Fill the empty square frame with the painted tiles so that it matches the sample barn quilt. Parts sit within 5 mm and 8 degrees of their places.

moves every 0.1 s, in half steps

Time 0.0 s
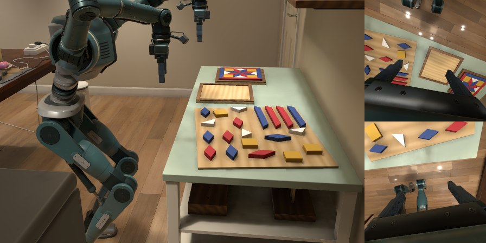C522 R478600606500600500499500400110e425527556 L517581693500600499502501600110e465539746

hold
B502499497
B505495491
B511489481
B517483472
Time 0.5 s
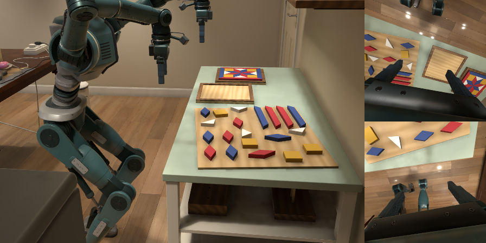C522 R479600599500600500495500400110e424527553 L520581685500600499506501600110e469539742

B522477463
B526473455
B529469448
B532466443
B534463439
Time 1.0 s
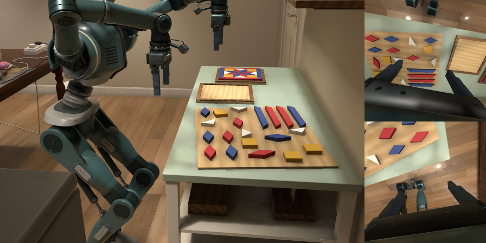C522 R479600566500600500477500403110e417527532 L535581643500600499524501597110e494539710

B536462437
B537461435
B536461435
B535462437
B533463440
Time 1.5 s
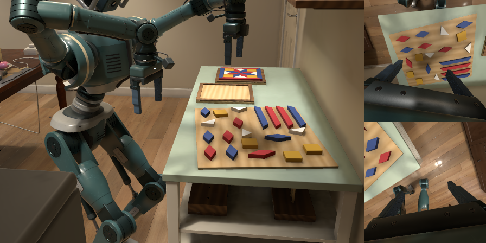C522 R469600525500600500455500411110e401527507 L543581586499600500546500589110e518539661

B531466444
B528471451
B524475457
B520480465
B515485474
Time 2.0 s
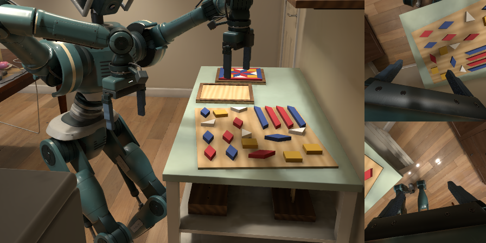C522 R457600499500600501441501419110e386527491 L539581547500600500560500580110e528539622

B510491483
B504496492
hold
hold
hold
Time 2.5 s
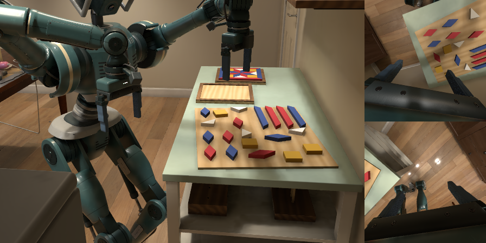C522 R455600496500600500439500421110e383527488 L539581543499600500562501579110e529539616

hold
hold
hold
L498512518500490500460
L497526538500478500460
L496534561500468500460
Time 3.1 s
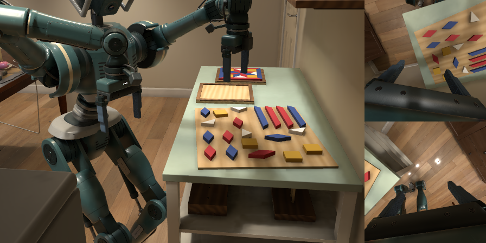C522 R455600496500600500439500421110e383527488 L538584546500600500555500583097e531539620

L496538575500464500460
L494542585500462500460
L492546589500462500467
L491548590501464501500
L491552590501464501500e502520588
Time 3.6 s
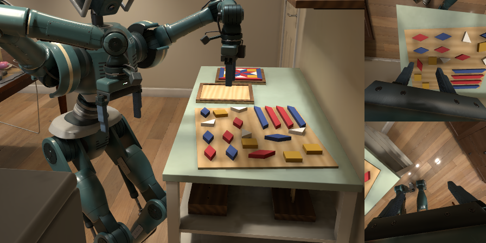C522 R455600496500600500439500421110e383527488 L537595568500600499525501597052e536543643

L489554589501462501500e497522588
L489558589500462500500e494530588
L489560589500462500500e491538587
L488560587501464501500e487542586
L487562589501464501500e480546587
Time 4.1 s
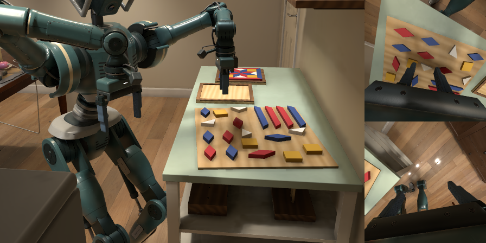C522 R455600496500600500439500421110e383527488 L534611592500600499490501600046e534552667

L487564589500464500500
L485564590500462500500
L485562590501462501500
L484560589503462500500
L484560589501462499500
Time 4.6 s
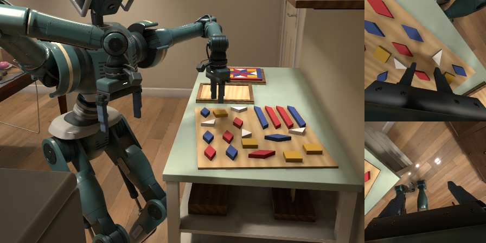C522 R455600496500600500439500421110e383527488 L530627616500600500457500590046e523568690

L484556586500464500500
L484552586500464500500
L482544587501464501500
L482536587501464501500
L483526584500462500500
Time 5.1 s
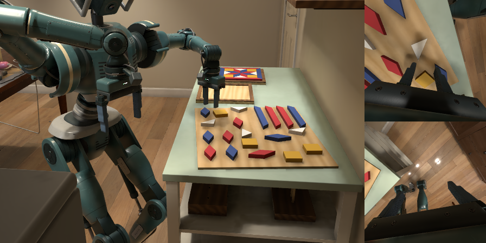C522 R455600496500600500439500421110e383527488 L525640639499600500429500571046e498585709

L483520579500462500500
L485520569500462500500
L489524556501464499500
L493524539503470500500e450516508
L495518524501480501500
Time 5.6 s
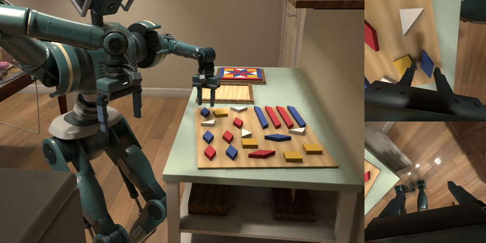C522 R455600496500600500439500421110e383527488 L522646656500600500410500544046e476591714

L497510511500490500500
hold
hold
hold
L500516500
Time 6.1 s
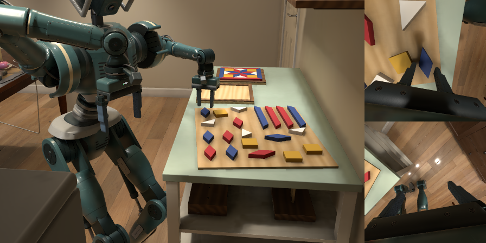C522 R455600496500600500439500421110e383527488 L521647657500600500408500540046e474592715

L500530500
L499528501
L500518500500500500503
L500510500
L500506500
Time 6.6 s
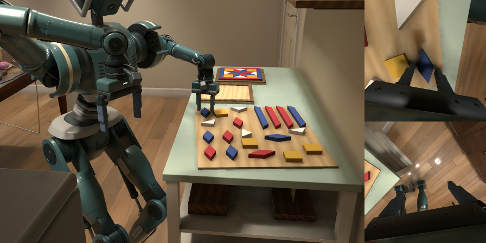C522 R455600496500600500439500421110e383527488 L521653657500600500408500540049e474591715

hold
hold
L500500500500500500460
L500500500500500500460
L500500500500500500460
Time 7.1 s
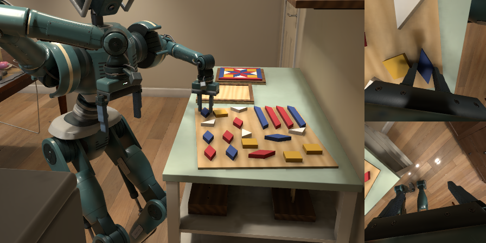C522 R455600496500600500439500421110e383527488 L521653657500600500408500540038e474591715

L500500500500500500461
L500498500
L500484500e497508497
L500466503500498500500
L505458520500488500500
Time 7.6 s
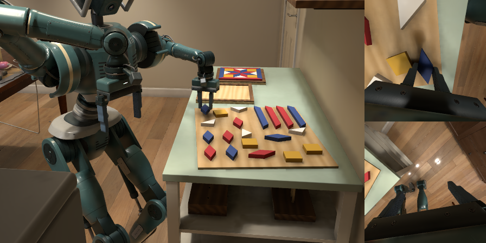C522 R455600496500600500439500421110e383527488 L521648658500600500408500539037e473592715

L510458543499478501500
L517464569499470501500
L521472587501466501500e456486505
L523484596501466501500
L526494601500466500500
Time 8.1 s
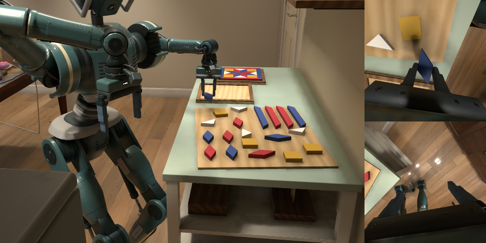C522 R455600496500600500439500421110e383528488 L527641679499600499401499511037e463590716

L526500601501466499500e476500498
L526502604501466499500e482504498
L526502604501466499500e496500498
L527500603500466500500e503500500
L527500603501466501500e514502501
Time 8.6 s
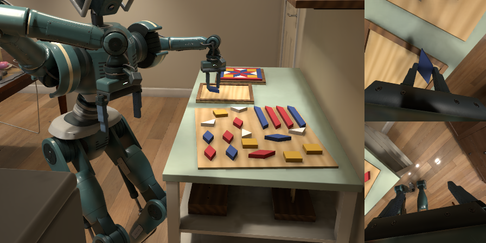C522 R455600496500600500439500421110e383527488 L533641706500600499402499479037e459590715

L526500601503466500500
L526500601503464500500
L526502596501464499500e528498501
L522512580501466499500
L517520566503468500500
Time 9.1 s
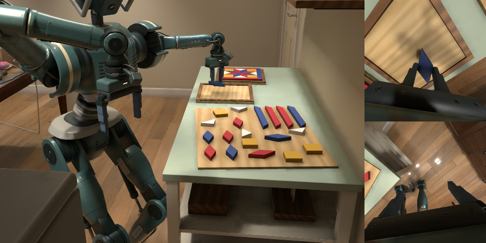C522 R455600496500600500439500421110e383527488 L539643731500600500414499449037e466590716

L512522546503474500500
L510516529501480499500
L505510514
L501502504500496500500
hold
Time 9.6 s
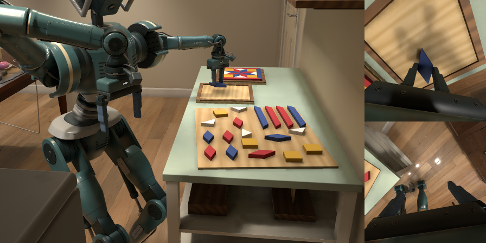C522 R455600496500600500439500421110e383527488 L541645737500600500421500439037e469589715

hold
L493510504
L486520508
L487520507500498500500
L494514503e499512499
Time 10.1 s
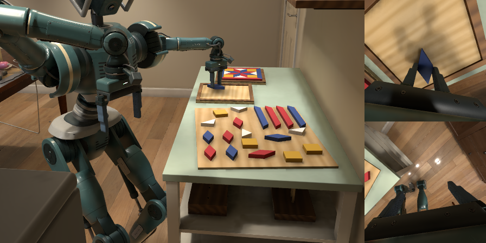C522 R455600496500600500439500421110e383527488 L539649738500600500421500438037e468590715

L499516501
L500520500
L500518500
L500512500
L500508500
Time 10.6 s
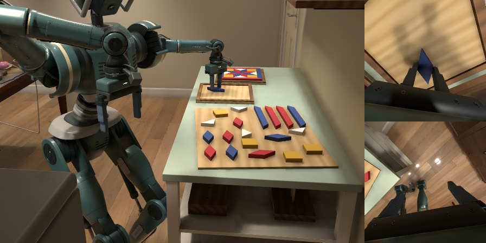C522 R455600496500600500439500421110e383527488 L539652738500600500421500438037e468592715

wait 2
L500496500
L500484500
L500474500
L501474499
L500484500
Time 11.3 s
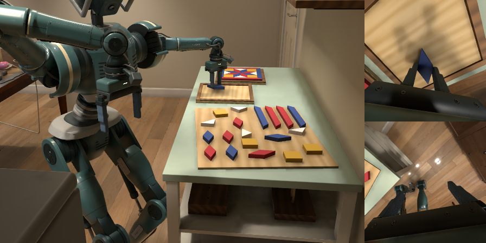C522 R455600496500600500439500421110e383528488 L539648738500600500422500438037e468590715

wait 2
L500500500
hold
L501508501
L501516501e503510497
L501522501e506514497
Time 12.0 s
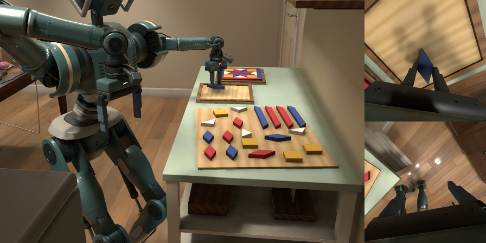C522 R455600496500600500439500421110e383527488 L539649738500600500421500438037e468591715

L500522500
L500518500
L499512501
L500508500
hold
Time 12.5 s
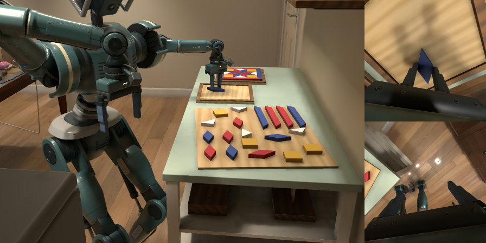C522 R455600496500600500439500421110e383527488 L539652738500600500421500438037e468592715

hold
L499496501
L499484501
L499474499
L500472497
hold
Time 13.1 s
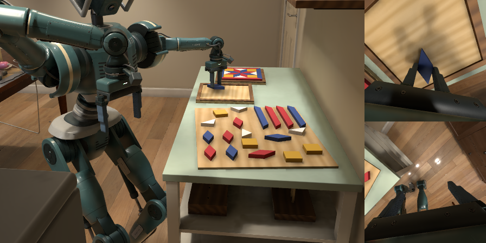C522 R455600496500600500439500421110e383527488 L539648738500600500422500438037e468590715

L500494500
hold
hold
L501510501
L501518501
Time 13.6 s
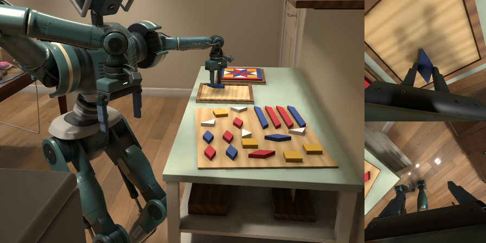C522 R455600496500600500439500421110e383527488 L539648738500600500422500438037e468590715

L500522500e500512497
L500520500e503514497
L500518500
L500514500
hold
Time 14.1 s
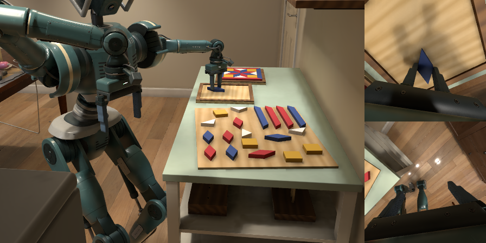C522 R455600496500600500439500421110e383527488 L539652738500600500421500438037e468592715

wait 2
L500502500
L501498499
L502498496
hold
L501502499
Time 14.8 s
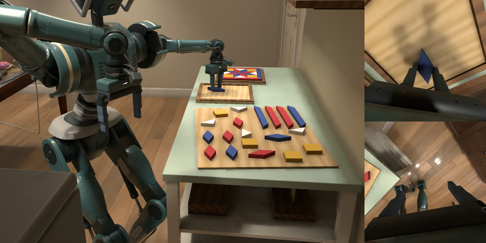C522 R455600496500600500439500421110e383527488 L539652737500600500421500438037e468592715

L500504500
hold
hold
L500502500500500500510
L500502500500500500505
hold
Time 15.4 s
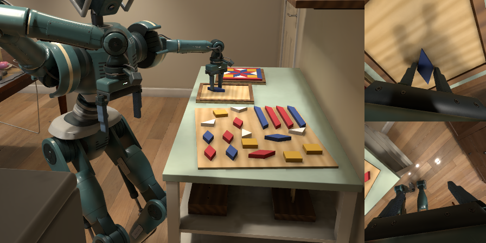C522 R455600496500600500439500421110e383527488 L539652737500600500421500438047e468592715

hold
L500492500
L500474500
L499462487501500501508
L500458465500502500500e491492502
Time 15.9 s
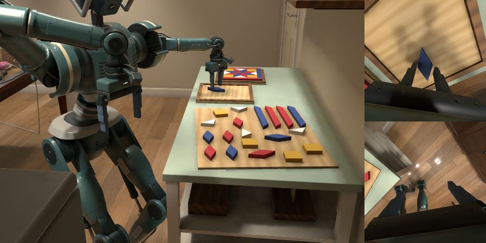C522 R455600496500600500439500421110e383527488 L539648736499600501421500438045e468590715

L500466441500504500500e484498501
L499482419500504500500e486504499
L497496402500504500500e487508498
L496500395499506501500e493508498
L494500391499506501500e501506499
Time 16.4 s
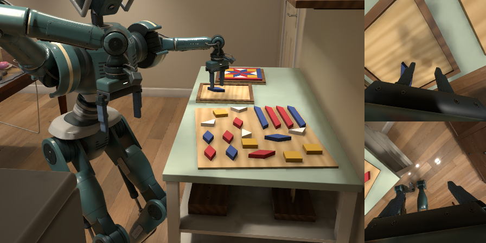C522 R455600496500600500439500421110e383527488 L538643715500600501419500441050e464591715

L494500388499506501500e507506499
L494500391500504500500e516504499
L494500388500504500500e524502500
L493498389499504501500e530502500
L493498392499506501500e541500497
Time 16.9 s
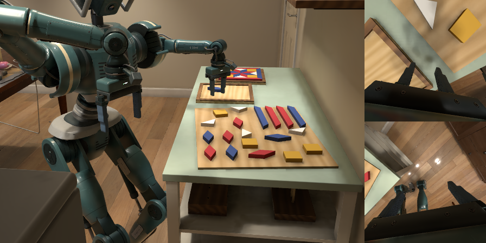C522 R455600496500600500439500421110e383527488 L537643688500600501417501444050e469592715

L492500391e551496496
L490500389500504500500e558494495
L489500391500506500500
L489500393
L489500393497504500500
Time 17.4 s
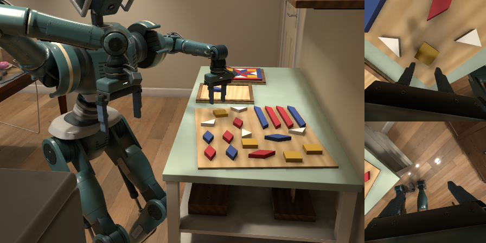C522 R455600496500600500439500421110e383527488 L534643656500600501414500449050e487588713

L487500392499506501500e598472467
L487498392500506500500e608456455
L487498392
L484500392499504501500
L484500392497504500500
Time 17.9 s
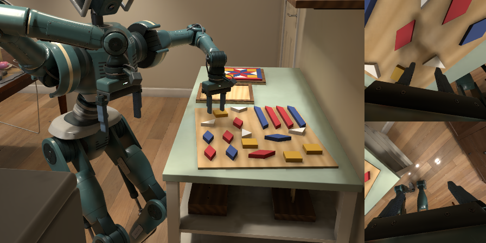C522 R455600496500600500439500421110e383527488 L530643627499600501412500453050e515576698

L486500390499504499500
L483500390499504499500
L483498390500506500500
L483498390499506501500
L483500390497504500500
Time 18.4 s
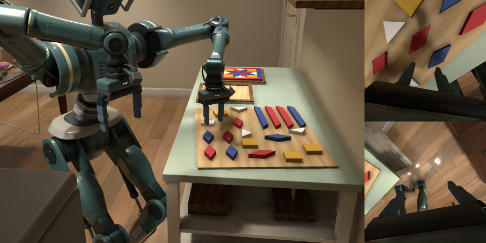C522 R455600496500600500439500421110e383527488 L525643598499600501410500457050e536565668

L482500392499504499500
L480502390499506499500e523486381
L480506396499506501500e512492386
L482512407499506501500
L485520422
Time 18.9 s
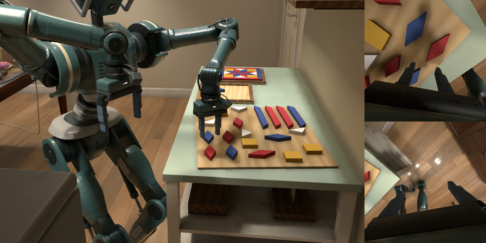C522 R455600496500600500439500421110e383527488 L520645570499600501408500461050e541563637

L490524442499504499500
L493522463499504499500
L497514479
hold
hold
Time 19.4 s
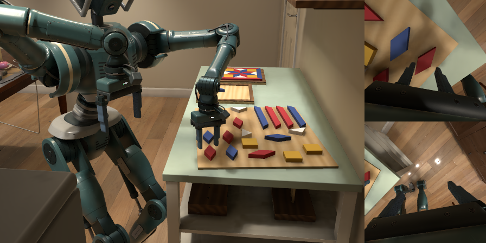C522 R455600496500600500439500421110e383527488 L518649561500600500407500463050e541566626

hold
hold
L506508497
L510516496497502500500
L509518498
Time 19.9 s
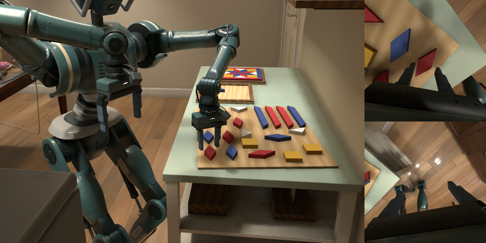C522 R455600496500600500439500421110e383527488 L519651560500600499407500464050e541567626

L503516500499500501497
L500510500500500500497
L500506500
hold
hold
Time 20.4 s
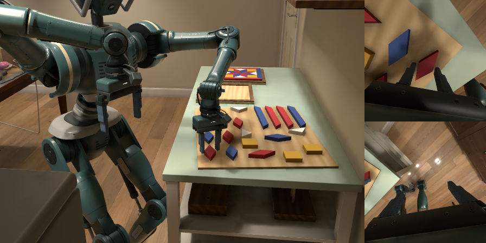C522 R455600496500600500439500421110e383527488 L520653560500600499407499464047e541569626

L500500500500500500460
L500500500500500500460
L500500500500500500461
hold
L500498500
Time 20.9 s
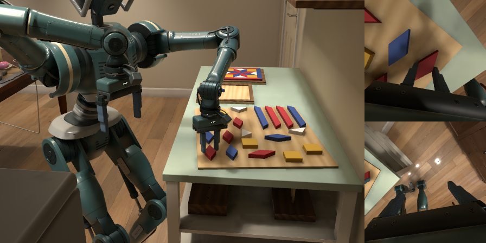C522 R455600496500600500439500421110e383527488 L520653560500600499407499464037e541569626

L500484500
L500466503500498500500
L503458521500488500500
L508460547500478500500
L513464573500472500500e501476578
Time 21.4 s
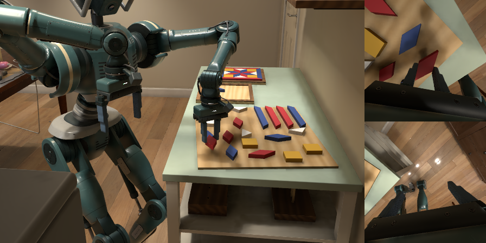C522 R455600496500600500439500421110e383527488 L521644567500600499411499454037e541565633

L516474591501470501500e498482598
L517488601501468501500e491494611
L518496608501466501500e483504617
L517500610501466501500
L518500608501468501500
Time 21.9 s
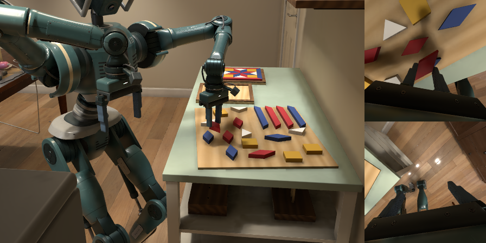C522 R455600496500600500439500421110e383527488 L526642594499600499429499430037e538564662

L517502610503468500500
L517500610501468499500
L515500611501466499500
L514502610501468501500
L514502610501468501500
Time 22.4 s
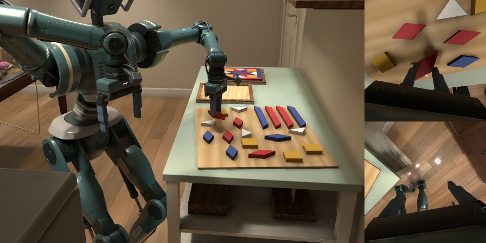C522 R455600496500600500439500421110e383527488 L530642624499600499453499412037e519574694

L514500607500468500500
L513500608501468499500e390556566
L513500608503468500500
L511502609501466501500
L511502612501466501500
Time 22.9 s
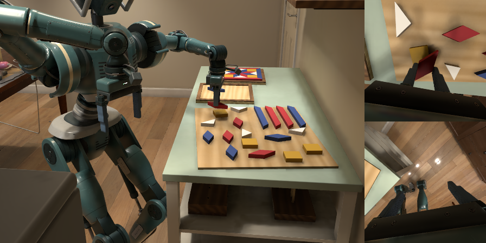C522 R455600496500600500439500421110e383527488 L533642653499600499482499402037e491586711

L511500612500468500500e407528520
L510500608501468499500e423522511
L510500608501468499500e435514506
L508500609503468500500e443510503
L507502611501468501500e450508502
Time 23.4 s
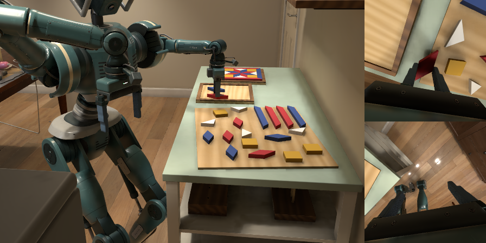C522 R455600496500600500439500421110e383527488 L535642682499600500512500401037e470592715

L507502608500468500500e460504501
L506500609501466499500e470502500
L506500609501466499500e480500499
L504500608503468500500e489500500
L503502601503468500500e494498500
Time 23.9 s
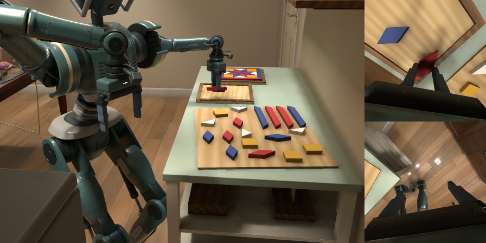C522 R455600496500600500439500421110e383527488 L537642712499600500541501409037e463592715

L501512586500468500500e500502500
L502520569500468500500e501506499
L502522550501474499500
L503516530503482500500
L499510514503490500500
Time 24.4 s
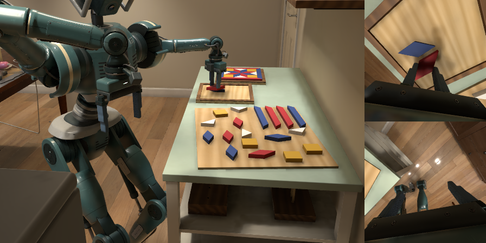C522 R455600496500600500439500421110e383527488 L537646726499600501561501421037e463593715

L501504504
hold
hold
L500506497499500499500
L501514499
L501520501
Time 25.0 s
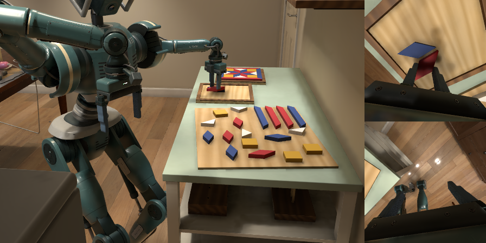C522 R455600496500600500439500421110e383527488 L537648726500600501562500421037e463594715

L501522504
L500520503
L500514503
hold
hold
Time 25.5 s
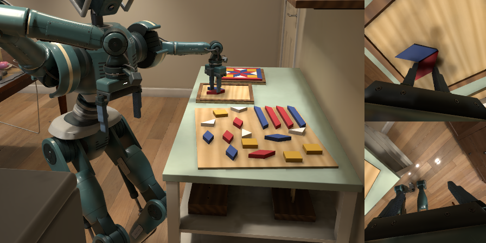C522 R455600496500600500439500421110e383527488 L537652727500600501561500421037e464594714

hold
L500504500500500500510
L500504500500500500505
hold
hold
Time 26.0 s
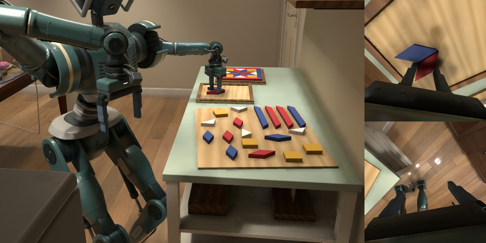C522 R455600496500600500439500421110e383527488 L537653727500600501561500421042e464594714

L500488500
L500472500
L500462489500506500508e499494501
L498458469500518500500e496496501
L497468443499530501500e493494501
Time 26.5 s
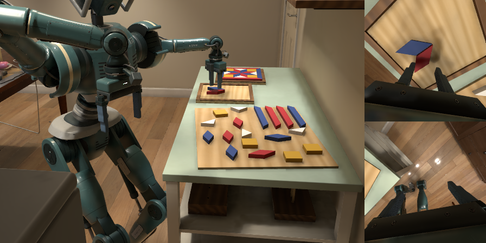C522 R455600496500600500439500421110e383527488 L537644722500600501555500416050e463593715

L496484419499536501500e496496501
L497496405500538500500e497500500
L496500398500538500500e503502500
L493500395500538500500e513500499
L493500395499536501500e520498501
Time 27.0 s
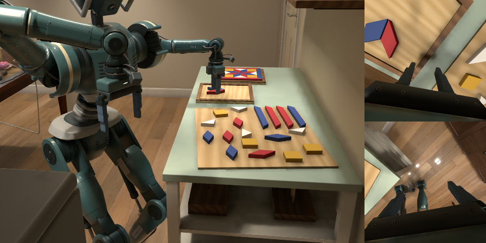C522 R455600496500600500439500421110e383527488 L536643696500600501523501403050e463593715

L493500395499536501500e524496502
L491500394499538501500e534496501
L490498395499538499500e544492497
L490498395499536499500e550492498
L488500396499536501500e561490495
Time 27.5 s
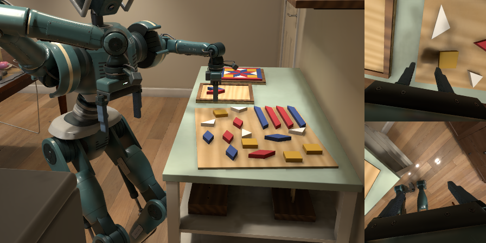C522 R455600496500600500439500421110e383527488 L533643668500600500488500401050e473591715

L487500395499538501500e573488490
L487500398500538500500e581482485
L486500396500536500500
L487498395500536500500
L486498396499538501500
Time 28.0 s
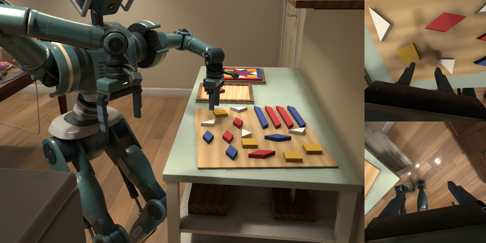C522 R455600496500600500439500421110e383527488 L529643640500600501455501411050e497584709

L484500397499538501500
L484500397499536499500
L484500395499536499500
L483500396499538501500
L484504397499538501500
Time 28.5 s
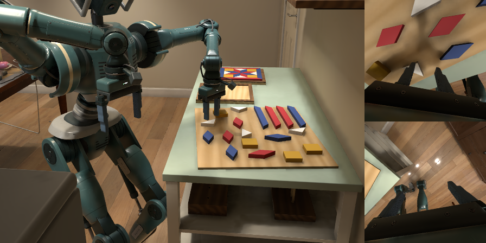C522 R455600496500600500439500421110e383527488 L524644612499600500427500432050e526571687

L484512400497536500500
L485520410497536500500
L487524424500538500500
L490524442499534499500
L493520463497526500500
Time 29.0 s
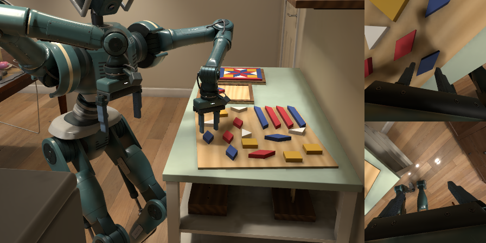C522 R455600496500600500439500421110e383527488 L521649592500600500409500458050e539567661

L498512480497516500500
L500506492
L500502497500502500500
hold
hold
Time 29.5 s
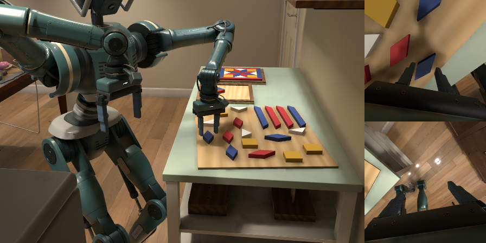C522 R455600496500600500439500421110e383527488 L520651590499600499407499463050e540568658

L500510503
L500518506500502500497
L501516504500502500497
L501508501
hold
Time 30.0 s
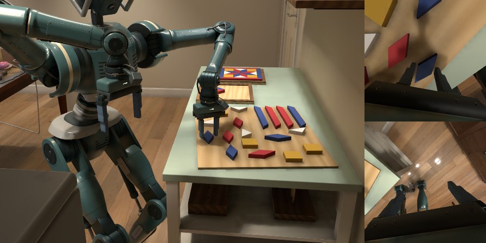C522 R455600496500600500439500421110e383527488 L521653591499600499407499464047e540569658

L500502500
L500500500500500500460
L500500500500500500460
L500500500500500500462
hold
L500498500
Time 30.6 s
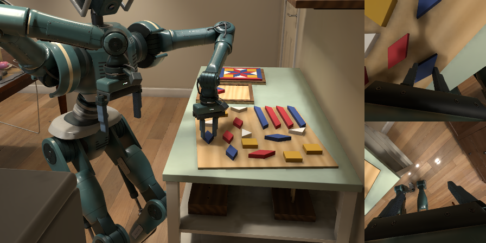C522 R455600496500600500439500421110e383527488 L521654591499600499407499464037e540569658

L500482500
L501466504
L503458524500504500500
L507458546500508500500
L511466571500510500500
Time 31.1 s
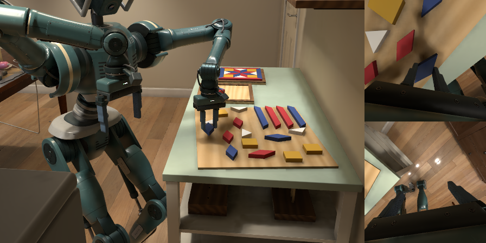C522 R455600496500600500439500421110e383527488 L521645596500600499406499467037e537567666

L516476588500510500500
L517486598501510501500
L519496603501510501500
L520500607503510500500
L517502607501512499500
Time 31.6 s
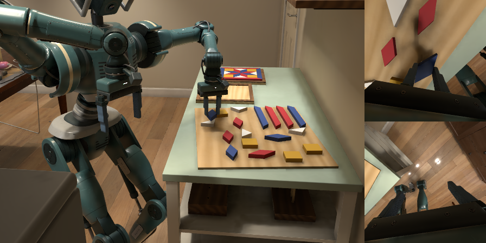C522 R455600496500600500439500421110e383527488 L526642622499600499403499475037e518574695

L519500605500512500500e388554582
L519500605500510500500
L520502604500510500500
L520502607503512500500
L520502607503512500500e414522525
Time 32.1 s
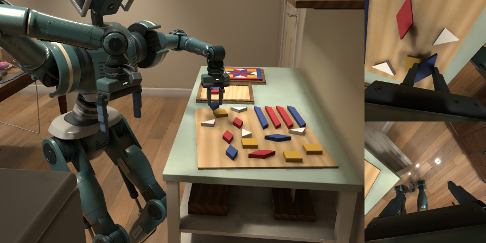C522 R455600496500600500439500421110e383527488 L531642650500600499401499486037e490586712

L521500608501510499500e419522518
L520500607500510500500e427518513
L520500607500512500500e442508508
L521502606500512500500e457502504
L521502606501512499500e463500504
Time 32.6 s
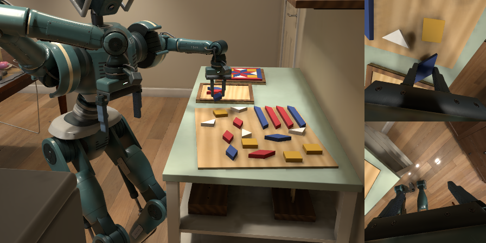C522 R455600496500600500439500421110e383527488 L537642679499600499400499495037e472589715

L520500607501512499500e474498502
L520500607501510499500e484498501
L519500603501510499500e493494501
L520502596501512499500e501494501
L517512583503512500500e506498500
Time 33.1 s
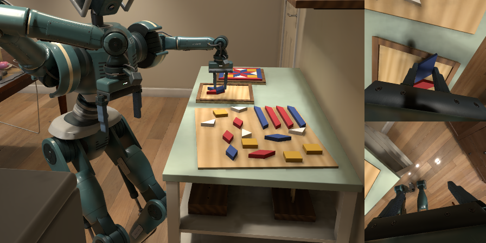C522 R455600496500600500439500421110e383527488 L542642707500600500400500505037e468589716

L514520568503510500500
L510522546501508499500
L506518530500506500500
L502510514500504500500
hold
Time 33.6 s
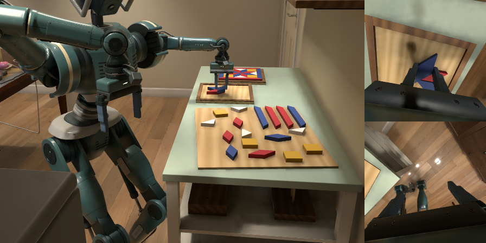C522 R455600496500600500439500421110e383527488 L544647718500600500401500512037e470588716

hold
L501502499
L504506496
L504510496
L501512499
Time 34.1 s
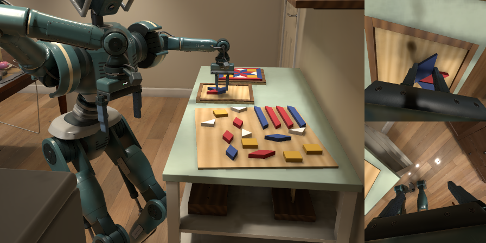C522 R455600496500600500439500421110e383527488 L545648718500600501401500512037e470588716

L499516501
L497520503
L497518506
L498514504500500500510
L499506501500500500505
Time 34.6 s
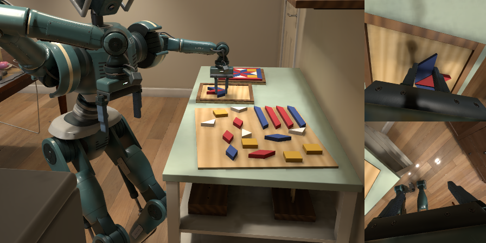C522 R455600496500600500439500421110e383527488 L544652719500600501401500512042e470589716

hold
L500500500
hold
hold
L500484500e497502500
L499466496500500500508e497502500
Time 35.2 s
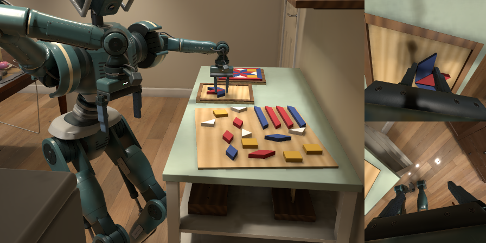C522 R455600496500600500439500421110e383527488 L544650719500600501401500512043e470589716

L498456477500502500500
L499460455500504500500
L497474429500506500500
L496490414500506500500e507504499
L495498401500506500500e514506498
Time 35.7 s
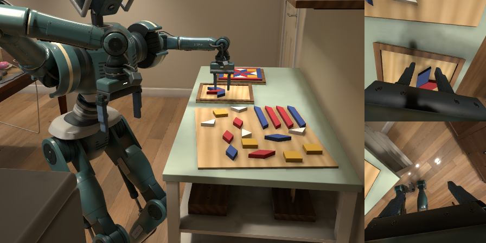C522 R455600496500600500439500421110e383527488 L543643702500600501401500516050e470588716

L497500397499506501500e523500498
L497500394499506501500e531494498
L497500394500506500500e541498495
L496500392500506500500e544498495
L496498395499508501500e553492492
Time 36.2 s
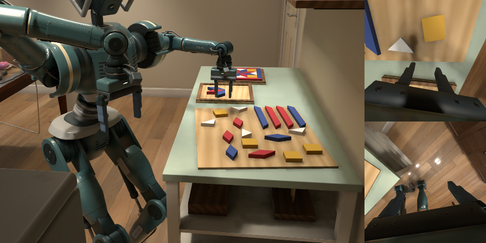C522 R455600496500600500439500421110e383527488 L542643674500600501402500522050e479588715

L496500395499508501500e563486488
L497500394500506500500e571484483
L497498394500506500500e579480476
L497498394497506500500e583472469
L496500395497506500500e586466461
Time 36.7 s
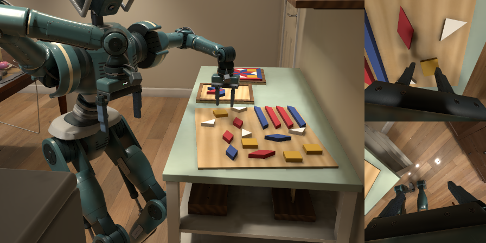C522 R455600496500600500439500421110e383528488 L541643645500600500404500528050e499582709

L497500394500506500500e593466447
L498498395500506500500e593462436
L498498395500506500500
L496500395499506501500
L497502397499506499500
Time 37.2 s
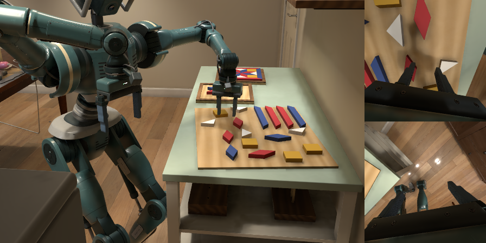C522 R455600496500600500439500421110e383527488 L540643617499600500406499533050e523572691

L497508397499508499500
L498516401e559474402
L498522418499506501500e545482410
L498524433497508500500
L499524452
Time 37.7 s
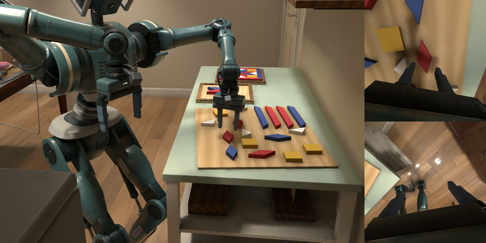C522 R455600496500600500439500421110e383527488 L539649595499600500408499539050e537567667

L501518469499504499500
L501510486
hold
hold
hold
hold
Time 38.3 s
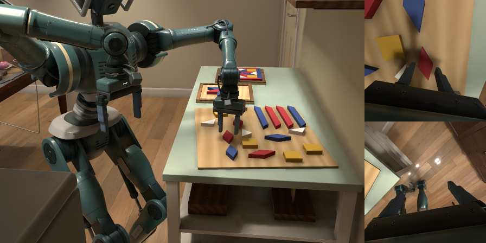C522 R455600496500600500439500421110e383527488 L539650592500600499408500540050e539568662

L499510501
L500520503500500500497
L500518503
L501508501
hold
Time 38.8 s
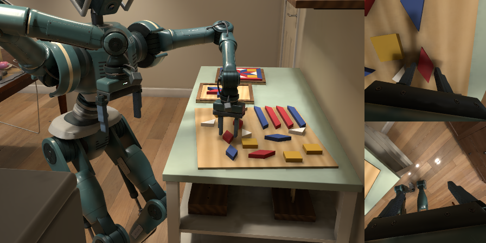C522 R455600496500600500439500421110e383527488 L539653593500600499408500540047e539569662

hold
L500500500500500500460
L500500500500500500460
L500500500500500500461
hold
L500498500
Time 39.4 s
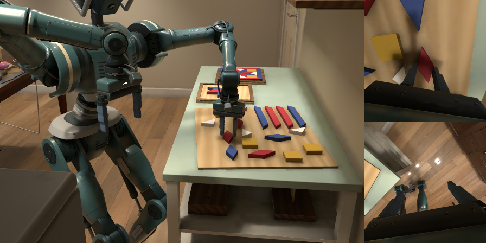C522 R455600496500600500439500421110e383527488 L539654593500600499408500540037e539569662

L500484500
L500466503
L501458521500498500500
L501458545501496501500
L504464572501496501500
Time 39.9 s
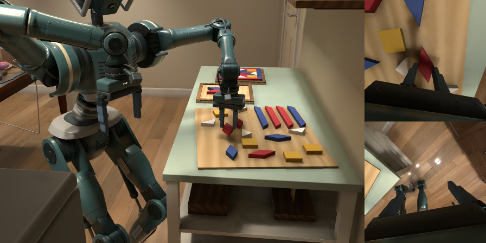C522 R455600496500600500439500421110e383527488 L540646597500600499408500539037e536567668

L505474591500494500500
L504488602500494500500
L504496605501496501500
L504500608501496501500
L506500609500494500500
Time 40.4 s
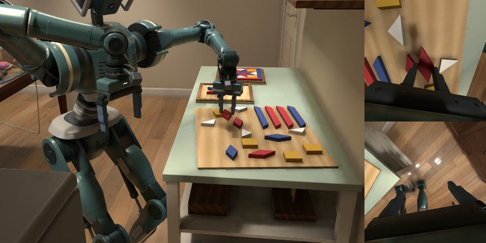C522 R455600496500600500439500421110e383527488 L541642624499600499406500535037e519573694

L504502608500494500500e408546571
L504502608503494500500e408550560
L506502606503494500500e410542550
L507500608500494500500e412532540
L507500611500494500500e417526531
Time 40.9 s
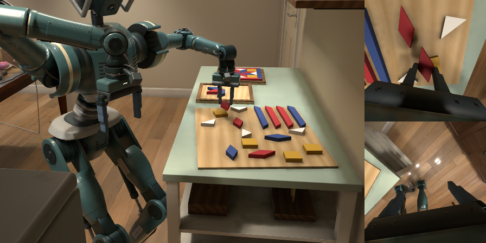C522 R455600496500600500439500421110e383528488 L543642652499600499404500530037e495584710

L506500609e423524522
L506502606503496500500e431520517
L506502606503494500500e443512512
L507500608500494500500e450510508
L507500608500494500500e457504507
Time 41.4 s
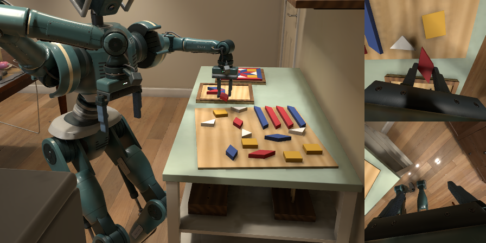C522 R455600496500600500439500421110e383527488 L544642681499600500403499525037e478589715

L507500608501494499500e466504504
L506500606501494499500e477502502
L506500606500494500500e484502501
L507502608500494500500e493496501
L507502605501494499500e501494501
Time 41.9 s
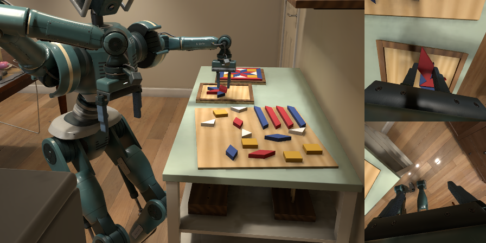C522 R455600496500600500439500421110e383527488 L546642711499600499402499519037e472590715

L507500605e510490502
L506500604503496500500e517490501
L506502598503494500500e523496498
L507510584501494499500
L507520570501494499500
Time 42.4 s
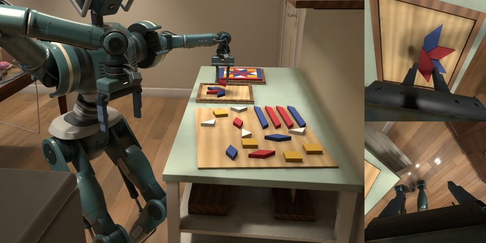C522 R455600496500600500439500421110e383527488 L547643737499600500401500515037e476588715

L505522547
L505516528503498500500
L502508514
L501502504500498500500
hold
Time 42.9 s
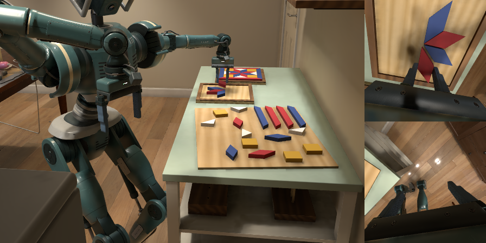C522 R455600496500600500439500421110e383527488 L547647745500600501401499512037e479588715

hold
L500508500
L500518500
L499522499
L497522497
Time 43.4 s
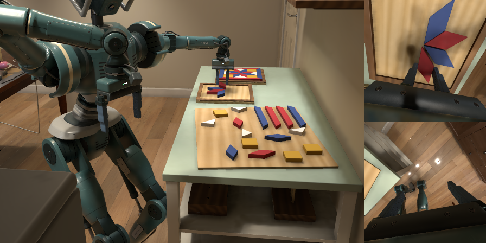C522 R455600496500600500439500421110e383527488 L548650744499600501401499512037e480588714

L496518498
L499512499500500500510
L499506499500500500505
hold
hold
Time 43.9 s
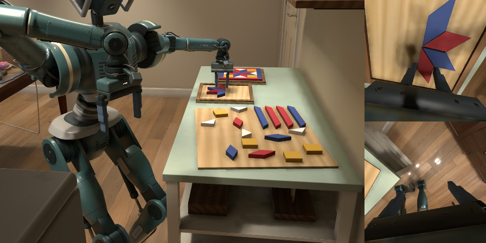C522 R455600496500600500439500421110e383527488 L547652744499600501401499512042e479589714

L500500500
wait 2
L500484500e497502500
L499466496500500500508e493498501
L500456476500502500500
L496460452500504500500
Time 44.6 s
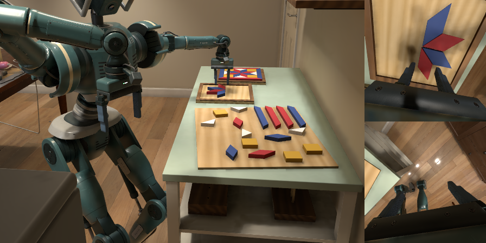C522 R455600496500600500439500421110e383527488 L547647742500600501401500512050e477588715

L496476425500504500500
L495492406500504500500e474510502
L496498392499504501500e479510501
L495500385499504501500e486510499
L493500384499504501500e494504500
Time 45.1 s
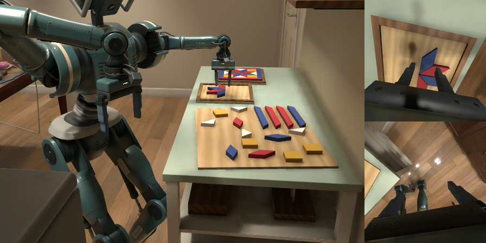C522 R455600496500600500439500421110e383527488 L546643717500600501401500516050e471589715

L495500382497506500500e504504499
L495500385499506501500e514504498
L495500385499504501500e524502497
L495500385500504500500e534498496
L496500387500504500500e540496496
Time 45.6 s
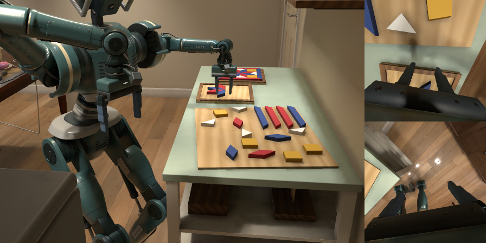C522 R455600496500600500439500421110e383527488 L544643686500600501402500520050e475590715

L496500384499506501500e551492494
L496500387e561488490
L495498385497504500500e571480483
L495498385499504499500e579478476
L495500385500506500500e590468468
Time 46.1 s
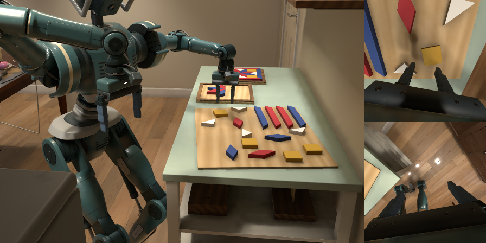C522 R455600496500600500439500421110e383527488 L543643655500600500403500525050e493586711

L496500387e594464460
L494500388499504501500
L496496387499504499500
L496500387500504500500
L496500384499504501500
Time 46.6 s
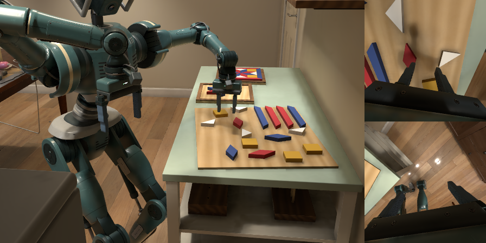C522 R455600496500600500439500421110e383527488 L541643625500600501404500529050e519574695

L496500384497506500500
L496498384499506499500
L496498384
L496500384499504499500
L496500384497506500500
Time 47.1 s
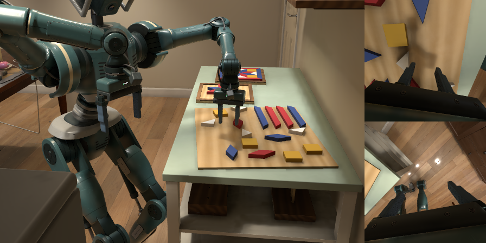C522 R455600496500600500439500421110e383527488 L540643594500600500406500533050e537565665

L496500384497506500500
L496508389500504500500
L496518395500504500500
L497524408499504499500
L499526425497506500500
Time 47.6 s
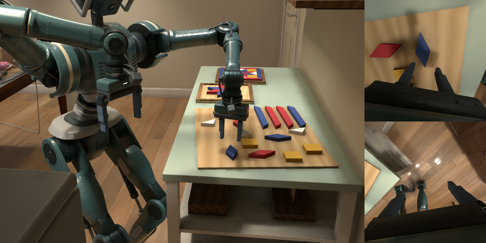C522 R455600496500600500439500421110e383527488 L538647566499600500407499537050e542567636

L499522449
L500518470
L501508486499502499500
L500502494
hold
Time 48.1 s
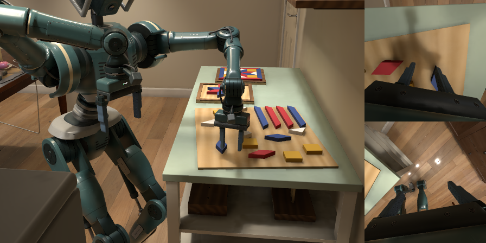C522 R455600496500600500439500421110e383527488 L538650558499600499408500539050e541569628

hold
hold
L486484524
L471472548e502474547
L464486564500502500500
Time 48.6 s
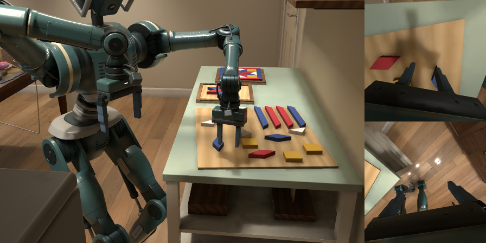C522 R455600496500600500439500421110e383527488 L535647563500600499408500539050e542567633

L462512562
L470522550
L480518532
L491510517
L497504506
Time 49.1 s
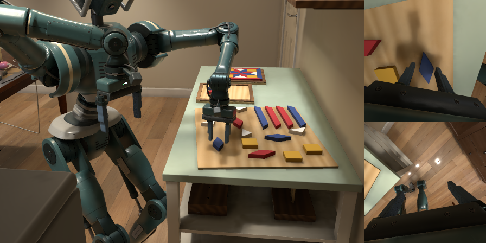C522 R455600496500600500439500421110e383527488 L528650574500600499408500540050e542567642

hold
hold
L498504504500502500500
L495510510
L497514508503502500500
L498514504503502500497
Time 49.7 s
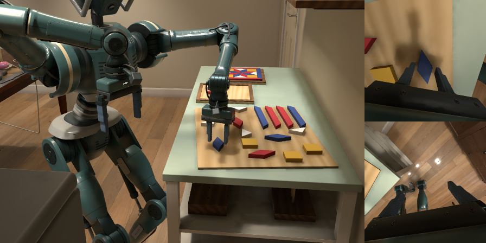C522 R455600496500600500439500421110e383527488 L528652575499600500409500541050e542568643

L500510500500500500500
L500506500
hold
hold
L500500500500500500460
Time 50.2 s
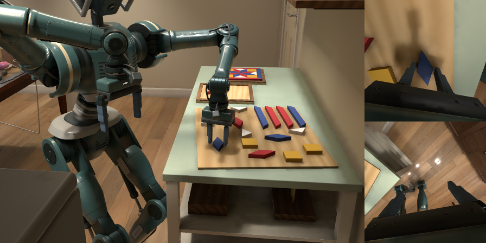C522 R455600496500600500439500421110e383527488 L528654575499600500409500541047e542569643

L500500500500500500460
L500500500500500500461
hold
L500498500
L500482500
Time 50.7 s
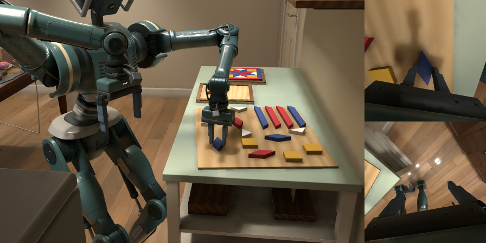C522 R455600496500600500439500421110e383527488 L528653575499600500409500541037e542569643

L500466503500498500500
L504458519500488500500
L508458539500476500500
L510464561500466500500
L513474576500462500500e481488583
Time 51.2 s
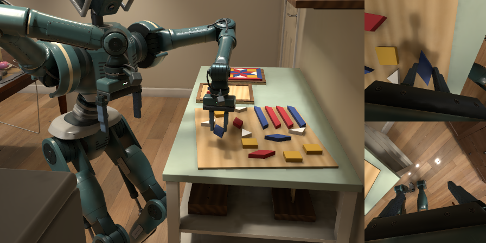C522 R455600496500600500439500421110e383527488 L530643585500600499403500523037e540565653

L515486587501460501500
L515496590501460501500
L516500591503462500500
L515500593503462500500
L515500590500462500500
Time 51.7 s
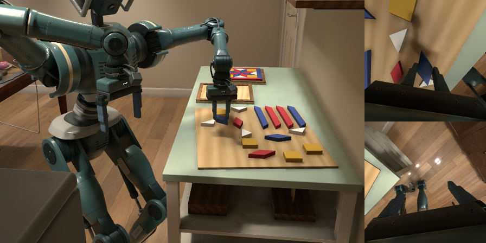C522 R455600496500600500439500421110e383527488 L534642609499600500401499487037e531568679

L516502591500460500500
L516502591500460500500
L516500591501462499500
L516500591503462500500
L516500591501460501500
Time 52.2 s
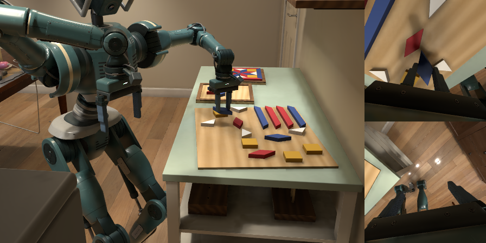C522 R455600496500600500439500421110e383527488 L538642633500600500412500452037e513576700

L516502591501460501500e423536549
L516500588500462500500e426540538
L516500588501462499500
L515500590501462499500
L516502591500462500500
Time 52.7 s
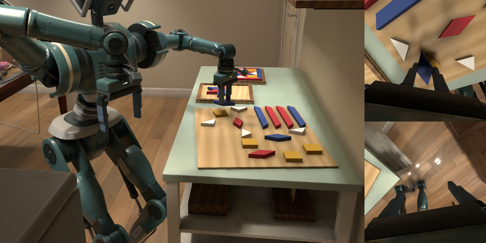C522 R455600496500600500439500421110e383527488 L543642657500600500435500424037e493585711

L518500590500462500500e444520516
L516500591501460501500e453520511
L516500588503460500500e461514508
L516500591501460499500e467508506
L516500591501462499500e472506505
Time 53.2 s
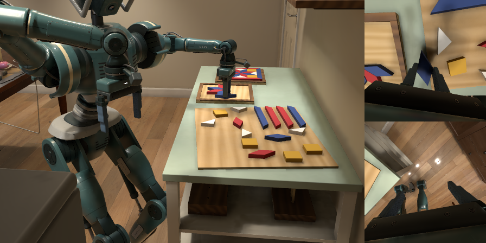C522 R455600496500600500439500421110e383528488 L547642682500600500466500406037e481589714

L516500591500462500500e480506502
L518502590500462500500e487504501
L519500591500460500500e493502501
L516500591503460500500e500500500
L515500590503462500500e503498500
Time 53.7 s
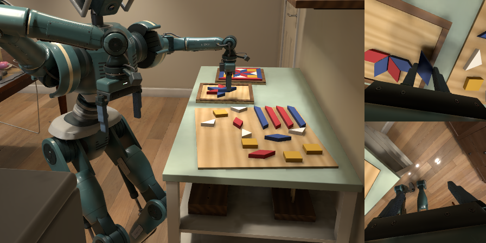C522 R455600496500600500439500421110e383527488 L551642706499600500502500400037e478590714

L518500590501462499500e510498499
L518500593501460499500e514498498
L518500590501460499500e521496497
L518500587501462499500e528494495
L515502581501462499500
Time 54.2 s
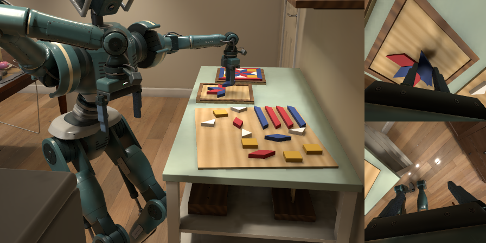C522 R455600496500600500439500421110e383527488 L556642730500600500537500407037e482589714

L514510571501462499500
L510520558501462501500
L510520540501470501500
L507516526501478499500
L502508511501488499500
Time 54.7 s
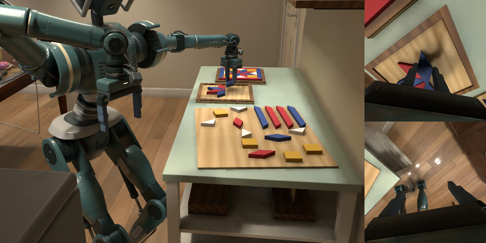C522 R455600496500600500439500421110e383527488 L558647742500600501561501421037e490587712

L500504503
hold
hold
L500508500
L501518501
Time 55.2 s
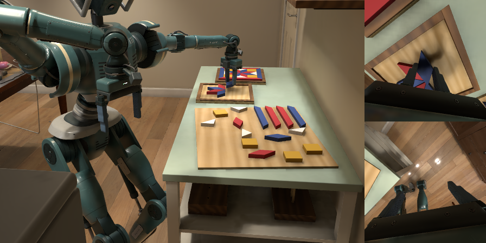C522 R455600496500600500439500421110e383527488 L558648742500600501562501421037e490588712

L500522503
L496522501501502499500e494516500
L496518501
L497514500499500499510
L500506500500500500505
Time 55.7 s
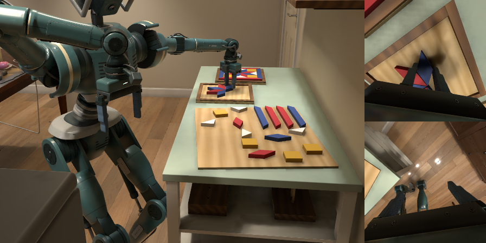C522 R455600496500600500439500421110e383527488 L557653743500600501561500421043e490590711

L500502500500500500500
L500500500
hold
hold
L500482500
L499466496500500500508
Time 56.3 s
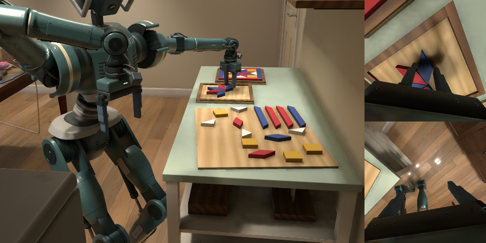C522 R455600496500600500439500421110e383527488 L557650743501600501561500421042e489590711

L500458476500504500500
L500460453499508501500
L503474429499512501500
L504488410500514500500e481512504
L504498398500514500500
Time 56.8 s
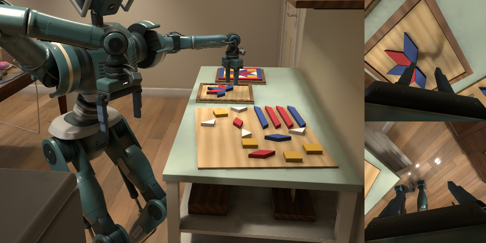C522 R455600496500600500439500421110e383527488 L558643726501600501554501416050e485589713

L504500393500512500500
L504500390499512501500
L503500388499514501500e513504496
L504500390499514501500
L506498391499514501500
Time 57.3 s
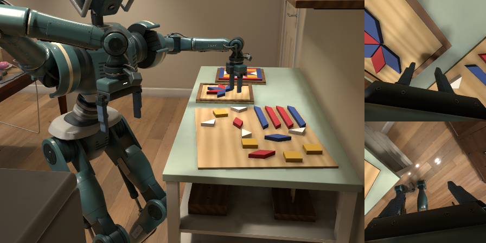C522 R455600496500600500439500421110e383527488 L559643696500600501543501410050e486590713

L504500393499514501500
L504500393500512500500e540492487
L504500390500512500500e546490485
L504498393499514499500e553480481
L504500393499514501500e556474478
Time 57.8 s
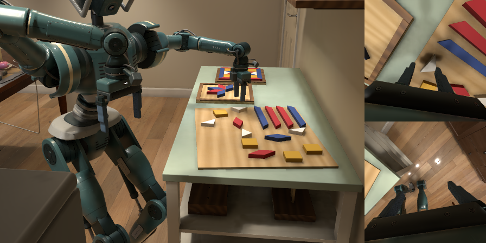C522 R455600496500600500439500421110e383528488 L560643667500600501531501405050e497586709

L506498391499512501500
L506498394500512500500
L504500393499514499500
L504500393499514499500
L506500391499512501500
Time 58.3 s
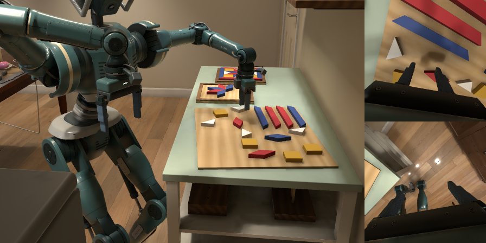C522 R455600496500600500439500421110e383527488 L561643638500600501520501402050e515576698

L506500391499512501500
L506500391500514500500
L504498393499514499500
L504498393499512499500
L506498391499512499500
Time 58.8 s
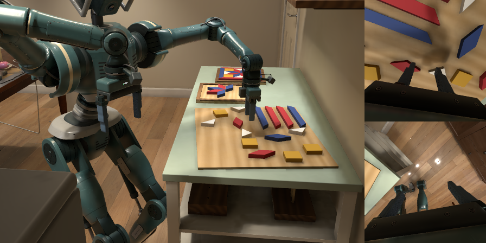C522 R455600496500600500439500421110e383527488 L562644609500600500508500400050e532567677

L506498388499514501500
L504498393499514501500
L504500393499514499500
L506500391499512499500
L506500394500512500500
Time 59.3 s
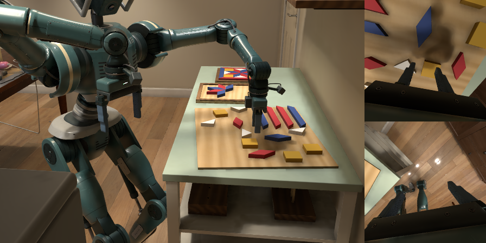C522 R455600496500600500439500421110e383527488 L564644580499600500496500400050e541565650

L507506396499514499500
L504516401499514499500e500508402
L505524414499514499500
L504526431500512500500
L502522452497510500500
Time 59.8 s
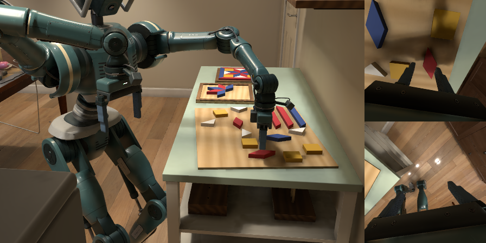C522 R455600496500600500439500421110e383528488 L564649557499600500484500401050e541569625

L501516469499508499500
L501510486
hold
hold
hold
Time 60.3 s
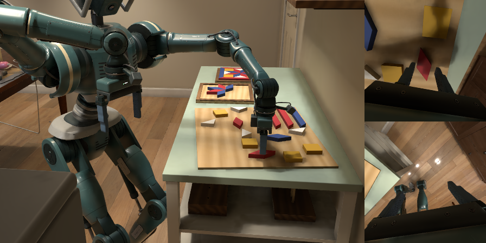C522 R455600496500600500439500421110e383528488 L564651554500600500481500402050e540571621

hold
hold
L501498501
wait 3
L504508502
L506514503
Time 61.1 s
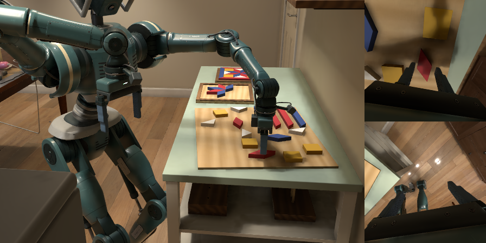C522 R455600496500600500439500421110e383528488 L565651555500600500481500402050e540571621

L504516502
L501514501499500501497
L500510500
L500506500
hold
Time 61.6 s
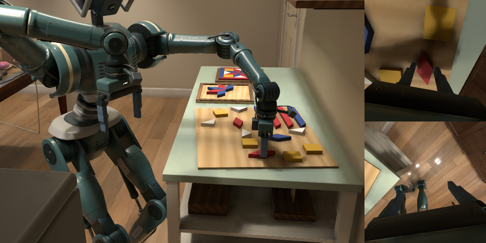C522 R455600496500600500439500421110e383528488 L565654555499600499481499402047e540573621

L500502500
L500500500500500500460
L500500500500500500460
L500500500500500500462
hold
L500498500
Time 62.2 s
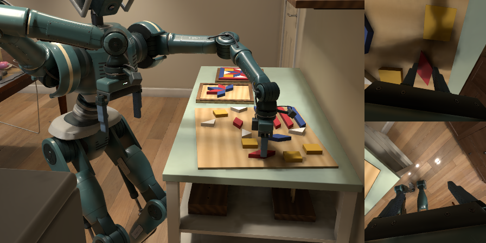C522 R455600496500600500439500421110e383528488 L565654555499600499481499402037e540573621

L500482500
L498466504
L499458523
L500458547503498500500
L500464574
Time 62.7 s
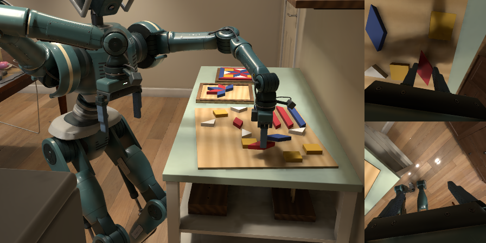C522 R455600496500600500439500421110e383528488 L565646560500600499482499402037e541568627

L499472593
L499486605
L499496610
L499500610501498501500
L499500610
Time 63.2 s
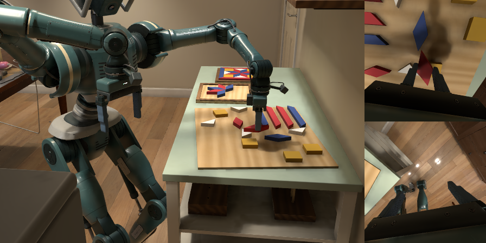C522 R455600496500600500439500421110e383528488 L565642587500600500482500402037e540565654

L499502610
L497502612500498500500e464504599
L499500610
L499500608
L500502609
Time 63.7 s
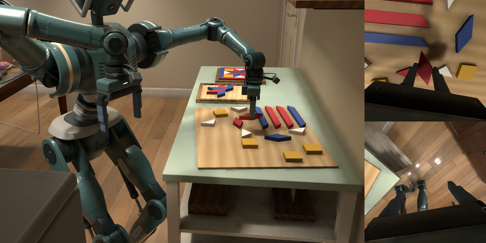C522 R455600496500600500439500421110e383528488 L565642616500600499484499401037e530568680

L499502610
L499500610501498501500
L499500610
L499500608
L499500610
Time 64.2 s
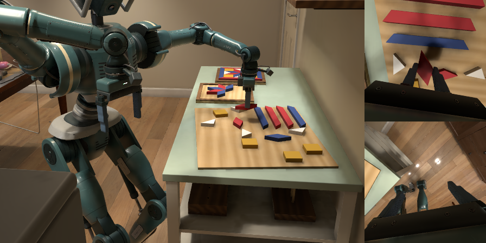C522 R455600496500600500439500421110e383528488 L565642646499600500485500401037e514576699

L499500610
L500502609500498500500
L499502610e439530532
L499502610e448528523
L500502609e453522519
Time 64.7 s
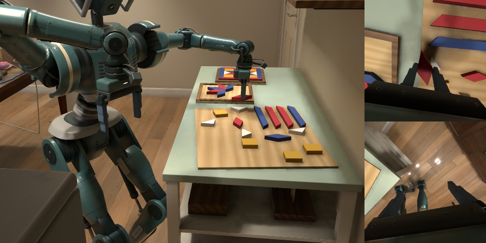C522 R455600496500600500439500421110e383527488 L564642675499600500485500401037e498584709

L500500609501498499500e460514515
L499500608e467512511
L500500609e477508508
L501500610e483504505
L499500610e490500504
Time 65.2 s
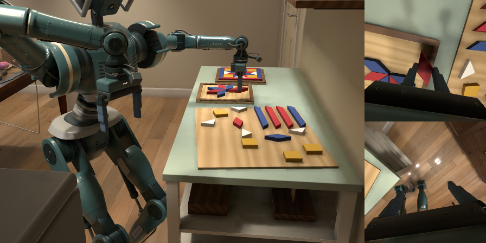C522 R455600496500600500439500421110e383527488 L564642705500600500486500401037e490587712

L500500606500498500500e500500500
L500502600
L501510584
L500520571
L501522548
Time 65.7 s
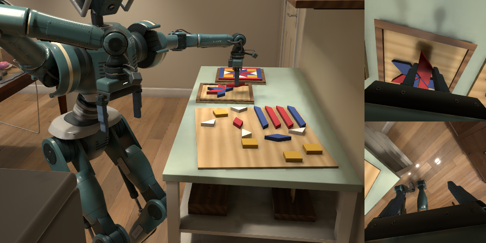C522 R455600496500600500439500421110e383527488 L564645730499600500487500401037e492586711

L500516530501498499500
L502508514
hold
hold
hold
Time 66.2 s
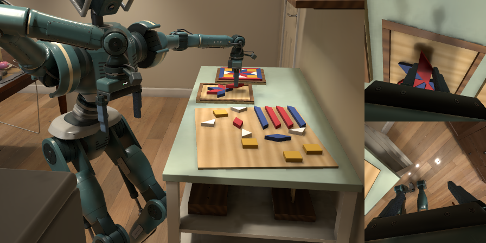C522 R455600496500600500439500421110e383527488 L564647734500600500488500401037e493585711

hold
hold
L499502499
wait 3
L501508499
L501516499
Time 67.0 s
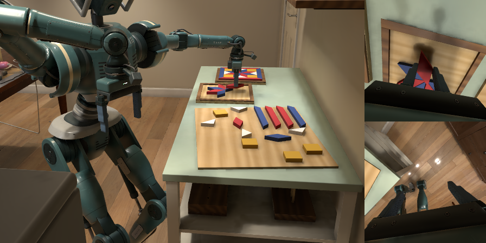C522 R455600496500600500439500421110e383527488 L564648733500600500488500401037e493585711

L500520500
L497522503
L497518503501500499500
L497514503501500499510
L499508501500500500505
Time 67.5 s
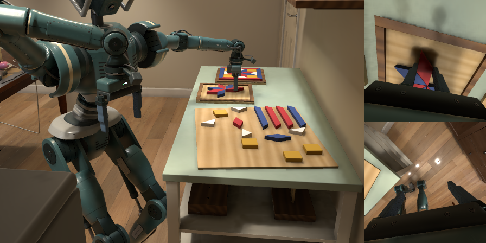C522 R455600496500600500439500421110e383527488 L563653734500600501488501401040e493586711

Le504506499
hold
hold
hold
hold
L500482500
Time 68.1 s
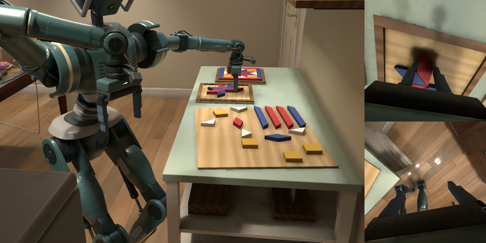C522 R455600496500600500439500421110e383527488 L563653734500600501488501401042e493587710

L500464497500502500508
L504458478
L508462452501504501500
L511474424500508500500e494502503
L512488407500508500500e500506500
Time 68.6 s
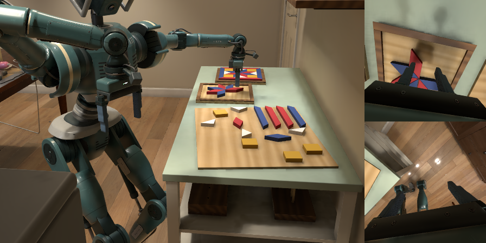C522 R455600496500600500439500421110e383527488 L565644727500600501486501401050e491585711

L515496396500508500500e509500498
L517498389499508501500e519496494
L519500388499508501500e526496490
L519500388499508501500
L519500388500508500500
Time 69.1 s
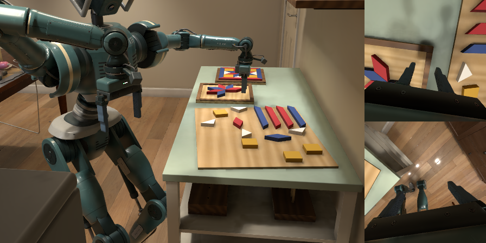C522 R455600496500600500439500421110e383527488 L570643695500600501477501403050e497584709

L517500389500508500500
L517498386499508501500
L517498389499508501500
L519500388499508499500
L517500389499508499500
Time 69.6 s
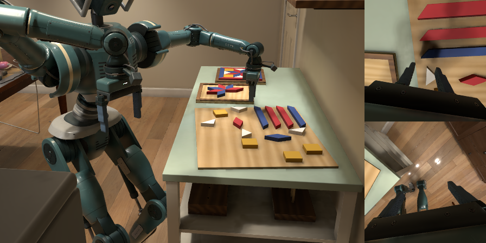C522 R455600496500600500439500421110e383527488 L574644665500600501470501405050e511578702

L519498388500508500500
L519498388500508500500
L517498389497508500500
L519498388497508500500e560470426
L519500388500506500500e558470416
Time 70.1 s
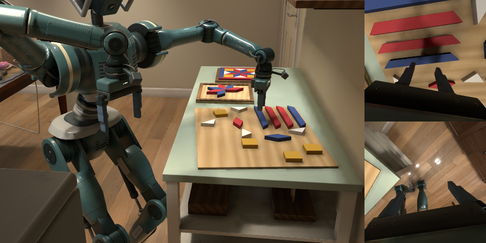C522 R455600496500600500439500421110e383527488 L579644635499600500463500407050e527570685

L519498388500506500500e551476414
L519498388499508499500e546484411
L520500389499508499500
L518510390500508500500
L515520396500508500500
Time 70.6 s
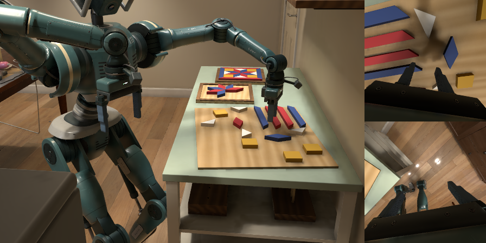C522 R455600496500600500439500421110e383527488 L584644605499600500457500410050e539566660

L513526409499508499500
L511526427499508499500
L509522451499508499500
L505516470
L503508486
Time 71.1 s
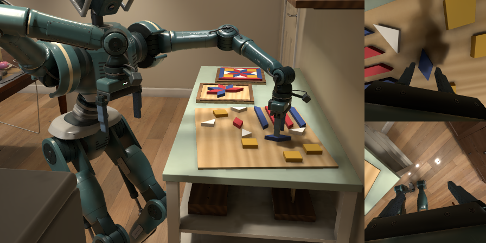C522 R455600496500600500439500421110e383527488 L586650588500600500451500413050e542570643

hold
hold
hold
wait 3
L500500503
hold
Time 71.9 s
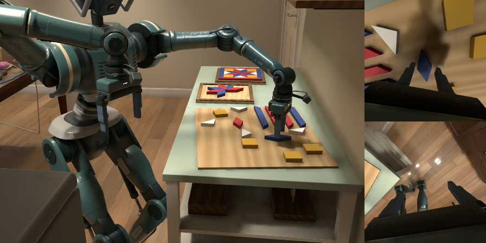C522 R455600496500600500439500421110e383527488 L586651588500600500451500413050e542571643

hold
hold
L500510500
L500520500500500500497
L500520500
L500510500
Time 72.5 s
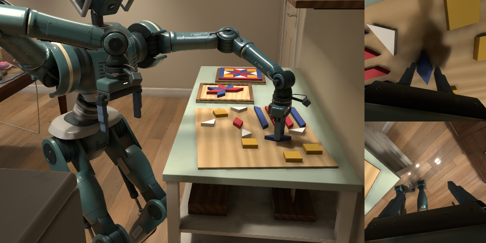C522 R455600496500600500439500421110e383527488 L586654588500600500451500413047e542572642

hold
hold
L500500500500500500460
L500500500500500500460
L500500500500500500461
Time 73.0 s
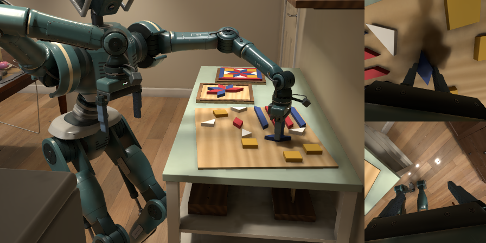C522 R455600496500600500439500421110e383527488 L586654588500600500451500413037e542572642

hold
L500498500
L500482500
L500466506
L495456524500502500500
L491458549500506500500
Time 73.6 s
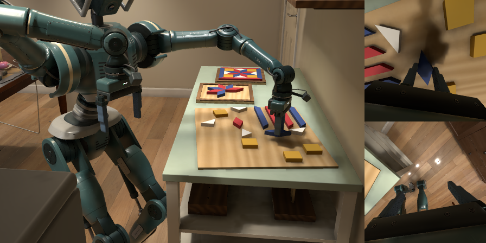C522 R455600496500600500439500421110e383527488 L586648590500600500451500413037e542569646

L487464575500508500500
L482472596501508501500
L480486605501508501500e472490594
L480496611501508501500
L478500615500510500500
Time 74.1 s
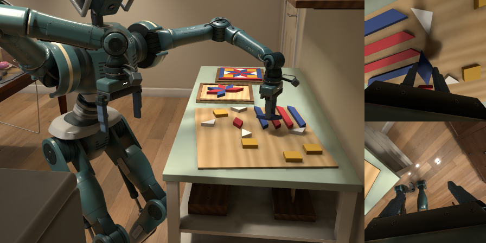C522 R455600496500600500439500421110e383527488 L581642614500600500444500417037e536566670

L478502615500510500500
L479502612501508501500
L480502614501508501500
L480500611500508500500
L480500611500508500500
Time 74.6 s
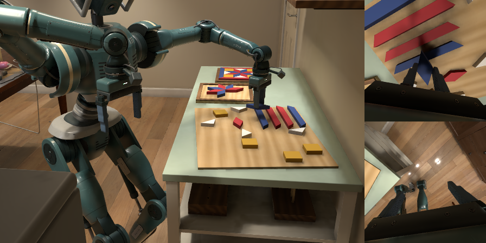C522 R455600496500600500439500421110e383527488 L576642645500600500438500422037e521573693

L479502612501510501500
L480502614501510501500
L481500612500508500500e436534543
L480500611500508500500e438536536
L479502612501508501500e442532529
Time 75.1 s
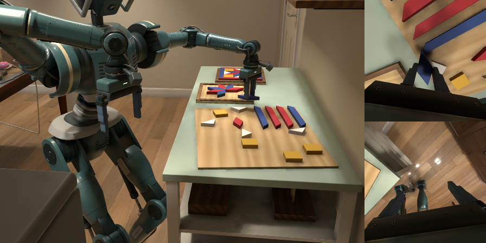C522 R455600496500600500439500421110e383528488 L571642675500600500431500427037e503582706

L480502614501508501500
L481502612500510500500
L480502614501510499500
L480500611501508499500e463510513
L483502603500508500500e474508507
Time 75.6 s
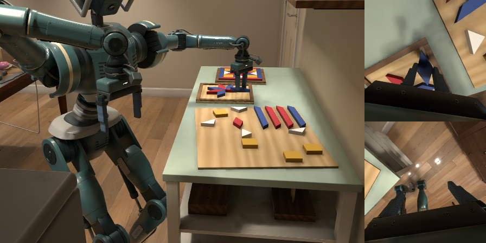C522 R455600496500600500439500421110e383527488 L565642705500600500426500433037e491586711

L485512587500510500500e484510504
L489520570503510500500
L492522551503506500500
L494518532500504500500
L497510514
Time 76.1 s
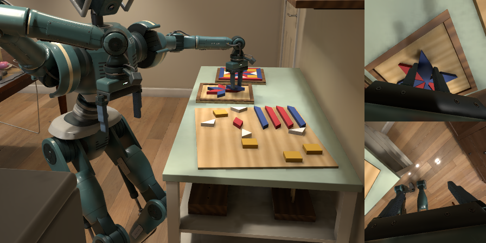C522 R455600496500600500439500421110e383527488 L562647722500600500421500438037e489587712

L498502504
hold
hold
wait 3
L500500497
hold
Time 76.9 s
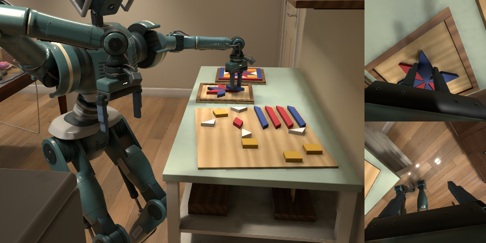C522 R455600496500600500439500421110e383527488 L562647723500600500421500438037e489587712

hold
hold
L501508501
L501518501
L501522501
L498522504
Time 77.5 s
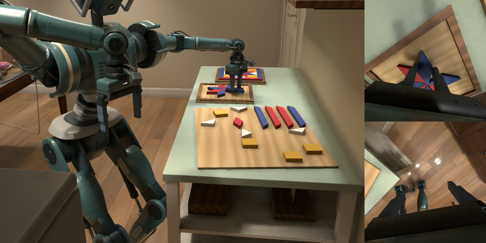C522 R455600496500600500439500421110e383527488 L562650723500600500421500438037e489587712

L498518504501500499500
L498512504501500499510
L500506503500500500505
L499504501
hold
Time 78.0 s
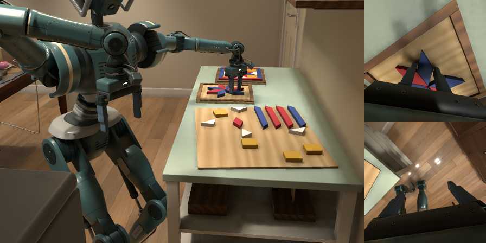C522 R455600496500600500439500421110e383527488 L562653724500600500421500438042e489588712

hold
hold
L500482500
L500464497500500500508e496500501
L498458477500502500500e491502502
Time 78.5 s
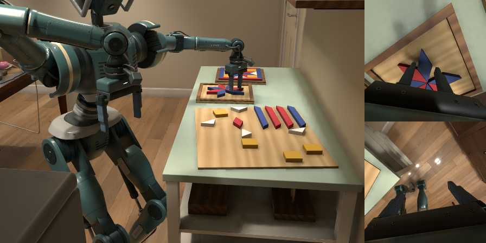C522 R455600496500600500439500421110e383527488 L562648723500600500421500438050e489588712

L496462452500504500500e490500504
L492474426501506501500e490498504
L491488408501508501500e493504501
L490496395499508501500
L490498389497506500500
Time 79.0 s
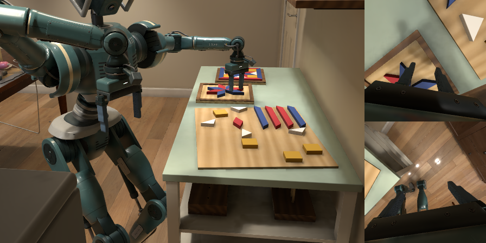C522 R455600496500600500439500421110e383527488 L560643700500600501418500443050e486588713

L490500386499506501500
L489500388500508500500e521498494
L489500388500508500500e532496490
L490500389499506501500e542490486
L490500389499506501500e547484483
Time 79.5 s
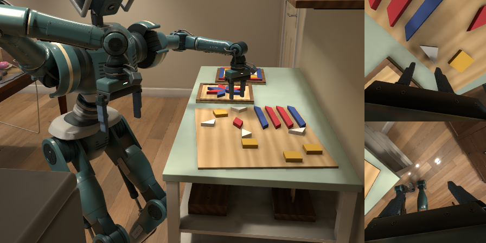C522 R455600496500600500439500421110e383527488 L557643670500600501414500448050e493586711

L490498386497508500500e552482479
L489498388499508499500
L490500389500508500500
L490510392500506500500
L493518398499506501500
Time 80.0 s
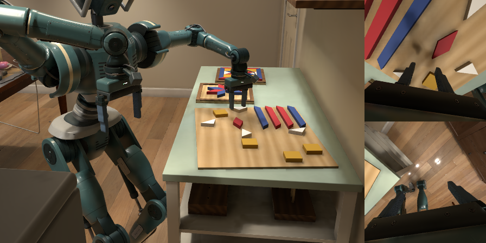C522 R455600496500600500439500421110e383527488 L554645641500600501411500454050e510578702

L492524412499508501500
L493526428499508501500
L496524449499506499500
L498516469
L501508486
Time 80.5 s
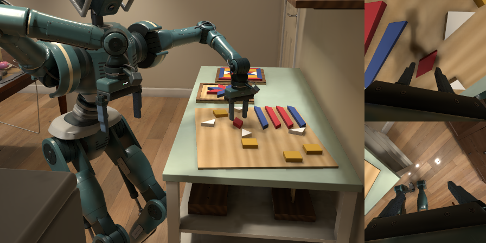C522 R455600496500600500439500421110e383527488 L553650626500600500409500459050e523573691

hold
L500500500
hold
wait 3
L500500503
hold
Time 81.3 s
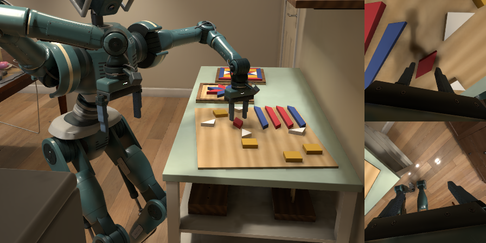C522 R455600496500600500439500421110e383527488 L553650626500600500409500459050e523573691

hold
hold
L501510499
L501520499500500500497
L500518500
L500508500
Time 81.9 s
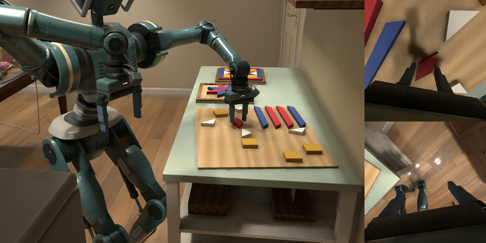C522 R455600496500600500439500421110e383527488 L553653626500600500409500459047e523573690

hold
L500502500
L500502500500500500460
L500500500500500500460
L500500500500500500461
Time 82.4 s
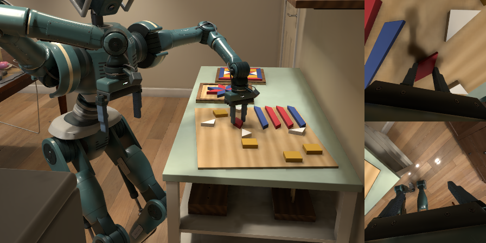C522 R455600496500600500439500421110e383527488 L553654626500600500409500459037e524573690

hold
L500496500
L500482500
L500466503
L501458521500498500500
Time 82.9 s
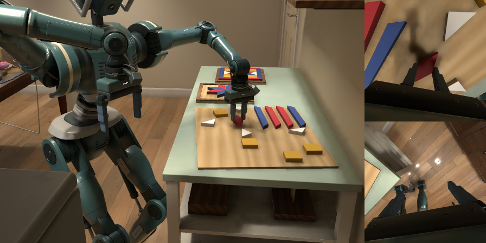C522 R455600496500600500439500421110e383527488 L553650626500600500409500459037e523573691

L500458544499496501500
L499466569499494501500
L501476586500494500500
L500488598503494500500
L500496603503494500500
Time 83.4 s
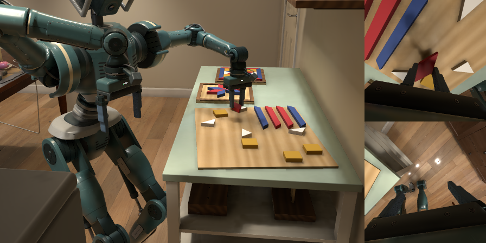C522 R455600496500600500439500421110e383527488 L553642645500600499411500454037e508579704

L500500606500492500500e425534540
L502502605500492500500
L500502603500494500500
L502502605501494501500
L502502605501492501500e453516514
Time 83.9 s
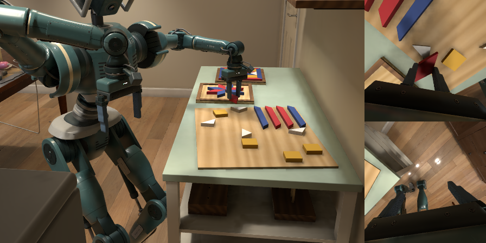C522 R455600496500600500439500421110e383527488 L553642673500600499414499449037e490585712

L502500602501492499500e456516511
L502500605501494499500e461512508
L500500603501494499500e470506506
L502500602500492500500e477502505
L501504595501492501500e484498504
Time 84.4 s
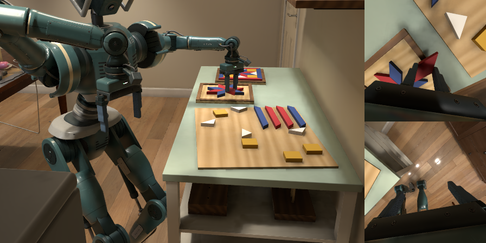C522 R455600496500600500439500421110e383527488 L554642701500600500418500443037e481588714

L502512582503494500500e493500501
L502520567501494499500e497504500
L501522548501494499500
L500518530
L501508513500498500500
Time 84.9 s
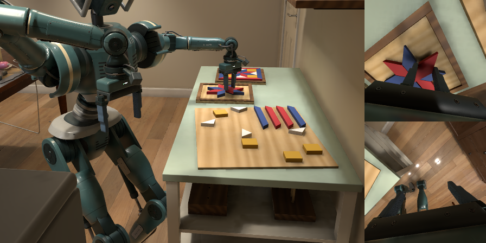C522 R455600496500600500439500421110e383527488 L554647717500600501421500439037e480588714

L500502503
hold
hold
hold
L501508499
L503516500
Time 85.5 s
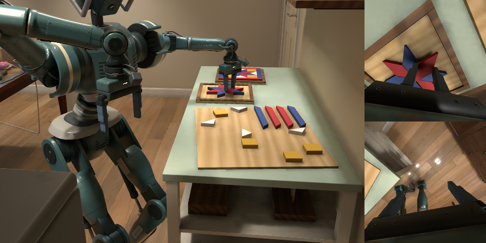C522 R455600496500600500439500421110e383527488 L554648717499600500421500439037e480588714

L501518504
L498514507501500499500
L497510506
L498506504500500500510
L500504503500500500505
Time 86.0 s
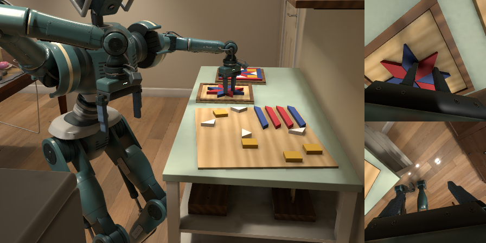C522 R455600496500600500439500421110e383527488 L554651718500600501421500439044e480588714

hold
hold
hold
hold
L500482500
L500466497500500500524
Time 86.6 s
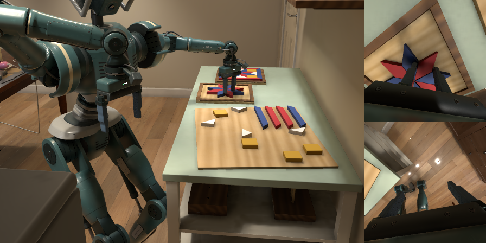C522 R455600496500600500439500421110e383527488 L554650719500600501421501439042e480588714

L495462480500506500500e493500501
L489470459500512500500e490506501
L483482434500516500500
L479494419499518501500
L477500407499518501500e493502501
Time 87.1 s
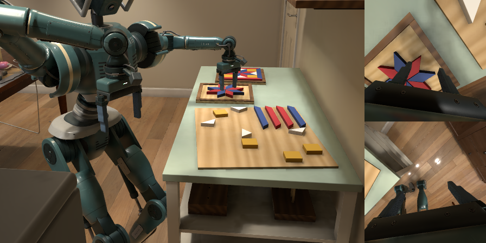C522 R455600496500600500439500421110e383527488 L551643706500600501415501448066e477588715

L476502403499518501500e497504500
L474500401500518500500e504502499
L476498403500518500500e510498499
L474500401499518501500e521496497
L477502401499518501500e528496495
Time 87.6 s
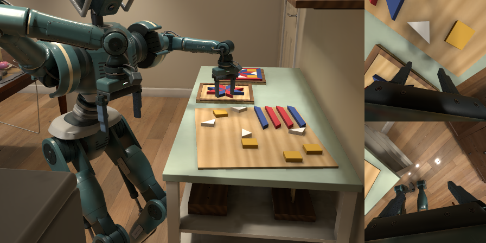C522 R455600496500600500439500421110e383527488 L544643679500600501407500462066e479588715

L477508404499518501500e537494493
L478514411497518500500e539492492
L480522423500518500500e541488492
L484526439500516500500e539488492
L489524456499514501500e530494491
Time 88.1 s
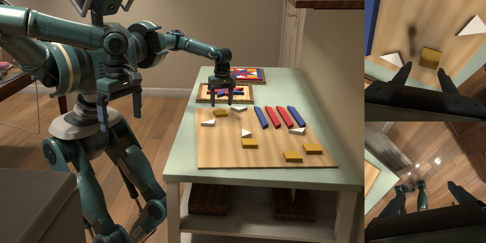C522 R455600496500600500439500421110e383528488 L538648657500600501402500478066e489585712

L493516474497510500500
L496508487
L499504496500502500500
hold
hold
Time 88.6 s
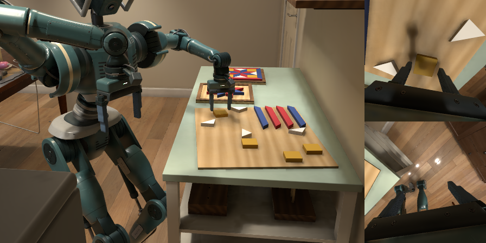C522 R455600496500600500439500421110e383527488 L537650654500600500401500483066e492585711

L501510501
L501520501500502500497
L501518501
L500510500
hold
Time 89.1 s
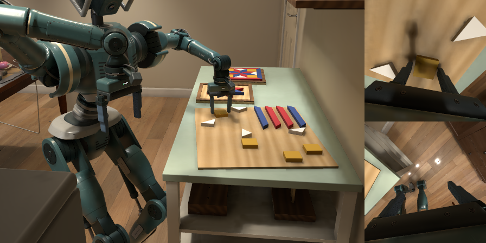C522 R455600496500600500439500421110e383527488 L538653654500600500401500484063e492584711

hold
L501500499499500499460
L500500500499500499460
L500500500500500500460
L500500500500500500490
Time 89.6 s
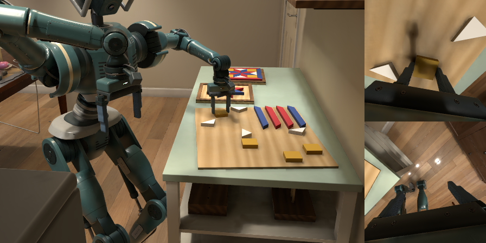C522 R455600496500600500439500421110e383527488 L538654654500600500401500484053e492584711

L500496500500500500490
L500482500500500500490
L501466504
L498458524500504500500
L494460546500508500500e450516514
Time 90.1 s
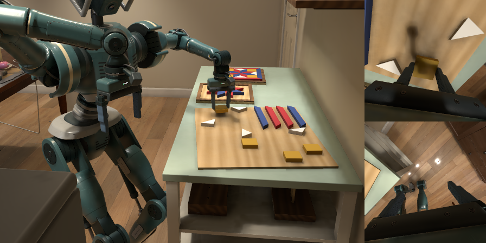C522 R455600496500600500439500421110e383527488 L538647656500600500401500485053e489585712

L489468573500510500500e430518516
L489476592500512500500e424514513
L487488607501512501500e420508511
L489496611501512501500e425506507
L488502614500512500500e432502503
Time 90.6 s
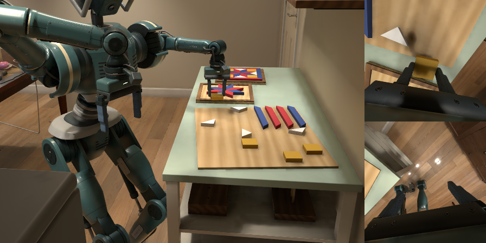C522 R455600496500600500439500421110e383527488 L535642677500600500400500494053e469588716

L489502611501512499500e443498501
L489502609503512500500e453498500
L489502603503514500500e466496499
L491512587500514500500e475496499
L491520573500512500500e485502498
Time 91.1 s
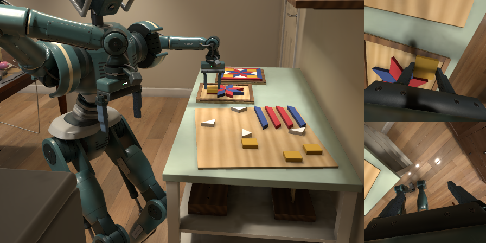C522 R455600496500600500439500421110e383527488 L532643708500600500400500507053e458588716

L495522548501510499500
L497518530
L499510514500504500500
hold
hold
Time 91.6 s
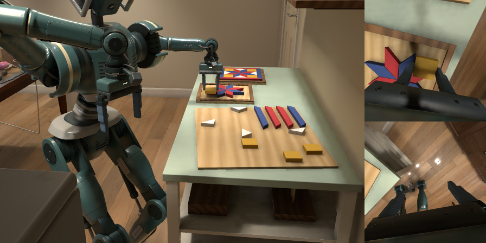C522 R455600496500600500439500421110e383527488 L531647716500600500401500512053e457588715

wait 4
L499500499
hold
hold
hold
L500502497
L502506496
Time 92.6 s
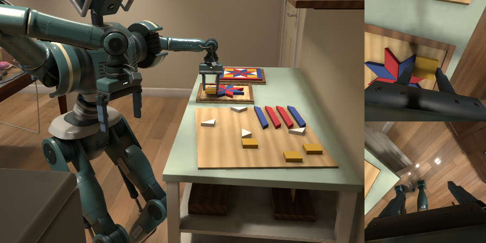C522 R455600496500600500439500421110e383527488 L531647715500600500401500512053e456588715

L502510496
L501512499
L503512503
L504512504
L504510504
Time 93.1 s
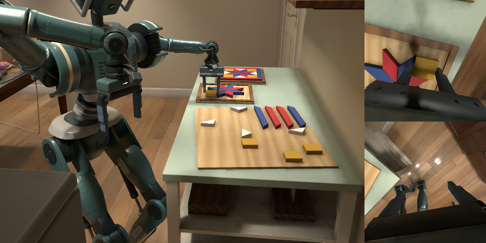C522 R455600496500600500439500421110e383527488 L532650716500600500401500512053e457589715

L503508503501500501510
L501504501501500501506
hold
hold
hold
hold
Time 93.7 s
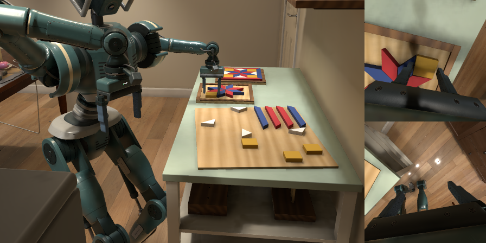C522 R455600496500600500439500421110e383527488 L532651716499600501401499512059e458588716

L500482500
L500466497500500500491e496494501
L499464479500508500500e496494501
L499472455500516500500e499494501
L498482431500522500500e503500500
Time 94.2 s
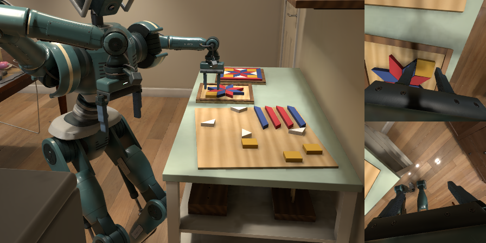C522 R455600496500600500439500421110e383528488 L532644709499600501402499520050e458587716

L498492412500524500500
L498500401500526500500
L496502395499526501500e527500502
L496500395499526501500e534506501
L494498394499526499500e545498499
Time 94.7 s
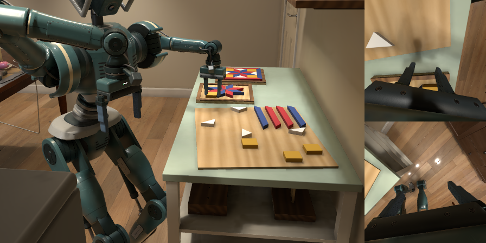C522 R455600496500600500439500421110e383527488 L531643683500600501410499543050e463587716

L494498394499526499500e551496499
L491500396499524501500e562496497
L491500396499524501500e577490492
L491500396500526500500e584490488
L490498395500526500500
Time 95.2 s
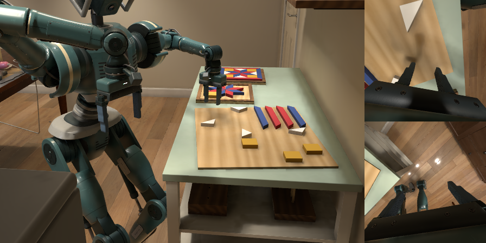C522 R455600496500600500439500421110e383527488 L529643654500600501422499563050e482585714

L490500395499526499500
L488508399499524501500
L490516406499524501500
L492524418499526501500
L493526433499524499500
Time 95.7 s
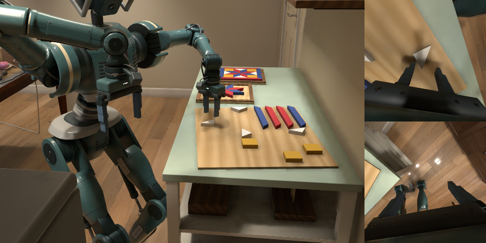C522 R455600496500600500439500421110e383527488 L526647630499600501439499579050e510578702

L496522455499520499500
L497516470499514499500
L499510487499508501500
L499504496
hold
hold
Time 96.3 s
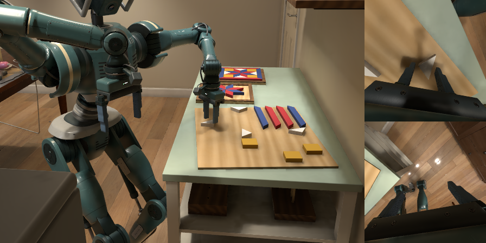C522 R455600496500600500439500421110e383527488 L525650624499600500446500584050e518575696

L501510501
L501518501499498499497
L501516501
L500508500
L500504500
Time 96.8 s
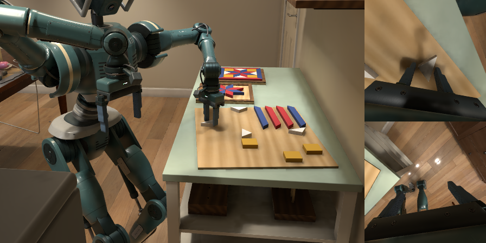C522 R455600496500600500439500421110e383527488 L525653624500600499445501584047e518576696

hold
hold
L500500500500500500460
L500500500500500500460
L500500500500500500461
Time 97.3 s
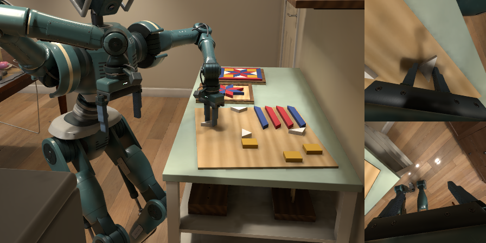C522 R455600496500600500439500421110e383527488 L525654624500600499445501584037e518576696

hold
L500496500
L500482500
L501466504500498500500
L503458521500492500500
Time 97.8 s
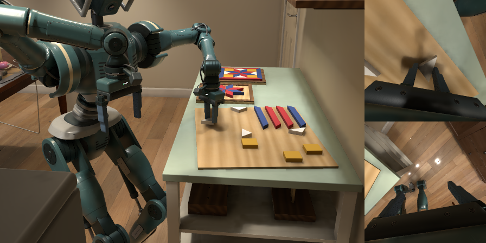C522 R455600496500600500439500421110e383527488 L525650624500600499445501583037e517576697

L507460546501486501500
L511466574501480501500
L513476591500478500500e396532561
L514488604500478500500e386536554
L514496607500478500500e391532538
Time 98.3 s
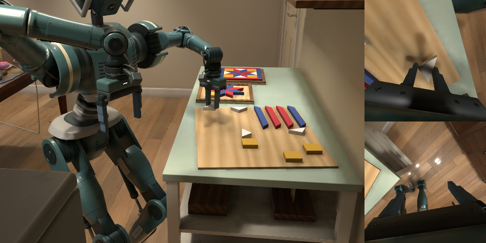C522 R455600496500600500439500421110e383527488 L528642644500600499431501573037e494582711

L514500610503478500500e397524530
L513502611503478500500
L511502609501478499500
L510502611500476500500e428508507
L507500611500476500500e439508502
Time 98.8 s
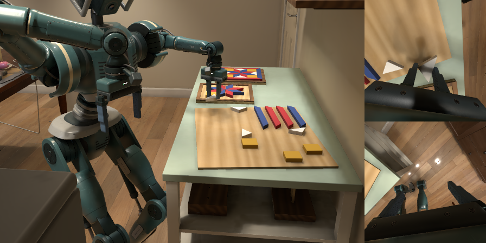C522 R455600496500600500439500421110e383527488 L532642674500600499418500557037e470586716

L507500611501478501500e449508501
L504502611503478500500
L503502612501478499500
L500500612501476499500e472496499
L499500610500478500500e482504498
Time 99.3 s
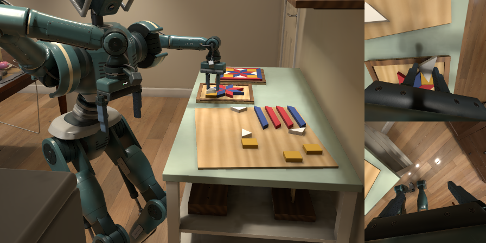C522 R455600496500600500439500421110e383527488 L532642704500600500408500538037e459586716

L497502606501478501500e490504498
L496504602503476500500
L495512589501476499500
L494520571501478499500
L497522549503482500500
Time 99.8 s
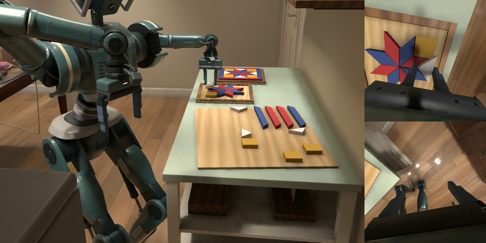C522 R455600496500600500439500421110e383527488 L531644729500600500402500518037e458587716

L499516531501488501500
L499508514500494500500
hold
hold
hold
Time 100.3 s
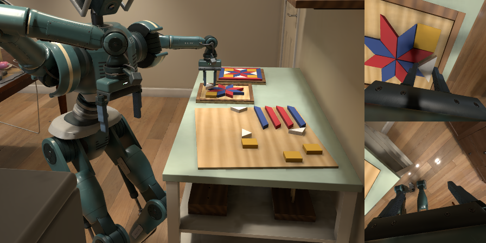C522 R455600496500600500439500421110e383527488 L531647733500600501401500512037e458587716

L500508500e501510499
L501516499
L503518500
L506514500
L506510500
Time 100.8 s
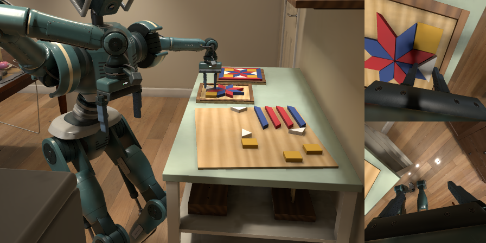C522 R455600496500600500439500421110e383527488 L531650733500600501401500512037e459589716

L503508500500500500510
L500504500500500500506
hold
hold
L500500500
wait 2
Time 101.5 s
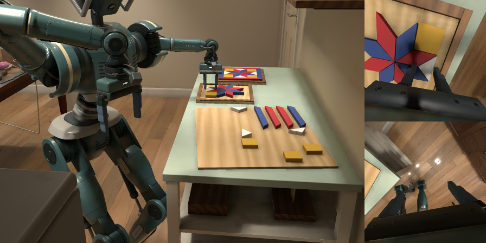C522 R455600496500600500439500421110e383527488 L532651733500600501401500512043e460589716

L500482500
L500466497500500500507
L504464478e499494501
L507472455e501496501
L514484433e503500500
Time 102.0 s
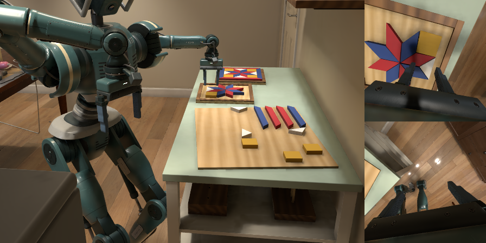C522 R455600496500600500439500421110e383527488 L533644728500600501401500512050e459587716

L516494414e508502500
L519498400e517502501
L518500396e525502501
L520498395e535502500
L520500397499502501500e543504499
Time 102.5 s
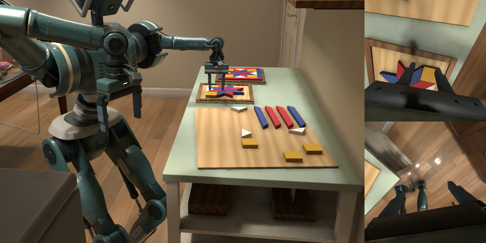C522 R455600496500600500439500421110e383527488 L537643703500600501401500512050e464588716

L521498396e550504498
L520500395e557498497
L520498395500500500500e565492494
L520498395e574492489
L520500395e578490485
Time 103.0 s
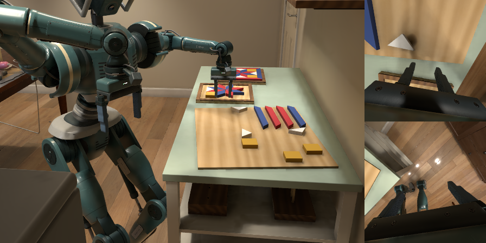C522 R455600496500600500439500421110e383527488 L543643675499600501401499513050e480587715

L521500396e584482479
L521498396e590476471
L518498396500502500500e589472467
L518500396e591470457
L521500396
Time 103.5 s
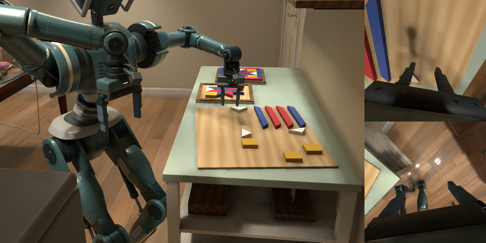C522 R455600496500600500439500421110e383527488 L548643646499600501401499514050e504580706

L522498398
L521500396
L520500395
L521500396
L520508397499502499500
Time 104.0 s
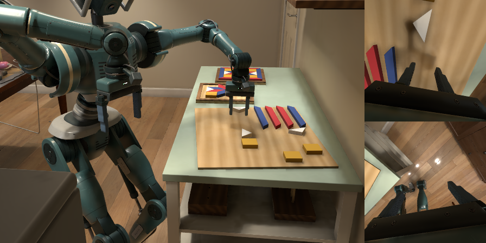C522 R455600496500600500439500421110e383527488 L553644618499600501401499514050e527570685

L519518406
L517524419
L512526434e531492430
L510522452
L507516472
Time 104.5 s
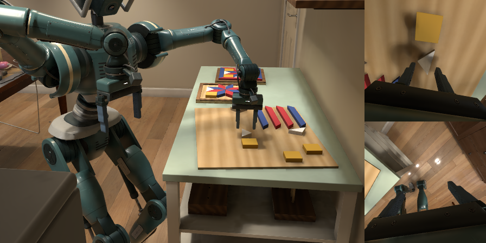C522 R455600496500600500439500421110e383528488 L557649598499600500401499515050e537568665

L502510487
hold
hold
L500500500
L500502500
L501510501499500499500
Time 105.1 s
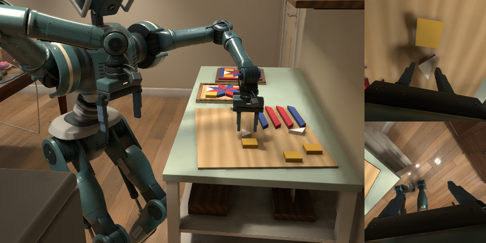C522 R455600496500600500439500421110e383528488 L557651596500600500401500515050e538568663

L503520503499500499497
L500518503
L500510500
hold
hold
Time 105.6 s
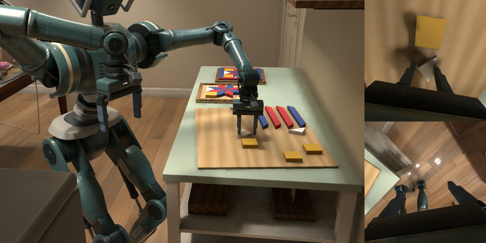C522 R455600496500600500439500421110e383528488 L557654597500600499401500515047e538570663

L501500501500500500460
L501500501500500500460
L500500500500500500462
hold
L500496500
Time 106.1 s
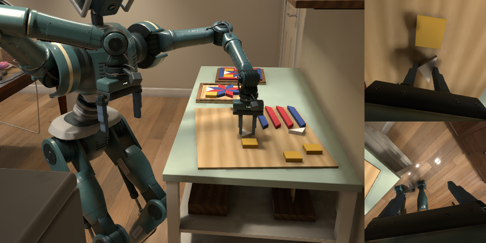C522 R455600496500600500439500421110e383528488 L558654597500600499401500515037e538570663

L500482500
L500466503500498500500
L498458521500488500500
L495460545500476500500
L493464572500466500500
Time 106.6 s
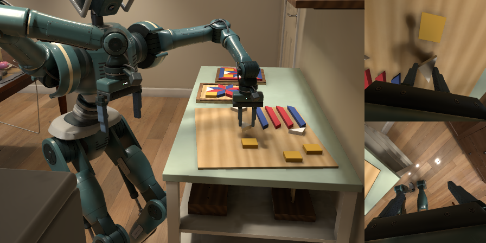C522 R455600496500600500439500421110e383528488 L557646601501600499400501506037e536568670

L491472587501464501500
L490486599501462501500
L490496604501462501500
L490502604501462501500
L490502604500462500500
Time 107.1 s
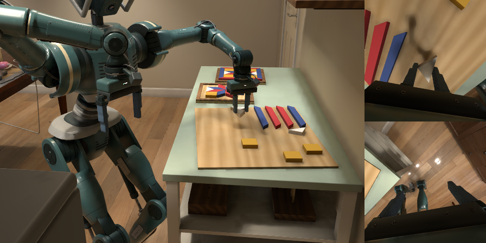C522 R455600496500600500439500421110e383528488 L555642627500600500404500472037e521573693

L490502604500462500500
L490500607501462501500
L492500603501462501500
L492502603501462501500e423534541
L490502604500464500500e422536534
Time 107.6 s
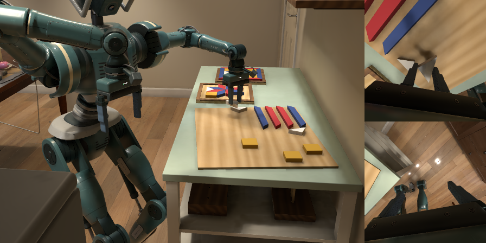C522 R455600496500600500439500421110e383528488 L553642656500600500420500440037e500582708

L490502604500464500500e427530527
L490500604503462500500e433524521
L492500603503462500500e439520516
L492500606500462500500e443516512
L492500603500462500500e452510509
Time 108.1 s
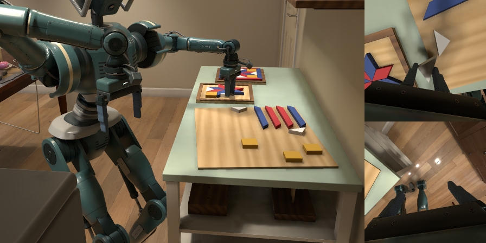C522 R455600496500600500439500421110e383527488 L550642684500600500445500416037e482589714

L490502602501462501500e460506507
L493502596503462500500e470510503
L494510585501462499500e477506502
L495520565501464499500e484506501
L497522547500470500500
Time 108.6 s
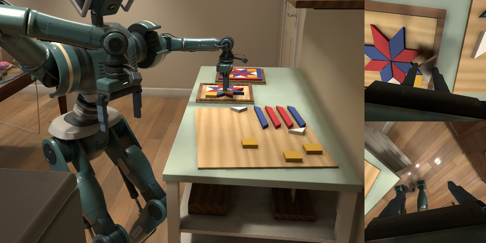C522 R455600496500600500439500421110e383527488 L548644707500600500478500403037e474591715

L497518530500478500500
L499510514
L500504503501496499500
hold
hold
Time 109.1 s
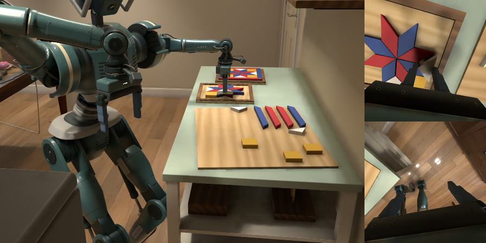C522 R455600496500600500439500421110e383527488 L548647711500600501488501401037e473591715

L503502497
L503506494
L503510494
L501512499
L501512504
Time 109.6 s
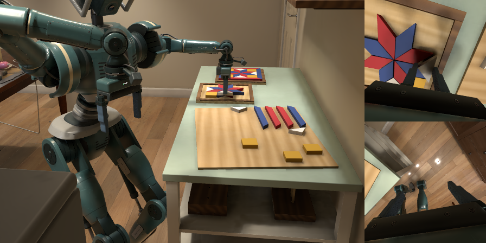C522 R455600496500600500439500421110e383527488 L548649711500600501488501401037e474591715

L501512507
L500510506
L501506504500500500510
L500504503500500500506
hold
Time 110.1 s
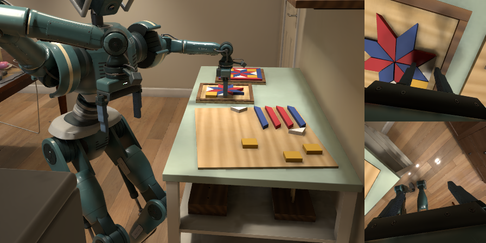C522 R455600496500600500439500421110e383527488 L548651712500600501488501401045e474591715

L500500500
hold
hold
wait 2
L500482500e500502500
L499466496500500500523
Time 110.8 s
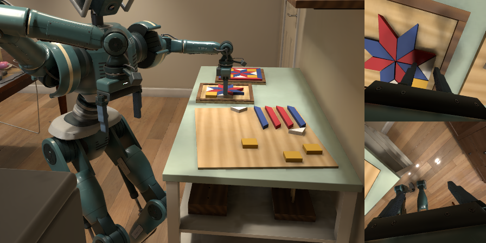C522 R455600496500600500439500421110e383528488 L549649712500600501488501401043e474591715

L500462476
L502470452
L507482425500498500500e519502496
L508494408e526504495
L507498396e536498494
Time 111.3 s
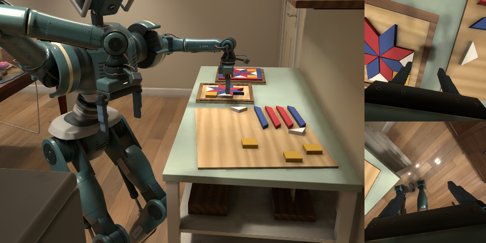C522 R455600496500600500439500421110e383527488 L550643694501600501489501401066e477591714

L506500388500498503500e546490493
L506500388e553490489
L507500387e559488487
L509498386499498499500e566480483
L507498387e573474476
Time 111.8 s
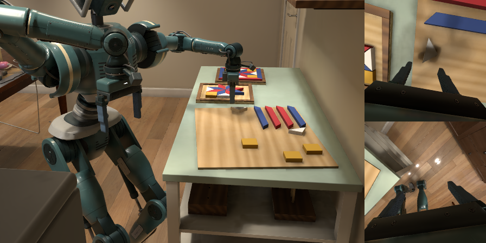C522 R455600496500600500439500421110e383527488 L552643664500600501491501400066e492587711

L507498387e580466469
L509500389500498500500e585462459
L507500387e590454450
L510496387e589448440
L506500386499498501500e586452431
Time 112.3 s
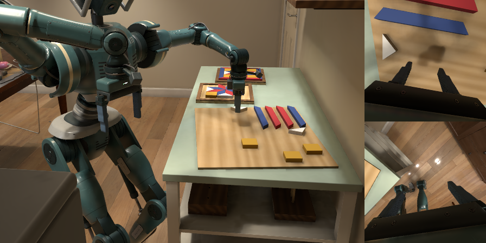C522 R455600496500600500439500421110e383527488 L553643634500600501491501400066e515576699

L507500387e579464424
L509500389499498499500e571466415
L509500386499498499500
L510498387
L509500389499498501500
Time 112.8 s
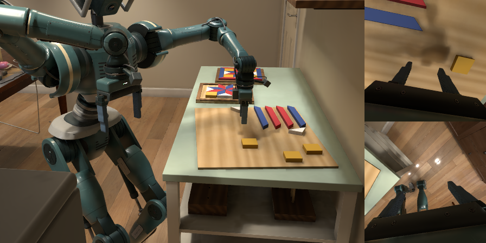C522 R455600496500600500439500421110e383527488 L555643603500600500493500400066e533567674

L507510390
L507520396499498499500
L505526411e523502408
L506526427e514502424
L505522449
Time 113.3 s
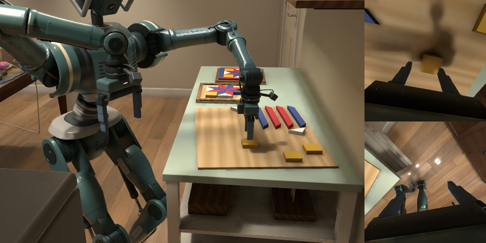C522 R455600496500600500439500421110e383527488 L557649579500600500495500400066e541566649

L504518469500498500500
L502508487
hold
L500500500
hold
L500502500
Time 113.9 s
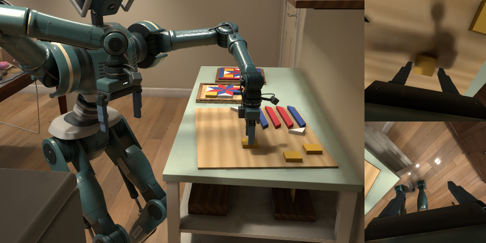C522 R455600496500600500439500421110e383527488 L557651577500600500495500400066e542568644

L501510501
L501518501497500500500
L501516501
L500508500
hold
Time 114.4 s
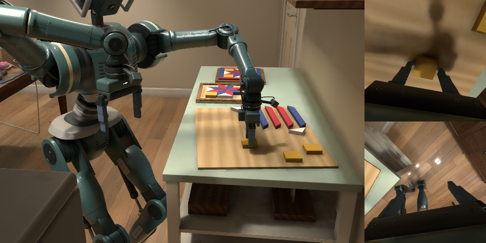C522 R455600496500600500439500421110e383527488 L557654577500600499495499400066e542569645

L500502500
L500502500500500500460
L500500500500500500460
L500500500500500500460
L500500500500500500460
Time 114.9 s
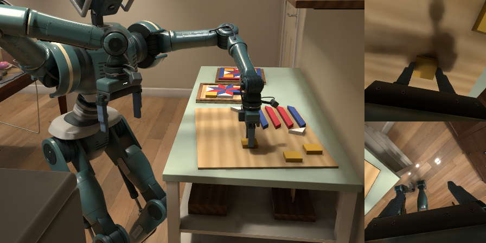C522 R455600496500600500439500421110e383527488 L557654577500600499495499400053e542569644

L500500500500500500490
L500500500500500500490
L500496500500500500490
L499482501
L498466504
L496458522
L494458546
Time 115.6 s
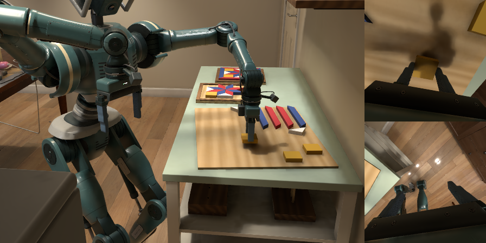C522 R455600496500600500439500421110e383527488 L557648579500600499495499400053e541567648

L491464576501502501500
L488472596
L484484607
L484496613
L484502615500502500500
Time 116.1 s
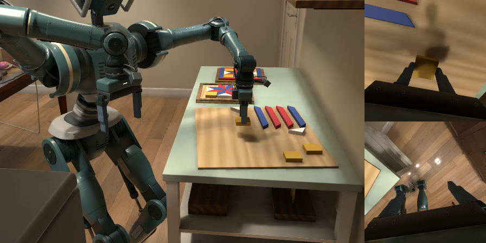C522 R455600496500600500439500421110e383527488 L554642604500600499495499400053e534567674

L484502615
L486500614503502500500
L486500614503502500500
L486500611
L486502614
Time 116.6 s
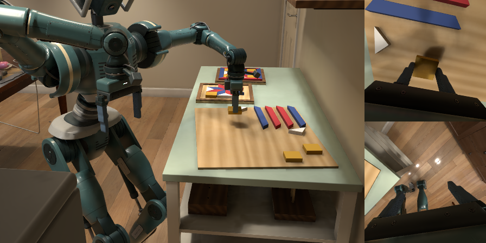C522 R455600496500600500439500421110e383528488 L550642634500600500493500400053e514576699

L484502615501502501500e403552560
L484500613e402550550
L484502613500502500500
L486502614
L486500614
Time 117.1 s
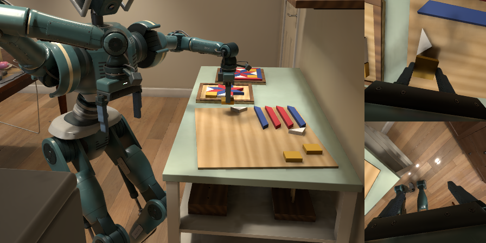C522 R455600496500600500439500421110e383527488 L546642662500600500492500400053e488587712

L487500613500502500500e424518515
L486502614e430516510
L486502614e440510506
L486500614e447502505
L487500613501502501500e457498504
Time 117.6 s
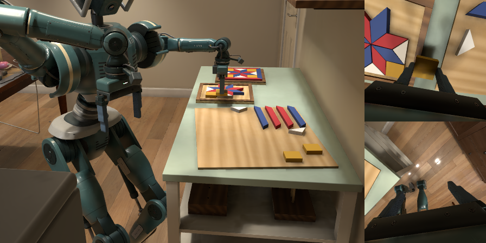C522 R455600496500600500439500421110e383527488 L542642696500600500491500400053e470590715

L487502613e469498502
L486502614501502499500e476498500
L486502614501502499500e482496501
L486500611e493494501
L487500610e501492501
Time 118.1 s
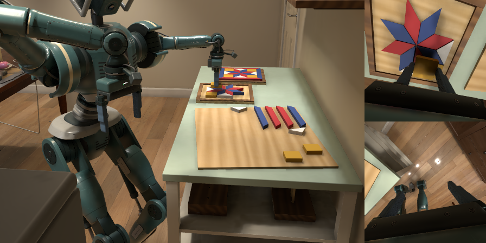C522 R455600496500600500439500421110e383527488 L538642726500600500489500401053e465590716

L489502603501502499500e510492502
L491510587e511494500
L493520572e516500499
L497522552
L497518532
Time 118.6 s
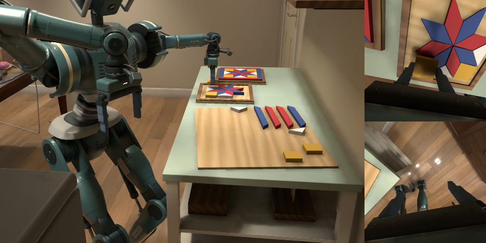C522 R455600496500600500439500421110e383527488 L535645748500600500488500401053e468589716

L499510514
hold
hold
hold
L500506500500502500500
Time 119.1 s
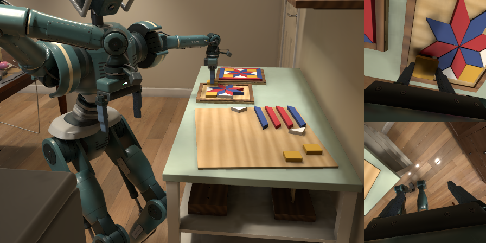C522 R455600496500600500439500421110e383527488 L535647750500600501488501401053e469589716

L501514501
L504516499
L504514496
L502510496
L500508497501500501510
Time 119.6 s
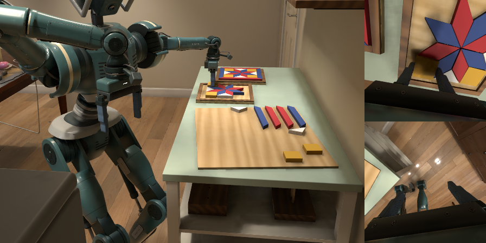C522 R455600496500600500439500421110e383527488 L536650750500600501487501401053e470590715

L500504497500500500505
L501502499500500500500
hold
hold
hold
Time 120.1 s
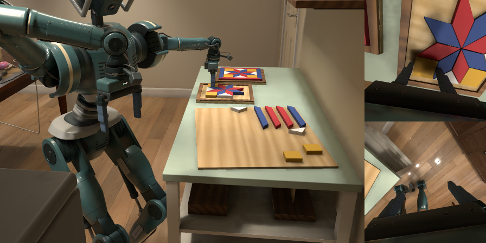C522 R455600496500600500439500421110e383527488 L536651749500600501487501401058e470590715

L500482500
L500466497500500500492
L505462479
L510472458e493500501
L517484436e492504500
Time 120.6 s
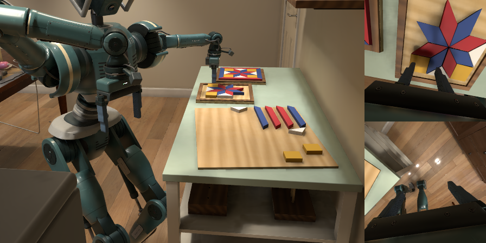C522 R455600496500600500439500421110e383527488 L538644743500600501488501401050e468588716

L523494419e496508498
L525498409e501506499
L526500405e507506499
L526500402e514506498
L525498400e523502498
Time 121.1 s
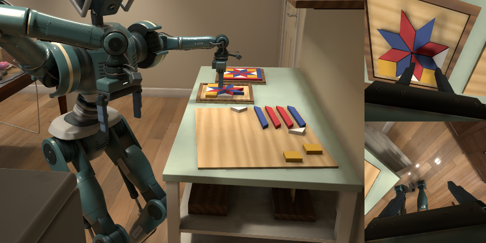C522 R455600496500600500439500421110e383527488 L544643718500600501488501401050e469590715

L526498402e528498498
L526500402e533500497
L528500401e541500495
L526500402500498500500e546496493
L526498402e554492491
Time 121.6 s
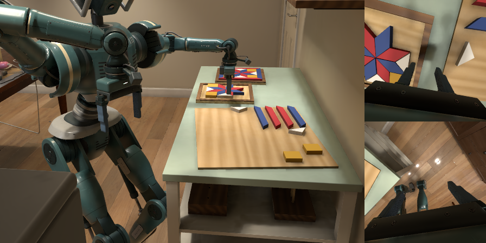C522 R455600496500600500439500421110e383527488 L551643692500600501488501401050e479589714

L526500402e556490489
L528508406e560488485
L526518410
L521524423
L517526438
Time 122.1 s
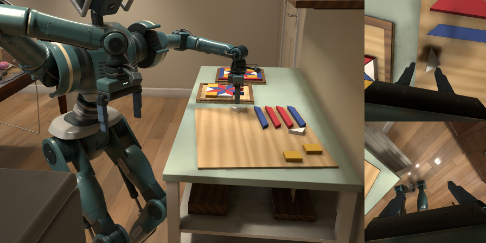C522 R455600496500600500439500421110e383527488 L558647669500600501488501401050e495585710

L512522457
L507516472
L502510487
L502504496
hold
hold
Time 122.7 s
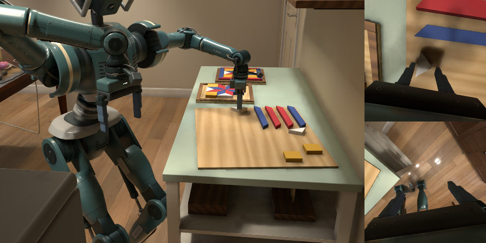C522 R455600496500600500439500421110e383527488 L559651663500600501488501401050e501582708

L501510501499498499500
L501518501499498499497
L501516501
L501508499
hold
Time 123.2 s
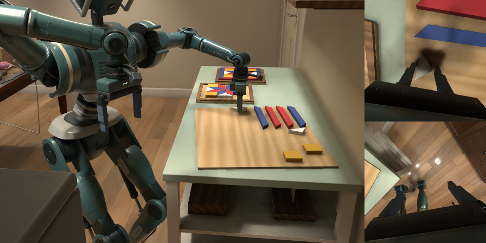C522 R455600496500600500439500421110e383527488 L559653663501600500489500401047e501582707

hold
L500500500500500500460
L500500500500500500460
L500500500500500500461
hold
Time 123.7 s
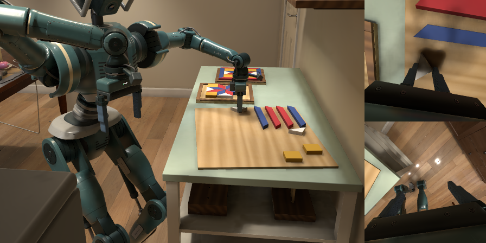C522 R455600496500600500439500421110e383527488 L559654663501600500489500401037e501582707

L500498500
L499482501
L498466504e490510504
L499458523e478516509
L497460547
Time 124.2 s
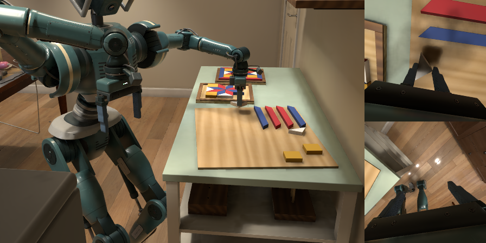C522 R455600496500600500439500421110e383527488 L559647667501600500489500401037e499584708

L493466575
L492476595
L491488609e448518515
L491498611500502500500e456518511
L491502611e461514508
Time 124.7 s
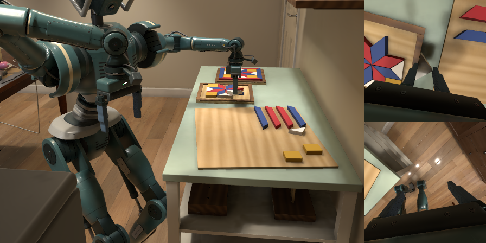C522 R455600496500600500439500421110e383527488 L557642693500600500488500401037e486588713

L491502614e469506507
L491500614e477502505
L490500613e484498504
L490500613e494496503
L491502614e501494501
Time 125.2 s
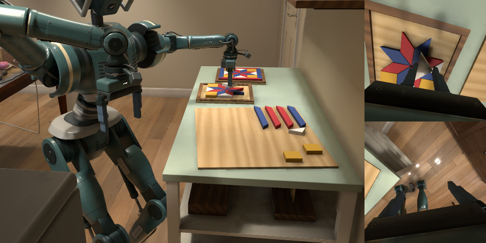C522 R455600496500600500439500421110e383527488 L554642723500600500488500401037e480589714

L493500610e513494499
L493502604503502500500
L495510586
L496520572
L498522551
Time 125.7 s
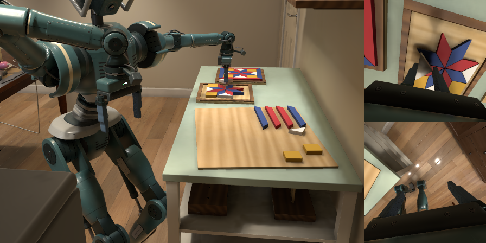C522 R455600496500600500439500421110e383527488 L552645747500600500488500401037e485587713

L500516533
L501508516
hold
hold
hold
L503504500
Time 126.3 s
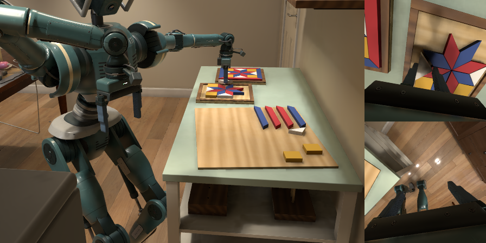C522 R455600496500600500439500421110e383527488 L552647750500600501487501401037e488587712

L504508502
L503510500
L501510499
L500512497
L500514494
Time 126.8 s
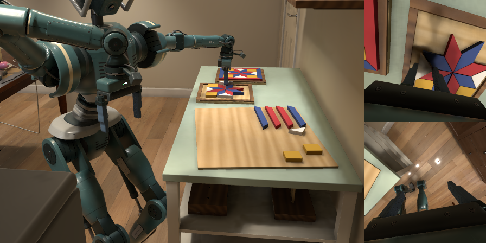C522 R455600496500600500439500421110e383527488 L553649750500600501488501401037e489587712

L499512496
L497508497500500500510
L499502499500500500506
hold
hold
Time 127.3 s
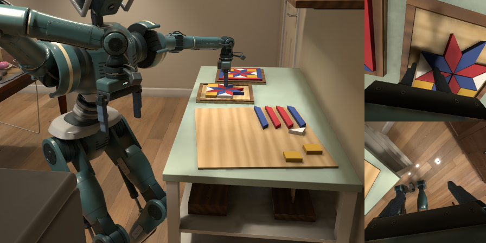C522 R455600496500600500439500421110e383527488 L553651749500600501488501401043e488588712

hold
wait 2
L500484500
L500466500500500500523e493496501
L499460499
L500466500
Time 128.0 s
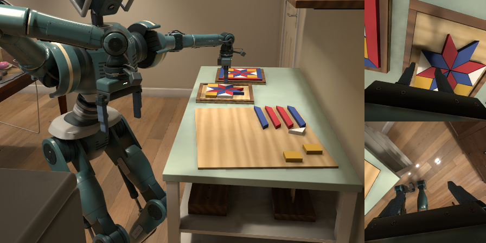C522 R455600496500600500439500421110e383527488 L553645749500600501487501401054e487587713

L499478501
L500492500
hold
hold
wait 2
B499501496
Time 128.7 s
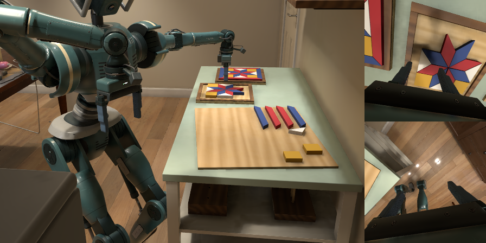C522 R455600496500600500439500421110e383527488 L553643749500600501488501401066e487586713

B497503485
B495506469
B493509454
B491511441
B490513434
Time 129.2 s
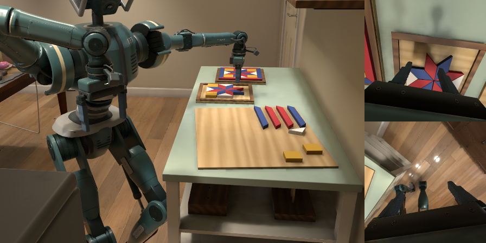C522 R442600497500600500430500429110e369527498 L570643736500600501475501403066e501586708

B490514430
B490514430
B490512435
B491510444
B494508457
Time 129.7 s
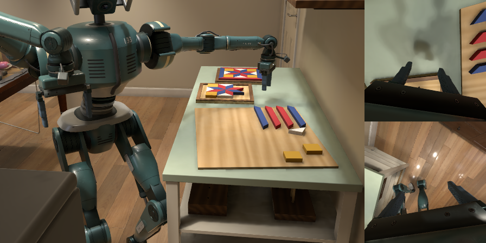C522 R416600503500600500415500448110e346527522 L599643704500600501452501412066e524586694

B496505472
hold
hold
hold
hold
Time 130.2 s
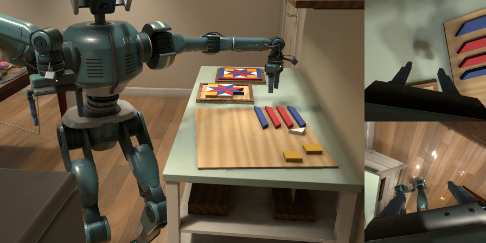C522 R411600505500600500412500452110e342527527 L603643697500600501448501414066e529586690

hold
hold
L501500477500496500500
L502500452500494500500
L503500424500490500500
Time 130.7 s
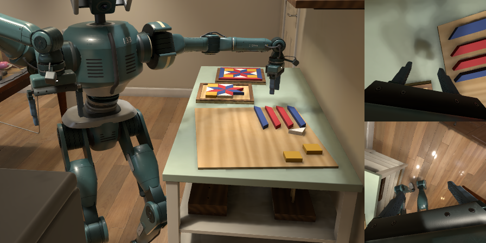C522 R411600505500600500412500452110e342527527 L604643690500600501451501413066e529586690

L504500407500488500500e509504492
L505500397500488500500e516504485
L506498391500488500500e522498480
L504498390500488500500e526494476
L504500387499490501500e529490470
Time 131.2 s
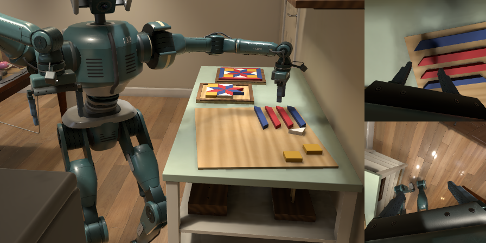C522 R411600505500600500412500452110e342527527 L605643662501600501461501408066e533585686

L504500387499490501500e537484463
L504498387500488500500e538480459
L504500390500488500500e537478455
L504500390500488500500e539474448
L506498388499488499500
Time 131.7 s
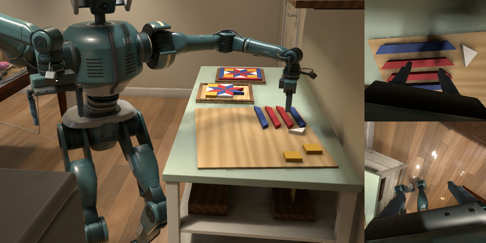C522 R411600505500600500412500452110e342527527 L606643631500600501471501404066e543580674

L506500388500488500500
L506500391499488501500
L506500388497488500500
L503500388499488499500
L504500390500488500500
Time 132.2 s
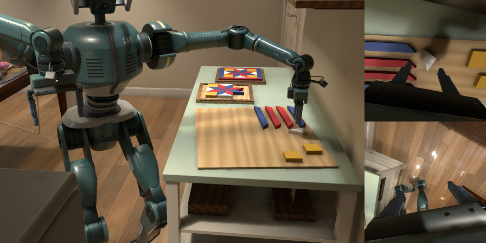C522 R411600505500600500412500452110e342527527 L607643602500600501482501402066e553572653

L504498387500490500500
L506500388499490499500
L504510393499488499500
L505520397500488500500
L503526412500488500500
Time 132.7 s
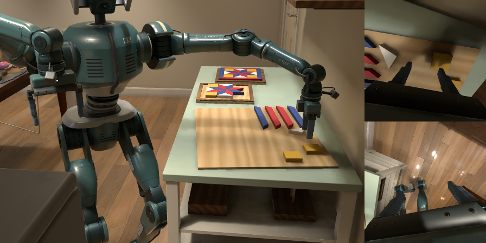C522 R411600505500600500412500452110e342527527 L608646573500600501492501400066e555572625

L503526427499490499500
L502522449499490499500
L503518468
L503510486500496500500
hold
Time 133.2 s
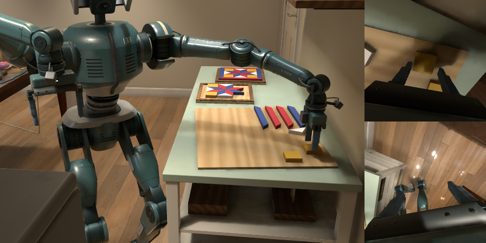C522 R411600505500600500412500452110e342527527 L609651563500600501499501400066e552578609

hold
hold
hold
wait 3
L507504505499500499500
L511510506
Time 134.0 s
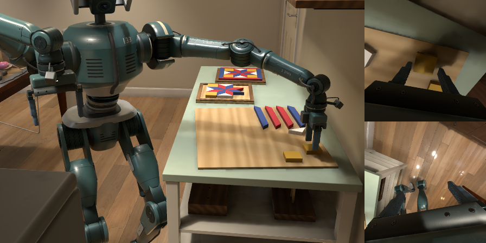C522 R411600505500600500412500452110e342527527 L609651564501600500499500400066e552578609

L510514505
L504514499
L500510497
L500506500
L500502500
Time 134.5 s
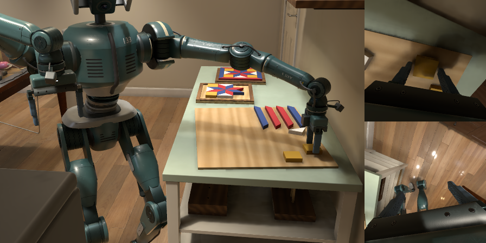C522 R411600505500600500412500452110e342527527 L610654564501600500499500400066e551580607

hold
L500500500500500500460
L500500500500500500460
L500500500500500500460
L500500500500500500460
L500500500500500500490
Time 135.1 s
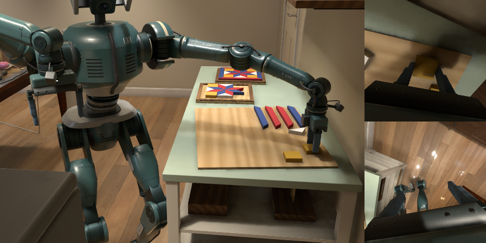C522 R411600505500600500412500452110e342527527 L610654564501600500499500400053e551580607

L500500500500500500490
L500498500500500500490
L500484500
L498466504
L493458522
L487458545500502500500
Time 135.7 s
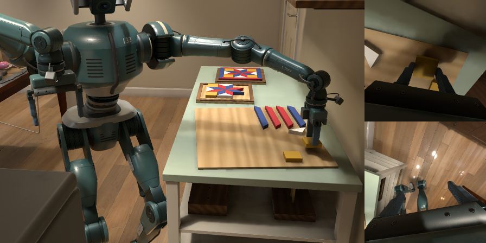C522 R411600505500600500412500452110e342527527 L609647567501600500499500400053e553576612

L480462573
L472470591501502501500
L468484601
L465496601500502503500
L465502603500504503500
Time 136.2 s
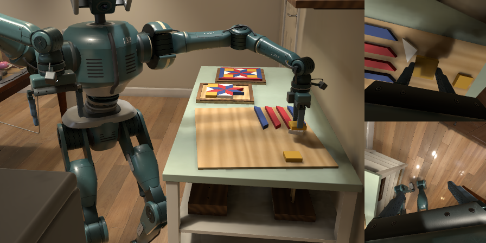C522 R411600505500600500412500452110e342527527 L602642592501600500497500400053e555570644

L466502605
L468500603501502501500
L468500603
L466502605501502501500e448544591
L466502605
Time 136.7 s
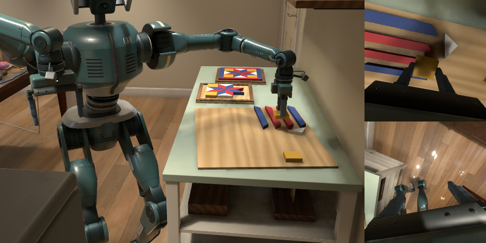C522 R411600505500600500412500452110e342527527 L593642620500600500495500400053e544579672

L466504602500504500500
L468502606
L468500603501502501500e431534564
L468502603501502501500
L468502603
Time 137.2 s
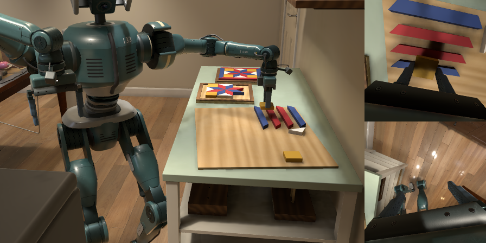C522 R411600505500600500412500452110e342527527 L585642648501600500492500400053e527589691

L468502606501502501500e429516547
L468502603e429514541
L469502602500502500500e432508536
L469500602500502500500e434502531
L468502606500502500500e435500527
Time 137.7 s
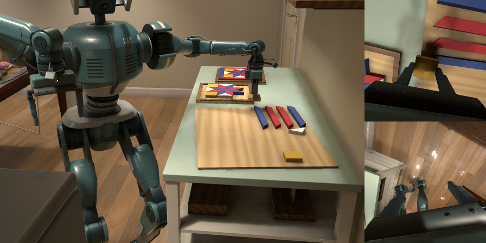C522 R411600505500600500412500452110e342527527 L576642676501600500491500400053e508591702

L468502603e441498522
L468502603500502500500e446498518
L468502601e451494515
L469502596501502501500e459494511
L477512581501502501500
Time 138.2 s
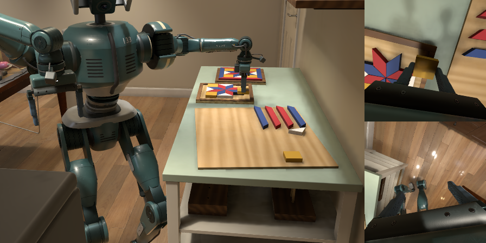C522 R411600505500600500412500452110e342527527 L568642702500600501489501401053e494590706

L480520567500502500500e477486508
L485522546500502500500e486472508
L492516529e493466507
L497510514e498476504
Le499492501
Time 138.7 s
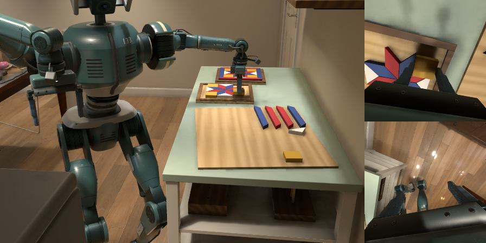C522 R411600505500600500412500452110e342528527 L565647712500600501488501401053e491585708

hold
hold
hold
hold
L499500499
hold
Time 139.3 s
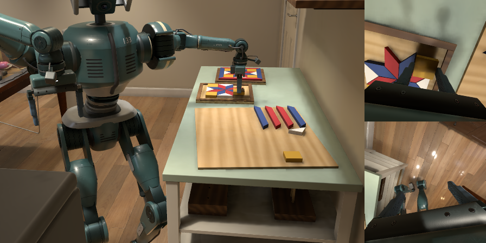C522 R411600505500600500412500452110e342527527 L565647712500600501488501401053e491585708

L500502497
hold
L500500500
hold
L503498500
L507500499501500499500
L508504500
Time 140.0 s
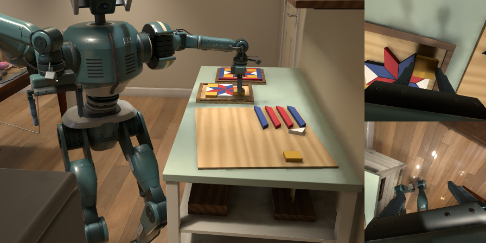C522 R411600505500600500412500452110e342527527 L566647711500600501488501401053e491585708

L506508500
L501512501
L496514504
L494512505
L496508504
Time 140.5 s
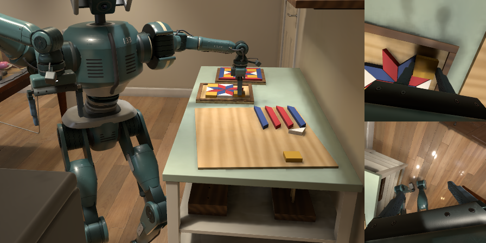C522 R411600505500600500412500452110e342527527 L566650712500600501488501401053e492586708

L498504504500500500510
L499502501500500500506
hold
L500500500
hold
hold
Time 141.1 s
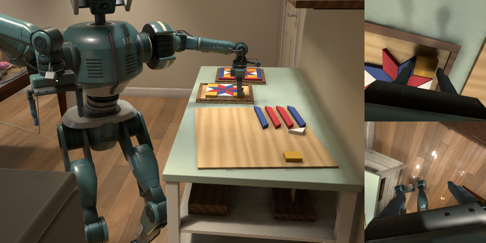C522 R411600505500600500412500452110e342527527 L565650712500600501488501401059e491586708

hold
L500482500
L500468497500500500507
L502466479
L506474454
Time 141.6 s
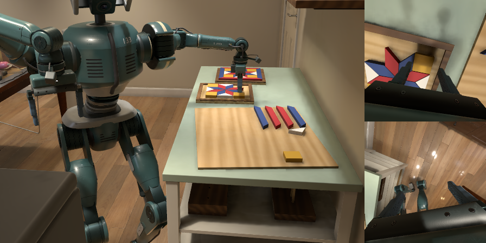C522 R411600505500600500412500452110e342527527 L566644709501600501488501401066e491583708

L511486430e511500498
L513496411500498500500e520508495
L514500400e527506494
L514500397e536504491
L516498390e546504488
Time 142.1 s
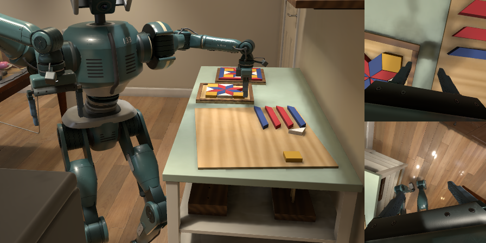C522 R411600505500600500412500452110e342527527 L569643685501600501489502401066e497584707

L517498392499498501500e553504484
L516500393e556502481
L516500393e560500477
L516498393e562502473
L516498393e565502467
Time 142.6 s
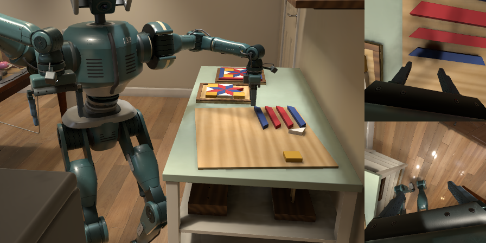C522 R411600505500600500412500452110e342527527 L573643656500600501490501401066e512584701

L516498393500498500500e569498460
L516500393e573490455
L516500393e571486450
L515500396e570486443
L517496392500498500500e569482436
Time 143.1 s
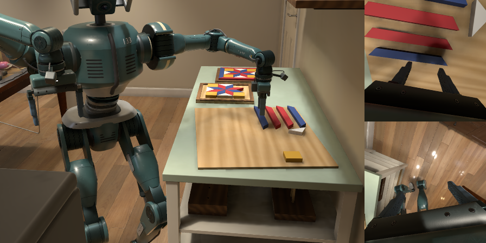C522 R411600505500600500412500452110e342528528 L577644627500600501491501400066e532582688

L517498395e567482428
L517498392
L515500396
L514500394499498499500
L516498393
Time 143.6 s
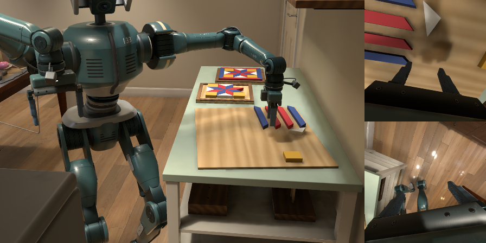C522 R411600505500600500412500452110e342527527 L582644598500600501492501400066e548576666

L517498395
L517498395
L516500390e524480391
L516500393e517482389
L517508397499498499500
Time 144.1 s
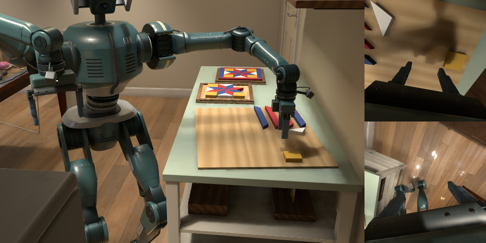C522 R411600505500600500412500452110e342527527 L586644570500600501493501400066e555571638

L514522403
L512528416
L510528431
L508522452499498499500
L504518469
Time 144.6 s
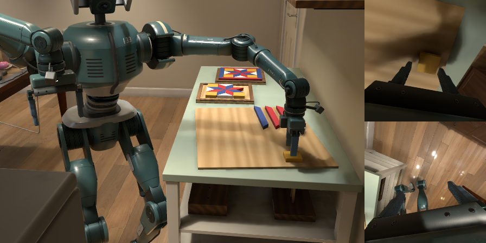C522 R411600505500600500412500452110e342527527 L588651551500600500494500400066e554574615

L503510486
hold
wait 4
L501498501
hold
hold
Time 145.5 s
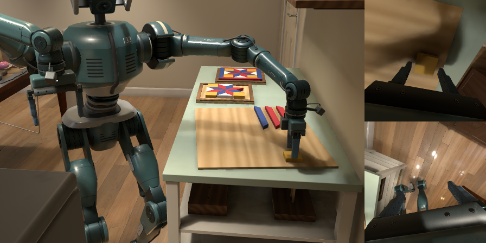C522 R411600505500600500412500452110e342527527 L589651550500600500494500400066e553575613

hold
L503510500
L504520499500498500497
L504518499
L501510499500500500500
hold
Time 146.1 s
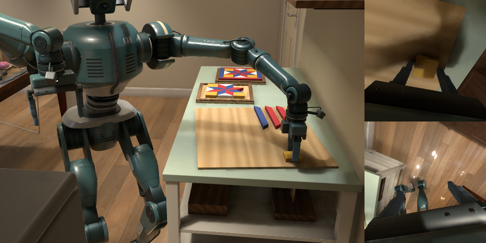C522 R411600505500600500412500452110e342527527 L589654550500600500495500400063e553577612

hold
L500500500500500500460
L500500500500500500460
L500500500500500500460
L500500500500500500490
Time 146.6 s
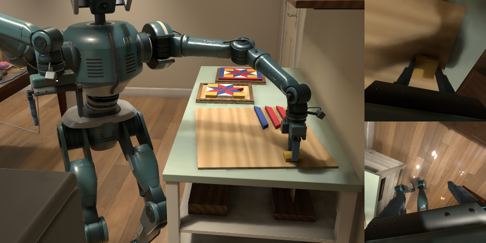C522 R411600505500600500412500452110e342527527 L589654550500600500495500400053e553577612

L500496500500500500490
L500482500500500500490
L501466504
L498458524
L494458549
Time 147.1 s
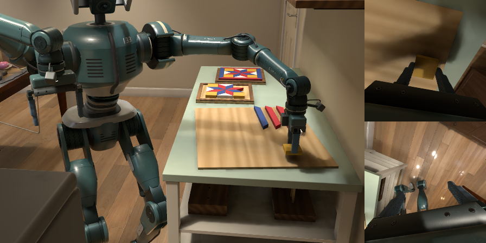C522 R411600505500600500412500452110e342527527 L589647553501600500495500400053e554574615

L494464576
L491470596501502501500
L489482609
L489492611
L488498614
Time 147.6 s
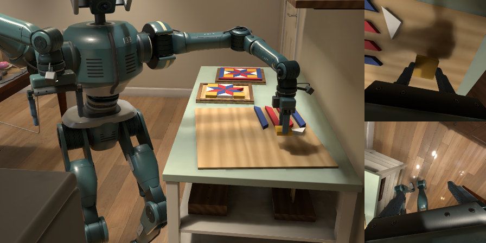C522 R411600505500600500412500452110e342527527 L587642580501600500494500400053e555571643

L487502616
L488502614501502501500
L488502614
L489500611e452524593
L487502613500502500500e444534590
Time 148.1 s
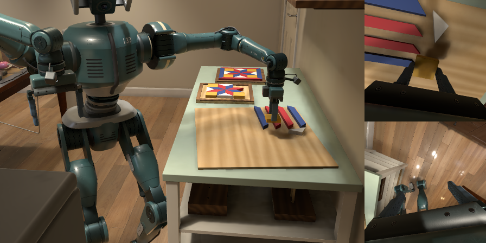C522 R411600505500600500412500452110e342528527 L584642610501600501493501400053e546577670

L487502613
L489502611
L489500611
L488500614501500501500
L489502611e434518553
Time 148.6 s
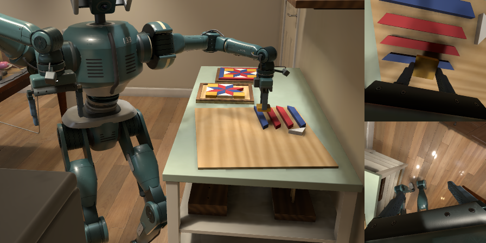C522 R411600505500600500412500452110e342527527 L580642641500600501492501400053e528583691

L489502611500502500500e436516546
L490502610e435512541
L490500613e439506534
L489500611e442504529
L488502614501502501500e447500525
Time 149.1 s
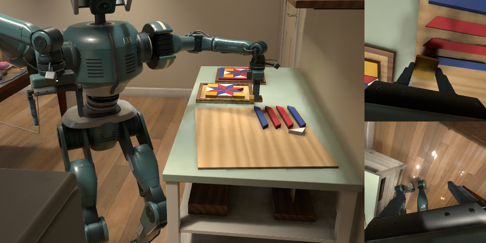C522 R411600505500600500412500452110e342527527 L577642671500600500491500400053e511586701

L489502611e451498521
L488502614e458496517
L490500613e466496513
L490500613e468496510
L490502613500502500500e479498506
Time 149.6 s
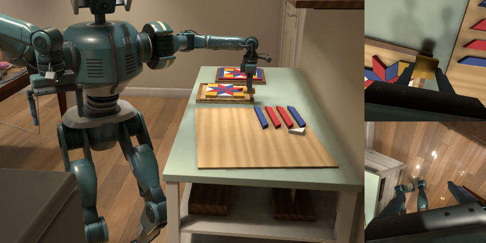C522 R411600505500600500412500452110e342527527 L575642701500600501490501401053e501585706

L490502613
L490502613
L490500613501502499500
L490500610
L490502604e523500492
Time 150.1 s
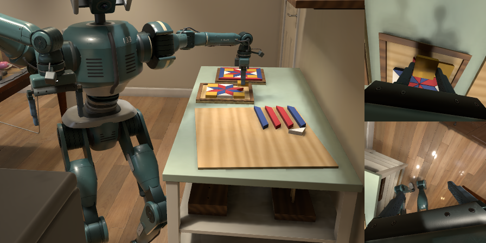C522 R411600505500600500412500452110e342527527 L572642728499600500489500401053e501583706

L492510589
L494520571
L498522551501502499500
L500518530
L501510513
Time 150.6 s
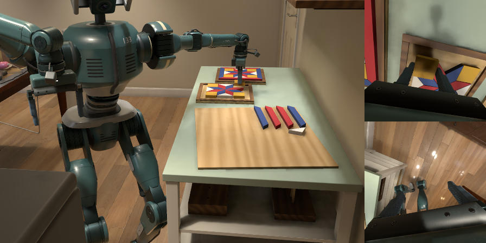C522 R411600505500600500412500452110e342527527 L570646746500600500488500401053e509585703

L501502504
hold
hold
L500508497
L497516497
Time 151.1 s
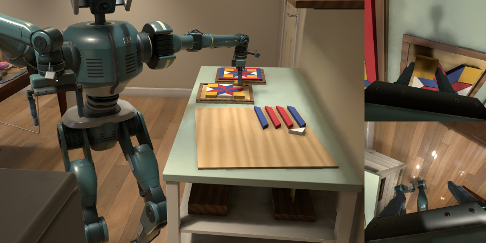C522 R411600505500600500412500452110e342527527 L570647746500600501488501401053e510585702

L496518498
L494514500
L496510498
L496506498501500499510
L499504499501500499506
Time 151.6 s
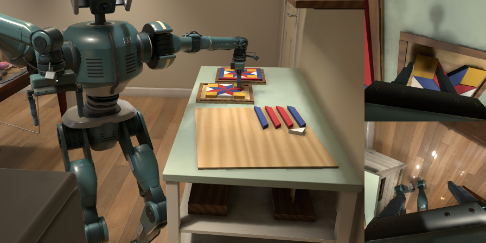C522 R411600505500600500412500452110e342527527 L569650746501600501488501401063e508587703

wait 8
L499500501
hold
hold
hold
L499482499
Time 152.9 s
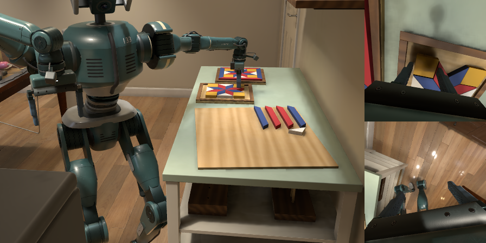C522 R411600505500600500412500452110e342527527 L569650746501600501488501401059e507587703

L500466494500500500491
L507464478500498500500
L513474452499494501500
L521486426499492501500e480504505
L526496408500492500500
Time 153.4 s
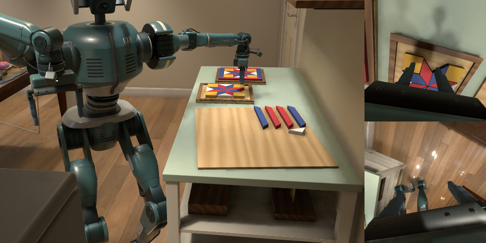C522 R411600505500600500412500452110e342527527 L572643734500600501492501400050e503584705

L528500398500492500500
L528500392499492501500
L530498388499492501500e514504495
L531498387500492500500e522512491
L533500388500492500500
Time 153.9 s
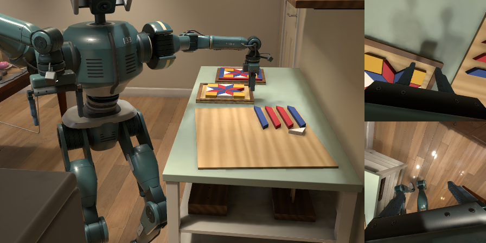C522 R411600505500600500412500452110e342527527 L580643705500600502499502400050e505586704

L531500389499492501500
L531498387497492500500e543500482
L531498389499492499500e543502479
L531498389500492500500e549502474
L531500389500492500500e555500468
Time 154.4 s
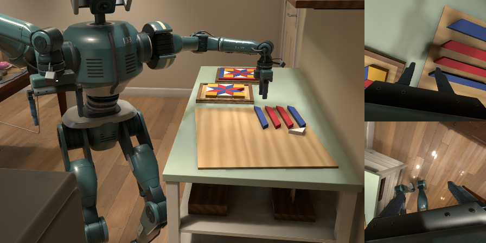C522 R411600505500600500412500452110e342527527 L588643675500600501507501400050e516586699

L531498389500492500500e557498464
L531498387500492500500e561494457
L531498389500492500500e566488450
L533498391500492500500e560484447
L531500389500492500500e562480440
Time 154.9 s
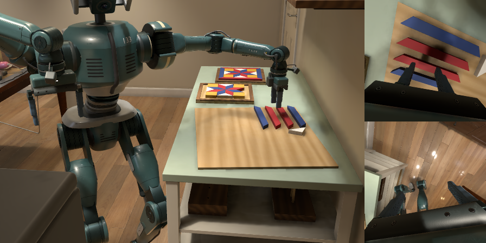C522 R411600505500600500412500452110e342527527 L597643645500600501514501401050e533584686

L531498389499492499500e562472434
L530500391500492500500e557474426
L531500389497492500500
L533508391499492499500
L526520402500492500500
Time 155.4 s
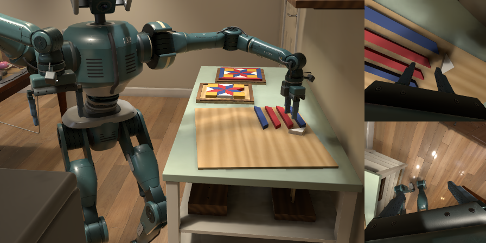C522 R411600505500600500412500452110e342527527 L605645615500600501521501402050e548576665

L525526412500492500500
L521526429499492499500
L515522451499494499500
L508516471499496499500
L503510486
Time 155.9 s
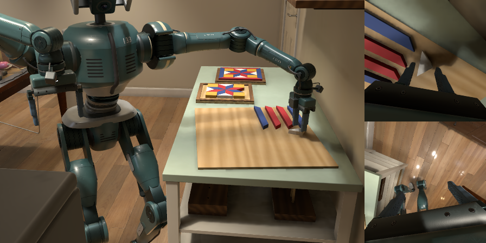C522 R411600505500600500412500452110e342527527 L609651601500600500527500404050e554573647

L502504496500498500500
hold
hold
L501510501
L501518501500500500497
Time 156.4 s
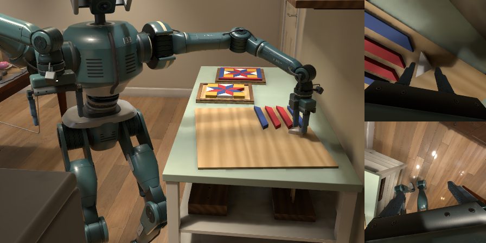C522 R411600505500600500412500452110e342527527 L609653601500600501528501404050e554573646

L501516501
hold
L500502500
L500502500499502499460
L500500500500502500460
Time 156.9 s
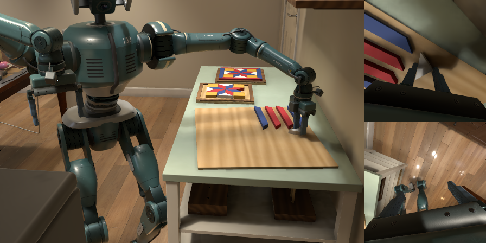C522 R411600505500600500412500452110e342527527 L609654601501600500527500404038e554574646

L500500500500500500461
hold
L500498500
L500482500
L498466504500502500500
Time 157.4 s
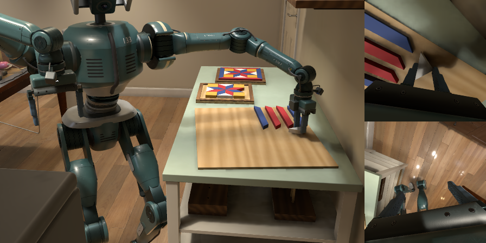C522 R411600505500600500412500452110e342527527 L609652601501600500527500404037e554574646

L493458522500512500500
L487458542500526500500
L480462564500534500500
L474468581501538501500
L470484591501540501500
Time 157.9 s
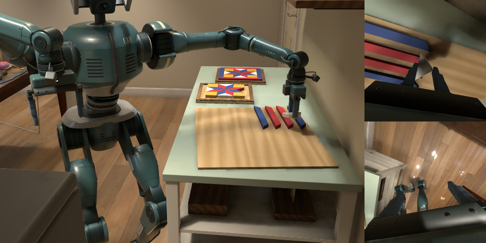C522 R411600505500600500412500452110e342527527 L604642616501600500501500400037e549575662

L468496595501540501500
L468500598500540500500e450536579
L469500596499540501500e446538571
L469502596500540503500e447532563
L471502598501540501500e444524557
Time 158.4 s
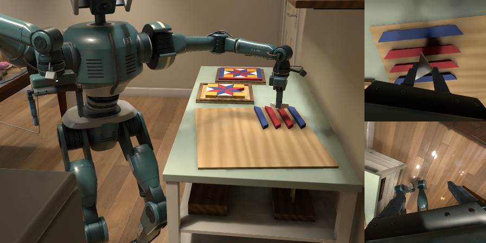C522 R411600505500600500412500452110e342528528 L596642642500600500464500407037e536583683

L469502599500540500500e441520554
L469502596500540500500e441514549
L469502596501540501500e446510542
L469502596500540500500e442508540
L469502599500540500500e443506536
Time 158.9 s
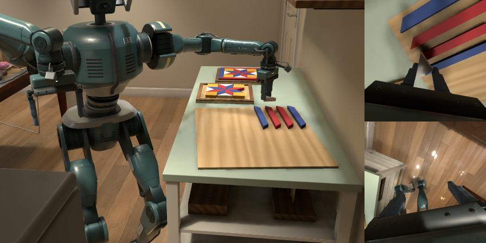C522 R411600505500600500412500452110e342527527 L588642669500600500433500426037e521587696

L469502599500540500500e445502532
L469502596500540500500e449496528
L469500596500540500500e449494525
L469500596500540500500e458496520
L469502599500542500500e458496517
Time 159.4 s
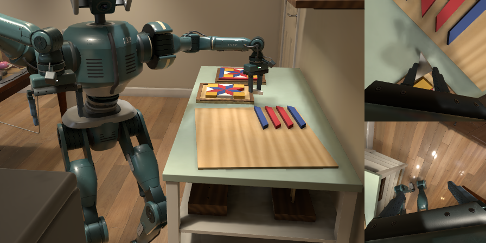C522 R411600505500600500412500452110e342527527 L580642695500600500411500455037e507587703

L469502599500542500500e464494514
L469502596501540499500e468492513
L469502594501540499500e474492510
L472502591500540500500e481492506
L477510578500542500500e489500502
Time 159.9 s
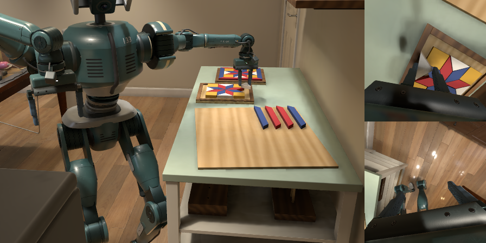C522 R411600505500600500412500452110e342527527 L572642720500600500400500490037e499585706

L481520562500540500500
L487522542503532500500
L492518527503524500500
L497510514500514500500
L498504504
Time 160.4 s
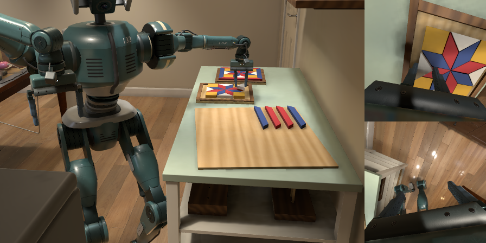C522 R411600505500600500412500452110e342527527 L569646729500600501401499513037e498586706

L501500499500500500500
hold
hold
L501502499
L504506499
L504508499
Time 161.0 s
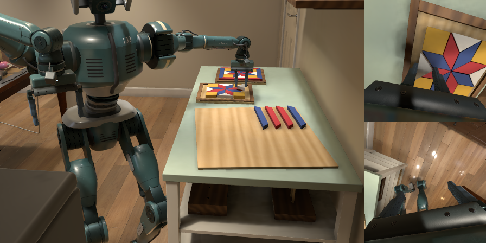C522 R411600505500600500412500452110e342527527 L570647728499600501401499512037e499586706

L503510500
L499512501
L496514501
L493512501
L496508501500500500510
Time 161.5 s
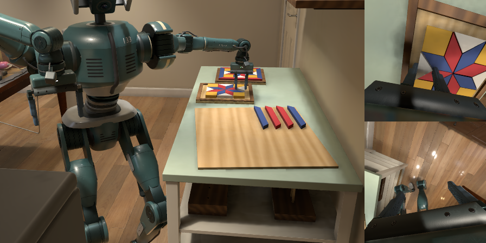C522 R411600505500600500412500452110e342527527 L569650729500600501401499512037e499587706

L499502501500500500506
L500500500
hold
hold
hold
L500484500
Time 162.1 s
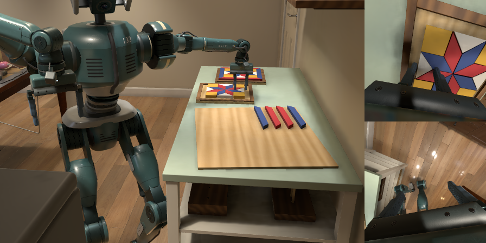C522 R411600505500600500412500452110e342527527 L569650729500600501401499512043e499587706

L500468497500500500494
L506464480500498500500
L516474458e503494500
L525486436500498500500e509502498
L530496421500498500500e514504495
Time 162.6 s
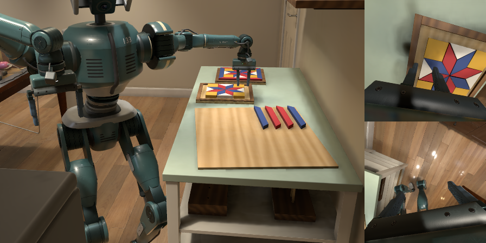C522 R411600505500600500412500452110e342528527 L572643721500600501401500511037e499585706

L533500409500498500500e523504492
L535500405500496500500e529504490
L535500402e534504487
L535498405e540502485
L536498404499498501500e545502481
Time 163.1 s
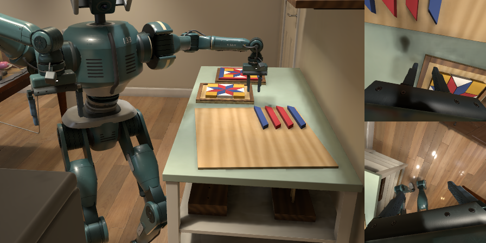C522 R411600505500600500412500452110e342527527 L581643695500600501400500509037e507586703

L536500404499496501500e549504476
L536500401e552500474
L535498405500498500500e552498471
L536498404499496499500e554498467
L536498404e560492461
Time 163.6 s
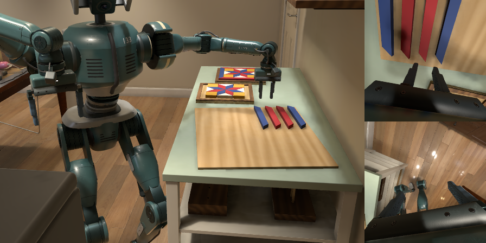C522 R411600505500600500412500452110e342527527 L591643669500600501400500506037e521586696

L536498404500498500500e558490457
L536500404500498500500e557490453
L535508408500496500500
L533518412
L528524425500498500500
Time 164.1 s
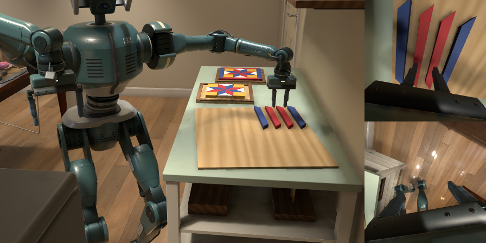C522 R411600505500600500412500452110e342527527 L600645644499600501400499503037e537582682

L522526439499498499500
L516522455499498499500
L511518474
L505510490
hold
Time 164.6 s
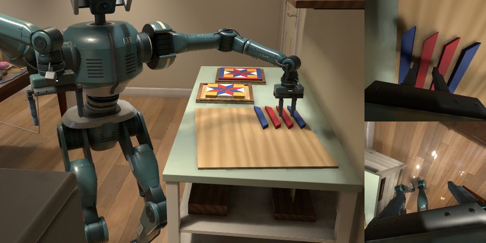C522 R411600505500600500412500452110e342527527 L604651634500600500400500502037e544579674

hold
hold
L503510500500498500500
L504518502
L504516502
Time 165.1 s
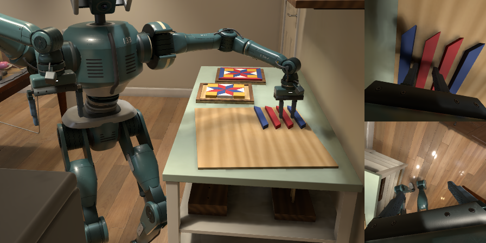C522 R411600505500600500412500452110e342527527 L604653634500600500400500501037e544578673

L503508500
L500504500500500497500
hold
L500500500500500500500
L500500500500500500463
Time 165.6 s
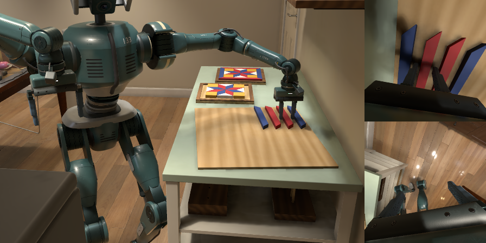C522 R411600505500600500412500452110e342527527 L605654634501600500400501501037e544578673

L500500500
hold
hold
L500498500
L500482500
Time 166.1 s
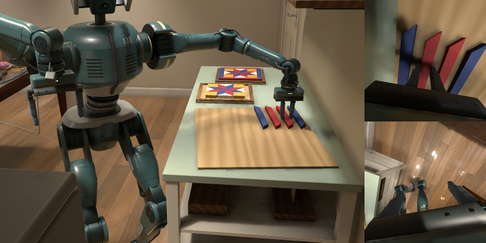C522 R411600505500600500412500452110e342527527 L605653634501600500400501501024e544578673

L499466501500498500500
L498458510499488501500
L495458521499476501500
L492464529500468500500e484514523
L490470536501462501500e478518526
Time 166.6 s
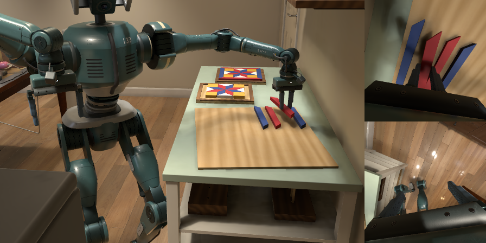C522 R411600505500600500412500452110e342527527 L603643639501600500402501482024e541580678

L488484543501460501500
L488496546500462500500
L490500548500464500500
L488500546500462500500
L488500546501462501500
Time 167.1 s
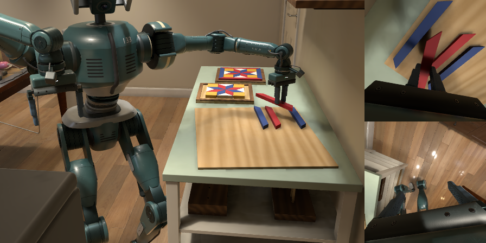C522 R411600505500600500412500452110e342527527 L600642651500600500414500449024e534583685

L488502546501462501500
L490500545500462500500e479512519
L488500546500462500500e475514520
L488500546500462500500e477512519
L488502546500462500500e478508518
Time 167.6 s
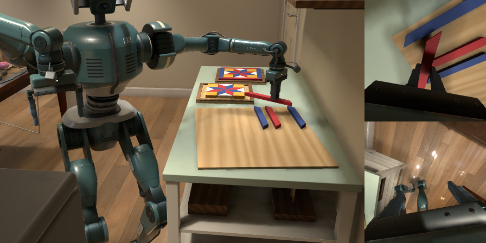C522 R411600505500600500412500452110e342527527 L597642664500600500438500422024e528586690

L488502546501462501500e481506515
L488500546501462501500e478506515
L490500548500462500500
L490500545500464500500
L488500546500462500500
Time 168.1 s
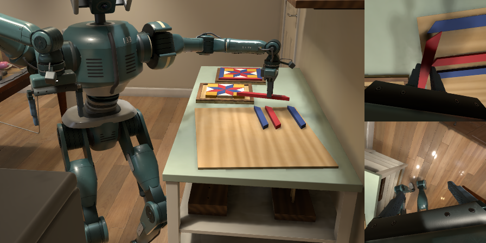C522 R411600505500600500412500452110e342527527 L594642676500600500468500405024e523587694

L488500546500462500500
L488500546500462500500e483508511
L488500546501462501500e481510509
L488500546501462501500
L488500546500462500500
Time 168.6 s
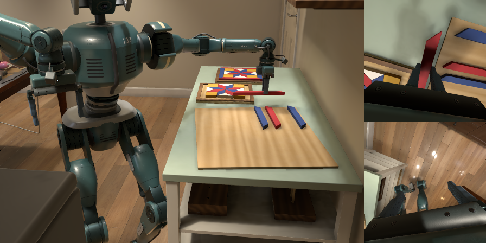C522 R411600505500600500412500452110e342527527 L591642689500600501503501400024e518589697

L490500548500462500500
L490500548500462500500
L488502546503462500500
L488502546503462500500e486508505
L488500546500462500500
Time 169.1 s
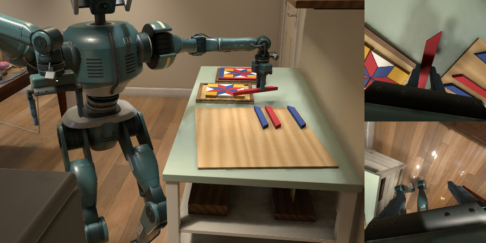C522 R411600505500600500412500452110e342527527 L588642701500600501538501407024e514589699

L488500546500462500500
L488500546500462500500
L490500545500462500500
L490500545500462500500
L488500546500462500500
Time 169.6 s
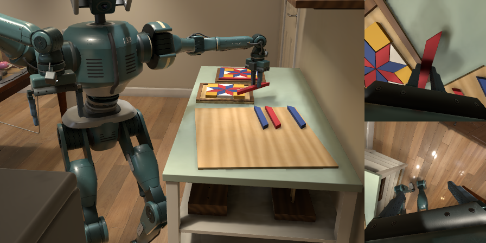C522 R411600505500600500412500452110e342527527 L585642714500600501568501427024e512589701

L487500548500462500500e496504501
L490500548500462500500e501506499
L490500545500464500500
L488500546501462501500
L488500546503462500500
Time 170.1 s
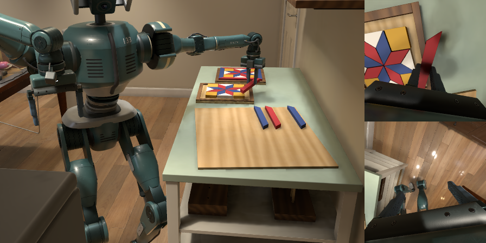C522 R411600505500600500412500452110e342527527 L582642725500600501587501451024e512589701

L491502544501462499500
L493510537500462500500
L492520529500462500500
L496522520500470500500
L498516513500480500500
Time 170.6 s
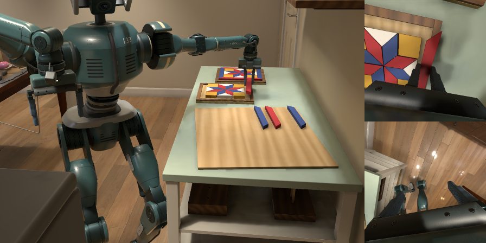C522 R411600505500600500412500452110e342527527 L580646734500600501599500485024e513589700

L500508506500490500500
hold
hold
L499500499500500500500
hold
L500500500
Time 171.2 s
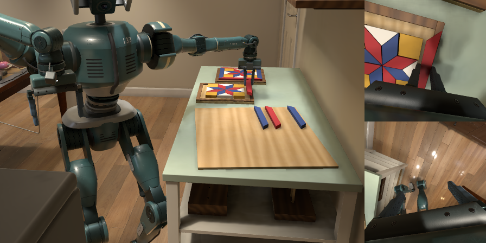C522 R411600505500600500412500452110e342527527 L580646735500600501599500488024e514589700

hold
hold
L496508501
L492516500500498500500
L487516501
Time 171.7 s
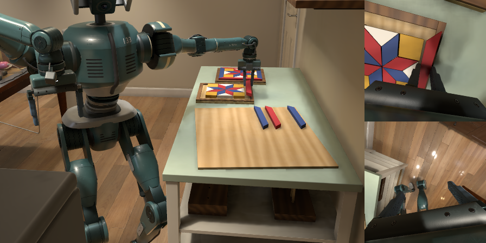C522 R411600505500600500412500452110e342527527 L579648735500600501599500488024e513590700

L487510501
L490506501
hold
L499504501497500500500
L499504501496500501500
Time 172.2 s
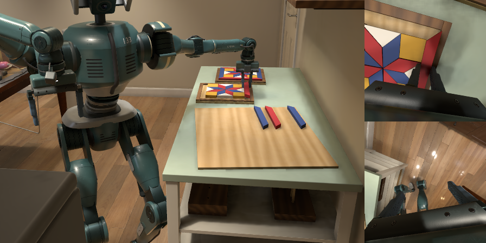C522 R411600505500600500412500452110e342527527 L577650735500600500599500488024e511591701

L501504504496500501500
L501502507
L501500507503500500500
L501500501507500499500
hold
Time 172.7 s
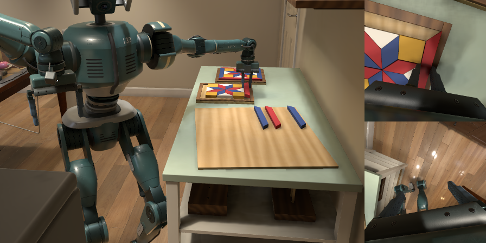C522 R411600505500600500412500452110e342527527 L578650736500600500599500488024e512591700

L499500499
L500500497
hold
hold
L501500499500500500510
L501500499500500500505
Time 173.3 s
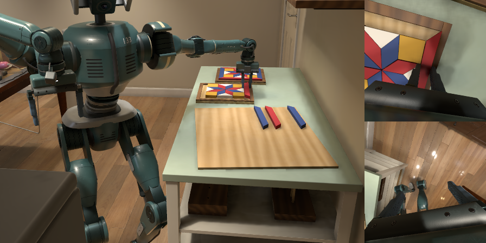C522 R411600505500600500412500452110e342527527 L578651736500600501599500488027e511591700

hold
hold
L500490500
L500474500
L502466496500508500508e497492503
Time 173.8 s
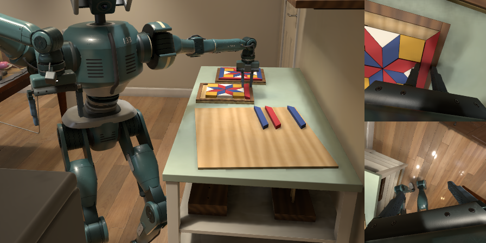C522 R411600505500600500412500452110e342527527 L578649735500600501599500488029e511590701

L503468486500520500500
L509480475500530500500
L514490465500536500500
L516498458500538500500
L517500454499538501500
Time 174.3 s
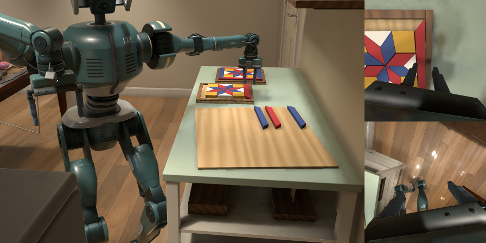C522 R411600505500600500412500452110e342527527 L581643728500600502593500462037e510589701

L519500453499538501500
L519500453500538500500
L517500454500538500500
L519500453500538500500e509504495
L519500453500538500500e510508493
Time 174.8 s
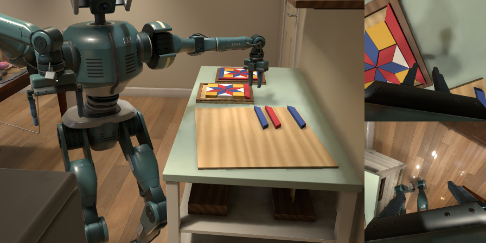C522 R411600505500600500412500452110e342527527 L585643716500600502574501433037e512589700

L519500453500538500500
L517498454500538500500
L517498451499538501500
L517500454499538501500
L519500453499538499500
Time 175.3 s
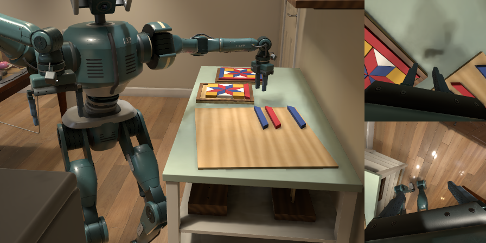C522 R411600505500600500412500452110e342528527 L590643703499600501546501411037e516589698

L519500453499538499500e516500491
L517500454500538500500e519502488
L519498453500538500500e519498488
L519498453500538500500e519496488
L519500453500538500500e520498487
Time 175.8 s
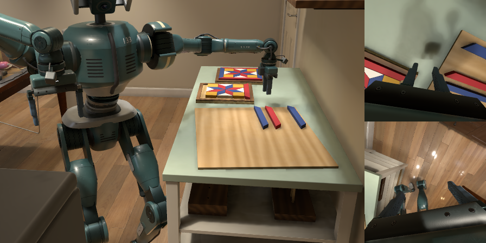C522 R411600505500600500412500452110e342527527 L595643690500600501512501401037e521588695

L519500453500538500500
L519500453500538500500
L517498454500538500500
L517498454499538499500
L517500454500538500500
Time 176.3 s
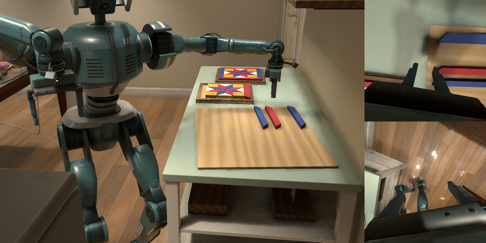C522 R411600505500600500412500452110e342528528 L600643678500600501476501403037e527586692

L519500453500538500500e526498478
L520498451499540501500
L519498453499538501500
L517500454500538500500
L519500455499538499500
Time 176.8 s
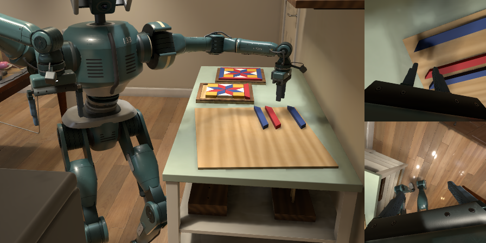C522 R411600505500600500412500452110e342527527 L605643665500600501444501417037e534584685

L517500454499538499500
L517500454500536500500
L519498453500538500500
L520498454500538500500
L519500453499538499500
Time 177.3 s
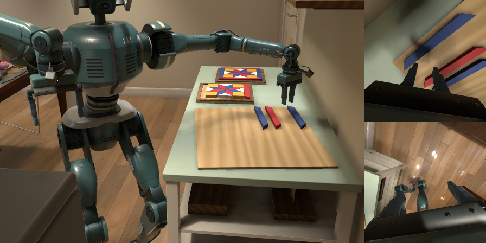C522 R411600505500600500412500452110e342527527 L610643652500600501419500442037e540581678

L519500453500538500500
L519498453500538500500
L517504454500538500500
L517514454499538499500
L517524460499538499500
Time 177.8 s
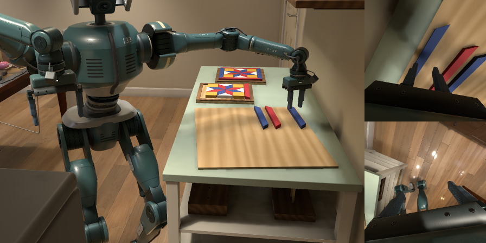C522 R411600505500600500412500452110e342527527 L614644641500600501404500471037e547577668

L514528465500538500500
L509526475500534500500
L506520483500528500500
L505514490500518500500
hold
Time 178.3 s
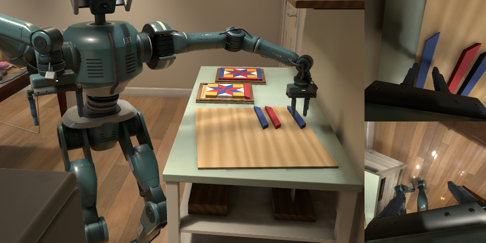C522 R411600505500600500412500452110e342527527 L617651634500600501400500502037e550575660

hold
hold
L499508501499498499500
L499518501499498499497
L499516501
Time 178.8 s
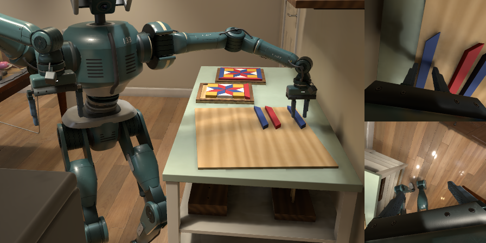C522 R411600505500600500412500452110e342527527 L617653634500600500400500501034e550575660

L500508500
hold
hold
L500500500500500500466
hold
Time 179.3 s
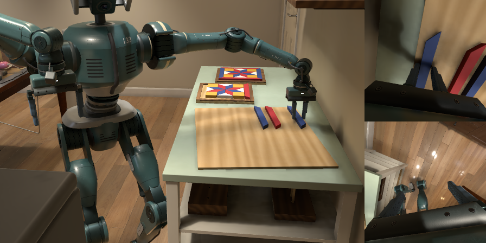C522 R411600505500600500412500452110e342527527 L617654634500600500400500501026e550576660

hold
hold
L500498500
L500484500
L500466500
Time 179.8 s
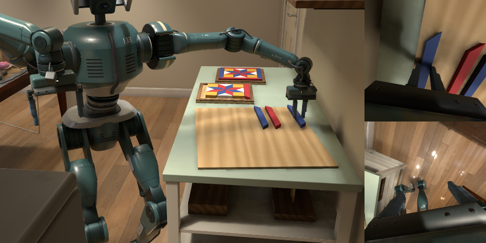C522 R411600505500600500412500452110e342527527 L617652634500600500400500501024e550575660

L500456500
L500458500
L500466500
L500474500
L500486500
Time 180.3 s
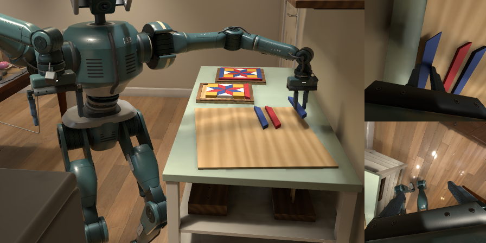C522 R411600505500600500412500452110e342527527 L617642634500600500400500501024e549575663

L499496501
hold
hold
B500500501
B500500508
B500500522
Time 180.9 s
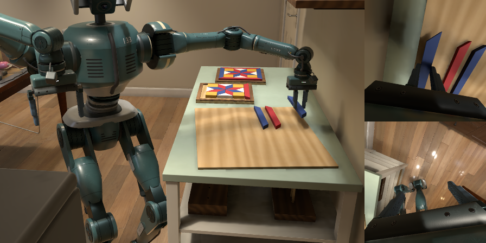C522 R412600505500600500412500452110e343527527 L617642635500600500400500500024e549575664

B500500537
B500500551
B500500562
B501500569
B501500573
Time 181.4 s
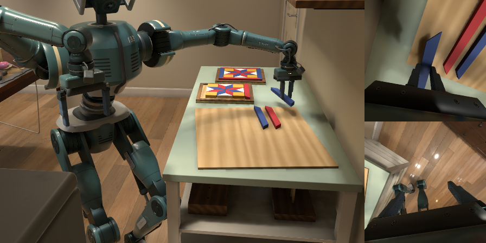C522 R433600505500600500423500436110e361527513 L610642672500600500402500481024e537575688

B500500574
B500500569
B500500562
B500500551
B500500538
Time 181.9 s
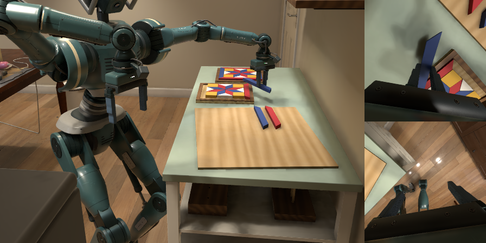C522 R460600511500600500441500419110e388527502 L591642716500600500409500458024e517575713

B500500523
hold
hold
hold
hold
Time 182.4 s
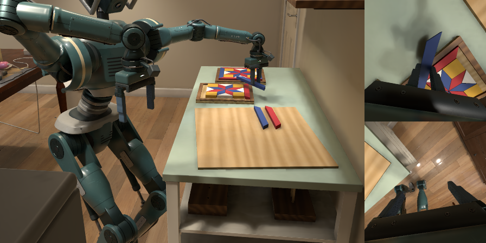C522 R464600513500600500444500417110e392527501 L587642722500600500411500455024e513575717

hold
L490500493500490500500
L478500485500478500500
L467500479500470500500
L459498473500466500500
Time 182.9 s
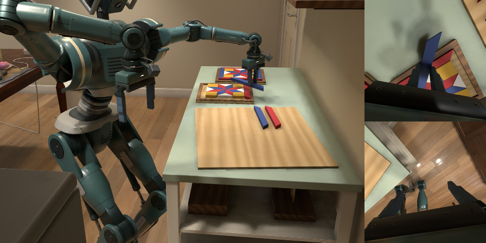C522 R464600513500600500444500417110e392527501 L581642719501600500420501440024e508576720

L453500467499464501500
L452500466499464501500
L450500467500464503500
L450500467501462501500
L450500467500462500500e463518516
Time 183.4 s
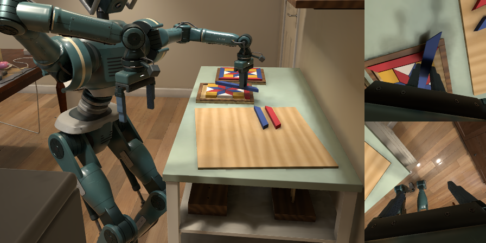C522 R464600513500600500444500417110e392527501 L568642710500600501444501417024e497579727

L449502465499462501500
L453500467499464501500
L456502470500464503500
L461510473500464500500
L467520479500464500500
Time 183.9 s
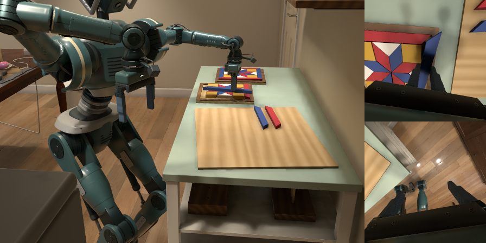C522 R464600513500600500444500417110e392527500 L557644702500600501475501403024e488582730

L476522486500470500500
L488518490499480501500
L495510494499490501500
L499504499500496500500
hold
hold
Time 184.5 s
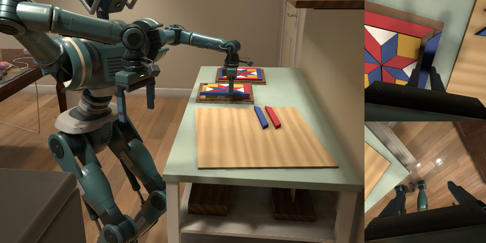C522 R464600513500600500444500417110e392527500 L554647700500600500488500401024e487582730

L501508507
L504516513e501508499
L502516514500498500500
L501510513
L501504510
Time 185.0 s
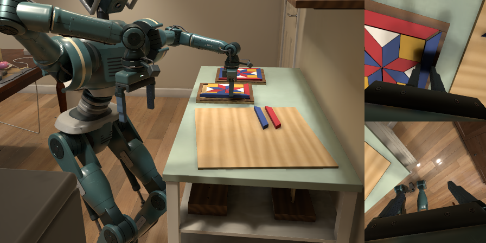C522 R464600513500600500444500417110e392527501 L555650703500600500489500401024e486583730

hold
L501504501501500504500
L501506501501500507500
L504504499
L507502499
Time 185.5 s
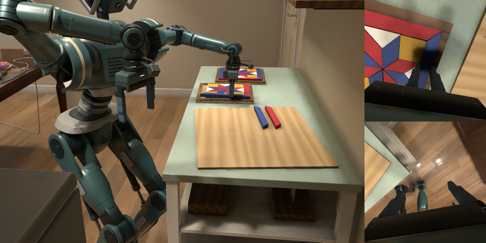C522 R464600513500600500444500417110e392527501 L555651704497600501489500401024e488583730

L507502499500500497500
L503502500500500494500
L501500499500500494500
L499498499
L499498499
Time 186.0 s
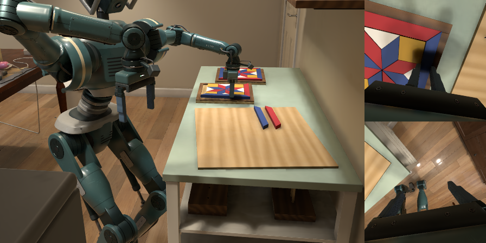C522 R464600513500600500444500417110e392527501 L555651703499600501488501401024e488583730

hold
hold
L500500500500500500510
L500500500500500500505
hold
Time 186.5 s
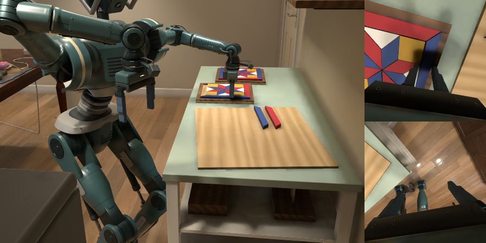C522 R464600513500600500444500417110e392527501 L555651703500600501488501401034e487583730

hold
hold
hold
L500492500
L500474500
L503464494500494500508
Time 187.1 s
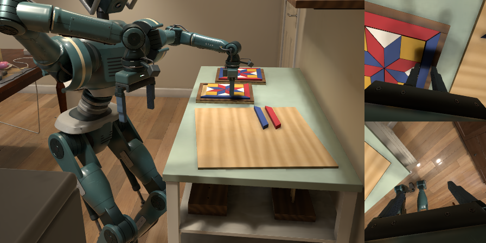C522 R464600513500600500444500417110e392527501 L555648703500600501489501401029e487583730

L509464486500482500500
L518474475500472500500
L523488466500466500500
L528498460500464500500
L531500457500464500500
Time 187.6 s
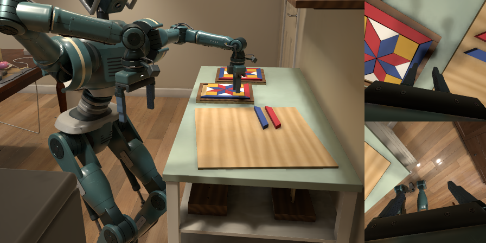C522 R464600513500600500444500417110e392527501 L561643695500600501517501401037e493581728

L532500455500464500500
L532500455500462500500
L532500455500462500500
L530500456500464500500
L532500455501464499500
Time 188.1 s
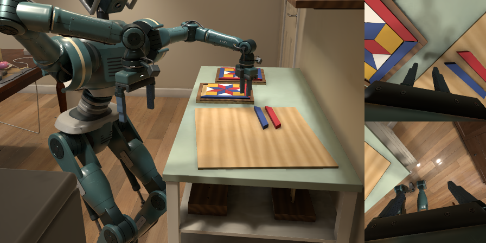C522 R464600513500600500444500417110e392527501 L569643683499600501549501413037e506577722

L533498456501464499500
L533498453499462499500
L532500455499462499500
L531500457500464500500
Re500500500 L532498455500464500500e541482462
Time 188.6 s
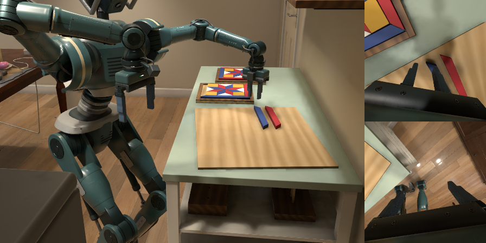C522 R464600513500600500444500417110e392527501 L578643671500600501575501434037e517574714

L532498455500464500500
L533498456499462499500
L530502456500462500500
L532500455500464500500
L533504453500464500500
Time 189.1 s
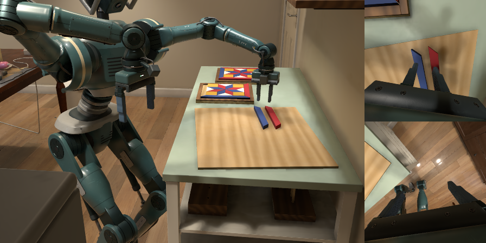C522 R464600513500600500444500417110e392527501 L586644659500600500593501463037e527570702

L531516457499464499500
L527526461499464499500
L522528468500464500500
L518526475500468500500
L512520483501474499500
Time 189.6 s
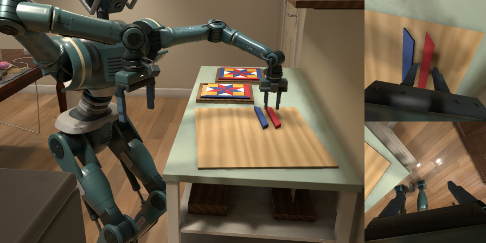C522 R464600513500600500444500417110e392527501 L592649650500600500600500492037e534571691

L506512492501484499500
L502506496
hold
hold
hold
L499510501
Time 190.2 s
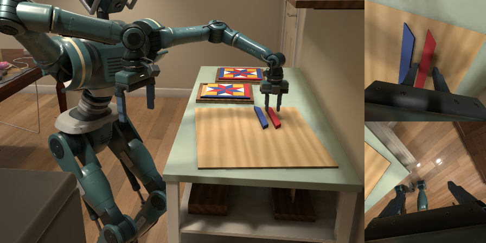C522 R464600513500600500444500417110e392527501 L593651649500600501600500499037e535572689

L496518501497500500497
L497516500
L500508500500500500500
hold
L500502500
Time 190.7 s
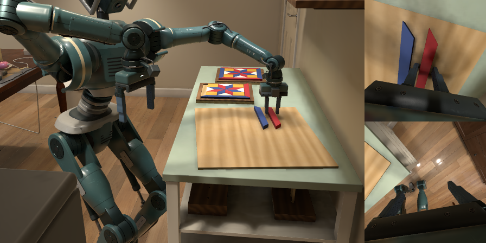C522 R464600513500600500444500417110e392527501 L592654649500600500600500499034e535573689

L499500501500500500466
hold
L500500500
hold
L500496500
L500482500
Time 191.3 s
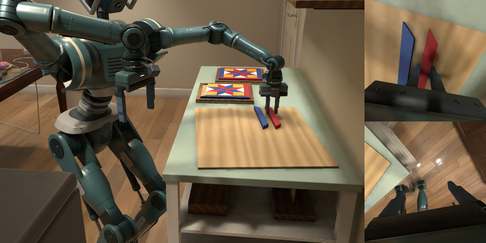C522 R464600513500600500444500417110e392527501 L592654649500600500600500499024e535573689

L497466503
L487458518500502500500
L473458536
L457464556
L446470571501502501500
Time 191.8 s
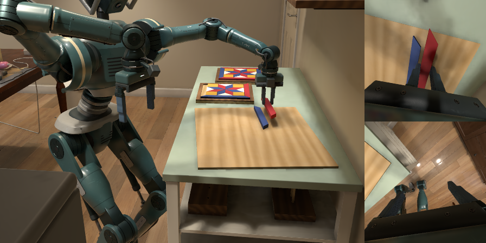C522 R464600513500600500444500417110e392527501 L587644656501600500600499498024e529571700

L439484581501504501500
L434496585
L434502585499502501500
L436502584499504501500
L434500585e413534556
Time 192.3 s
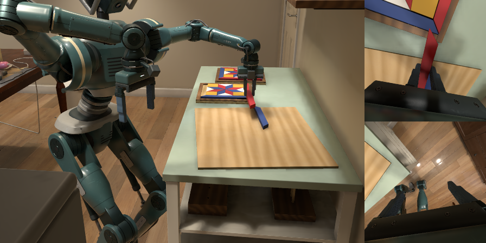C522 R464600513500600500444500417110e392527501 L570642679501600500600499495024e509576720

L434500582501502501500e413538548
L433502584501502501500e409538540
L434502585501504501500e408532533
L434502585e407528526
L436502584500502500500e409524519
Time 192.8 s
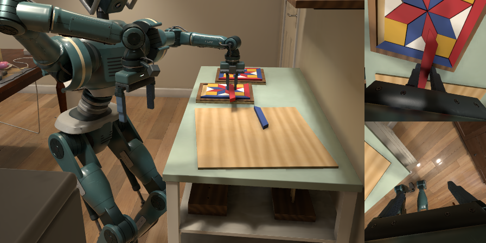C522 R464600513500600500444500417110e392527501 L553642701500600501600500493024e484585731

L436502587500502500500e412516514
L436500584e415512508
L434500585500502500500e418510502
L436502584500504500500e425508498
L439502581e431504496
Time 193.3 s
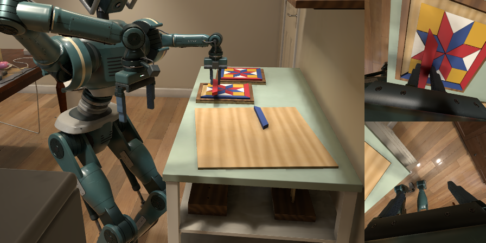C522 R464600513500600500444500417110e392527500 L535642724500600500600500490024e461589733

L443502577501502501500e441498495
L451510567501502501500e451498494
L460520554500502500500e461504493
L470524538500502500500
L482518522
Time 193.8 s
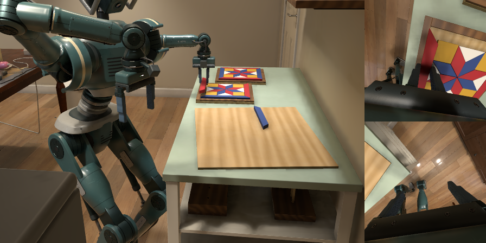C522 R464600513500600500444500417110e392527501 L523645741500600501599500488024e449590731

L491510511
hold
hold
L500500500
hold
L506508497
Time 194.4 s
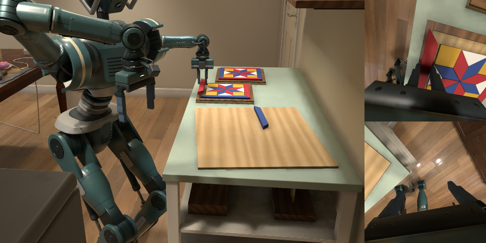C522 R464600513500600500444500417110e392527501 L522647742500600501599500488024e448590731

L512514495
L514514495501502499500
L513510496
L509506498500500500500
L504504499
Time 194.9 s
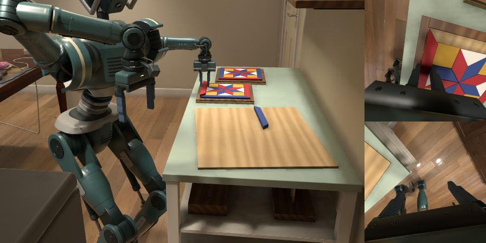C522 R464600513500600500444500417110e392527501 L525650741500600501599500488024e451590731

L503504500496500501500
L501504501494500500500
L501502504
L501502507
L501502507503500500500
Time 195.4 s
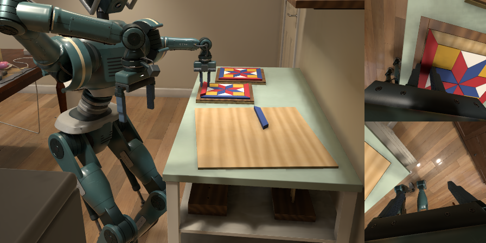C522 R464600513500600500444500417110e392527501 L525651742500600499599500488024e452591731

L500502503506500500500
L500500500
L499500499
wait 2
L499500499
hold
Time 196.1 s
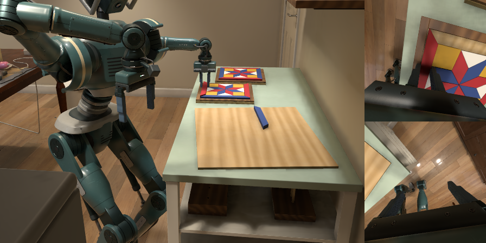C522 R464600513500600500444500417110e392527501 L525651742500600501599500488024e451590731

L499500499500500500510
L500500500500500500505
hold
hold
L500496500
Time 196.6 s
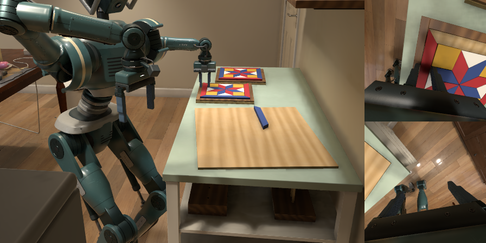C522 R464600513500600500444500417110e392527501 L525651742500600501599500488029e451590731

L500482500
L502468496500500500508e501494501
L512464481e507498502
L524470461500498500500e520498504
L536484439e532498506
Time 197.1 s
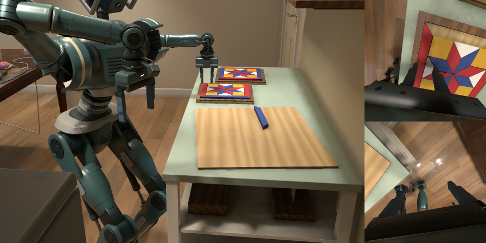C522 R464600513500600500444500417110e392527501 L528643736500600501599500489037e453589732

L545494423500498500500e548502505
L552498411500496500500e558504504
L555498406e568498503
L555500406499498501500e576494500
L556500407499498501500e579490497
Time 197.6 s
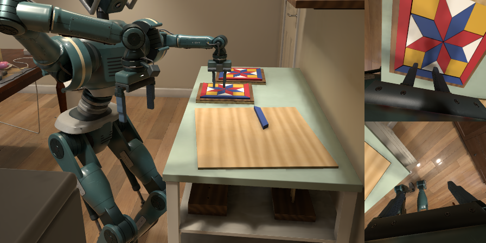C522 R464600513500600500444500417110e392527501 L542643712500600501600500491037e469589733

L556498407500496500500e582490492
L556498405
L556498405499496499500
L557500406
L557500406500498500500
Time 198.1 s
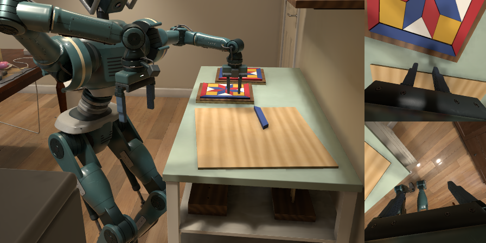C522 R464600513500600500444500417110e392527500 L558643686500600501600500494037e493583728

L556498407500498500500
L555498406499496499500
L555500406
L555510409499498499500
L551520414500496500500e575466425
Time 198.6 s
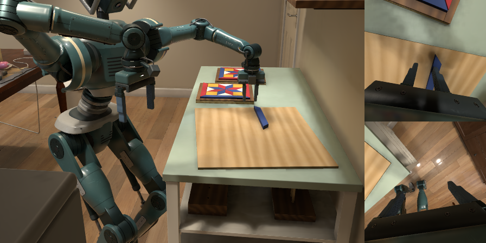C522 R464600513500600500444500417110e392527501 L572645662500600501600500496037e517573713

L545526425e567474428
L539524439499498499500
L524524458499498499500
L515518475
L508508485
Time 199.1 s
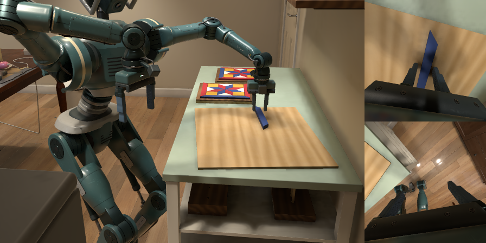C522 R464600513500600500444500417110e392527501 L579651649500600501600500498037e529570699

hold
L500500500
hold
hold
L501510501
L503518503500500500497
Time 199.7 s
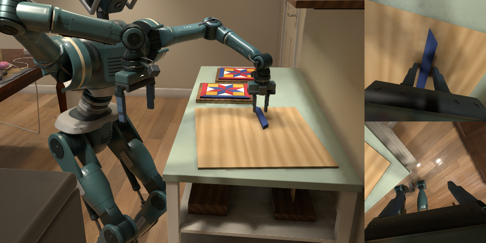C522 R464600513500600500444500417110e392527501 L580652649500600500600500498037e530570698

L503516503
L501508501
L500502500
hold
L500500500500500500466
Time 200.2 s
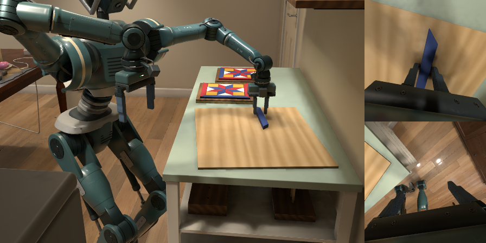C522 R464600513500600500444500417110e392527501 L580654649500600500600500498030e530571697

hold
hold
hold
L500490500
L500474500
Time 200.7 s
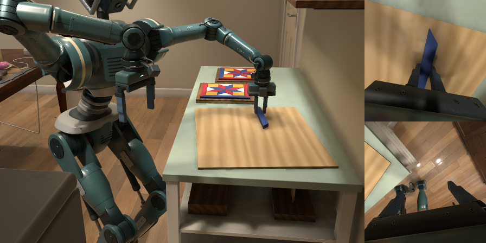C522 R464600513500600500444500417110e392527501 L580653649500600500600500498024e530570698

L498462510500506500500
L495458527500518500500
L491462549500528500500
L489470570500534500500
L485480582499536501500
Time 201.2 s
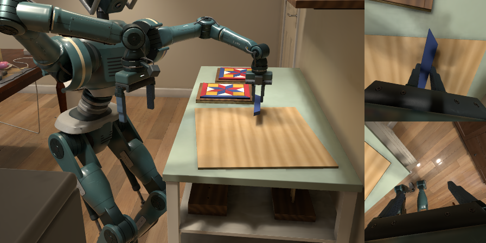C522 R464600513500600500444500417110e392527501 L578643661501600500597500477024e523570707

L484492589499536501500
L484500591501538501500
L485500593503538500500
L485500593501536499500
L484502594500536500500
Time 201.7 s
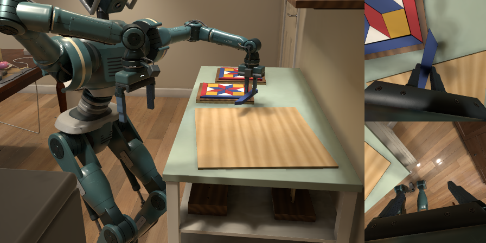C522 R464600513500600500444500417110e392527500 L574642686500600500584500446024e510576719

L484500591500538500500
L485500590500538500500e457524524
L485500593500538500500e455524522
L485502590500536500500e464518517
L484502591501536501500e464516514
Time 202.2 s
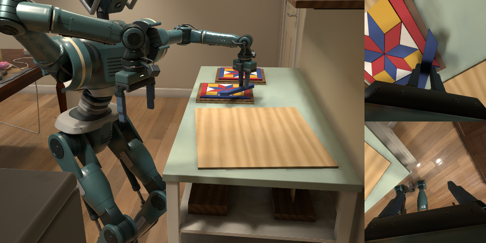C522 R464600513500600500444500417110e392527501 L570643710500600500561500421024e498582726

L485500593501538501500
L485500593500538500500
L484500591501538499500
L484500591501538499500
L485500593500538500500
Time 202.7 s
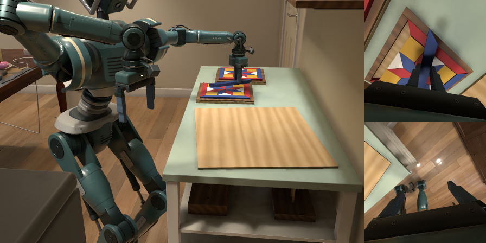C522 R464600513500600500444500417110e392527500 L565642735500600500531500405024e491584729

L485500590500536500500e499502501
L485500587501536499500e500504500
L487506577501538499500e506504497
L490516566501538499500
L494522549501534501500
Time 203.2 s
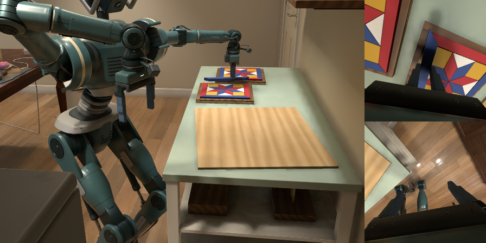C522 R464600513500600500444500417110e392527500 L562645756500600500498500400024e492584728

L496520534501526501500
L498512518501516499500
hold
L500500500500502500500
L500500500
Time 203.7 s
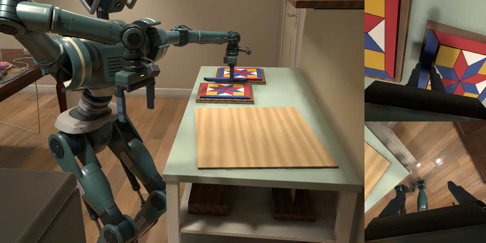C522 R464600513500600500444500417110e392527500 L561647759500600501488501401024e494584728

hold
hold
L499508493
L496516487
L495516486
L495510488
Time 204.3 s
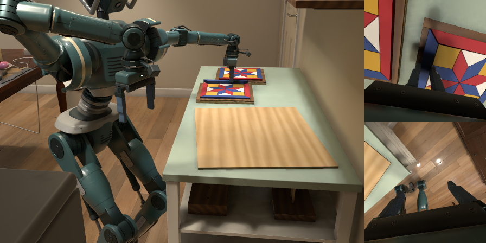C522 R464600513500600500444500417110e392527500 L561649757500600501488501401024e493584728

L498506491
hold
L500504497500500503500
L501506499500498506500
L504504499
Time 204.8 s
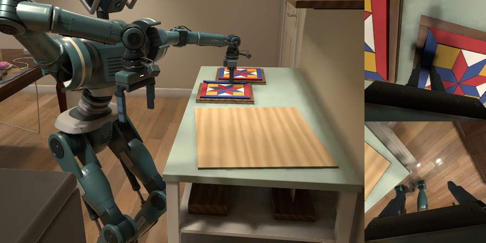C522 R464600513500600500444500417110e393527500 L561651756498600501487501401024e494584728

L508500500
L507500499500500497500
L504500499500502494500
L500502500500502494500
L499500501
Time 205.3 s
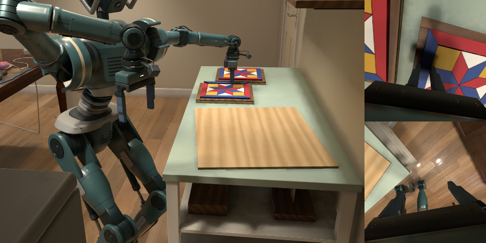C522 R464600513500600500444500417110e393527500 L561651756499600501488501401024e493584728

hold
hold
hold
L499500501500500500510
L499500501500500500505
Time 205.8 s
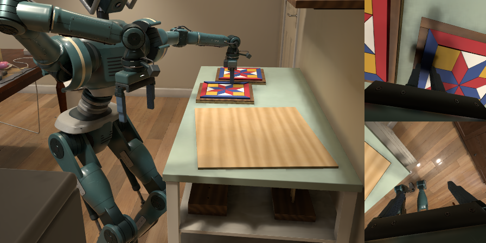C522 R464600513500600500444500417110e392527500 L561651756500600501488501401025e493584728

hold
hold
L500490500
L500472500
L499456484499500501540
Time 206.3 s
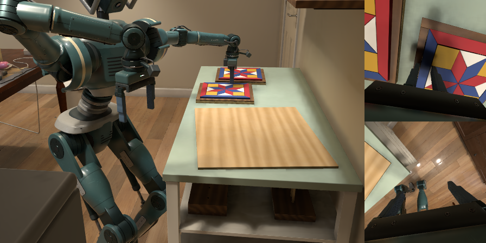C522 R464600513500600500444500417110e392527500 L561649756500600501488501401029e492584728

L496446460497500500540e478502509
L495440445499500501540e474508507
L495438442500500500540e479506506
L497438440500500500540
L494440440499500501540
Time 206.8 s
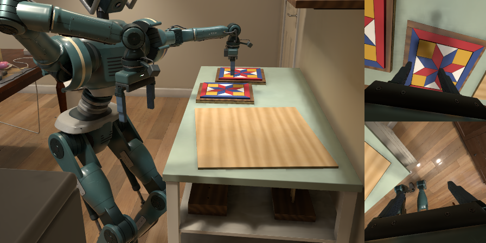C522 R464600513500600500444500417110e393527500 L560633743500600500488500401071e487584730

L494442440499500501539
L495446445
L497456456
L498470469e501484501
L498482480
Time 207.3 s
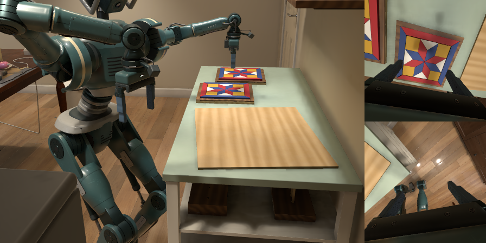C522 R464600513500600500444500417110e393527500 L559620730500600500488500401110e486582731

hold
L500498497
hold
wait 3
L503500500
hold
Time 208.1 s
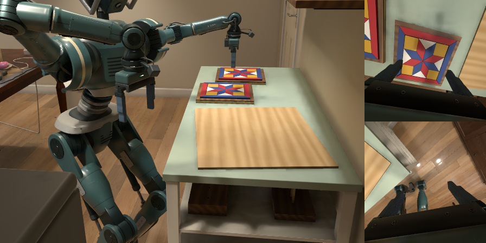C522 R464600513500600500444500417110e392527501 L559619729500600500488500401110e487581731

L501500499
hold
hold
hold
hold
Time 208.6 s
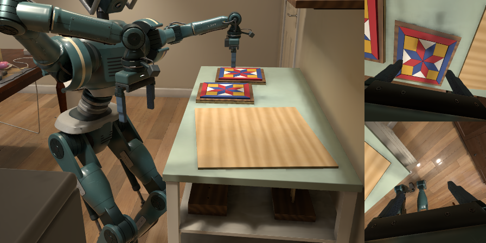C522 R464600513500600500444500417110e392527501 L559619729500600500488500401110e487581731

hold
hold
hold
hold
hold
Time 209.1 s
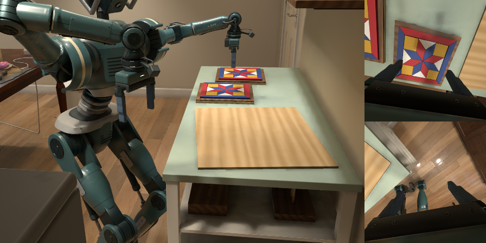C522 R464600513500600500444500417110e392527501 L559619729500600500488500401110e487581731

done
